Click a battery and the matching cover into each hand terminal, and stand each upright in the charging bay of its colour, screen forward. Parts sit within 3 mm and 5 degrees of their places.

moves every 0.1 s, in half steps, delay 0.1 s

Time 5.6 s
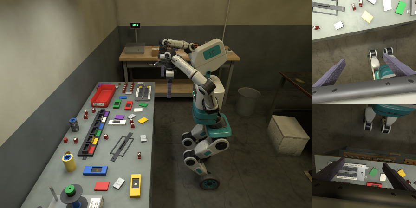C533 R511673645500600500496500400128e571629683 L520667545500600500504500600128e573635506

hold
R500496500 L500496500
R500488500e500488500 L500488500e500488500
R500476500e500474500 L500476500e500474500
R500466500e500464500 L500466500e499464498
R500456500e499460498 L500456500e501458502
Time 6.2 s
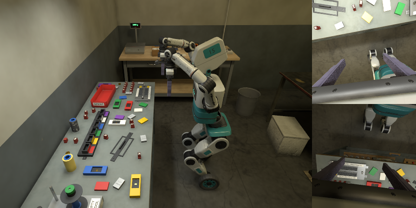C533 R511669645500600500496500400128e571627683 L520663545500600500504500600128e573632506

R500448500e499458496 L500448500e500456506
R500452500e499460498 L500452500e500458504
R500460500e500460500 L500460500e500460500
R500462500e500460500 L500462500e500460500
R500462500e501460502 L500462500e499462498
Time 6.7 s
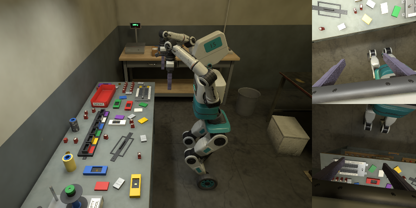C533 R511656645500600500496500400128e571616683 L520651545500600500504500600128e573621507

R500462500e500460500 L500460500e499460498
R500460500e500460500 L500460500e500460500
R500458500e500460500 L500458500e501460502
R500462500e500460500 L500462500e502460499
R500464500e501460502 L500464500e501460497
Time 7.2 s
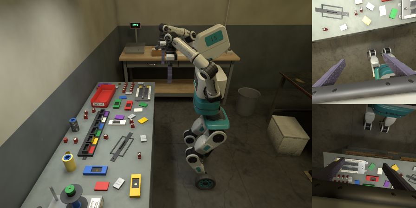C533 R511645645500600500496500400128e571604683 L520639545500600500504500600128e573610507

R500460500e500460500 L500460500e499460498
R500458500e500460500 L500458500e500460500
R500460500e500460500 L500462500e500460500
R500462500e500460500 L500462500e500460500
R500464500e501460502 L500462500e499460498
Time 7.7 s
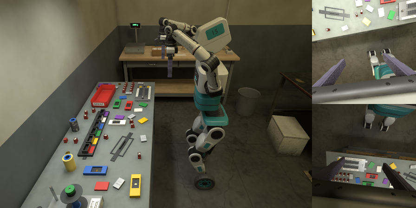C533 R511634645500600500496500400128e571593683 L520629545500600500504500600128e573599507

R500470500e501460504 L500468500e500462494
R500480500e501470504 L500480500e502472493
hold
R500498500
hold
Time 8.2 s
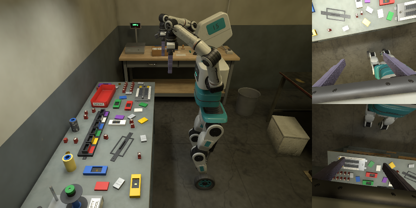C533 R511629645500600500496500400128e571585684 L520623545500600500504500600128e573591506

hold
hold
B502500503
B509500514
B518500529
R494502496 L497502497 B527501543
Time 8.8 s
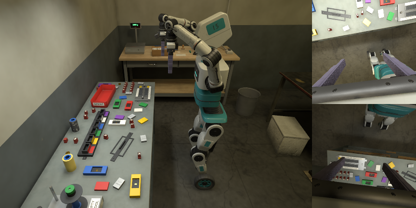C533 R510628644499600500498500400128e569585683 L520623544500600500502500600128e573591505

B535502554
L499500496 B541502563
B544503568
B545503570
B544503570
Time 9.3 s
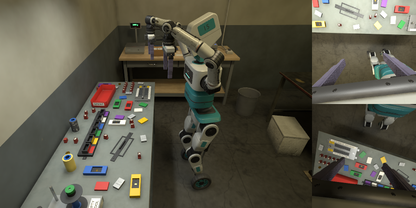C533 R483628619500600500519500402128e533585670 L515623524500600500481500598128e576591497

R501498497 B541503566
B536502557
B529501546
R501498504 B521501534
R502498506 B512501520
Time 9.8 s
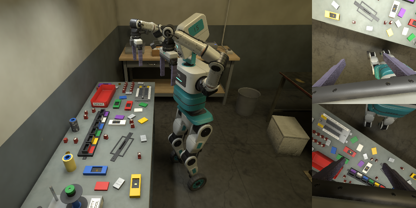C533 R462628586500600500541500409128e499585648 L514623501500600500459500591128e580591490

L501498502
hold
hold
hold
hold
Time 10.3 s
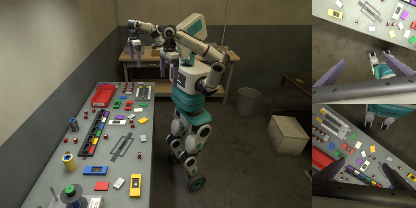C533 R460628582500600500544500410128e495585644 L515623499500600500456500590128e581591489

hold
R501500502 L501500502
hold
hold
hold
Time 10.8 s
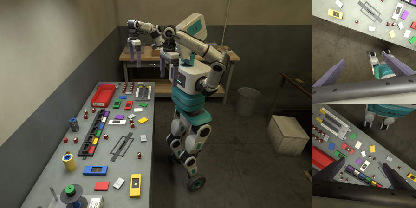C533 R460628582500600500544500410128e495585644 L515623499500600500456500590128e581591489

R473520523500512500460e473516525
R443542547500528500460e446536549
R426556565499538498460e441546559
R424558570500544500500e455542556
R428558570501550502460e463542555
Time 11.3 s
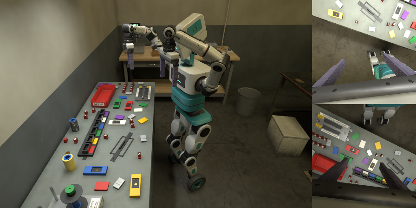C533 R448638593501600499523499403096e486591653 L515623499500600500456500590128e581591489

R432558573501554502473
R433558577500560500500e475542552
R435558583500564500500e479542551
R440558583500566500500e481546552
R448556582500566500500e485548551
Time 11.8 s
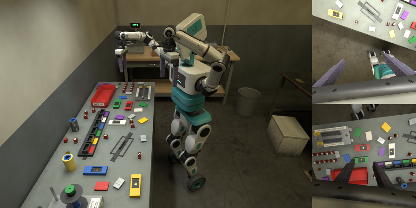C533 R429654614500600499468499405061e478603668 L515623498500600500456500590128e581591489

R453556584502566499500e489550549
R457554585503568501500e497544548
R466552586501568502500e500546549
R473550585501568502500e505548552
R479550585500568500500e506550549
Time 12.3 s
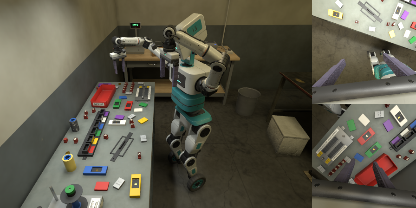C533 R418669637500600499417500444061e476616682 L515623498500600500456500590128e581591489

R483550586502568499500e510552548
R490550587502568499500
R497550587500568500500
R504550588501568502500
R510550588503568501500
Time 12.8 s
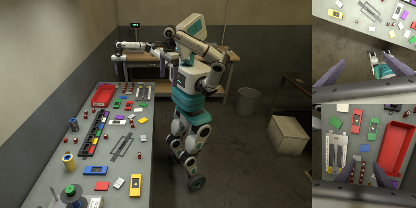C533 R415683661500600499400500506061e479630695 L515623498500600500456500590128e581591489

R516552588502566499500e530566544
R521552588500568500500
R530554591500568500500
R536554589500568500500
R542556589502568499500
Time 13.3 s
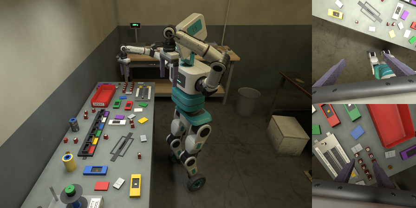C533 R421697686500600499424500566061e489647708 L515623498500600500456500590128e581591489

R546556587502566499500
R552558587501562497500
R556560586499560498500e566544522
R561560582500556500500e575524523
R563558581502552499500e575520518
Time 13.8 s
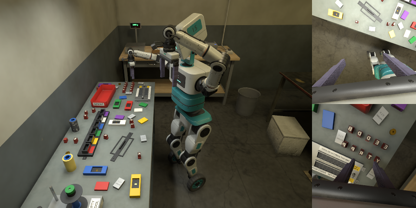C533 R435714710500600499476501597061e506665715 L515623498500600500456500590128e581591489

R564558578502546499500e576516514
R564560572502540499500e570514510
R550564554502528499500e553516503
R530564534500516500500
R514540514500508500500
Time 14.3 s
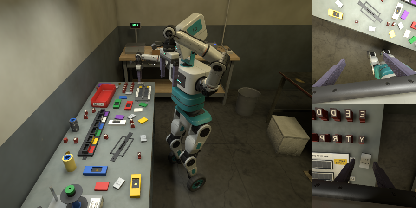C533 R451731728500600500512500599061e525669718 L515623499500600500456500590128e581591489

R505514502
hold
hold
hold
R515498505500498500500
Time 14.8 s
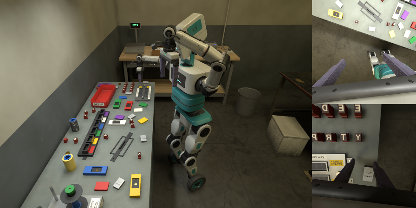C533 R452734729500600500515500599061e527670718 L515623498500600500456500590128e581591489

R528498506
R521512505
R507526502
R500526500502498499500e501510497
R498518501502500499460
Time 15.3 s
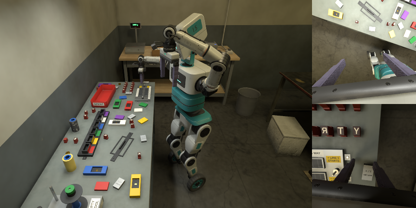C533 R457737730500600500514500599061e531671718 L515623498500600500456500590128e581591489

R498510501500500500460
R500508500498500501460
hold
R500508500498500501460
R501508497498500501462
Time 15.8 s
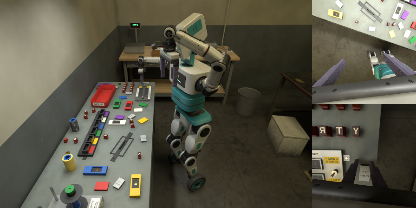C533 R456738730500600501513499599028e530672718 L515623498500600500456500590128e581590489

hold
hold
hold
hold
hold
R503504503
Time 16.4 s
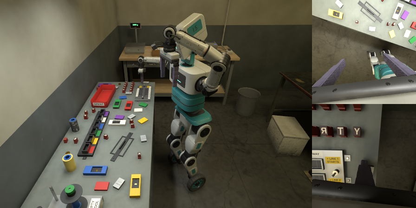C533 R456738730500600501513499599000e530672718 L515623498500600500456500590128e581591489

R503500503500500500540
R503500501500500500540
R500498500500500500540
R500500500500500500540
R500500500500500500534
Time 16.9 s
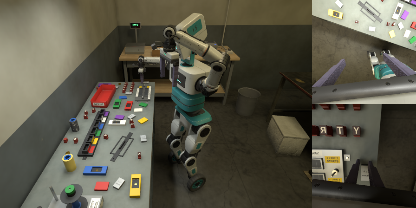C533 R456738730500600501513500599038e531672718 L515623498500600500456500590128e581591489

R500500500
R500494500
R500472500
R499454498
R499466498
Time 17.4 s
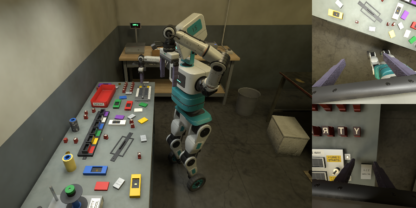C533 R456734730500600500513500599061e531671718 L515623498500600500456500590128e581590489

hold
hold
hold
R522502507500494500500e516512498
R543504511500488500500
R545510513498486501500
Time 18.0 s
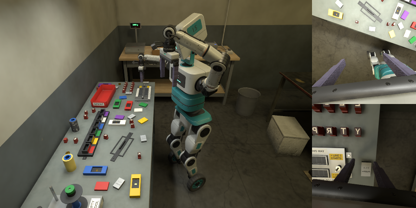C533 R458731731500600501512499599061e532671718 L515623498500600500456500590128e581591489

R538518509497488499500
R521526505
R507530502
R501526502e501510497
R498520501500500500460e497512497
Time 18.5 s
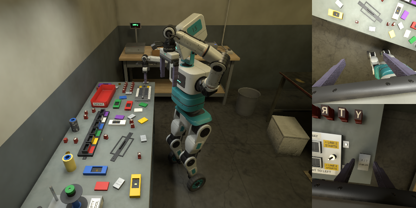C533 R466737732500600499503501600061e540672717 L515623498500600500456500590128e581591489

R500510500500500500460
R502502499500500500460
hold
R500500500500500500460
R500500500500500500490
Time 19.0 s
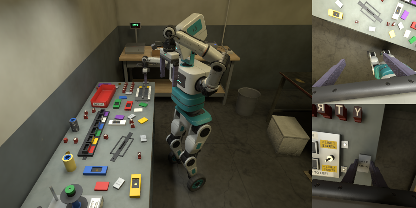C533 R466739733500600499504501600038e540674717 L515623498500600500456500590128e581591489

R500500500500500500490
R500500500500500500490
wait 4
R499458498500498500500
R495418493500496500500
R482412464500484500500e485452512
R466430434502468499500e473444513
R454452413502452499500
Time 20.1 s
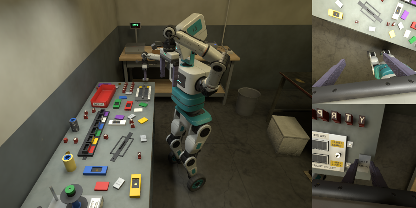C533 R465726729500600499498501600038e539668719 L515623498500600500456500590128e581591489

R451470405497440499500
R454486406497434499500
R452498409500432500500
R452506407498432501500e433492493
R451512405498436501500
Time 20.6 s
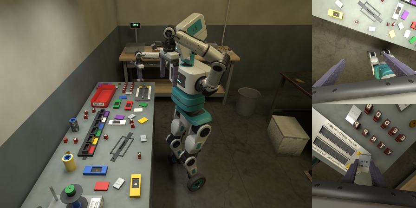C533 R452718705500600501445500583038e524660720 L515623498500600500456500590128e581590489

R455516415498450501500
R464516428498466501500
R480510458498482501500
hold
hold
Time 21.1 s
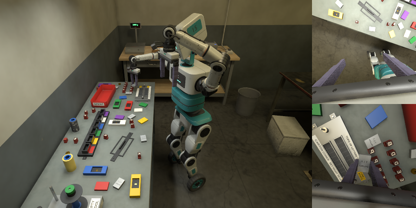C533 R441722684501600500416500554038e509657717 L515623498500600500456500590128e581591489

hold
hold
B500500505
B500500513
B500500522
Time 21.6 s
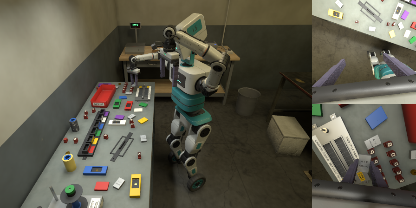C533 R441722684500600500416501554038e508657717 L515623498500600500455500589128e581591489

R499498498 B500500531
B500500539
R499500498 L502500499 B500500547
R499500498 B500500554
B500500561
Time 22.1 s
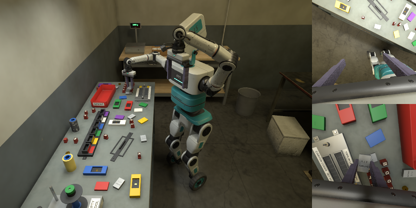C533 R430722666500600500409501542038e493657708 L528623492500600500444500583128e595591491

L502500499 B500500567
R499500498 B500500571
B500500575
B500500578
R500498500501498502500 B500500580
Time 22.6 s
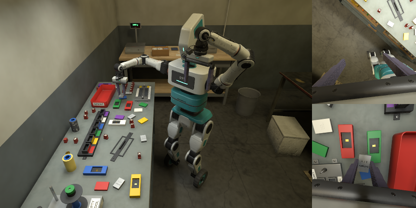C533 R416722628501600500402501518038e466657684 L556623485500600500425500566128e621591501

B500500580
B500500579
B500500578
B500500576
B500500573
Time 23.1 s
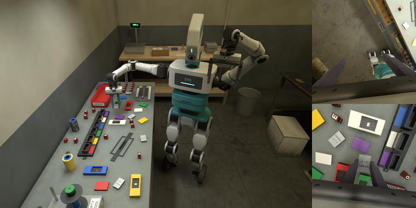C533 R413722580500600500401500486038e444657648 L590623486500600500408500540128e646591521

B500500568
L500500500 B500500563
B500500557
B500500550
R501500502 B500500542
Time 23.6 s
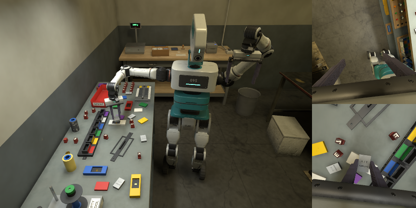C533 R422722541500600500408500462038e434657615 L617623495500600500401500515128e662591543

R499500503 B500500534
R499500503499502498500 B500500525
L497500499 B500500516
R499500503 B500500507
hold
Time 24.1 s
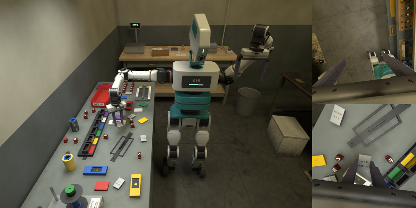C533 R429722524500600500413500452038e433657599 L628623501500600500400500504128e668591554

hold
hold
hold
R488498526500478500500
R478498549500454500500
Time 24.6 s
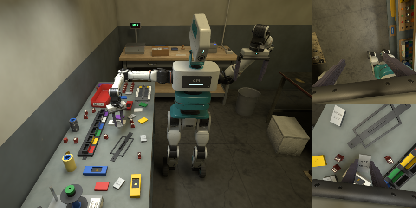C533 R429722524501600500414500449038e433657599 L628623501500600500400500503128e667591554

R476500554500442500500
R477502552500436500500
R478504549503434501500e514512537
R479506546503434501500
R478508549500434500500
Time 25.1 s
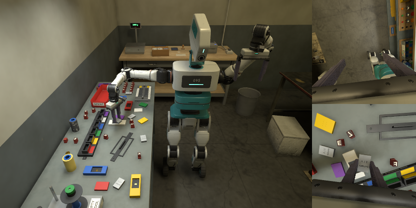C533 R423722539500600500455500411038e436659611 L628623501500600500400500503128e668590554

R477514552500438500500
R479530546502452499500e517508532
R483542534503468501500
R492530518501484502500
R498510507
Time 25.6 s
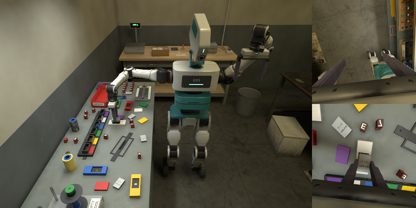C533 R418730550500600501498501400038e441661621 L628623501500600500400500503128e668590554

hold
hold
R500510500499500498500
R500520500499498498500
R500522500
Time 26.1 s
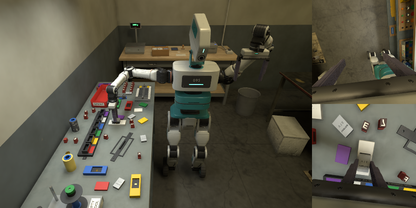C533 R417732551500600501499501400038e441661622 L628623501500600500400500503128e668590554

R500516500
R500508500
R500504500
hold
hold
R500514500
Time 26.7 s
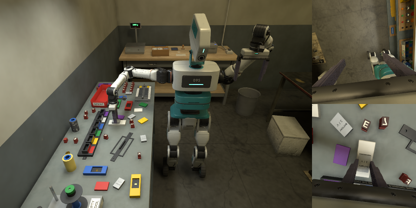C533 R417735551500600501500501400038e441660621 L628623501500600500400500503128e668590554

R500524500
R500530500
R500530500
R500532500
R500530500
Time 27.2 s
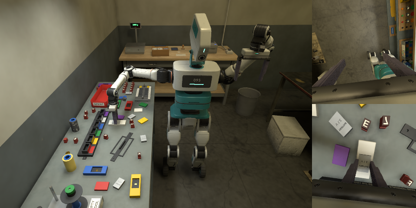C533 R417736551500600500500500400038e441660621 L629623501500600500400500503128e668590554

R500518500e503512503
R500506500e501506504
R500496500e501500502
R500490500
R499490498
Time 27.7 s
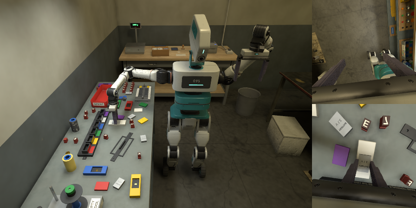C533 R417736551500600501500501400038e441661621 L628623501500600500400500503128e667591554

R500494500
hold
hold
R500502500
R500508500500500500513
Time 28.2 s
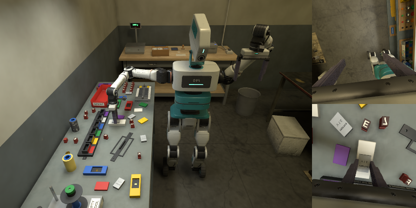C533 R417735551500600501500501400038e441661621 L628623501500600500400500503128e668591554

hold
hold
hold
hold
hold
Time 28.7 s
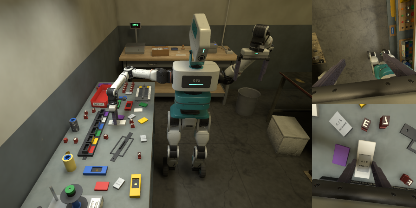C533 R417736551500600501500501400051e441661621 L628623501500600500400500503128e668590554

R504496499500502500510
R515466488500506500500
R531440475500514500500
R560448456500532500500e486498475
R583472436500550500500e478502455
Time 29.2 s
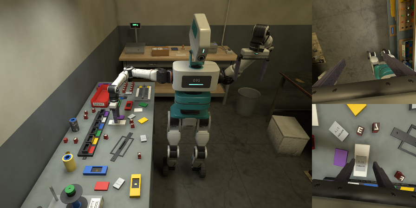C533 R422727547500600500491500400061e440660620 L628623501500600500400500503128e668590554

R591488429500562500500e475500439
R589494432499568498500
R586498435499570498500
R583500436499570498500
R585502436499570498500
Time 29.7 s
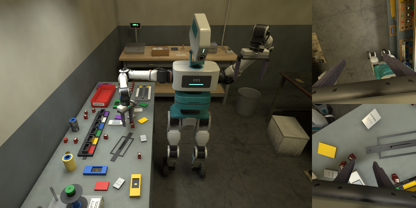C533 R446725528500600501436500423061e434658604 L628623501500600500400500503128e668590554

R586504433499570498500
R589508430498566501500
R589516432498560501500
R571534445499542498500
R546546463499524498500
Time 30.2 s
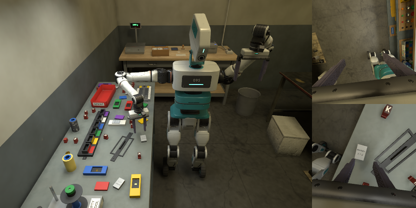C533 R470728510500600501404500472061e431653576 L628623501500600500400500503128e668590554

R521534483497512499500
R507512495
hold
hold
hold
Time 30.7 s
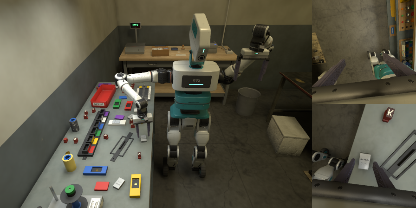C533 R475733507500600500402500480061e433653568 L628623501500600500400500503128e668590554

hold
hold
R497498499
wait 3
R499518503
R499532503
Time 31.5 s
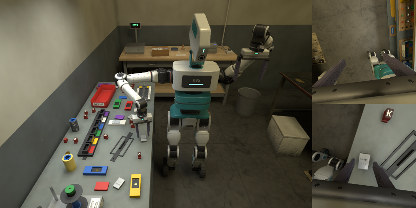C533 R474733506500600500402500480061e433653568 L628623501500600500400500503128e668590554

R500530500
R502520499501500502460
R500510500501500502460
R499504503500500500460
hold
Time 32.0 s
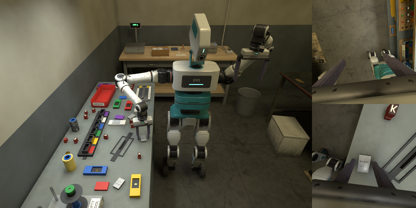C533 R474739506500600500402500480061e433654567 L628623501500600500400500503128e668590554

R500500500500500500460
R502500499500500500490
R500500500500500500490
R500500500500500500490
hold
hold
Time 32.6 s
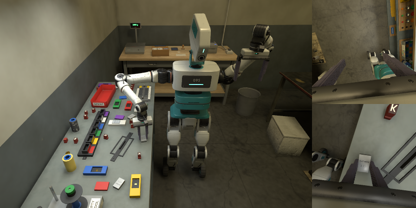C533 R474739507500600500402500480038e433654567 L628623501500600500400500503128e668590554

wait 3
R500462500
R500428494
R497424469500504500500
R492440441502508499500e513478456
R490462418502512499500
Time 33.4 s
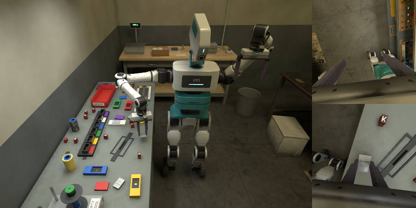C533 R474726502500600500402500482038e433652567 L628623501500600500400500503128e668590554

R488480406501514502500
R487494404499516503500
R487498404496516501500
R488500413496512501500
R491504426498508501500
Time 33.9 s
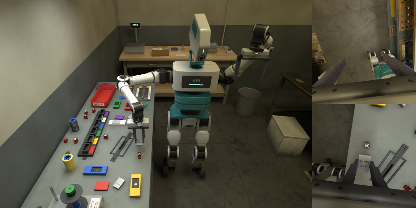C533 R470722477500600501400500495038e440648547 L628623501500600500400500503128e667591554

R494504457
R497502486498502501500
hold
hold
R500500500
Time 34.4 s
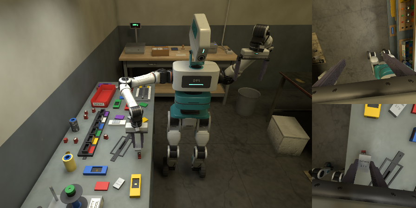C533 R469722469500600500400500498038e445648540 L628623501500600500400500503128e667591554

hold
hold
hold
R502500499
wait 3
B503500500
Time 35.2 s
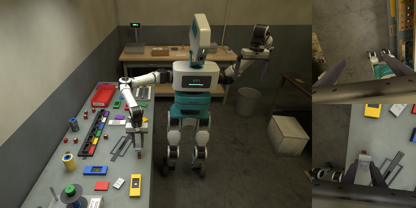C533 R469722469500600500400500498038e445648540 L628623501500600500400500503128e667591554

B513500500
B527500500
B540500501
B550500501
B556500501
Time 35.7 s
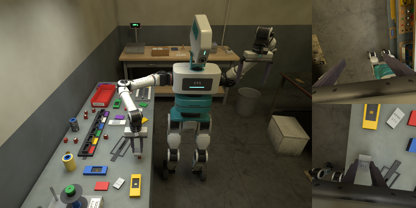C533 R469722456500600500400500498038e444648529 L628623488500600500400500503128e667591544

B560500501
B560500501
B556500500
B548500500
B538500501
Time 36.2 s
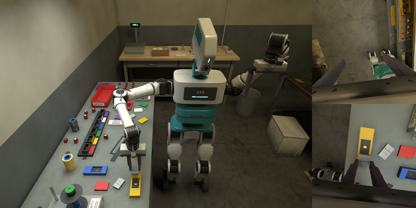C533 R468723423500600500400500498038e444648497 L627623455500600500400500503128e666591512

R500498504 B526500501
B512500500
hold
hold
hold
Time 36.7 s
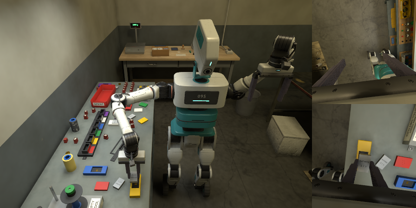C533 R468722414500600500400500498038e443648485 L627623447500600500400500503128e666591500

hold
hold
hold
R503528497500498500500
R508554493500496500500
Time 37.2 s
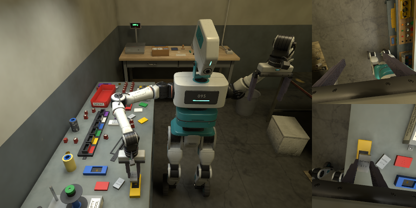C533 R468723414500600500400500498038e443648485 L627623447500600500400500503128e666591501

R504542494
R501514497
hold
hold
hold
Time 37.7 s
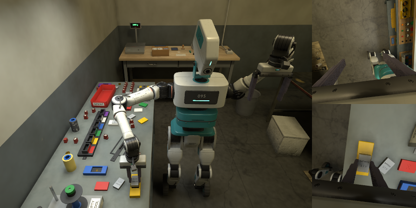C533 R469730413500600500400500496038e444651483 L627623447500600500400500503128e666591500

hold
R500510504
R501520508498498501500
R502522506
R500516500
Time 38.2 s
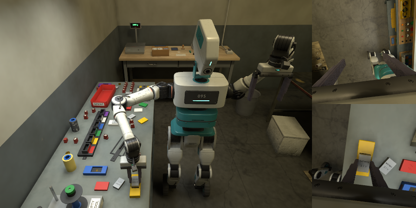C533 R469733414499600499400499495038e444652484 L627623447500600500400500503128e666591500

R500508500
hold
hold
R500514500
R500526500
R500532500
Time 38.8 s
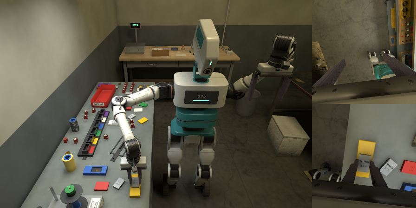C533 R469735414499600499400499495038e444653484 L627623447500600500400500503128e666591500

R498534501
R498532501
R498530501
R498518501
R498506501
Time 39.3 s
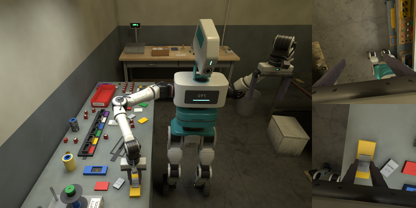C533 R469736414500600499400500495038e444654483 L627623448500600500400500503128e666591500

R500496500
R500490500
R500488500
hold
hold
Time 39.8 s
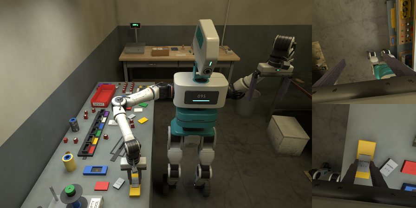C533 R469735414499600499400499495038e444653484 L627623447500600500400500503128e666591500

hold
R500502500
R500508500500500500513
hold
hold
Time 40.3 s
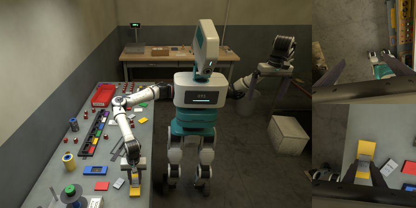C533 R469736414499600500400499495038e444654484 L627623447500600500400500503128e666591500

hold
hold
hold
R498496501500502500510
R490470502500504500500
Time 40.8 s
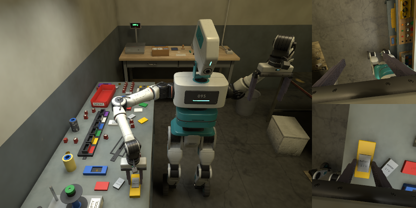C533 R469736414499600499400499495060e444654484 L627623447500600500400500503128e666591500

R477446502500510500500
R454454503499530498500
R430478503501548497500
R420498505502554499500
R424510503500552500500e491498516
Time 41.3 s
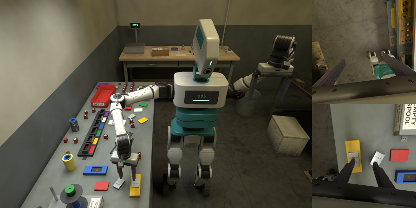C533 R457727415500600499402501522061e441651488 L627623447500600500400500503128e666591500

R441528503500538500500
R462540502501522502500
R481530501
hold
hold
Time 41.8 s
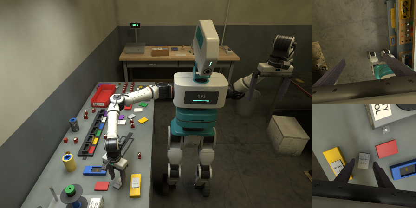C533 R446734416500600500411500546061e440653490 L627623447500600500400500503128e666591500

hold
R501516497
R501528497
R502528499
R499520498500500500460
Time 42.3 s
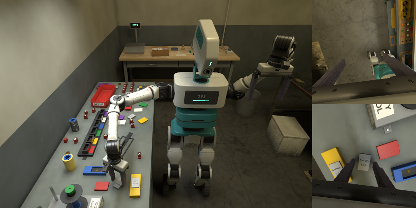C533 R446737415500600500411500545061e440654489 L627623447500600500400500503128e666591500

R500510500500500500460
R501504502500500500460
R501500502
hold
R500500500500500500460
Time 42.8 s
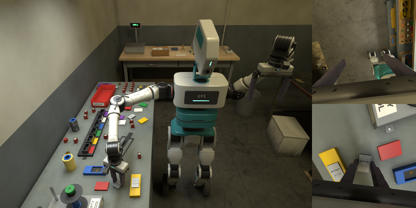C533 R446739415500600500411500545038e441655489 L627623447500600500400500503128e666591500

R500500500500500500490
R500500500500500500490
R500500500500500500490
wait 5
R498458501500502500500
R491420505500506500500
R465420520500524500500
R437448537502546499500
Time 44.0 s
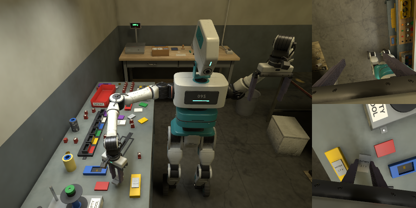C533 R445728416500600499413500549038e440652490 L627623447500600500400500503128e666591500

R427474543499560498500
R430490542500564500500
R433496538501566502500
R434500536501568502500
R431506539500568500500
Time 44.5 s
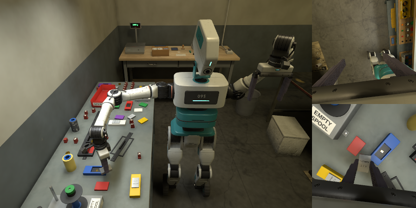C533 R425723427500600500455500589038e434651501 L627623447500600500400500503128e666591500

R428512542500564500500e492498529
R437528537500550500500
R454542526500532500500
R475532514501516502500
R491510504
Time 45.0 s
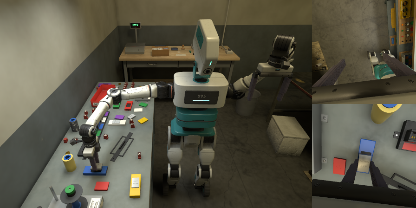C533 R410730437500600500500500600038e432652508 L627623447500600500400500503128e666591500

hold
hold
R502510499
R503520501
R501520502502500499500
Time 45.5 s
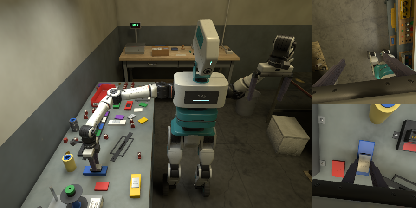C533 R409732437499600500500500600038e432653508 L627623447500600500400500503128e666591500

R500516500
hold
hold
hold
R500514500
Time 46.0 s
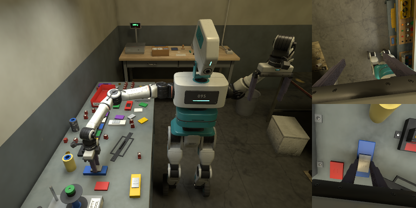C533 R409734437500600501500499600038e433653507 L627623447500600500400500503128e666591500

R500526500
R501530502
R501532502
R501532502
R501530502
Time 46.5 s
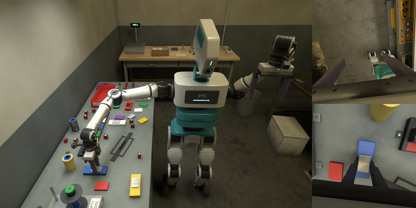C533 R409736437499600500501500600038e433654506 L627623447500600500400500503128e666590500

R501518502
R501504502
R500496500
R500488500
hold
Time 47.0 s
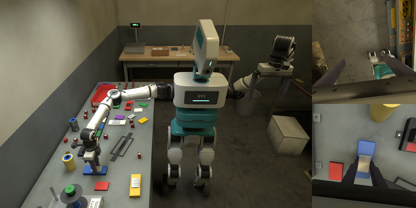C533 R409736437500600501500499600038e433654507 L627623447500600500400500503128e666591500

hold
R500498500
hold
hold
R500502500
R500506500500500500513
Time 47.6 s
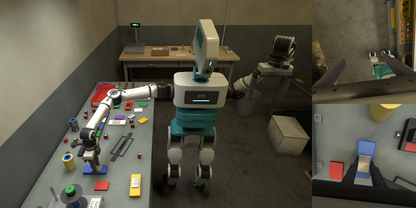C533 R409735437500600501500499600038e433654507 L627623447500600500400500503128e666591500

R500506500
hold
hold
R503494503500500500521
R512466510
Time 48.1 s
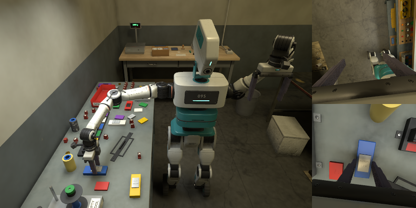C533 R409736437500600501500499600051e433654506 L627623447500600500400500503128e666591500

R526440522
R550446541500498500500
R571470558
R581484566499498498500
R583490567
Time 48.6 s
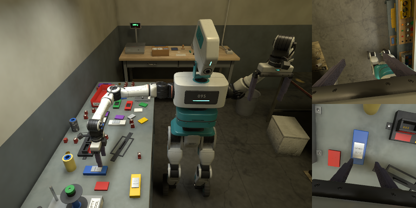C533 R420725445499600500499500600072e430653520 L627623447500600500400500503128e666591500

R583494567501498497500
R584498569
R584502569
R583506567501498497500e508514550
R577508561
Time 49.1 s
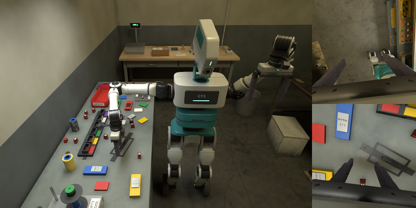C533 R442723463499600499498501600072e430655538 L627623447500600500400500503128e666591500

R565506552
R538506533
hold
R503502501
hold
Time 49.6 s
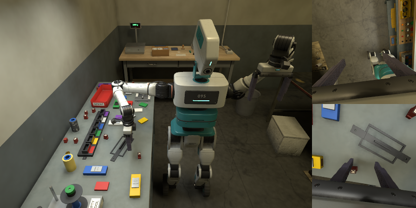C533 R456725474500600499497501600072e431657546 L627623447500600500400500503128e666591500

B499500500
B495500500
B488500500
B480500501
B471500502
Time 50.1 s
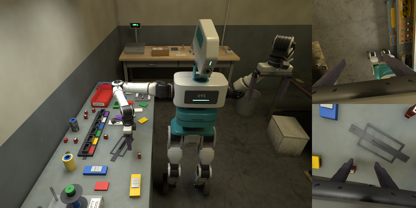C533 R456725476500600500497500600072e431657548 L627623449500600500400500503128e666591503

B463500502
B456500501
B451500502
B445500502
B440500502
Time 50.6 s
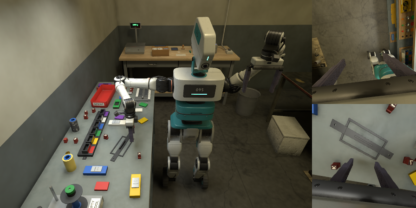C533 R457725497500600500496500600072e432657568 L628623471500600500400500502128e667591525

B436500503
B433500503
B432500503
B431499503
B431499503
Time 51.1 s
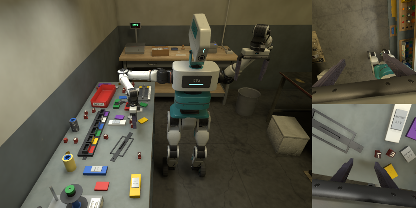C533 R458725531500600500495500600072e432657602 L630623507500600500400500501128e668591561

B432500502
B435500502
B438500503
B442500503
B448500502
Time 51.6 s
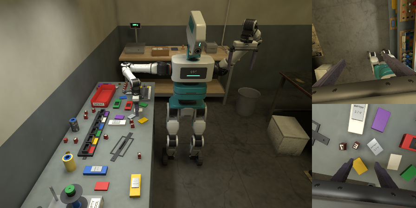C533 R459725567500600500494500600072e432657638 L631623545500600500400500500128e668591599

B454500502
B460500502
B467500501
B475500501
B484500501
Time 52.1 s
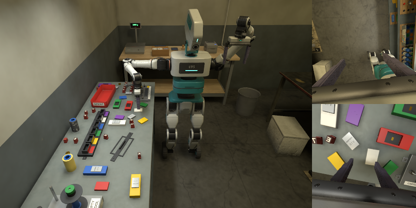C533 R460724591500600500494500600072e432657661 L631623570500600500400500499128e669591624

B492500500
hold
hold
hold
hold
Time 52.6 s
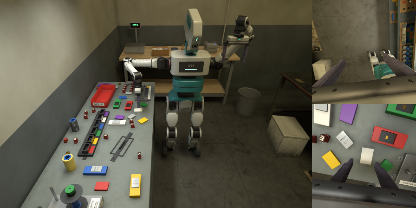C533 R460725595500600500494500600072e432657665 L631623574500600500400500499128e669591629

R499502503
R491516510500502500500
R483532517
R486538514500502500500
R494538507
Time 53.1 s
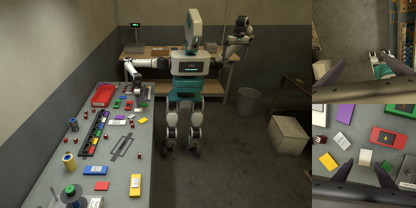C533 R458728597500600500495500600072e433657668 L631623574500600500400500499128e669591629

R499524503
R500508500
hold
hold
R501518497
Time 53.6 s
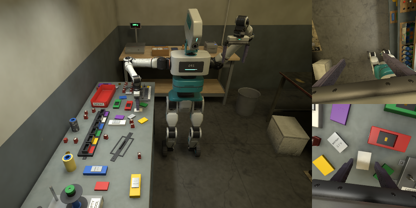C533 R457734598500600500495500600072e433656669 L631623574500600500400500499128e669591629

R500534496
R497536497
R497528499501500502460
R500514500499500503460
R502504499498500501460
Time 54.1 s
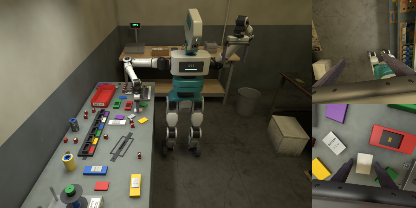C533 R457741597499600500495500600072e433656666 L631623574500600500400500499128e669591629

hold
hold
R500500500500500500460
R500500500500500500490
R500500500500500500490
R500500500500500500490
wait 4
R499460498
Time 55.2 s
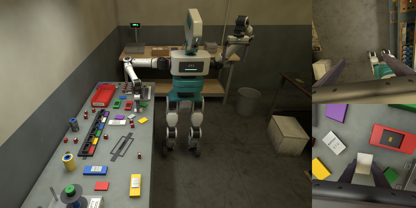C533 R457741597499600500495500600049e433656666 L631623574500600500400500499128e669591629

R495424493e503512514
R477424474e498508490
R457444450502502499500
R442468432
R436484422500502500500
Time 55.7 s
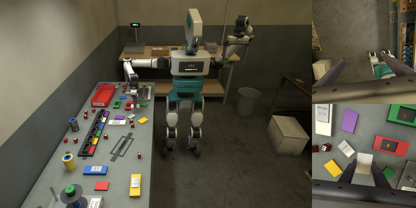C533 R450725590500600500496500600049e432656664 L631623574500600500400500499128e669591629

R433492421499502503500
R433496421497504503500
R433500419
R431504419499502503500
R431508421499502503500
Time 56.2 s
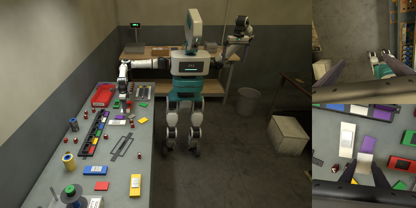C533 R432724568500600500498500600049e431653645 L631623574500600500400500499128e669591629

R434514422
R443528434497502503500e521496426
R455538451e522500440
R475526473
R491510493
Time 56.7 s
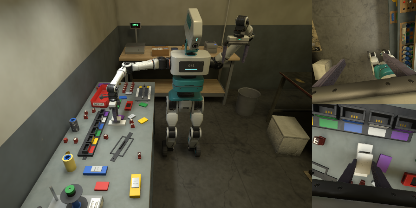C533 R418730551500600500500500600049e436652624 L631623574500600500400500499128e669590629

hold
hold
R501512504491502505500
R503520507483502511500
R503516507486500508500
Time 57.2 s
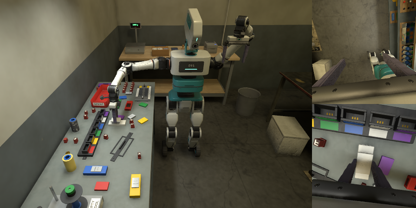C533 R418732551496600495501505600049e436653626 L631623574500600500400500499128e669590629

R503510501
R498506494
R493504494504500499500
R494506496510500494500
R497508497517500489500
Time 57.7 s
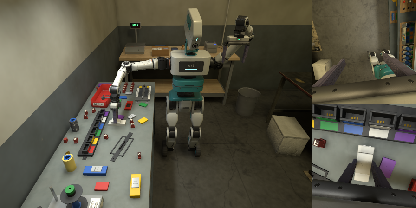C533 R417734551495600493500507600049e434653629 L631623574500600500400500499128e669590629

R499506498514500492500
hold
hold
hold
hold
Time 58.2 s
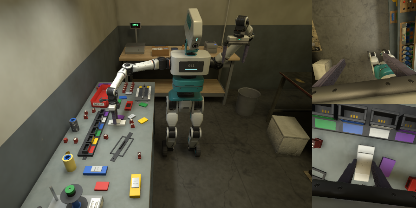C533 R417735550500600500500500600049e437654621 L631623574500600500400500499128e669590629

hold
R500510500
R500520500
R498528501
R498532501
R500534500
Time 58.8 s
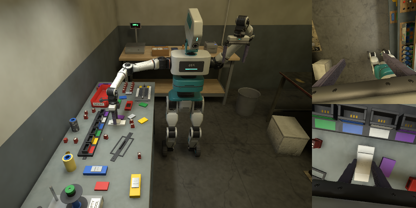C533 R417736550499600500501500600049e437654621 L632623574500600500400500499128e669590629

R500532500
R500520500
R500506500
R500498500
R500490500
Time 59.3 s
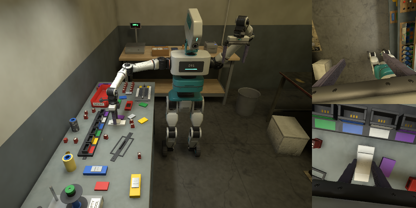C533 R417736550499600500500500600049e437654622 L631623574500600500400500499128e669590629

hold
hold
hold
hold
R500502500
R500506500500500500513
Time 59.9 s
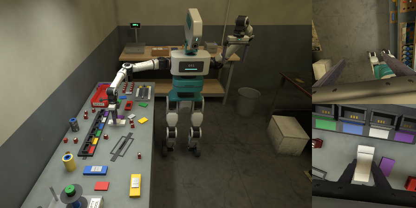C533 R417735550499600500500500600049e437654622 L631623574500600500400500499128e669590629

hold
hold
hold
R503496503
R513470512498492501500
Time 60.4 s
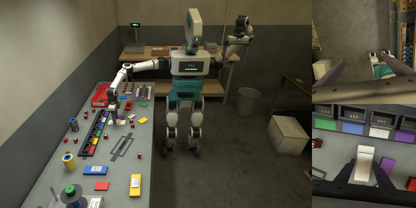C533 R417735550499600500500500600062e437654621 L631623574500600500400500499128e669590629

R528444522498480501500
R546452536497462503500
R558478546496444506500
R561494547496436506500
R560498546498434505500
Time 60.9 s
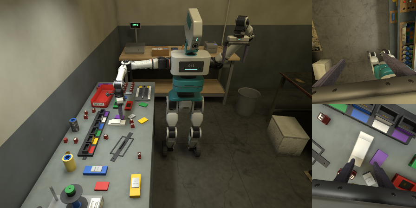C533 R428726559496600496467502594062e433652635 L631623574500600500400500499128e669590629

R562504549498434507500
R562512549498438507500
R552532540500454504500
R537548529501474502500
R521534516500488500500
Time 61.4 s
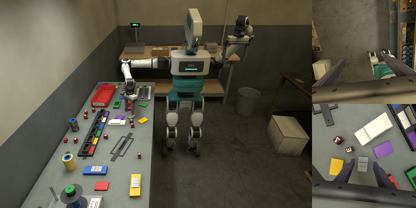C533 R443730571493599491424500565062e431654649 L631623574500600500400500499128e669590629

R507512506
hold
hold
hold
hold
R499500498
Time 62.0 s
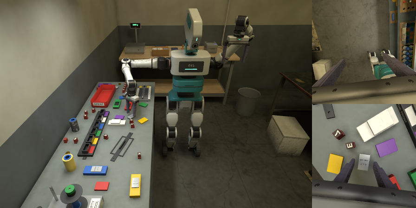C533 R445733572493599491422500562062e431654650 L631623574500600500400500499128e669590629

hold
R499500498
hold
hold
R500514500501500502500
R501526502
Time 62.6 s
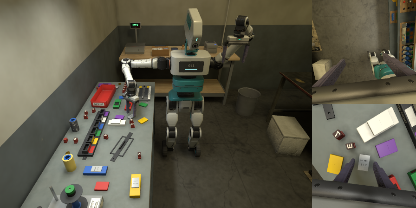C533 R445733572493599491422500563062e431654650 L631623574500600500400500499128e669590629

R500526500
R497518499500500500460
R500510500500500500460
R503502501500500500460
hold
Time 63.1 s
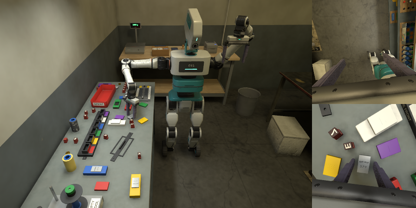C533 R444739572492599491422499562062e431654649 L631623574500600500400500499128e669590629

R500500500500500500460
R500500500500500500490
R500500500500500500490
R500500500500500500490
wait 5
R500464500
R500430500
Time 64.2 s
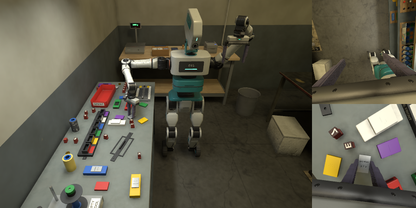C533 R445738572492599492422499562038e431654649 L631623574500600500400500499128e669590629

R500420500
R500430500
R500460500
R500488500
hold
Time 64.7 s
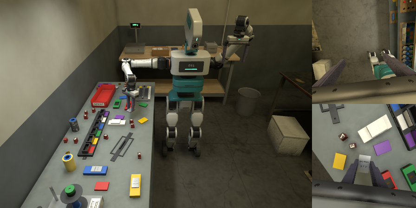C533 R445722572492599491422500562038e431653651 L631623574500600500400500499128e669590629

hold
hold
B493500500
B481500500
B467500500
B456500499
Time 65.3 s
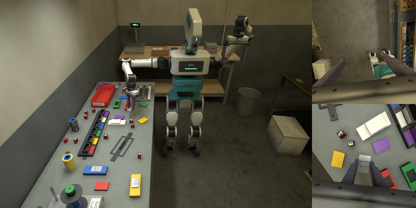C533 R445722577492599492422499562038e431653654 L631623578500600500400500499128e669590632

B447500499
R500498500498500501500 B441500499
B439500499
B440500499
B445500500
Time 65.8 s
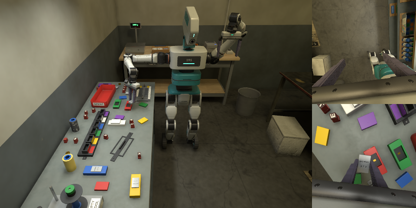C533 R444721609492599491422500563038e431653684 L631623610500600500400500500128e668590661

B452500500
B462500499
B475500499
B488500500
hold
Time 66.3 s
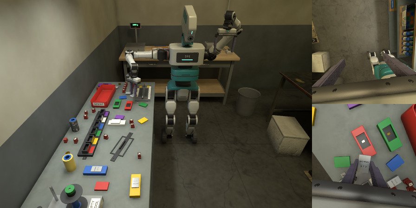C533 R444721631492599490422500563038e431653709 L630622632500600499400500500128e668590685

hold
hold
hold
hold
hold
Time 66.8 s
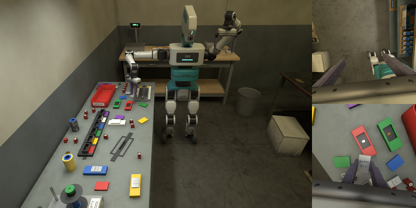C533 R444721630492599491422500563038e431653709 L631623631500600500400500500128e668590686

R473492525500504500500
R445484553500510500500
R432480569499514498500
R431480571502516499500
R430480569502520499500
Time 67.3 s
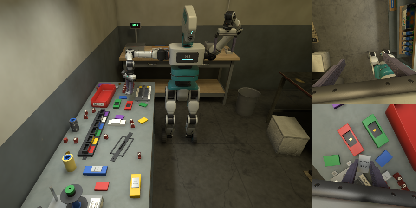C533 R432718642492599491427500569038e432653720 L631623631500600500400500500128e668590686

R428482570502522499500e515508556
R426482571502522499500e515510556
R428484570501524502500e517506549
R428484570501524502500e516504541
R428486570502526499500
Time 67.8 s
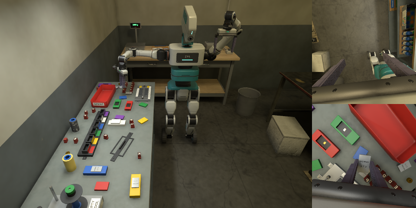C533 R413713661491599494444500583038e436655737 L631623631500600500400500500128e668591686

R427492573502526499500
R427496573501526502500
R428498570501526502500e510500522
R428500570501526502500e508504516
R426502571501526502500e507502512
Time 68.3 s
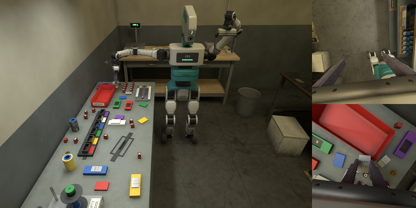C533 R393712681490599496466500594038e440655745 L631623631500600500400500500128e668590686

R426502571501526502500e505500509
R427504573501524502500e501498502
R428508570501522502500e495498493
R429518568501520502500e493502488
R431532565501518502500
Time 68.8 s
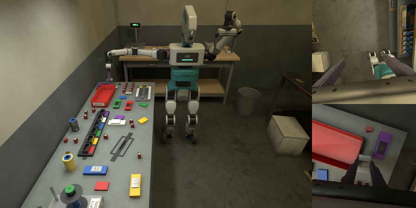C533 R373713701490599499488500599038e440655746 L631623631500600500400500500128e668590686

R434542564501516502500
R439550560501512504500
R453556544501508504500
R468558527501506502500
R483536513
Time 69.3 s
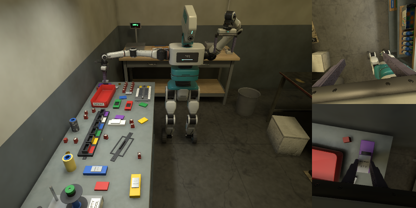C533 R358727716489599500501500600038e437657740 L631623631500600500400500500128e669590686

R495512504501500502500
hold
R502498499
R501500497
R501510497
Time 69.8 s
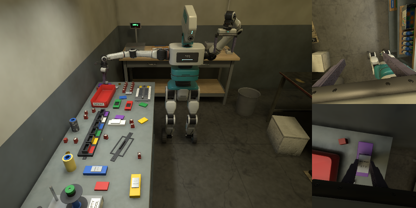C533 R356730717488599501501500600038e436658738 L631623631500600500400500500128e669590686

R500518496
R500520496
R501516497500498500500
R500508500
hold
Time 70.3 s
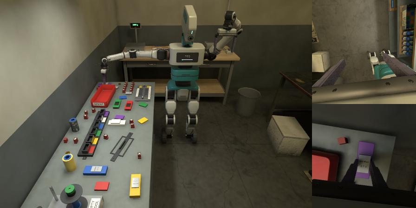C533 R357734716488599501500500600038e436660737 L631623631500600500400500500128e669590686

hold
R500514500
R498526501e503516497
R498530501
R498534501
R498530501
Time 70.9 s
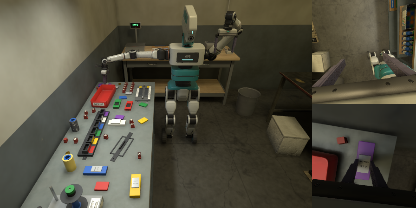C533 R357736716488599500500500600038e436661736 L631623631500600500400500500128e669590686

R498528501
R498516501
R501504502
R500494500
R500488500
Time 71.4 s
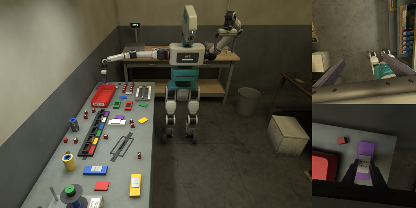C533 R357736716487599501500500600038e437661737 L631623631500600500400500500128e669590686

R502488499
R502492499
hold
hold
R500506500
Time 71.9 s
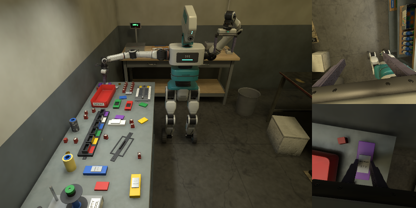C533 R357734716488599501500499600038e436660737 L631623631500600500400500500128e668590686

R500510500500500500513
R500506500
hold
hold
R500496500500500500532
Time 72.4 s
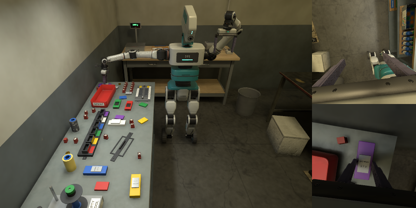C533 R357736716489599500500500600051e436661737 L631623631500600500400500500128e668590686

R507468497500494500500
R519442493502484499500
R536452486505466496500e511488528
R546476480504448494500
R546492480504440494500
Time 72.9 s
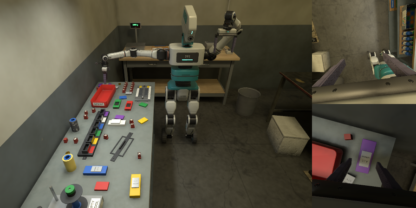C533 R361727715489599501487498599083e438658742 L631623631500600500400500500128e668590686

R543498484506440493500
R541500484503440492500e508502514
R541502484503440492500e510504515
R540502482502440493500e510502515
R540504482502440493500e507498512
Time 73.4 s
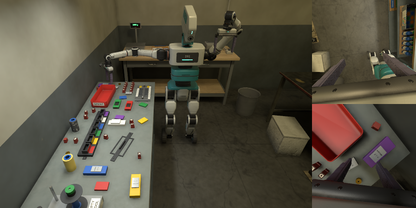C533 R373726710494600500435496575083e441657748 L631623631500600500400500500128e668590686

R544506481502440493500e508502514
R547510482502444493500
R541530484500458496500
R527544487499474498500
R514532492499488498500
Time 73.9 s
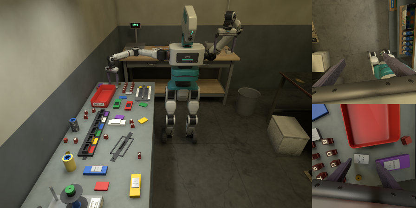C533 R384729705499600501405499533083e443658752 L631623631500600500400500500128e668591686

hold
hold
hold
hold
R499516503
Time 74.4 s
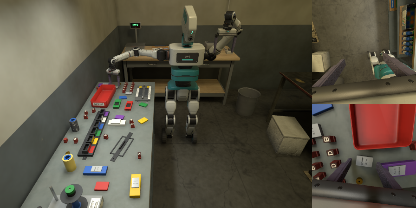C533 R386733704500600500404500528083e444658752 L631623631500600500400500500128e668591686

R497530503500498500500
R496528501e498516494
R499520498498500501460e499512498
R502512499498500501460e501502502
R501502502500500500460e500502500
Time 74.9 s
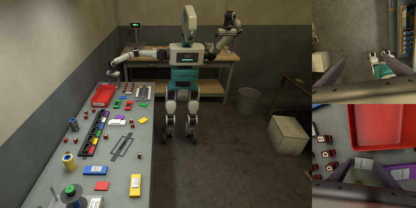C533 R386739704500600500404500527083e444661751 L631623631500600500400500500128e668590686

hold
R500500500500500500460
R501502502500500500490
R501502502500500500490
R501502502500500500490
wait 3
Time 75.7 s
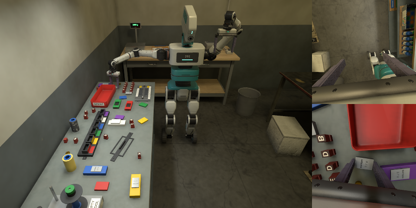C533 R386739704500600499404500527060e444661752 L631623631500600500400500500128e669590686

hold
R498458501
R499416498
R504392483500496500500e494472496
R508394465502488499500e490478485
R517426432502468499500e478484465
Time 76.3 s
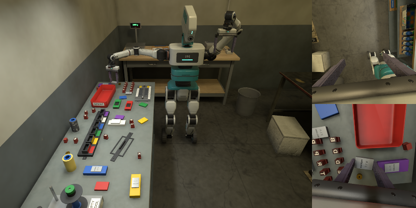C533 R386721702500600499403500525060e444656752 L631623631500600500400500500128e668590686

R524460401500450500500e469490448
R526482389499438498500e468494439
R526490394499432498500e471496436
R524496401500430500500e476498436
R524496405498430501500e478498438
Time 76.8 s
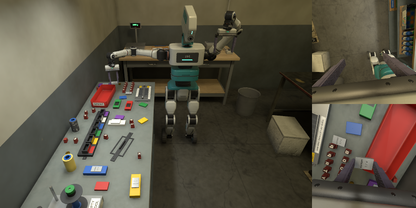C533 R393712676500600500404500472060e436653738 L631623631500600500400500500128e668590686

R523498410498432501500
R521500410500432500500
R521502409500432500500
R522504406498430501500
R523510403498430501500
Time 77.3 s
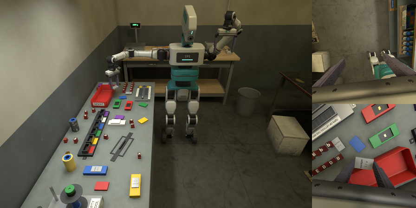C533 R399712651501600500442501419060e432652720 L631623631500600500400500500128e668590686

R524520399498434501500
R525540398500440500500
R524558405500450500500
R517566427498466501500
R510564453498480501500
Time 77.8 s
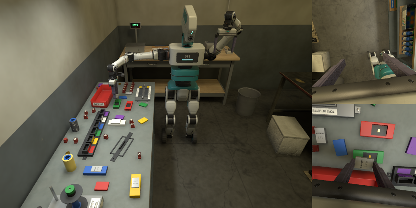C533 R405723624501600501493501400060e432653695 L631623631500600500400500500128e668590686

R505540479
R500512496498498501500
hold
hold
R500500500
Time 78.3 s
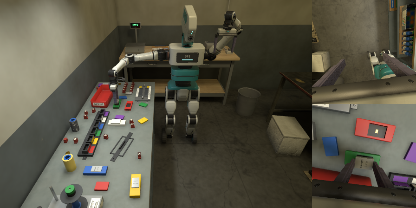C533 R406730620501600500500500400060e433655690 L631623631500600500400500500128e668590686

hold
R502506499
R502516499
R501522497
R499520498
R500512500
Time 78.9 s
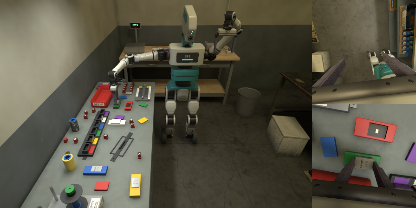C533 R406733619501600500500500400060e434656689 L631623631500600500400500500128e668590686

hold
hold
hold
R500514500
R500526500
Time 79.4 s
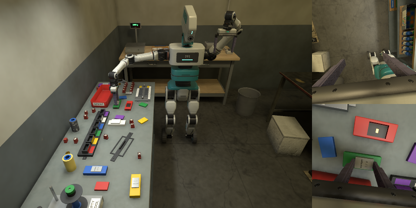C533 R406734619501600500499500400060e434657689 L631623631500600500400500500128e668590686

R500530500
R500530500
R498532501
R499530503502500499500
R499518503
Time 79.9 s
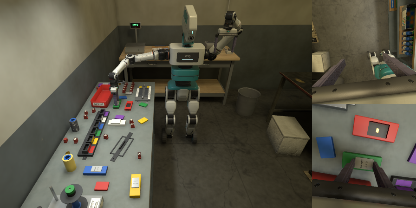C533 R406736619500600499499499400060e434657688 L631623631500600500400500500128e669590686

R500504500
R500496500
R501488502
R501488502
hold
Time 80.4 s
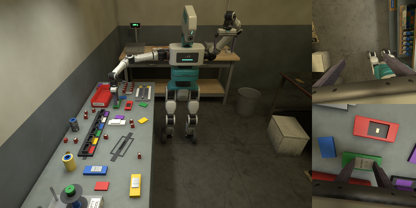C533 R406735620501600500499500400060e434657688 L630623631500600500400500500128e668590686

hold
R499498498
hold
hold
hold
R500504500
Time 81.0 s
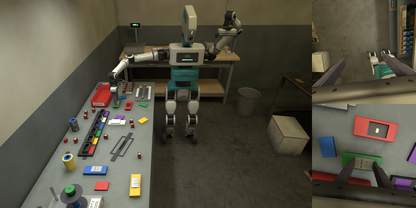C533 R406735619501600500499500400060e434657688 L631623631500600500400500500128e668590686

R500508500500500500513
R500508500
hold
hold
R503494501500500500493
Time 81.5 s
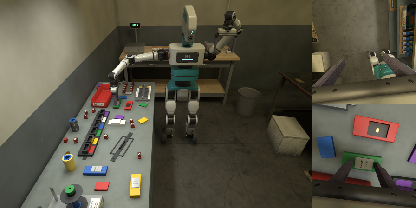C533 R406736619501600500499500400073e434657688 L631623631500600500400500500128e668590686

R513468501500502500500
R528444500500504500500
R556450500500510500500
R582472501500516500500
R595488502502522499500
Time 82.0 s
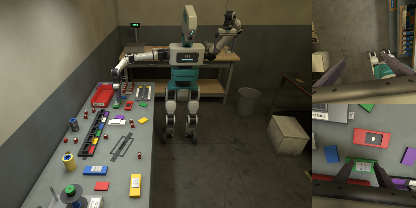C533 R415726619500600500494500400066e433655692 L631623631500600500400500500128e668590686

R597494502502524499500
R597498502500526500500
R597500502500528500500e501494497 Le499500498
R597502502501528497500
R598504499501526497500
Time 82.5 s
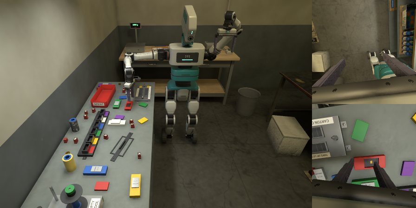C533 R442725620499600500470500405066e432654694 L631623631500600500400500500128e668590686

R597512502501522497500
R591516502499520498500
R571532501499514498500
R547544499500508500500
R522532500
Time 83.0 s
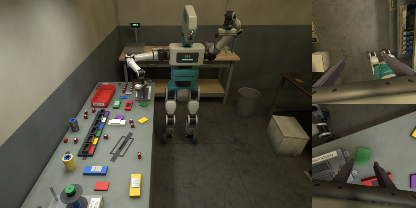C533 R465731620500600500454500411066e434655688 L631623631500600500400500500128e668590686

R506512500
hold
hold
R500516500499500498500
R501532502499498498500
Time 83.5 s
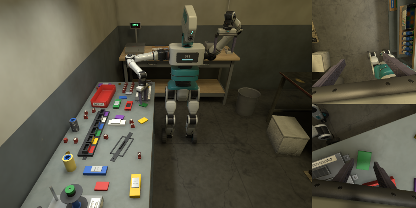C533 R467734620500600500453500412066e434656687 L631623631500600500400500500128e668590686

R501534502
R500528500500500500460
R500516500500500500460
R498506501500500500460
R498500501500500500460
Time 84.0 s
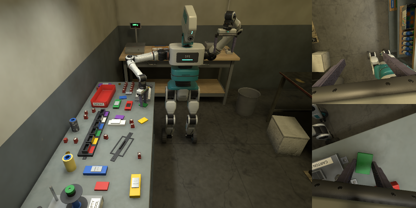C533 R467741620500600500454500411049e435658686 L631623631500600500400500500128e669590686

R500500500500500500490
R500500500500500500490
R500500500500500500490
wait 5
R500462500
R492426501500502500500
R463424499500514500500
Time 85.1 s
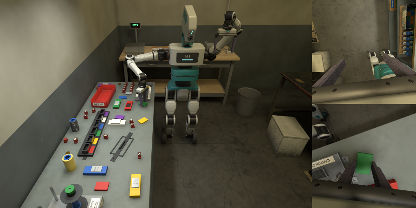C533 R466735620500600500454500411049e434657687 L631623631500600500400500500128e669590686

R433442498500526500500
R409466498502542499500
R399484498500554500500
R397494499500558500500
R399498498500560500500
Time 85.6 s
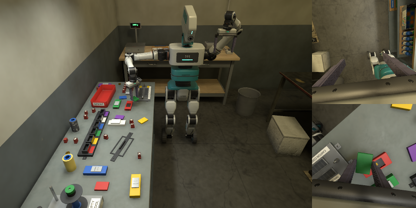C533 R445724620501600500425501434049e432654693 L631623631500600500400500500128e669590686

R400502497501562502500
R400506497501562502500
R399508498499558503500e500496489
R399514498499552503500e502498482
R416526498501538502500e506502476
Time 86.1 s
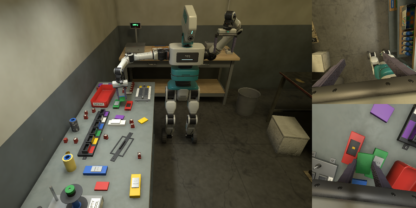C533 R417725619502600500401502485049e433654693 L631623631500600500400500500128e669590686

R439536498501522502500
R469524497499510503500
R491508499
hold
hold
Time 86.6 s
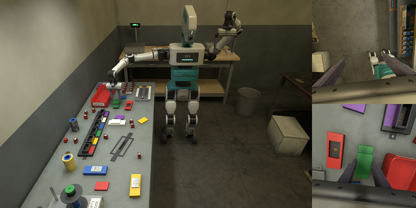C533 R406731619501600500400501501049e434655689 L631623631500600500400500500128e669590686

R501510504494500511500
R504516505488500519500
R506514504490498514500
R503510501
R497506497
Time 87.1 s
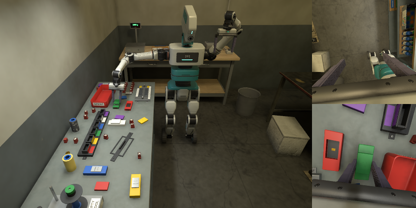C533 R407733620491599494400491500049e432655696 L631623631500600500400500500128e669590686

R493504494503500497500
R494504496506500489500
R497508497511500483500
R499506498508500488500
hold
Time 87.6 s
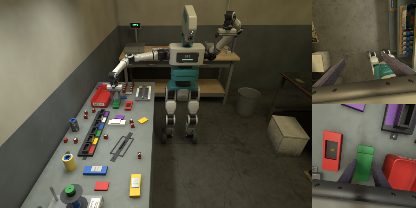C533 R406735619500600499400500500049e433656690 L631623631500600500400500500128e669590686

hold
hold
R500510500
R500520500
R500528500
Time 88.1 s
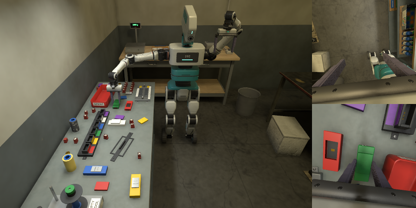C533 R406735619500600499400500500049e434656688 L631623631500600500400500500128e669590686

R500534500
hold
hold
R500520500
R500506500
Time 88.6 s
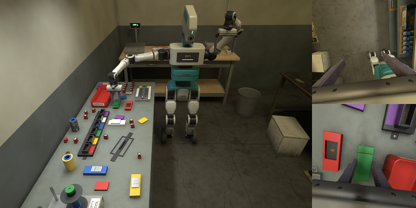C533 R406735619500600499400500500049e434657687 L631623631500600500400500500128e669590686

R500498500
R500490500
hold
R501492497
hold
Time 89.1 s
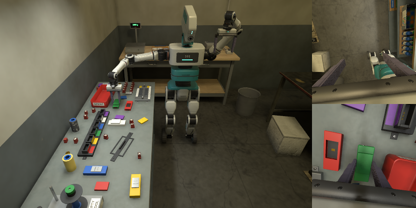C533 R406734619500600500400500500049e434656688 L631623631500600500400500500128e668590686

hold
hold
R500504500
R500508500500500500513
hold
hold
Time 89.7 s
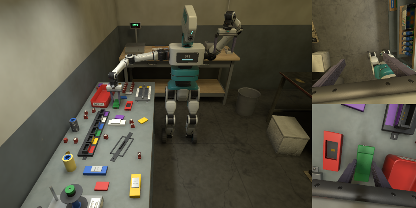C533 R406735619500600500400500500049e434656688 L631623631500600500400500500128e669590686

hold
R501494502
R501462502
R501428504500500500521
R510420526
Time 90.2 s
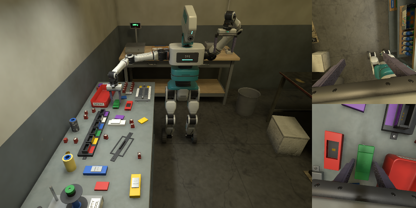C533 R406732619500600500400500500062e434656689 L630623631500600500400500500128e669590686

R518434553
R527468577
R535496592502498499500
R538512599
R538516599501496497500e505502603
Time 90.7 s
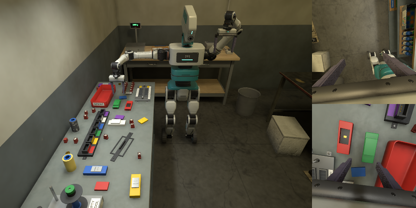C533 R412718635499600500400499499083e431652708 L631623631500600500400500500128e669590686

R538520599e513506600 Le496504500
R538524599501498497500e518502598
R537528597502498499500e525498593
R535534592502498499500
R527546571501498497500
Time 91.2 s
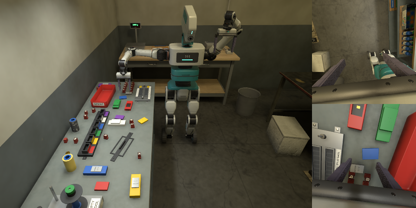C533 R422724661499600500400499497083e435652736 L630623631500600500400500500128e668590686

R518554547
R510538522
hold
hold
hold
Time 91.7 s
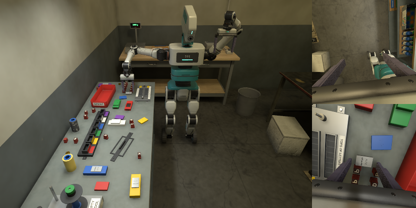C533 R426734672500600500400500496083e440651745 L631623631500600500400500500128e668590686

R498514501
R498528501
R498526501
R499518498500502500460
R502510499500502500460e498510501
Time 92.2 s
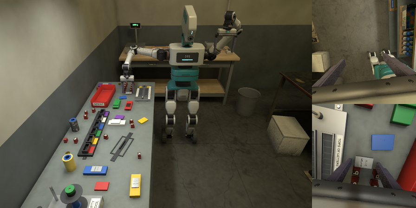C533 R426738673500600500400500496083e439651744 L631623631500600500400500500128e668590686

R501504502500500500460e502510506
R499500503498500501460e503500503
R500500500500500500460
R500500500500500500490
R500500500501500502490
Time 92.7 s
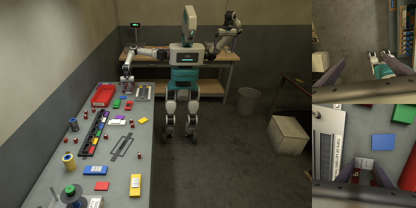C533 R426739673500600500400500497060e439652744 L631623631500600500400500500128e668590686

R500500500501500502490
hold
hold
hold
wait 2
R500462500
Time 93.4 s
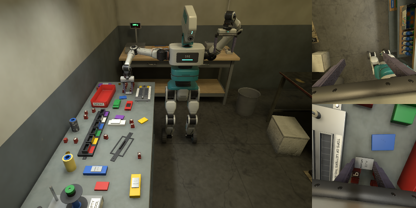C533 R426739673500600500400500497060e439652744 L631623631500600500400500500128e668590686

R499422498
R501400491500496500500e502504506
R503402475500488500500
R508436443502468499500
R512472414502448499500
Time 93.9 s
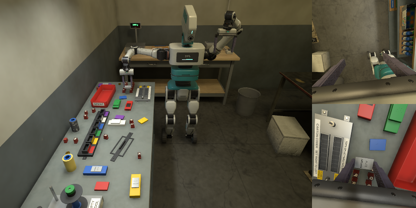C533 R426718669499600500401499490060e439652745 L631623631500600500400500500128e669590686

R512492408500438500500
R511498417500436500500
R511500423498436501500
R510504426498436501500
R508506426498436501500
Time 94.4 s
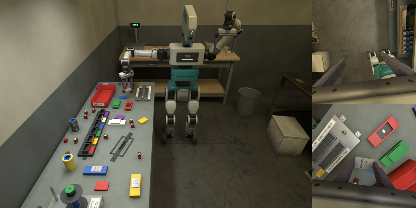C533 R430716646500600500423500436060e432651722 L631623631500600500400500500128e669590686

R508506426500436500500
R509508424500436500500
R512512418498436501500
R511520412498440501500
R511530412498446501500
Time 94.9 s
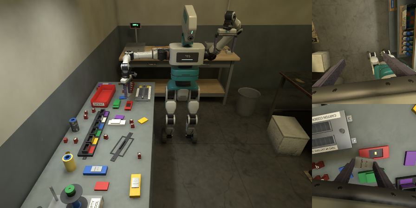C533 R432719624500600500474500403060e431653701 L631623631500600500400500500128e669590686

R509550439498464501500
R504560471498484501500
R501540491
R499514498
hold
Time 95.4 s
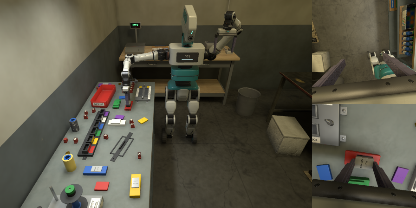C533 R434730613500600500496500400060e434656688 L630623631500600500400500500128e669590686

hold
R500508500
R500516500
R502520499
R502516499
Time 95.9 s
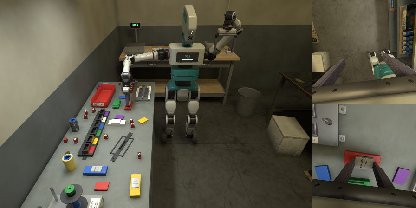C533 R434732613500600500496500400060e434656688 L631623631500600500400500500128e669590686

R500508500
hold
hold
R500514500
R500526500
R498530501
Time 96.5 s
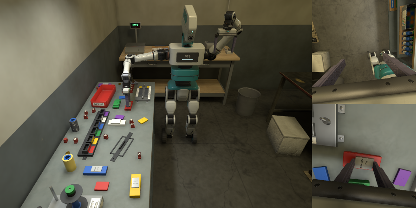C533 R434735612500600499496499400060e434657687 L631623631500600500400500500128e669590686

R499536503503500501500
R499530503
R499528503
R499516503
R499502503
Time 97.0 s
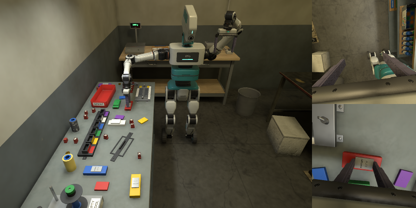C533 R434736612499600500496500400060e434657686 L631623631500600500400500500128e669590686

R501494502
R500486500
hold
R500492500
hold
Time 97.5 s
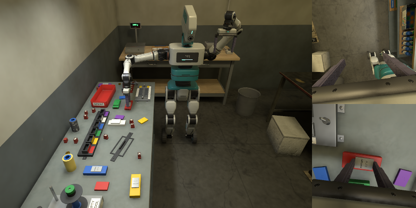C533 R434735613499600500496500400060e434657687 L631623631500600500400500500128e669590686

hold
hold
R500504500
R500512500500500500513
hold
hold
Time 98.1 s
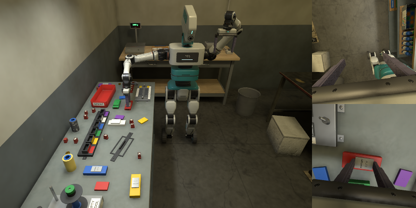C533 R434736613499600500496500400060e434657687 L631623631500600500400500500128e669590686

hold
R500500500
hold
R499496503
R493466515
R484438532500496500500
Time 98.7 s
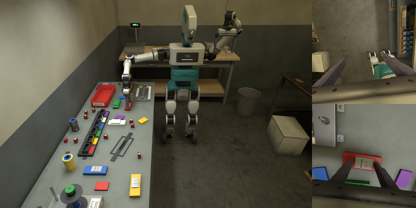C533 R434735613499600500496500400073e434657687 L631623631500600500400500500128e669590686

R472448560500490500500
R459476584500486500500
R453492595501482497500
R454498597501480497500e494490590
R454504597502482499500e499494588
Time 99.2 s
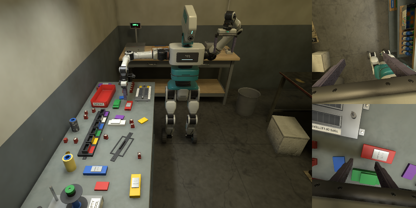C533 R425725630499600500506500400073e431652705 L631623631500600500400500500128e669590686

R457512594502484499500e505496580
R464532574502488499500e506496560
R475546552502492499500
R487532527
R495512508
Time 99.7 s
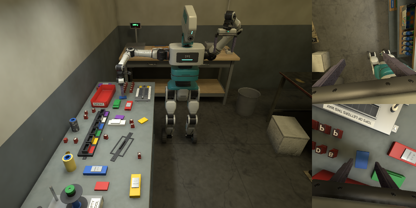C533 R415731652500600500519500402073e432651724 L631623631500600500400500500128e668590686

hold
hold
R499520498
R499538498498502501500
R502538499
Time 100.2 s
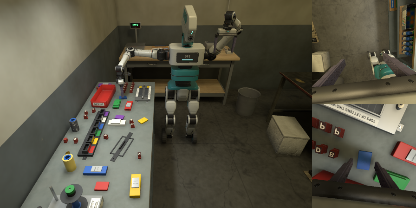C533 R414735653500600501520501402073e432651724 L631623631500600500400500500128e668590686

R502528499500500500460
R501514497500500500460
R499504498500500500460
R498500501500500500460
R498500501500500500490
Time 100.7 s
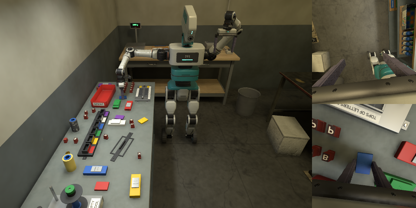C533 R414741653500600500519500402049e432651722 L631623631500600500400500500128e668590686

R500500500498500501490
R500500500498500501490
hold
hold
hold
hold
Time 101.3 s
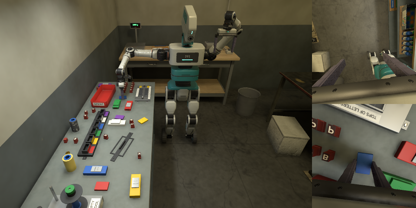C533 R414741653500600499519499402049e432651723 L631623631500600500400500500128e668590686

R500466500
R500430494
R500424472500502500500
R499438447502506499500
R498460422502512499500
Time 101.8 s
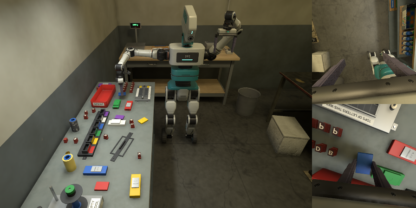C533 R414728649500600499518499402049e432651723 L631623631500600500400500500128e668590686

R497480409501516502500
R498492405499516503500
R498498405498516501500
R497502413498514501500
R498502428499510503500
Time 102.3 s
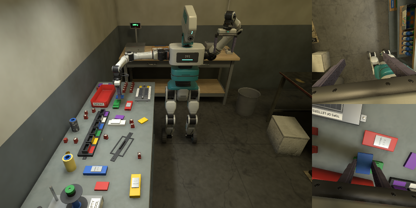C533 R414723624500600500503500400049e431654699 L631623631500600500400500500128e668590686

R499502458
hold
hold
hold
R500500500
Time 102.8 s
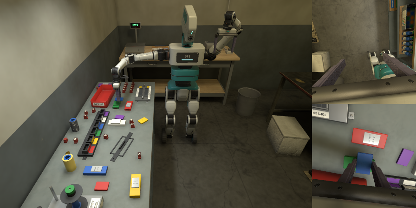C533 R413724617499600499500499400049e433655690 L631623631500600500400500500128e668590686

hold
B502500500
B506500500
B512500500
B519500500
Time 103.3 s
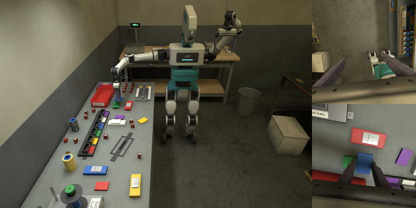C533 R413724615499600499500499400049e433655689 L631623630500600500400500500128e668590685

B525500500
B531500500
B537500499
B542500499
B546500500
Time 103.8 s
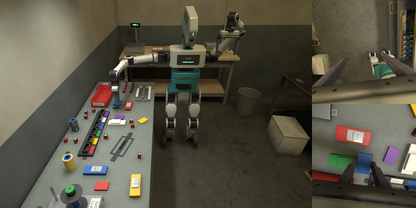C533 R413724599499600499500499400049e433655674 L630623613500600500400500500128e668590670

B551500500
B556500499
B560500499
B563500500
B566500500
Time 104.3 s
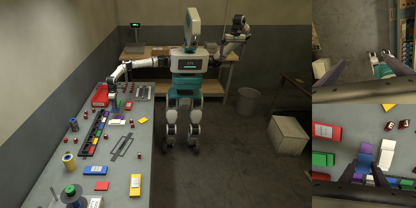C533 R413724569499600499500499400049e433655645 L630623582500600500400500500128e668590640

B568500499
B570500499
B571500499
B572500500
B572500500
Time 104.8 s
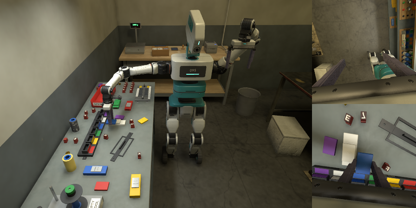C533 R413724531499600500500500400049e433655607 L630623544500600500400500500128e668590602

B572500499
B571500499
B569500500
B567500500
B564500499
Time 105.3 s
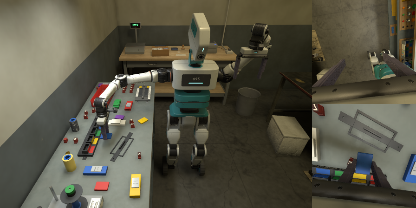C533 R412724492499600500500500400049e433655568 L630623504500600500400500501128e668590563

B561500499
B558500499
B554500500
B549500500
B544500500
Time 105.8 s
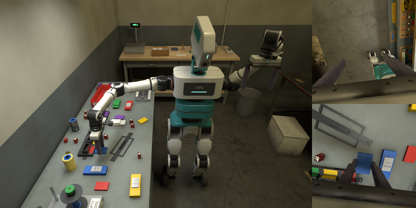C533 R412724460499600500499500400049e433655535 L629623472500600500400500501128e668590529

B539500499
B534500499
B528500500
B522500500
B516500500
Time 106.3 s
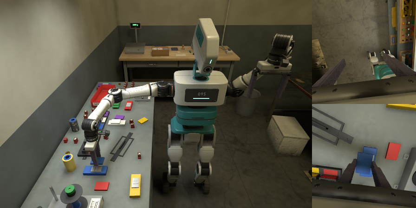C533 R412724441499600500499500400049e432655515 L629623452500600500400500501128e667590508

B509500500
hold
hold
hold
hold
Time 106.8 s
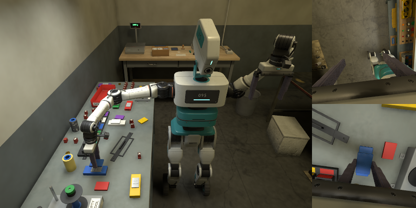C533 R411724438499600499499499400049e432655510 L629623450500600500400500501128e667590504

hold
hold
hold
R493526498
R487548494
R490538497499498498500
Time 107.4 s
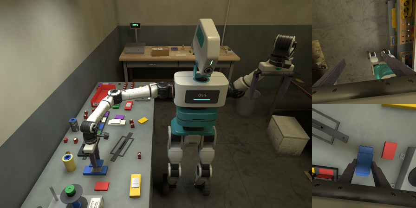C533 R411726437499600499499499400049e433655510 L629623450500600500400500501128e667590504

hold
R498498501500500500500
R500498500
hold
hold
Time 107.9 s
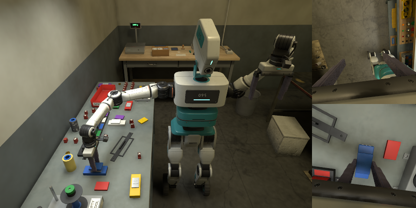C533 R410731437500600500500500400049e433657509 L629623450500600500400500501128e667590504

hold
hold
R503500501
hold
hold
hold
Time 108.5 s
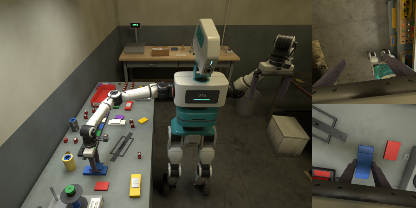C533 R410731437500600500500500400049e433656509 L629623449500600500400500501128e667590504

R495508504489500494500
R493516505481500488500
R493514505486502490500
R497508499
R504506494
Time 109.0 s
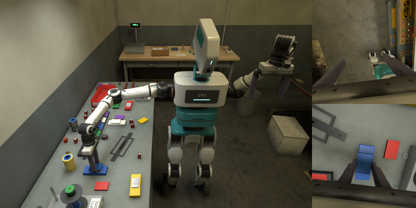C533 R409733438506599490499490400049e432656514 L629623450500600500400500501128e667590504

R508504493501498502500
R505506496509498507500
R501508497517500511500
R501506497514502510500
hold
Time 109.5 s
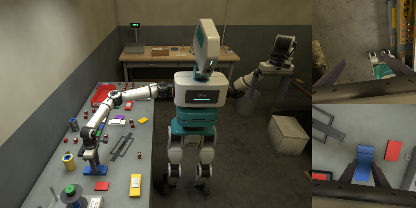C533 R410735437501600498500498400049e433657510 L629623449500600500400500501128e667590504

hold
hold
R500510500
R500518500
R500526500
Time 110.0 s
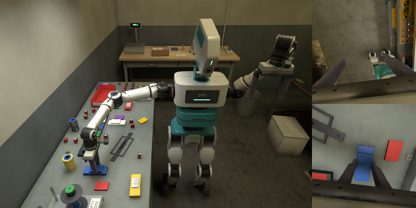C533 R410735437500600499499499400049e433658508 L629623450500600500400500501128e667590504

R500532500
R500532500
R500530500
R500518500
R500504500
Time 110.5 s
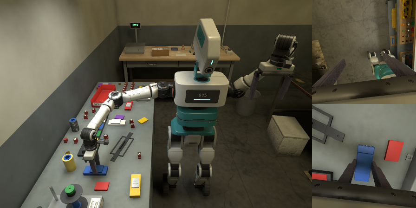C533 R410735437500600499499499400049e433658507 L630623450500600500400500501128e668590504

R500496500
R500488500
hold
R501492502
hold
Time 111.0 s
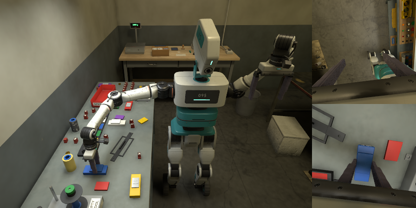C533 R410734437500600499499499400049e433658508 L629623450500600500400500501128e667590504

hold
R499504498
R499508498500500500521
hold
hold
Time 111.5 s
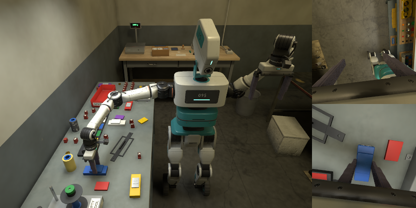C533 R410735437500600499499499400049e433658508 L629623449500600500400500501128e667590504

hold
hold
hold
R504504500
R522512502
R539520502
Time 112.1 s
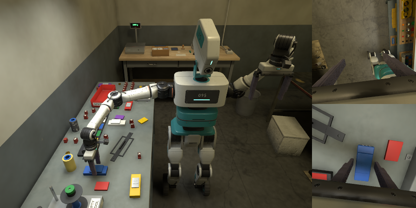C533 R410735437500600499499499400070e433658508 L629623449500600500400500501128e667590504

R546522502502498499500
R541520501502498499485
R523512500
hold
hold
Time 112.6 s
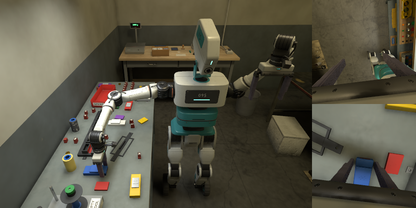C533 R420740437500600500500500400070e433658510 L629623449500600500400500501128e667590504

hold
hold
hold
hold
R496476500501500508500
R490450502500500517500
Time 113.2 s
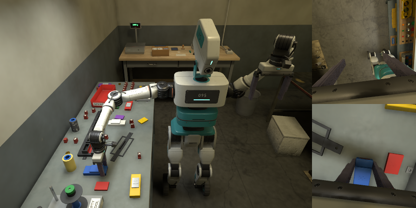C533 R420740437499600500500500400056e433658510 L629623449500600500400500501128e667590504

R478428500499500524500
R466418500500500528500
R450420498501500532500
R437430498499500532500
R431446499499498530500
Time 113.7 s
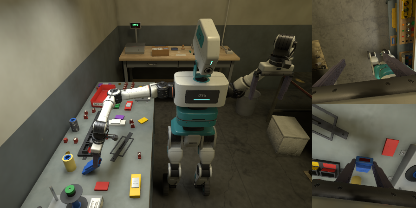C533 R410720437474597500500500400056e432655512 L629623449500600500400500501128e667590504

R434462502499500526500
R460480500501500515500
R487490499500500506500
hold
hold
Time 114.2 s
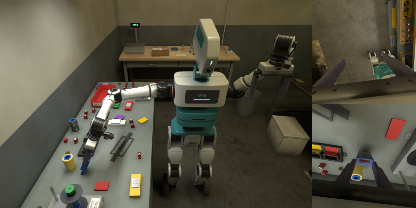C533 R399713437459591500500500400056e432654512 L629623449500600500400500501128e667590504

hold
R500500500500500500490
R500500500500500500490
R502500499500500500490
hold
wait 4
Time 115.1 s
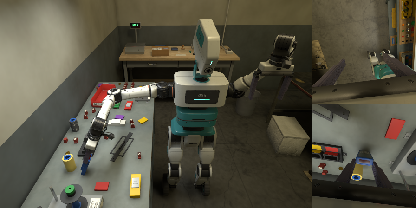C533 R399713437459591500500500400055e432654512 L629623449500600500400500501128e667590504

R501458502
R502418510501500497500
R507414536499500487500
R513436561500500477500
R515458573500500472500
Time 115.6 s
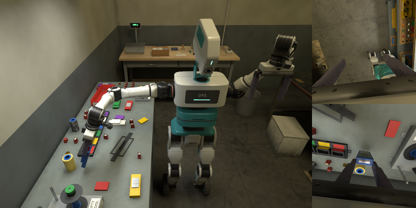C533 R400698442466594500500500400055e432652514 L629623449500600500400500501128e667590504

R516474569501500474500
R511488541
R505496513500502496500
hold
R500500500500500500500
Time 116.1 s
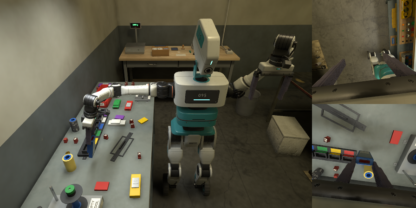C533 R403693454480598500500500400055e430651524 L629623449500600500400500501128e667590504

B499500500
R500498500 B493500500
B483500501
B470500501
B458500502
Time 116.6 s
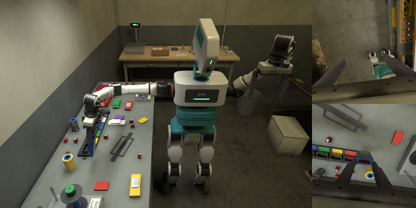C533 R403694458480598500500500400055e430651527 L629623454500600500400500501128e668590507

B449500502
B443500502
B439500502
B437500503
B438500503
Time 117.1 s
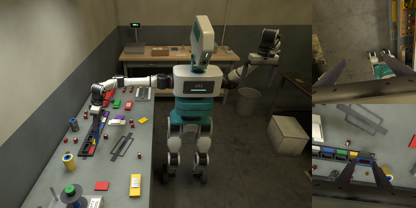C533 R404694487480598500501500400055e431651554 L630623485500600500400500500128e668590536

B441500502
B447500502
B455500502
B465500501
B477500501
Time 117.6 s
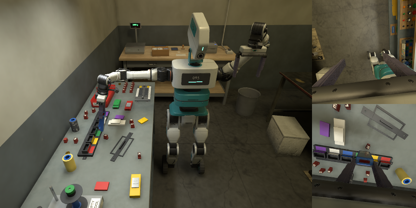C533 R405693515480598499502499400055e431651584 L631623515500600500400500499128e668590568

B489500500
hold
hold
hold
hold
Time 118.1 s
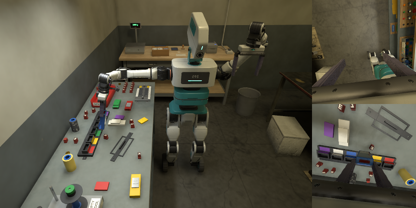C533 R405694519480598499502500400055e431651590 L631623519500600500400500499128e668590574

hold
hold
hold
R477500517500500496500
R452502537500502489500
R441502546499502485500
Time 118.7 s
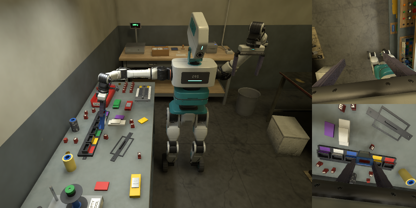C533 R403694520481598500502500400055e431651591 L631623519500600500400500499128e668590574

R439502547501502485500
R437502548500502483500
R438504545501502485500
R445506542502502489500
R455508534502500493500
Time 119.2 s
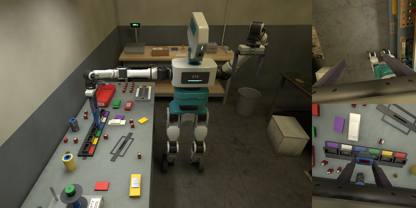C533 R386695534498600499500499400055e431651591 L631623519500600500400500499128e668590574

R473506519500500496500
hold
R500498500501500502500
hold
hold
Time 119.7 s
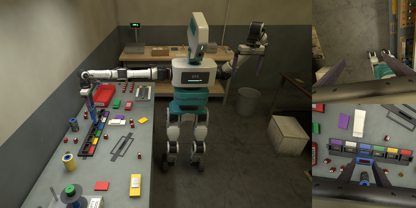C533 R380696538502600500499500400055e431651588 L631623519500600500400500499128e668590574

R500508500
R502522499499500498500
R502534499
R500540500
R500538500
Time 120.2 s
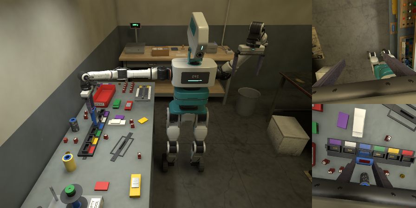C533 R380701538502600500499500400055e431651589 L631623519500600500400500499128e668590574

R501530502
R503514501
hold
R500504500
hold
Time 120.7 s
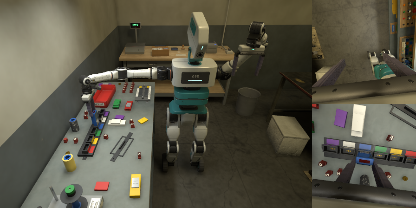C533 R380707538502600499499499400055e431652592 L631623519500600500400500499128e668590574

hold
R500502500
R500500500500500500513
hold
hold
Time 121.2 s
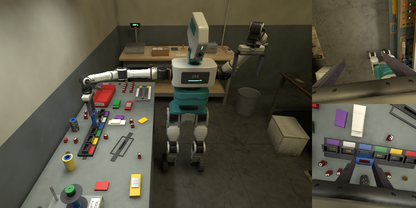C533 R380707538502600500499500400055e431652591 L631623519500600500400500499128e668590574

hold
hold
hold
R501494502
R506466504
R515438507
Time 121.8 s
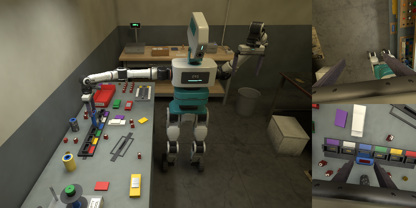C533 R380707538502600500499500400068e431652591 L631623519500600500400500499128e668590574

R543450518
R567482530
R569526534501500502500e503502587
R560560528e508506576 Le496504500
R552580523
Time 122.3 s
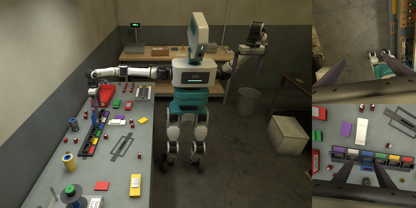C533 R392700544500600500499500400068e431651606 L631623520500600500400500499128e668591574

R546584521
R544586520
R539586517e507502529
R528580513e503508518
R518566508
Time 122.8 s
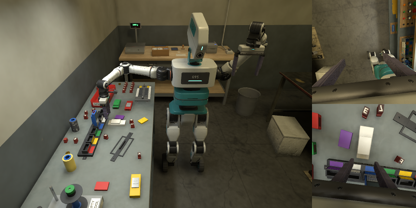C533 R404722549500600500499500400068e434651618 L631623519500600500400500499128e668591574

R510538505
R503514503
hold
hold
hold
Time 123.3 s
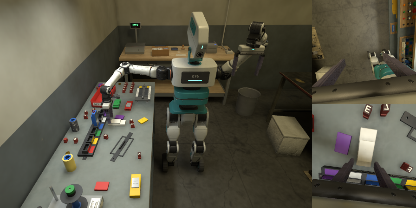C533 R407732551501600500499500400068e434651620 L631623519500600500400500499128e668590575

hold
R499498498
hold
hold
R499500498
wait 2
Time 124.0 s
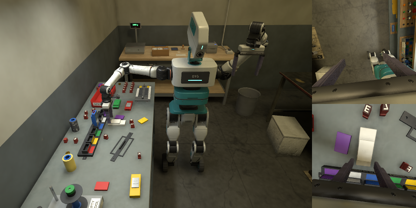C533 R407732550501600500499500400068e434651619 L631623519500600500400500499128e668590575

R501514502501500502500
R499530503
R498538501
R500538500500500500487
R500524500
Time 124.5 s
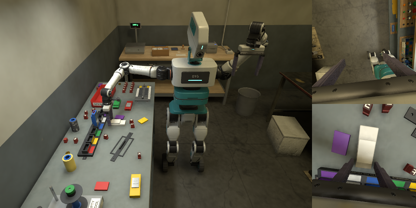C533 R406738550500600500499500400068e433651618 L631623519500600500400500499128e668590575

R500508500
R500502500
hold
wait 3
R504478500502500493500
R511452500500500483500
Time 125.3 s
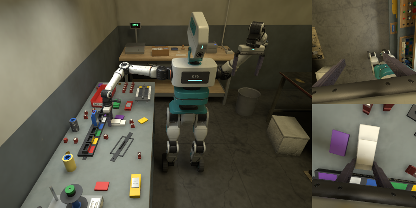C533 R406740550500600500500500400056e433651617 L631623519500600500400500499128e668590575

R521428498500500477500
R534418500499500470500e499508498
R551420500501500468500
R562430500501500468500
R568446500501500470500
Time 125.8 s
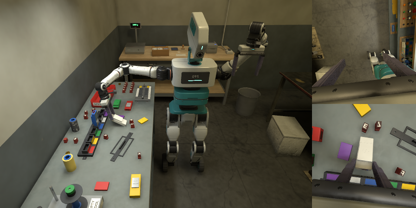C533 R414722550523597500500500400056e433652617 L631623519500600500400500499128e668590575

R566464500501500474500
R540480500501500485500
R513492499500500494500
hold
R500500500
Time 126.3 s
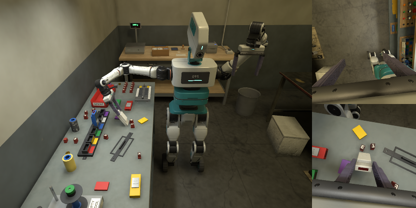C533 R427713550540592500500500400056e433652618 L631623519500600500400500499128e668590575

hold
R500500500500500500490
R500500500500500500490
R500500500500500500490
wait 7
R501462502
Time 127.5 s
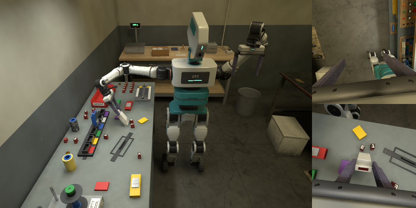C533 R427713550541591500500500400055e433652618 L631623519500600500400500499128e668590575

R498424505503504501500
R488424519510522503500
R476446533519542504500e506468517 Le499500498
R469470537523554504500e511448524
R471486537523558504500e512444521
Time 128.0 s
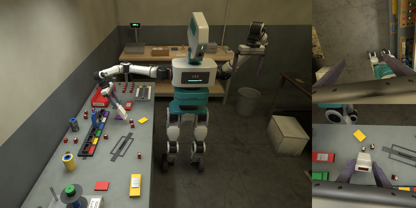C533 R424699554538592500483507402055e434648619 L631623519500600500400500499128e668590574

R471494530522560507500e516442520
R469494527522562507500e513452512
R471494524522562507500e507474506
R472496521522560507500
R471496520522560507500
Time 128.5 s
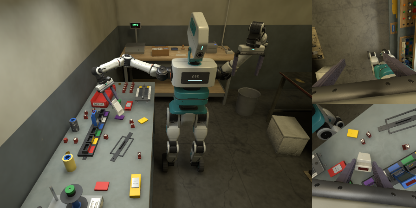C533 R416697562533594500432524431055e437636624 L631623519500600500400500499128e668590574

R470496516521562505500
R468496512519562506500
R468496510518562508500
R469494508518564508500
R469494508517564506500
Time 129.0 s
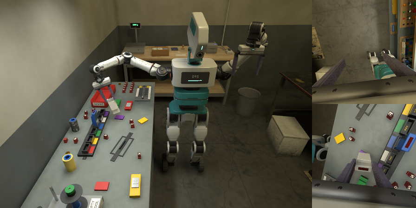C533 R407696567528596500405527486055e438631623 L631623519500600500400500499128e668590574

R467496504515562505500
R466496500515562507500
R467496498515564507500e495496482
R468496495515564507500e495500481
R467496491513564506500
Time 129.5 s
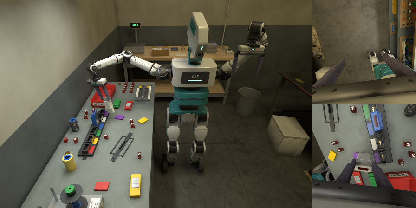C533 R398695567522598500414519547055e438628619 L631623519500600500400500499128e668590575

R465496492513564506500
R463498488511564506500
R464500484511564506500
R461500481511564506500
R459500477509562507500
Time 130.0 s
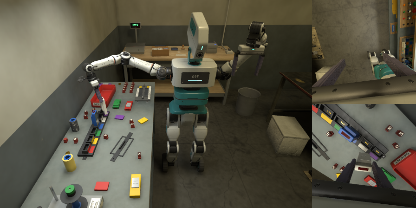C533 R389695564517599500457507590055e436628612 L631623519500600500400500499128e668590574

R460504474507556508500
R465508477507546506500
R480506486503526503500
R494502496500508500500
hold
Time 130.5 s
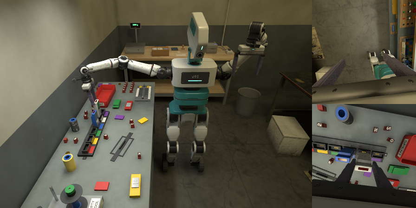C533 R379696559512599500501500600055e433632601 L631623519500600500400500499128e668590575

hold
hold
hold
R500508500
R500520500502500499500
R500534500
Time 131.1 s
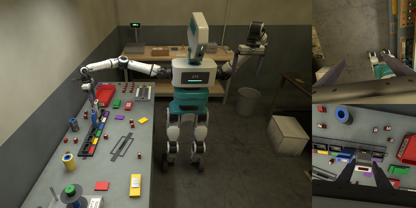C533 R379697559512599500501500600055e433633601 L631623519500600500400500499128e668590574

R500542500
R500538500
R501530502
R501516502
hold
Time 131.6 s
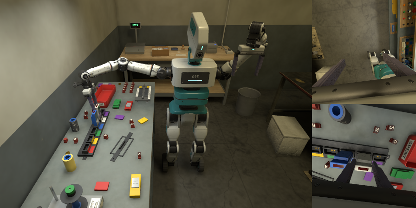C533 R379707559512599501501499600055e432636601 L631623519500600500400500499128e668590574

hold
hold
R500502500
R502500499500500500513
hold
hold
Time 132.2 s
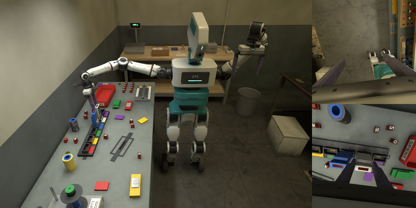C533 R379707559512599500501500600055e433635602 L631623519500600500400500499128e668590574

hold
hold
hold
R498494501
R500460500
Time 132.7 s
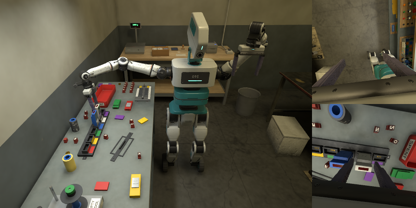C533 R379707559512599500501500600068e433635602 L631623519500600500400500499128e668590574

R506426504500500500504e504480505
R525430520501502504500e517460545
R544456537501504508500
R560488546502506510500
R571516546502508512500
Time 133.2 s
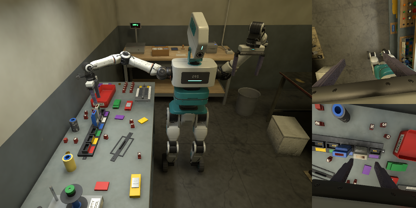C533 R386693564507600501503499600072e436627611 L631623519500600500400500499128e668590574

R574544538501508513500
R572566526501508513500
R571578518502508512500
R568580510502506510500
R568582504499506509500e510492509
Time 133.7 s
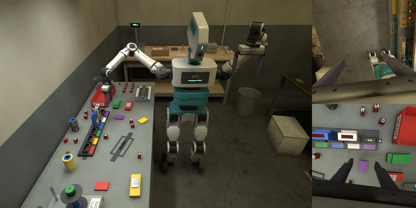C533 R405709572494600502511499599072e448616629 L631623519500600500400500499128e668590574

R566584500499506509500e499498496
R555582498500504506500
R535582497
R516566498500500500500
R506532500
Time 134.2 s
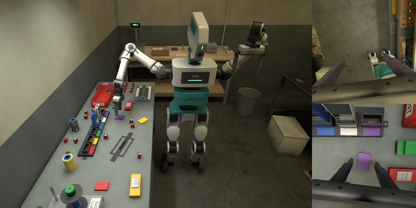C533 R419731572489599502515499599072e446616626 L631623519500600500400500499128e668590575

hold
hold
hold
hold
hold
R497500499
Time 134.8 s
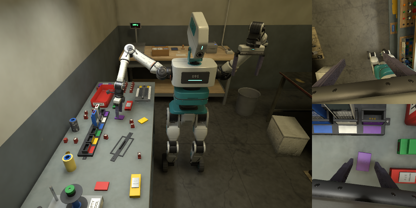C533 R419733572489599502515500599072e445617625 L631623519500600500400500499128e668590575

hold
hold
hold
R500516500
R500534500
R497536499
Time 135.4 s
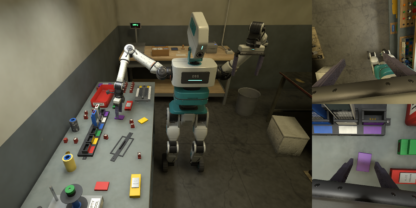C533 R419734572489599502515500599072e444618624 L631623519500600500400500499128e668590575

R496528500499500503460
R500514500499500503460
R503504501500500500460
R502500499500500500460
R500500500500500500490
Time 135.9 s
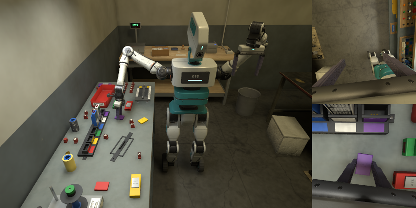C533 R419741572488599502515500599049e442620621 L631623519500600500400500499128e668590575

R500500500500500500490
R500500500500500500490
hold
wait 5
R498458501
R493420503e532472539
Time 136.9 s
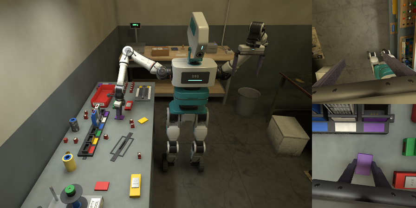C533 R419740572488599502515500599049e442620621 L631623519500600500400500499128e668590575

R470412516500498500500e534478545
R442428528499496498500e528490539
R420446537499494498500e516502530
R411460541500492500500e503512520
R405468543501492502500e496518512
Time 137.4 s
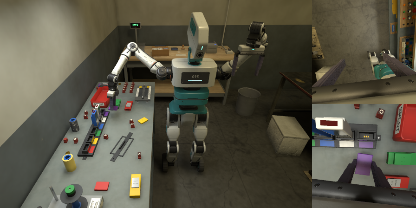C533 R405720578489599501511501599049e450615632 L631623519500600500400500499128e668590574

R405474543501492502500e489524504
R413480542503492501500e485526499
R426484535501494502500e485520495
R457492521e492510495
R486496508e497504499
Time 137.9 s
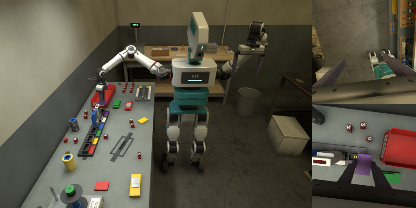C533 R382714589488599500505501600049e447622633 L631623519500600500400500499128e668590574

hold
hold
hold
hold
B498500500
R500500500 B492500500
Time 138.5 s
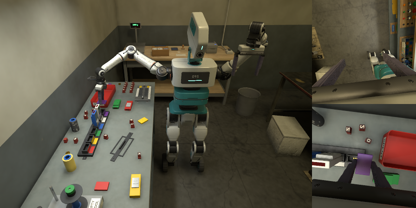C533 R382714589488599500505500600049e446622633 L631623519500600500400500499128e668590574

B483500499
B474500499
B465500499
B458500498
B451500498
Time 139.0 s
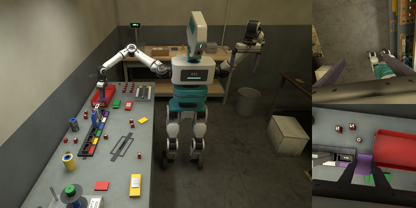C533 R382714603488599501505500600049e446622644 L630623532500600500400500499128e668590585

B445500498
B440500498
B436500497
B433500497
B432501497
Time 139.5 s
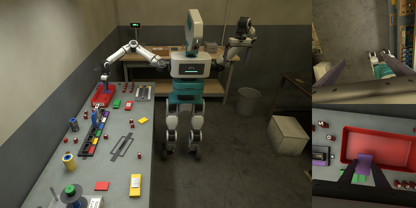C533 R381714637488599501506500600049e446622676 L629623564500600500400500500128e668590615

B432501497
B432500497
B434500498
B438500498
B442500498
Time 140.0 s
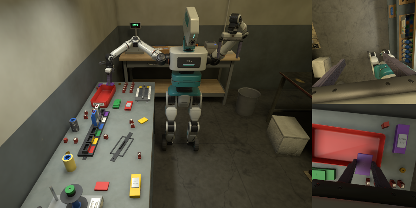C533 R382714677488599500507500600049e447622715 L629623601500600500400500501128e668590652

B447500498
B454500498
B461500498
B469500499
B477500499
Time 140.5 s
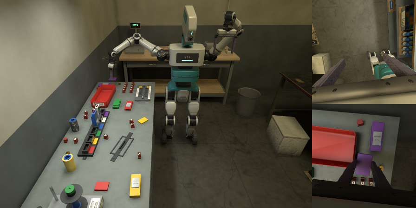C533 R382714704488599500508501600049e448622744 L629623627500600500400500502128e668590679

B486500499
hold
hold
hold
hold
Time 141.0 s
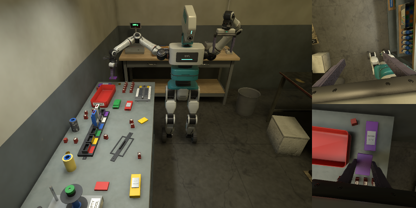C533 R382714709488599501508500600049e448622751 L629623631500600500400500502128e668590685

hold
hold
hold
R463514510500496500500
R424530520500492500500
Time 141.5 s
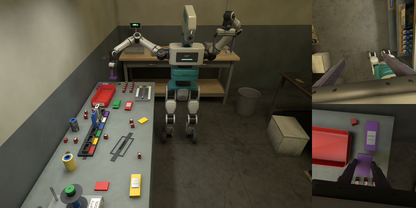C533 R381714709488599501508500600049e448622751 L629623631500600500400500502128e668590685

R407544525500492500500
R407550525501490502500
R424556520501492502500
R444558517501496502500
R469538510501498504500
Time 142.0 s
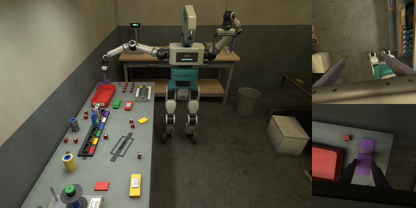C533 R359727716489599499500501600049e437638739 L629623631500600500400500502128e668590685

R490512502
hold
hold
hold
hold
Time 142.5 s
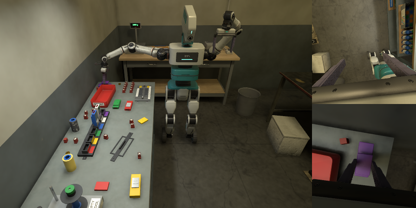C533 R357730716487599500500500600049e435642735 L629623631500600500400500502128e668590685

R498512505490500491500
R496518506482500486500
R494514500486500492500
R497510497
R503506497
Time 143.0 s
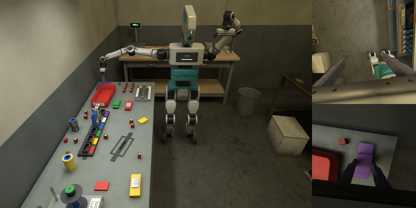C533 R356733717494599491500509600049e433649731 L628623631500600500400500502128e668590685

R508502493
R505504496510500505500
R502508499519500510500
R502504499512500510500
hold
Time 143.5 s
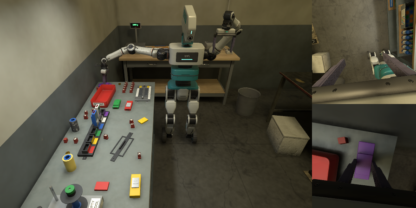C533 R357735716489599500500500600049e434645733 L629623631500600500400500502128e668590685

hold
hold
R499510498
R497520499
R497528499
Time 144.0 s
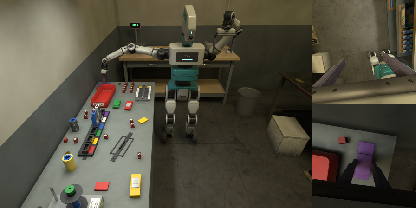C533 R357735716487599500500500600049e434644734 L629623631500600500400500502128e668590685

R497534499
hold
hold
R499520498
R499506498
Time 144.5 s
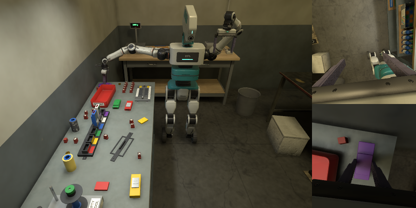C533 R357735716487599500500500600049e434645733 L630623631500600500400500502128e668590685

R500498500
R500490500
hold
hold
hold
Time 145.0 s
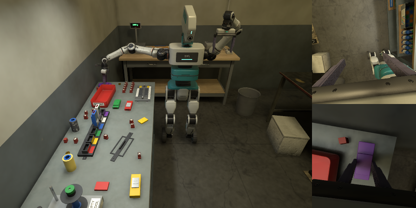C533 R357734716488599500500500600049e434644734 L629623631500600500400500502128e668590685

R500498500
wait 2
R501502502
R501508502500500500521
hold
R499500498
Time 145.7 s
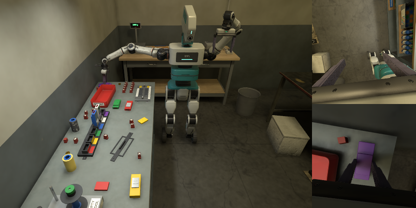C533 R357735716488599500500500600049e434644734 L629623631500600500400500502128e668590685

hold
hold
hold
R504502500501500497500
R523512500501500491500e503508507
R545522500501500487500e501506513
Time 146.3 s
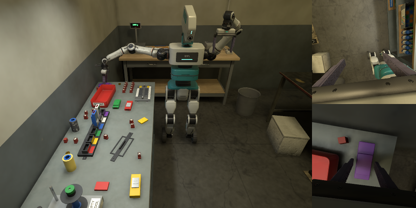C533 R357735716488599500500500600070e434644733 L629623631500600500400500502128e668590685

R549524500501500485500e501502508
R543520501499500485485e501500504
R526512501499500492500
hold
R503500501
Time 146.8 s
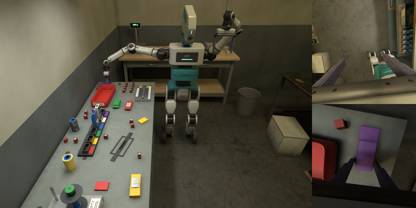C533 R368740716500600500500500600070e435644736 L629623631500600500400500502128e668590685

hold
hold
hold
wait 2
R496478500500500506500
R490452502499502515500
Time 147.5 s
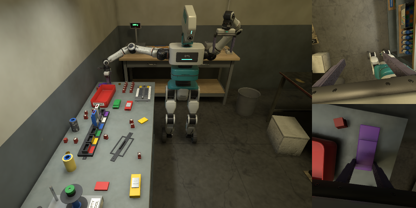C533 R368740716499600500500500600056e435644736 L629623631500600500400500502128e668590685

R479428502500502523500
R466416500501500530500
R450420498499500532500
R437430498499500532500e515476516
R431448499499500530500
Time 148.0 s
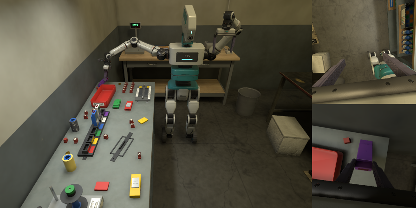C533 R358720716474597501501499600056e441631744 L629623631500600500400500502128e668590685

R435466499499500526500
R461480500499500515500
R487490499
hold
hold
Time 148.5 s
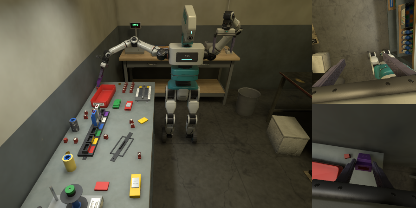C533 R347713716460592500501500600056e441630744 L628623631500600500400500502128e668590685

R500500500501498502490
R500500500501498502490
R500500500500500500490
hold
hold
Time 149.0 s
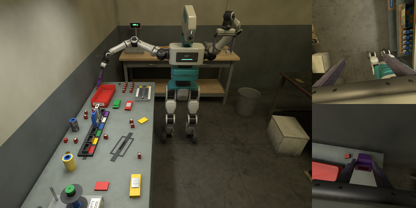C533 R347713716459591500500500600055e441630744 L629623631500600500400500502128e668590685

hold
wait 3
R502462499
R505424496
R514408482500500496500
R526416460499500492500
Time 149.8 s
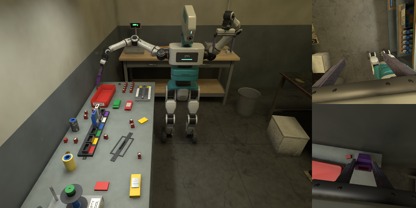C533 R348703715460592500500500600055e442627745 L628623631500600500400500502128e668590685

R537430441499502487500
R546444429499502481500
R551462421500500477500
R554476417499500475500
R550482423498500479500e483508455
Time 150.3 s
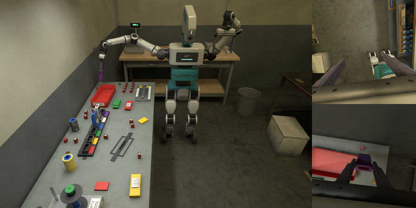C533 R360688697477597501501499600055e441621736 L629623631500600500400500502128e668590685

R543486434499500485500
R524492463499500492500
R508498488
hold
hold
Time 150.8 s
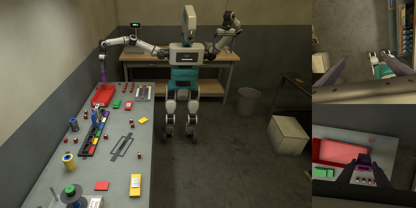C533 R368686686487599500501500600055e438622727 L629623631500600500400500502128e668590685

R500496500 B501500500
B506500500
B515500501
B527500501
R500500496 B537500501
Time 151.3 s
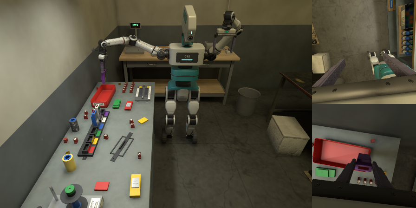C533 R367685681487599500501500600055e438622725 L629622628500600500400500502128e668590682

B546500501
B553500502
B559500502
B563500502
B565500503
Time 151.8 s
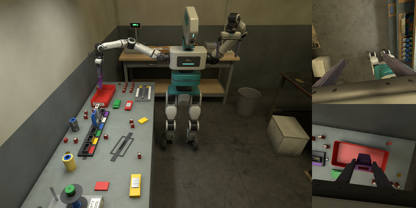C533 R367685652487599500500500600055e438622698 L629623599500600500400500502128e667590657

B566500503
B564500502
B560501502
B554501502
B547500502
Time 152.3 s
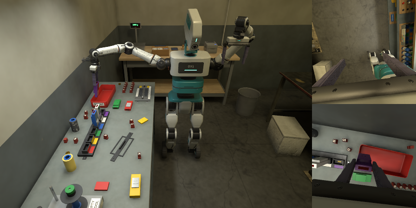C533 R367686614487599500499500600055e438622661 L629623564500600500400500501128e667590622

B538500501
B529500501
B518500500
B508500500
hold
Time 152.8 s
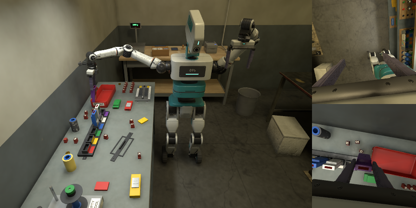C533 R367686597487599500499500600055e437622641 L629623548500600500400500500128e667590603

hold
hold
hold
hold
hold
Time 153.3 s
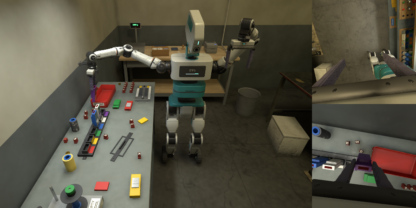C533 R367685597487599500499500600055e437622641 L629623548500600500400500500128e668590603

R517512476500500494500
R535526450499502487500
R545534438501502480500
R545534438500502478500
R539534446500502483500
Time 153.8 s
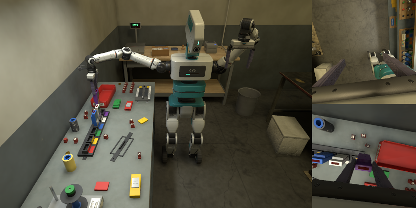C533 R375691587498600500500500600055e435626635 L629623548500600500400500500128e668590603

R532530456498500488500
R519516476498500494500
R505504492
hold
hold
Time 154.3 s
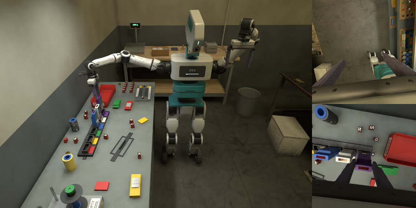C533 R380697579505600500501500600055e433631629 L629623548500600500400500500128e668590603

hold
hold
R501498502
R503498503
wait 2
R500498500
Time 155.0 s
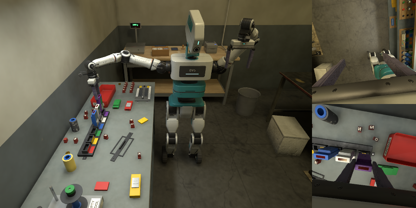C533 R380697579505600500501500600055e433630629 L629623548500600500400500500128e668590603

hold
R500504500501500497500
R498516501
R497530499
R500540500
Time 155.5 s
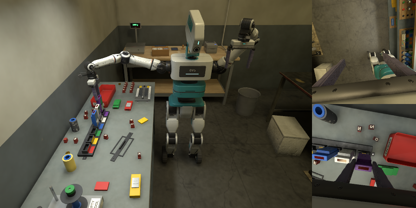C533 R380699579506600500501500600055e433632628 L629623548500600500400500500128e668590603

R502540499
R502534499
R500522500
R500508500
R500506500
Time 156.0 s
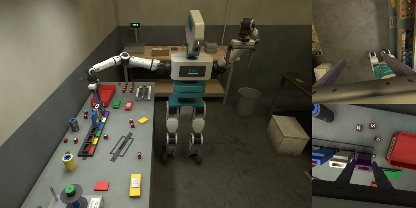C533 R380707579506600500501500600055e432635629 L630623548500600500400500500128e668590603

hold
hold
R500502500
R500502500500500500513
R500500500
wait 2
R500494500
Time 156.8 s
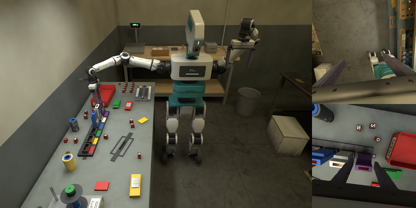C533 R380707579506600500501500600068e432634629 L629623548500600500400500500128e668590603

R506462500
R518434495500498500504
R551446489500490500500
R585480482501484502500
R598510482498480501500
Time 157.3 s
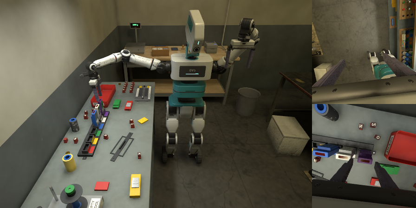C533 R385698578506600500497500600072e434628631 L629623548500600500400500500128e668590603

R598528482498478501500
R595536481498476501500e507490525
R595536481500474500500
R595536479498472501500
R595538479498470501500
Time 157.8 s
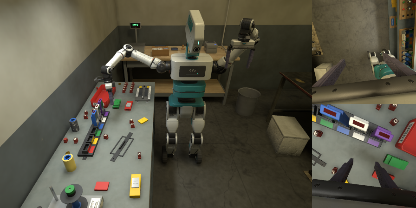C533 R412704573503600501476500597072e438622640 L629623548500600500400500500128e668590603

R594538481499470498500
R594538481499472498500
R595536479498472501500
R595536481498472501500
R595538481498474501500
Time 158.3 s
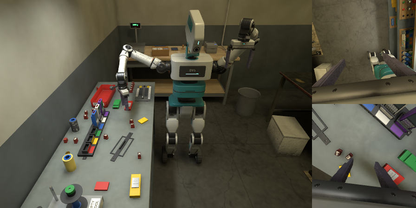C533 R438714567502600501450500587072e437623638 L629623548500600500400500500128e668590603

R594538481500476500500e479554461
R594538481500480500500
R589540481498482501500
R569550484500488500500
R545556489500494500500
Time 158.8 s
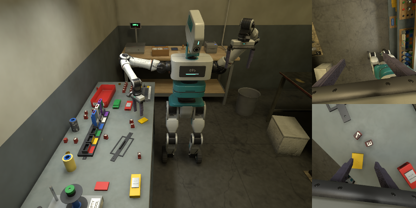C533 R464725562500600500433500574072e431639627 L629623548500600500400500500128e668590603

R521538494
R506512500
hold
hold
hold
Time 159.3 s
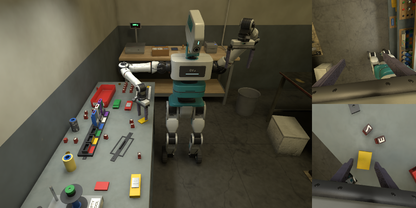C533 R470733560500600500431500572072e430653623 L629623548500600500400500500128e668590603

hold
R500500500500498500500
R498502501
hold
R500500500
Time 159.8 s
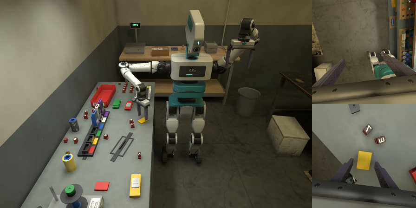C533 R470733561500600500430500571072e430652623 L629623548500600500400500500128e668590603

hold
hold
R500520500
R502538499
R500538500
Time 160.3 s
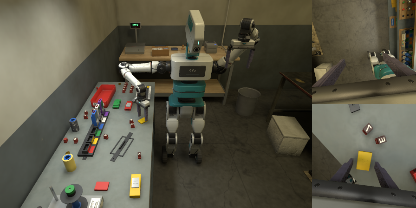C533 R470736561500600500430500571072e430653623 L630623548500600500400500500128e668590603

R499528498500502500460
R500516500500502500460
R501506502498500501460
hold
hold
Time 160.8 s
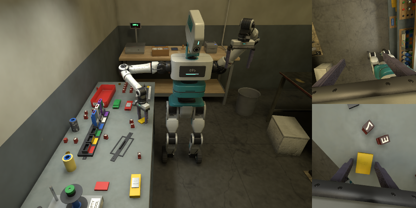C533 R470741561500600500430500572066e430657622 L629623548500600500400500500128e668590603

R500500500502500499460
R500500500502500499490
R499500498500500500490
R500500500500500500490
R502500499
hold
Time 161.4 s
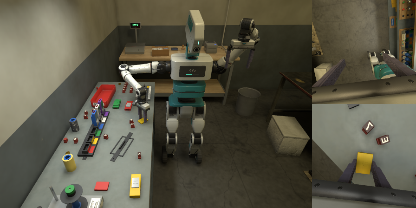C533 R470741561500600500430500572049e430657622 L629623548500600500400500500128e668590603

hold
hold
R500464500
R498428501
R498420501500500500500
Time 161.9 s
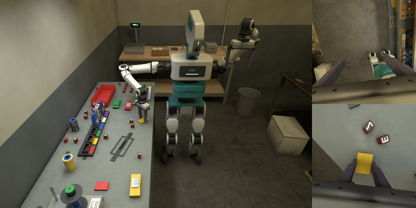C533 R470738560500600500430500572049e430656623 L629623548500600500400500500128e668590603

R501432502
R501460502
R500486500
hold
hold
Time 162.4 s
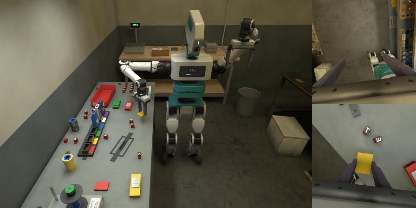C533 R470724561500600500430500572049e430648624 L629623548500600500400500500128e668590603

hold
B504500500
B511500500
B519500500
B527500499
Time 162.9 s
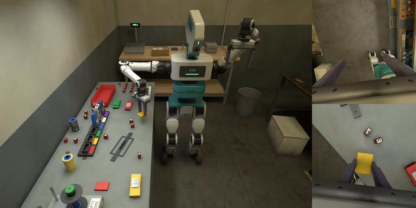C533 R470723559500600500430500572049e430648622 L629623547500600500400500500128e668590601

B535500499
B542500500
R499502498 B548500500
B554500499
B559500499
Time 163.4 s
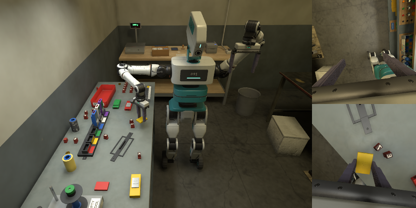C533 R470724539500600500430500572049e430648602 L629623526500600500400500500128e667590581

B563500499
B565500499
B568500499
B569500499
B570500499
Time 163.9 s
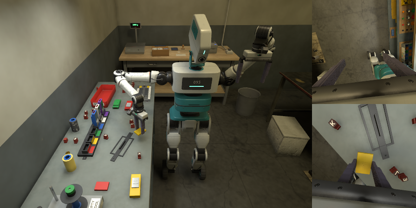C533 R469724504500600500431500572049e430648568 L629623491500600500400500501128e667590545

B569500499
B568500499
B566500499
B563500499
B558500499
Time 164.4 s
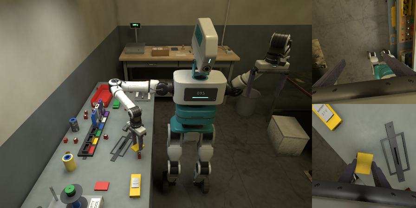C533 R468724466500600500431500572049e429648530 L628623453500600500400500501128e666590507

B553500499
B548500499
B542500500
B535500500
B527500500
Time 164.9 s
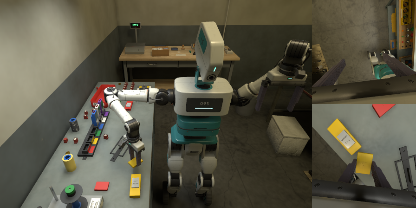C533 R468724438500600500431500573049e429648502 L627623424500600500400500502128e666590478

B520500499
B512500499
hold
hold
R500498500500496500500 B500500500
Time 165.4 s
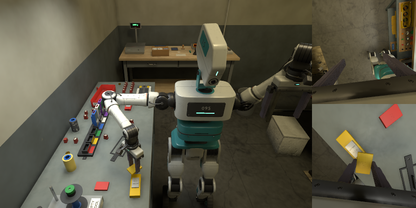C533 R467724428500600500431500573049e429648493 L627623414500600500400500502128e666590468

R502500484500476500500
R505504468500456500500
R504506466500442500500
R504504466498436501500
R504506466499434503500
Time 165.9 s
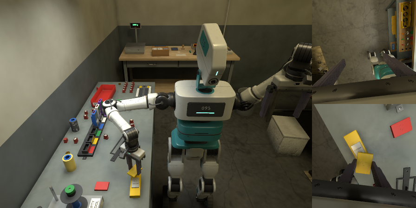C533 R468724424501600501413501550049e430663488 L627623414500600500400500502128e666590468

R505510468501436502500
R506524470500446500500
R505536473498460501500
R502526484498478501500
hold
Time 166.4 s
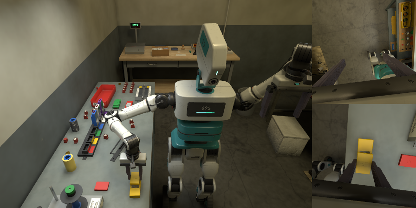C533 R470729415500600501400500499049e434675479 L627623414500600500400500502128e666590468

R500500500
hold
R500502500501500497500
R497508497509500490500
R492516497514502482500
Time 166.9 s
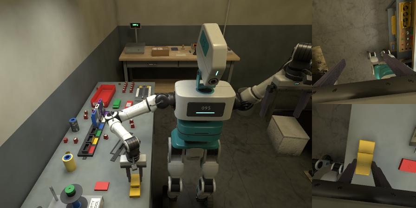C533 R470731414500600500400500495049e434676479 L627623414500600500400500502128e666590468

R495516498510502486500
R498510501
R504504505
R507502506499500503500
R504506505494500511500
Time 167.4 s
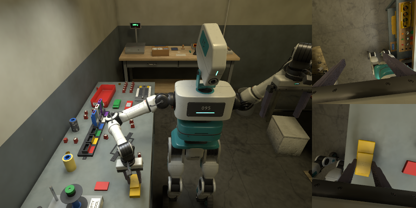C533 R469734414509599507401510496049e434677479 L627623414500600500400500502128e666590468

R501510502487500518500
R501506502490500512500
hold
hold
R500500500502500499500
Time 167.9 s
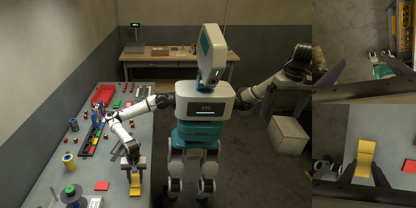C533 R470735415500600500400500496049e434676481 L627623414500600500400500502128e666590468

hold
hold
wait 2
R501500497
hold
hold
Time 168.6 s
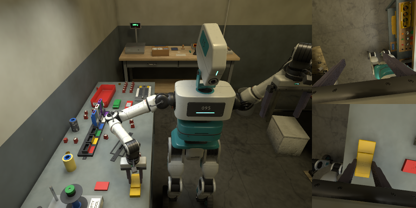C533 R470735415500600501400500496049e434677480 L627623414500600500400500502128e666590468

hold
R500510500
R500518500
R501526502
R501532502
R501532502
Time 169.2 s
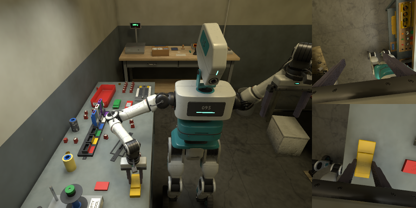C533 R470736415500600500400500496049e434677480 L627623415500600500400500502128e666590468

R501530502
R500518500
R500506500
R500496500
R500490500
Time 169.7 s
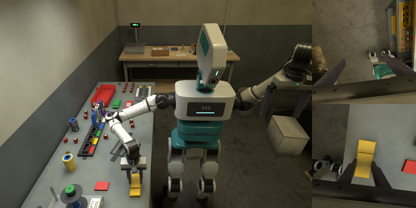C533 R470736415500600500400500496049e434677480 L627623414500600500400500502128e666590468

R502488499
hold
hold
hold
R500504500
R500508500498500501521
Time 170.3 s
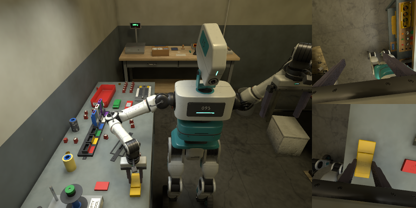C533 R470734415501600501400501496049e434677480 L627623414500600500400500502128e666590468

hold
R501500502500500500500
hold
R500502504
R497512520
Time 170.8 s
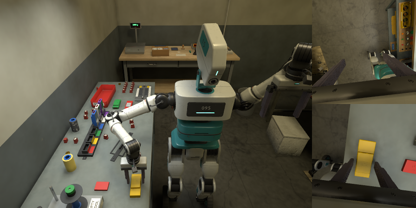C533 R470735415500600501400500496070e434677480 L627623414500600500400500502128e666590468

R498520539
R500522545
R502518540500500500485
R500510523
R499504509
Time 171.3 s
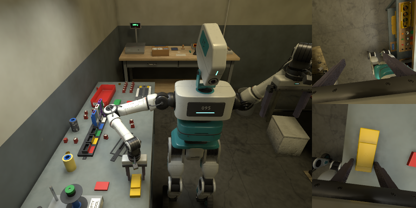C533 R470740424500600500400500496070e431668488 L627623414500600500400500502128e666590468

hold
hold
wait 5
R500496500498502501500
R500478496491502499500
R500452489485502499500
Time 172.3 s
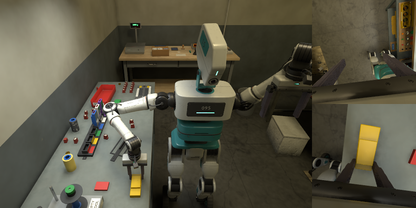C533 R470740425500600500400500497056e430666489 L627623414500600500400500502128e666590468

R502430478476502499500
R504418464470502499500
R502420450470500499500
R502430437468500499500
R501446429470500499500
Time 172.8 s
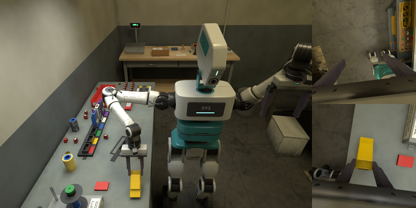C533 R470722417500597477400500498056e429642494 L627623414500600500400500502128e666590468

R500462434474500499500
R501480459485500499500
R501492487
hold
hold
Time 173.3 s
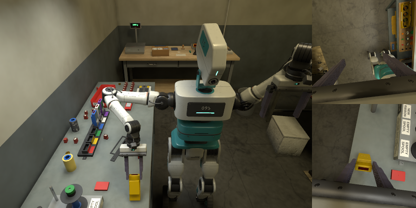C533 R470713404501592460400500498056e429643494 L627623414500600500400500502128e666590468

R500498500498500501490
R500498500498500501490
R500500500500500500490
hold
hold
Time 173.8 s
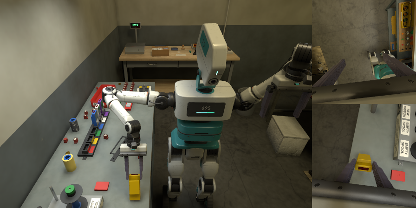C533 R470713404501591460400500498056e429643494 L627623414500600500400500502128e666590468

hold
hold
hold
R499458503
R494422507
R472424528500506496500
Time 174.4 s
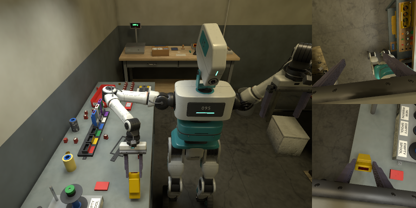C533 R470707405501592460400500498055e429642495 L627623414500600500400500502128e666590468

R447448552503516492500
R429470568505526490500
R423486574508528488500
R423494574511530489500
R428496570511532489500
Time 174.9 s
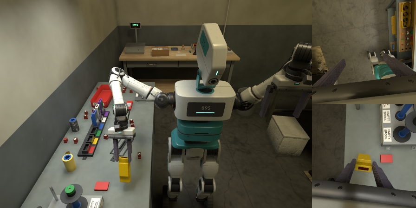C533 R454697421503593464402509517055e438622516 L627623414500600500400500502128e666590468

R434496568511534489500
R437496565511534489500
R440496561511534489500
R441498559509534490500
R443498558510532492500
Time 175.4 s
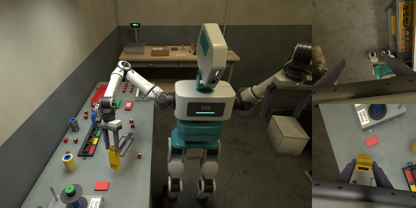C533 R436697439504596473414517548055e447617529 L627623414500600500400500502128e666590468

R443496558512532491500
R443496558512534491500
R445498557510534494500
R445496557510534494500
R444496556510534494500
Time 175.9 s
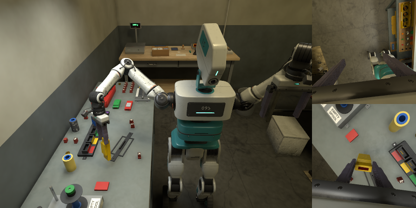C533 R421696455504598481435517574055e451614533 L627623414500600500400500502128e666590468

R442496556513534495500
R442496561513534495500e498498494
R440496561511534496500
R438498562509534496500
R433496566512534498500
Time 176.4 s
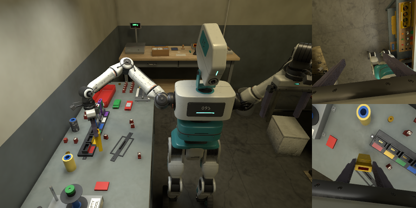C533 R405696471505599490464511593055e451612532 L627623414500600500400500502128e666590468

R430496569512534498500
R427498573510534498500
R426500575510530498500
R432504569509524501500
R442508556507518502500
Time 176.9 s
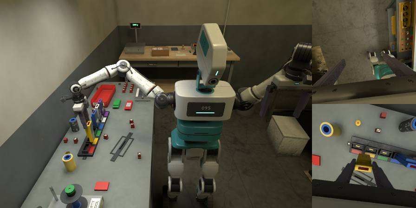C533 R385695491507600498494503600055e447614527 L627623414500600500400500502128e666590468

R468504534504510500500
R489500511
hold
hold
hold
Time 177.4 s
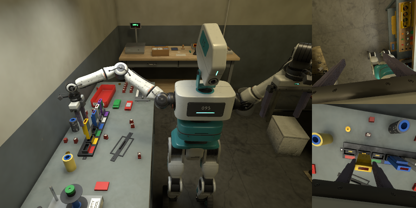C533 R379697497506600500501500600055e444618525 L627623414500600500400500502128e666590468

hold
R500510500
R500524500
R500536500
R500540500
R501538502
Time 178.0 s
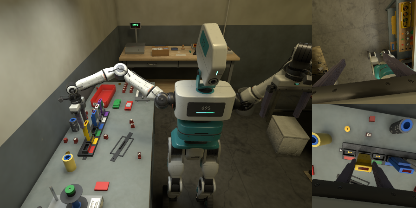C533 R379701497506600500501500600055e443619525 L627623414500600500400500502128e666590468

R500530500
R500516500
hold
hold
R500506500502500499500
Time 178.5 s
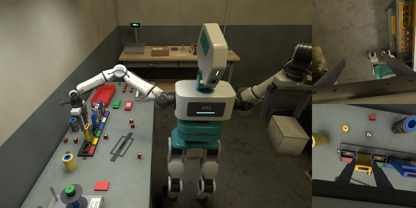C533 R379707497506600500501500600055e442621525 L627623414500600500400500502128e666590468

hold
hold
R500504500
R500502500500500500513
hold
hold
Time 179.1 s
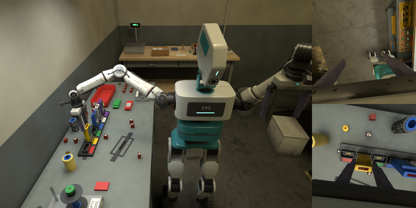C533 R379707497506600500501500600055e442621525 L627623414500600500400500502128e666590468

hold
R500492500
R500460500
R504428494501500502504
R518430468e514472497
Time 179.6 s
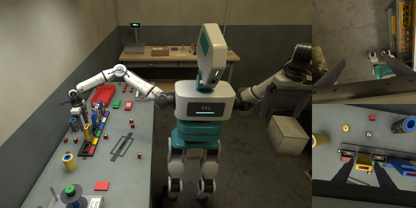C533 R379704497506600500501500600068e443620525 L627623414500600500400500502128e666590468

R532452438
R542478420
R546498412500500500500
R547516409
R546528412499500503500
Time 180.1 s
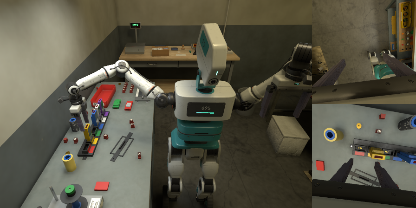C533 R388693481505600501501499600072e446612521 L627623414500600500400500502128e666590468

R544538415
R543542417
R543542417498500501500
R541542418499500503500e479518463
R543542417
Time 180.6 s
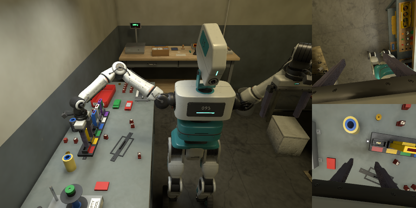C533 R400703457503600501501499600072e442612512 L627623414500600500400500502128e666590468

R543542415499500503500
R541544416
R543544417
R543542417499500503500
R541540418
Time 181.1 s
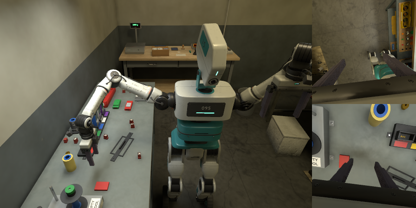C533 R412715434501600501501499600072e436620498 L627623414500600500400500502128e666590468

R538540426
R533538434498498501500
R526544445
R520558462
R511556479
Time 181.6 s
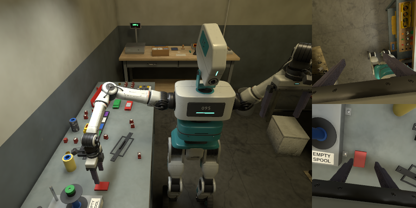C533 R421726415500600502500498600072e433632483 L627623414500600500400500502128e666590468

R503528490
hold
R499498498
hold
hold
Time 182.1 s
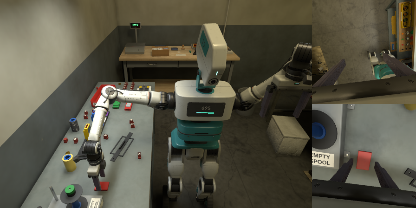C533 R423734412500600501500499600072e433633479 L627623414500600500400500502128e666590468

R500516500498502501500
R502532499
R500536500
R497528499500500500460
R499516498499500498460
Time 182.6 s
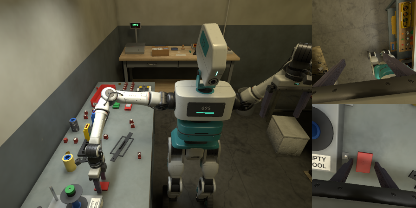C533 R423740412500600500501500600072e433635477 L627623414500600500400500502128e666590468

R502504499499500498460
hold
hold
R500500500500500500460
R500500500500500500490
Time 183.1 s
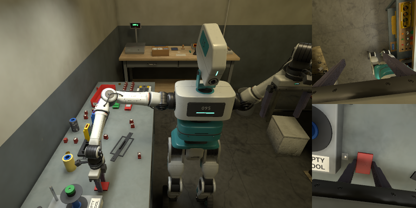C533 R423741412500600500501500600049e433636476 L627623414500600500400500502128e666590468

R500500500500500500490
R500500500500500500490
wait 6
R501468502
R501438504
R506428517500508500500
R510438532501516502500
R515458539502522499500
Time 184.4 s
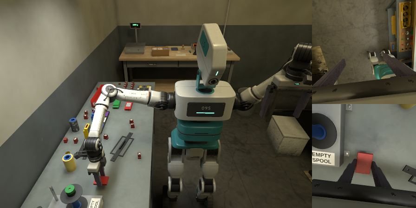C533 R424729414500600499505501600049e432633482 L627623414500600500400500502128e666590468

R516478543502526499500
R517490545502524499500
R516494541500520500500
R509496524500512500500
R501498508
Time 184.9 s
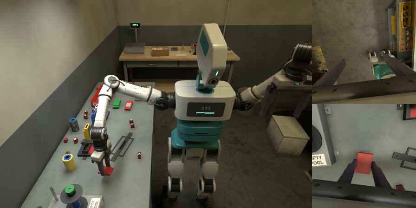C533 R428724425500600499526501597049e434624493 L627623414500600500400500502128e666590468

hold
hold
hold
B500500495
B500500487
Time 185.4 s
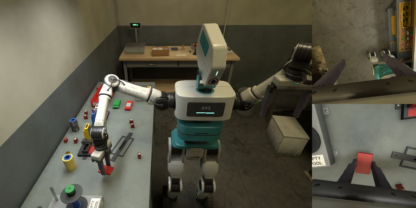C533 R428724426500600499526501596049e435623493 L627623414500600500400500502128e666590468

B500500478
R500502500500502500500 B500500469
R499500503 B500500460
L497500499 B500500452
B500500444
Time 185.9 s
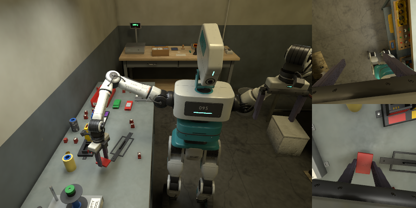C533 R419724443500600500538501593049e434623506 L616623408500600500401500513128e662590459

B500500438
B500500433
B500500429
R501500502 B500500425
B500500422
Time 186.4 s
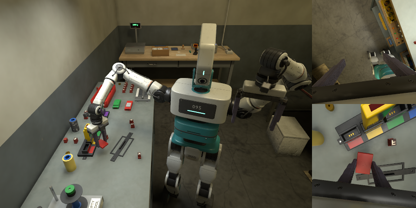C533 R408724481500600499560501580049e438623538 L589623399500600500407500538128e647590437

B500500420
B500500420
B500500421
L500500500 B500500422
B500500425
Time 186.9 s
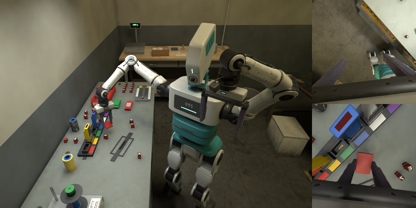C533 R408724531499600499581501558049e454623576 L556623397500600500423500564128e623590416

B500500429
R500500500 B500500435
B500500440
B500500447
R500500500 B500500454
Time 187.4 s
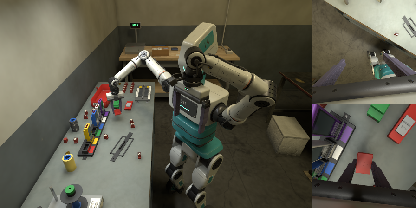C533 R419724570499600500593501536049e476623603 L528623403500600500442500581128e597590405

B500500462
R499500498 L502500499 B500500471
B500500480
B500500489
R499500498 L501500497
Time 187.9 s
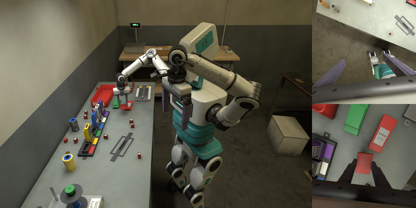C533 R428724587499600500597501525049e489623614 L517623409500600500452500588128e583590402

hold
hold
hold
hold
R508500538500512500500
R518500576500522500500
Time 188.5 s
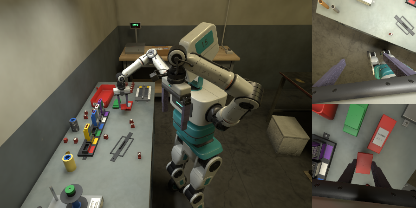C533 R428724587500600500597500524049e490623615 L517623408500600500452500588128e583590402

R522504592498530501500
R522512590500532500500
R518528576501526497500
R512538560501518497500
R507528534
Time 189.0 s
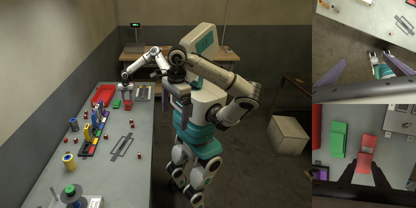C533 R433727609500600499600500499049e497620617 L517623408500600500452500588128e583590402

hold
R502500499
hold
R500502500499500503500
R503508501494502511500
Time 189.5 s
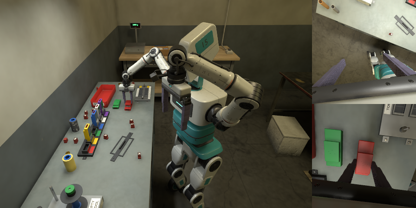C533 R434731613500600500600500496049e496621617 L517623408500600500452500588128e583590402

R504514500490502519500
R504512499493500515500
R501510497
R497506497
R492504495501500497500
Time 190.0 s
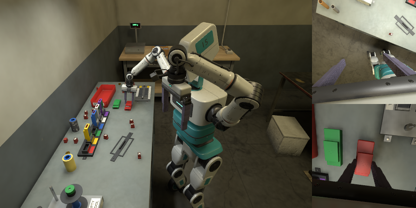C533 R435734613490599494599510495049e501620618 L517623408500600500452500588128e583590402

R494504496506500489500
R497508497510500481500
R499506498508500486500
hold
hold
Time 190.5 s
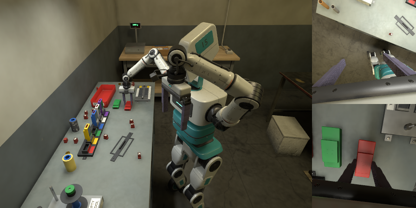C533 R434735612500600500600500495049e494623617 L516623408500600500452500588128e583590402

R500510500
R500520500
R500526500
R500532500
R500532500
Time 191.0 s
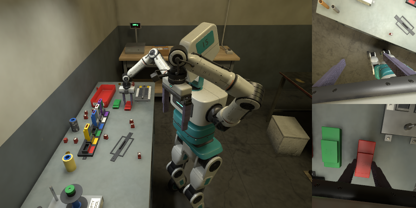C533 R434736612499600500600501495049e494624617 L517623408500600500452500588128e583590402

R500530500
R500518500
R500506500
R500496500
R500490500
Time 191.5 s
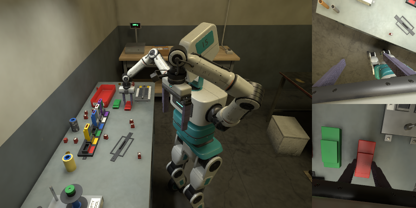C533 R434736612500600500600500495049e494624617 L517623408500600500452500588128e583590402

R500488500
hold
hold
R500498500
hold
R500502500
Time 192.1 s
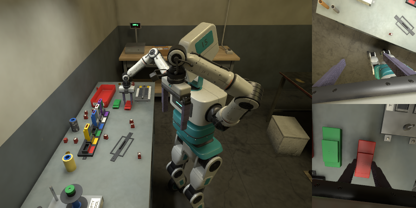C533 R434734612499600500600501495049e495623617 L517623408500600500452500588128e583590402

R500508500500500500521
hold
hold
hold
hold
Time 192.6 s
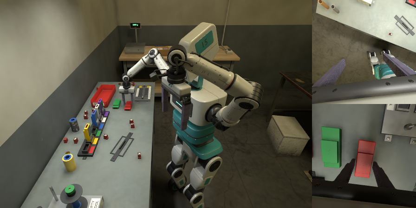C533 R434735612499600500600501495069e494623617 L517623408500600500452500588128e583590402

hold
R500504496
R500512478
R500520460
R497522454502500499500
R498518460502500499485
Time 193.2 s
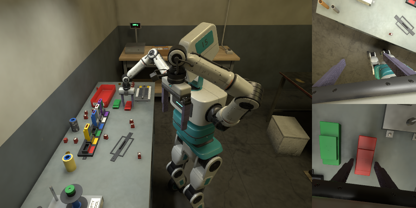C533 R434737607499600500600501495070e493624617 L517623408500600500452500588128e583590402

R500510477
R501504491
hold
hold
hold
hold
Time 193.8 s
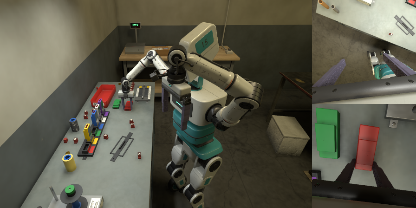C533 R433740602500600501600500495056e491626616 L517623408500600500452500588128e583590402

R501478502506500500500
R501452508517500500500e506468489
R500428522525500499500
R501418536529500497500
R502420551532500499500
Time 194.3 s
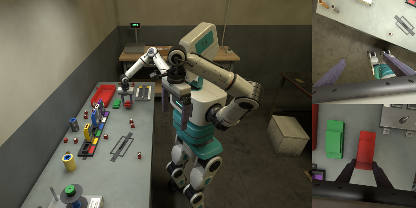C533 R433729605500599515600500495056e492620614 L517623408500600500452500588128e583590402

R504430561532500499500
R502446568530500499500
R502462566525500499500
R501478542516500498500
hold
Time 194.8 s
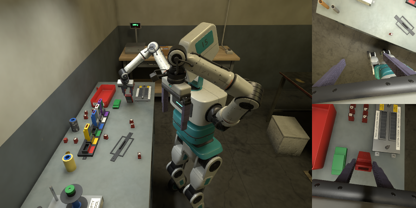C533 R434713621502592540600500495056e493608607 L517623408500600500452500588128e583590402

R500498500
hold
R502498499500500500490
R502498499500500500490
R500498500500500500490
hold
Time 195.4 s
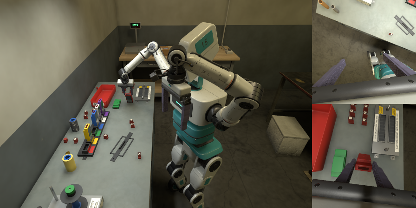C533 R434713622502591541600500496056e493608606 L517623408500600500452500588128e583590402

R500500500
hold
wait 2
R500466500
R501430502
R503410507498498501500
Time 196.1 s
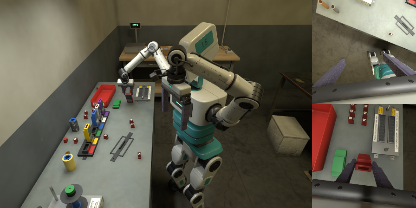C533 R434711622502591541600500496055e494606606 L516623408500600500452500588128e583590402

R508412516496494501500
R511416530492486501500
R512420538487480499500e568506532
R513424540485478499500e563524542
R513428540484476502500
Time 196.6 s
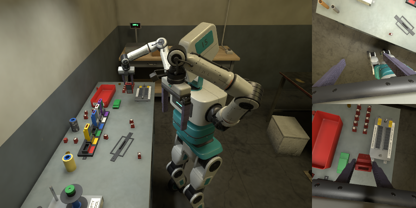C533 R437687628498594534600500505055e510602609 L517623408500600500452500588128e583590402

R513426540484476502500
R513424540486476503500
R512430536491480504500
R510442531494486502500
R506466517496492501500
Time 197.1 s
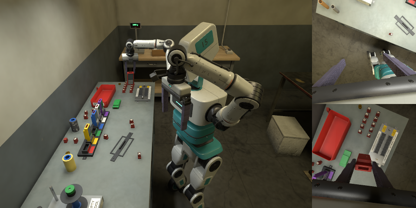C533 R440667639490598518596505526055e521606615 L517623408500600500452500588128e583590402

R502488506500498500500
hold
hold
hold
B500500505
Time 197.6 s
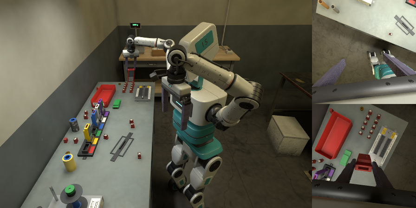C533 R441663641489598516595506529055e521606615 L517623408500600500452500588128e583590402

B500500513
B500500523
R499498498 B500500532
R499498496 B500500540
L502500499 B500500548
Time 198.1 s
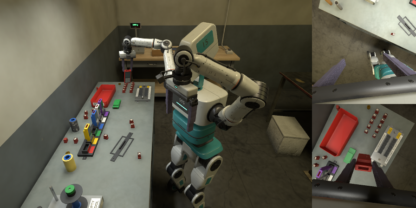C533 R432663633488598516593506535055e515606612 L523623405500600500446500584128e590590403

R499498498 B500500556
L504500499 B500500562
R499498498 B500500567
B500500572
B500500576
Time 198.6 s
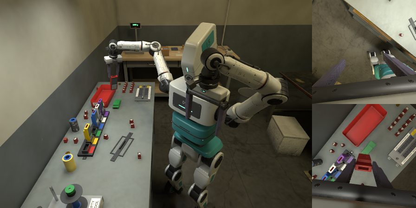C533 R408663600485598513583505555055e492606598 L547623398500600500429500571128e612590410

B500500578
B500500579
R500498500498498501500 B500500580
B500500579
B500500577
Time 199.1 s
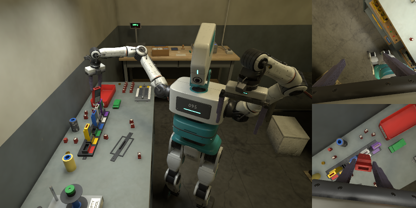C533 R387663548482598507563506578055e468606572 L580623397500600500411500546128e639590428

B500500574
B500500570
B500500565
B500500559
R501498502 L500500500 B500500552
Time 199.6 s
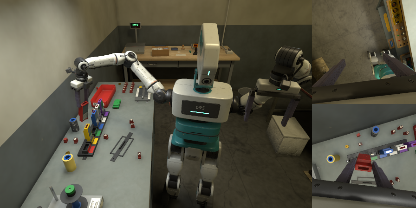C533 R383663497481598502539506592055e454606542 L609623405500600500402500520128e657590451

B500500545
B500500537
R501498502 L500500500 B500500528
B500500518
R499498503 B500500509
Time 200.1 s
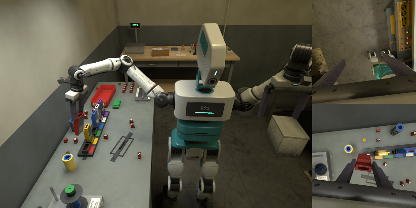C533 R387663468481598499524506597055e450606524 L625623413500600500400500504128e665590466

R499500503500502500500 L497500499
R499500503
hold
hold
R501502502
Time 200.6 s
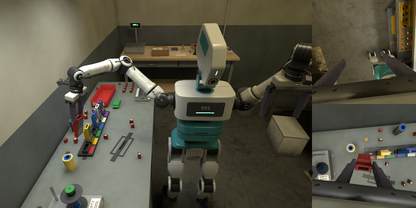C533 R387663466481598499523506597055e450606522 L626623414500600500400500503128e665590467

R494530511500494496500
R484558521502490489500
R478574526504484481500
R478580528505482479500
R481582529503480480500
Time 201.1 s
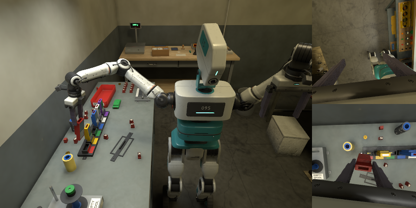C533 R384674469489599499516503599055e446612522 L626623414500600500400500503128e665590467

R483578528502482482500
R484570525501486487500
R486558518501490491500
R494532511
R500508504502498499500
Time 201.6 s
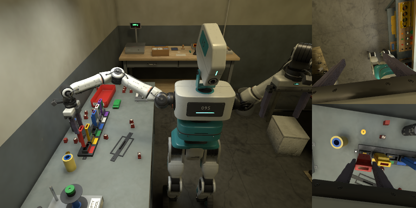C533 R379695476505600499501501600055e438624519 L626623414500600500400500503128e665590467

hold
hold
R497510499499502498500
R497524499
R500536500
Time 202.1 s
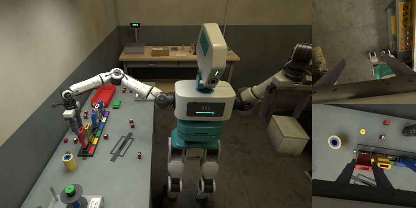C533 R379697477506600500501500600055e437625518 L626623414500600500400500503128e665590467

R500540500
R500538500
R502530499
R502516499
hold
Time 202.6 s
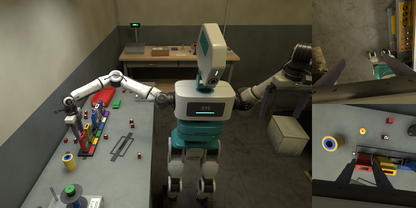C533 R379707477506600500501500600055e436628518 L626623414500600500400500503128e665590467

hold
hold
R500504500
R500502500500500500513
hold
hold
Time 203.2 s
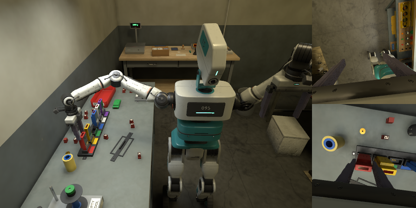C533 R379707477506600500501500600055e436628518 L626623414500600500400500503128e665590467

hold
hold
hold
R500494500
R500470500
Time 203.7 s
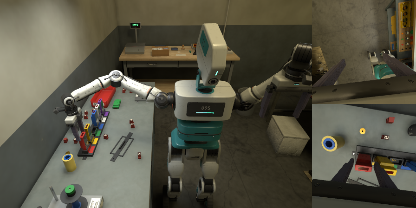C533 R379707477506600500501500600068e436628518 L626623414500600500400500503128e665590467

R500446500
R501440502e504488500
R501448502e502494499
R500470500
R500490500
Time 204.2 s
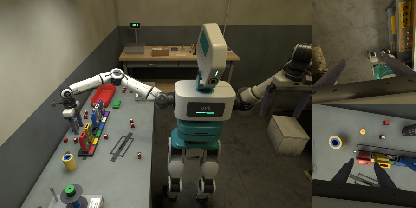C533 R379694477506600500501500600068e438625518 L626623414500600500400500503128e665590467

hold
hold
hold
B500500493
B500500480
B500500466
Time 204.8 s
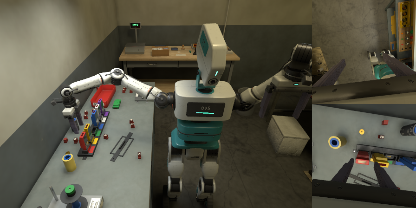C533 R379694479506600500503500600068e438625519 L625623413500600500400500504128e665590467

R499502503 L497500499 B500500453
R499500503 L497500499 B500500443
R499500503 B500500435
B500500430
R501500502 B500500428
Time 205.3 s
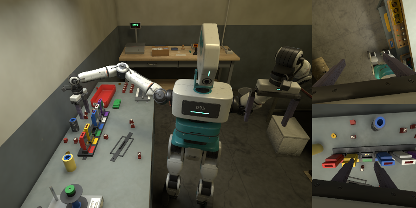C533 R377694519506600499523500597068e442625543 L604623403500600500403500524128e656590449

B500500430
B500500435
L500500500 B500500443
B500500454
R499500498 B500500466
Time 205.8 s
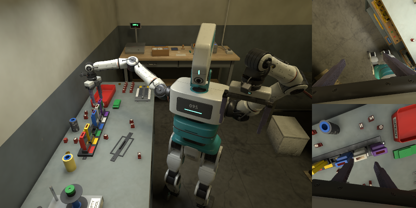C533 R386694565505600497546500589068e456625574 L577623397500600500412500547128e638590428

L502500499 B500500480
R499500498
R499500496 L504500499
L502500499
hold
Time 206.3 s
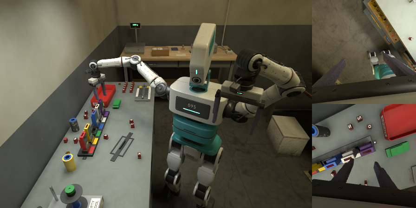C533 R389694574505600497551500586068e460625581 L572623396500600500414500552128e633590424

hold
R515504533502522499500 L500500500
R531508565503546501500
R535508574503558503500
R533510569505564502500
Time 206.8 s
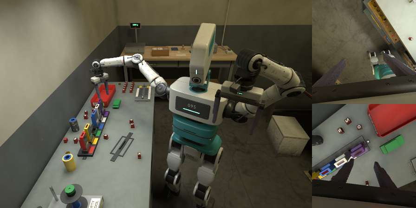C533 R393695583504600497569499573068e464623583 L572623396500600500414500552128e633590424

R531524565504566500500
R531542563504566500500
R528566562503560503500
R527586560503554503500e517522521
R524598553503542501500e507534519
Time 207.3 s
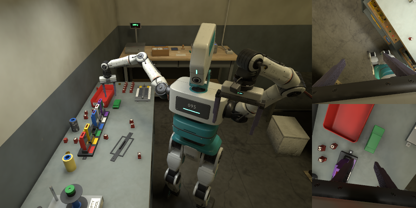C533 R401707600501600499598500521068e472621588 L572623396500600500414500552128e633590424

R521600543503530501500e497536514
R513592527503518501500
R506576515
R502546506500502500500
hold
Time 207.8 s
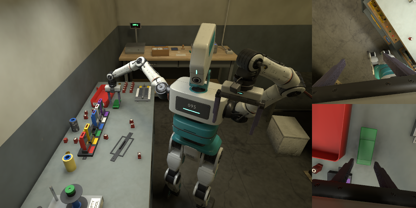C533 R405731609500600500600500500068e471631591 L572623396500600500414500552128e633590424

hold
hold
hold
hold
R500514500
R500528500
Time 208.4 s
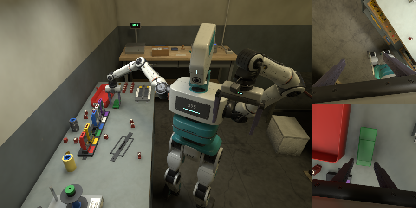C533 R405732609500600500600500500068e471632591 L572623396500600500414500552128e633590424

R498536501
R499538503502500499487
R500524500
R501508497
hold
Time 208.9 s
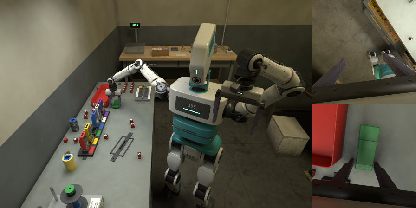C533 R405740609500600500600500500068e468636591 L572623396500600500414500552128e633590424

hold
hold
hold
hold
R500476504506500500500
R499450509515500501500e510460494
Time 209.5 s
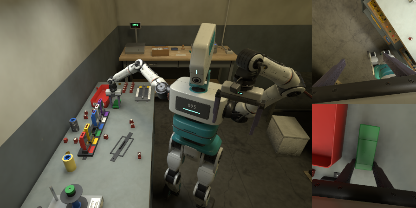C533 R405740609500600501600500500056e468636591 L572623396500600500414500552128e633590424

R501428519524500501500e513444489
R499418532530498501500e510438481
R500418551532500501500e507446480
R498428563532500499500
R499446569530500499500
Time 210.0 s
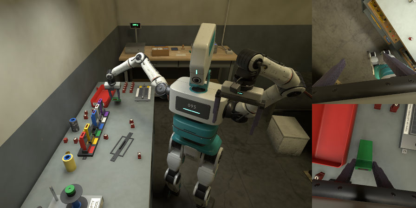C533 R405720618500596527600500500056e471622587 L572623396500600500414500552128e633590424

R499464565526500501500
R500480540515500501500
R501492515
hold
R500498500
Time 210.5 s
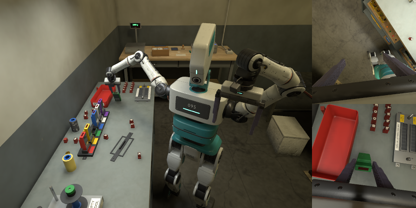C533 R405713629500591541600500500056e470617584 L572623396500600500414500552128e633590424

R500498500500500500490
R499500498500500500490
R499500498500500500490
hold
hold
hold
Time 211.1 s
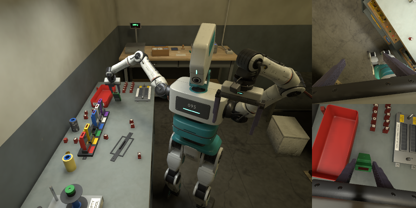C533 R405713629500591541600500500055e470617584 L572623396500600500414500552128e633590424

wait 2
R500458500
R500416494500498500500
R496394474499494498500
R488402447498488494500e515466484
R482414424494482490500
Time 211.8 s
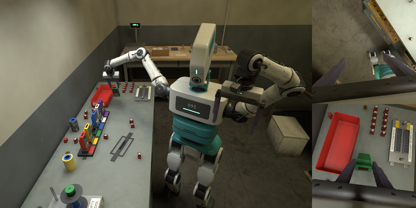C533 R404696625500592540600499504055e474611582 L573623396500600500414500552128e633590424

R478426410493474488500
R477430406491468486500
R478432403490466485500
R477432402487462483500
R477434402487458483500
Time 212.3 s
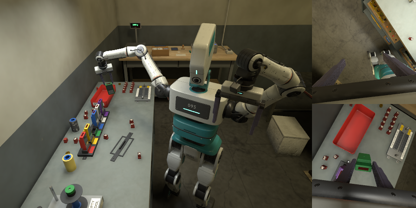C533 R398675600502595533594487532055e472605575 L572623396500600500414500552128e633590424

R477438400485456484500
R476448393485452484500
R474466388484448485500
R473484384482444486500
R472494382480444486500
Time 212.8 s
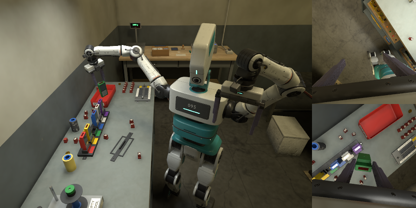C533 R392662570505598520567482572055e464604566 L572623396500600500414500552128e633590424

R473498380481444488500
R473502380481446490500
R471504380482450492500
R471504380483456494500
R474514386484460498500
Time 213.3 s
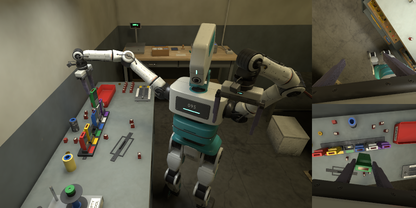C533 R384662537509599506521492597055e451608553 L572623396500600500414500552128e633590424

R478546410489472498500
R485580439493484498500
R491604465496492500500
R494612479496496501500
R498602488498498501500
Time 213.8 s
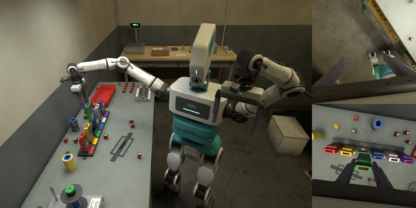C533 R379682519510599501501499600055e444615544 L572623396500600500414500552128e633590424

R500582494
R499546498
R500514500
hold
hold
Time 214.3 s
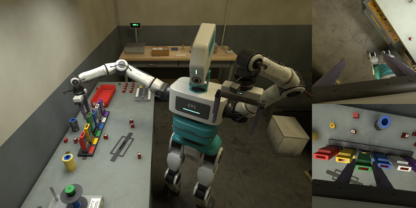C533 R379697517510600500500500600055e441620546 L572623396500600500414500552128e633590424

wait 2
R500508500
R499520503
R499534503
R500540500
R500538500
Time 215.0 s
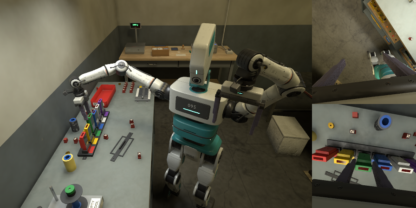C533 R379701518510600500501500600055e441622547 L572623396500600500414500552128e633590424

R500528500
R500514500
R502506499
hold
R500506500
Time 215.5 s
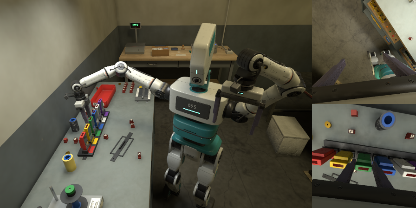C533 R379707518509600500500500600055e440624547 L573623396500600500414500552128e633590424

hold
R500502500
R500500500500500500513
hold
hold
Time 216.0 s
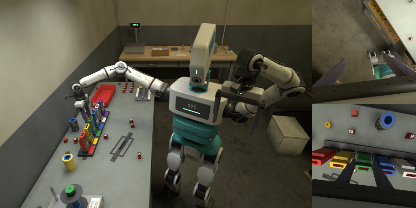C533 R379707518510600500500500600055e440624547 L572623396500600500414500552128e633591424

hold
R502494499
R511460500
R525428499
R558432499
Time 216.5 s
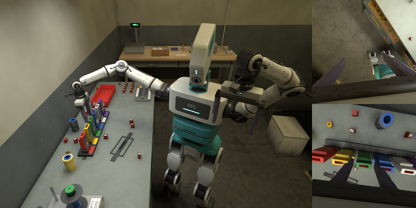C533 R380701518510600500501500600068e441622548 L572623396500600500414500552128e633590424

R590456500e556442556
R605470501e564442555
R606474502499500498500e565448548
R599478501e562458539
R584480500e552468529
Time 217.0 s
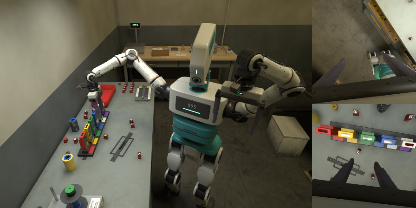C533 R405690518509600500500500600068e456607561 L572623396500600500414500552128e633590424

R549490500
R517498500
hold
hold
hold
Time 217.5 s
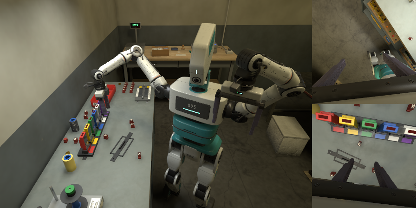C533 R414688518510600500500500600068e463603565 L572623396500600500414500552128e633590424

hold
hold
hold
hold
hold
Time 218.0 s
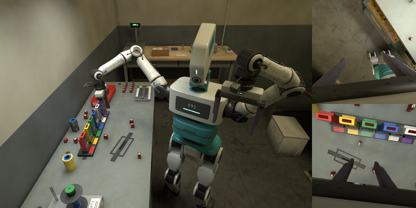C533 R414688518510600500500500600068e463603565 L572623396500600500414500552128e633590424

hold
hold
hold
hold
hold
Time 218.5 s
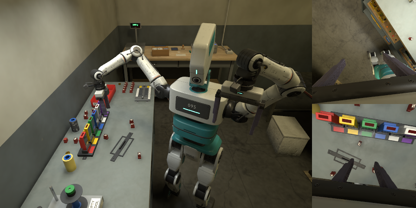C533 R414688518510600500500500600068e463603565 L572623396500600500414500552128e633590424

done
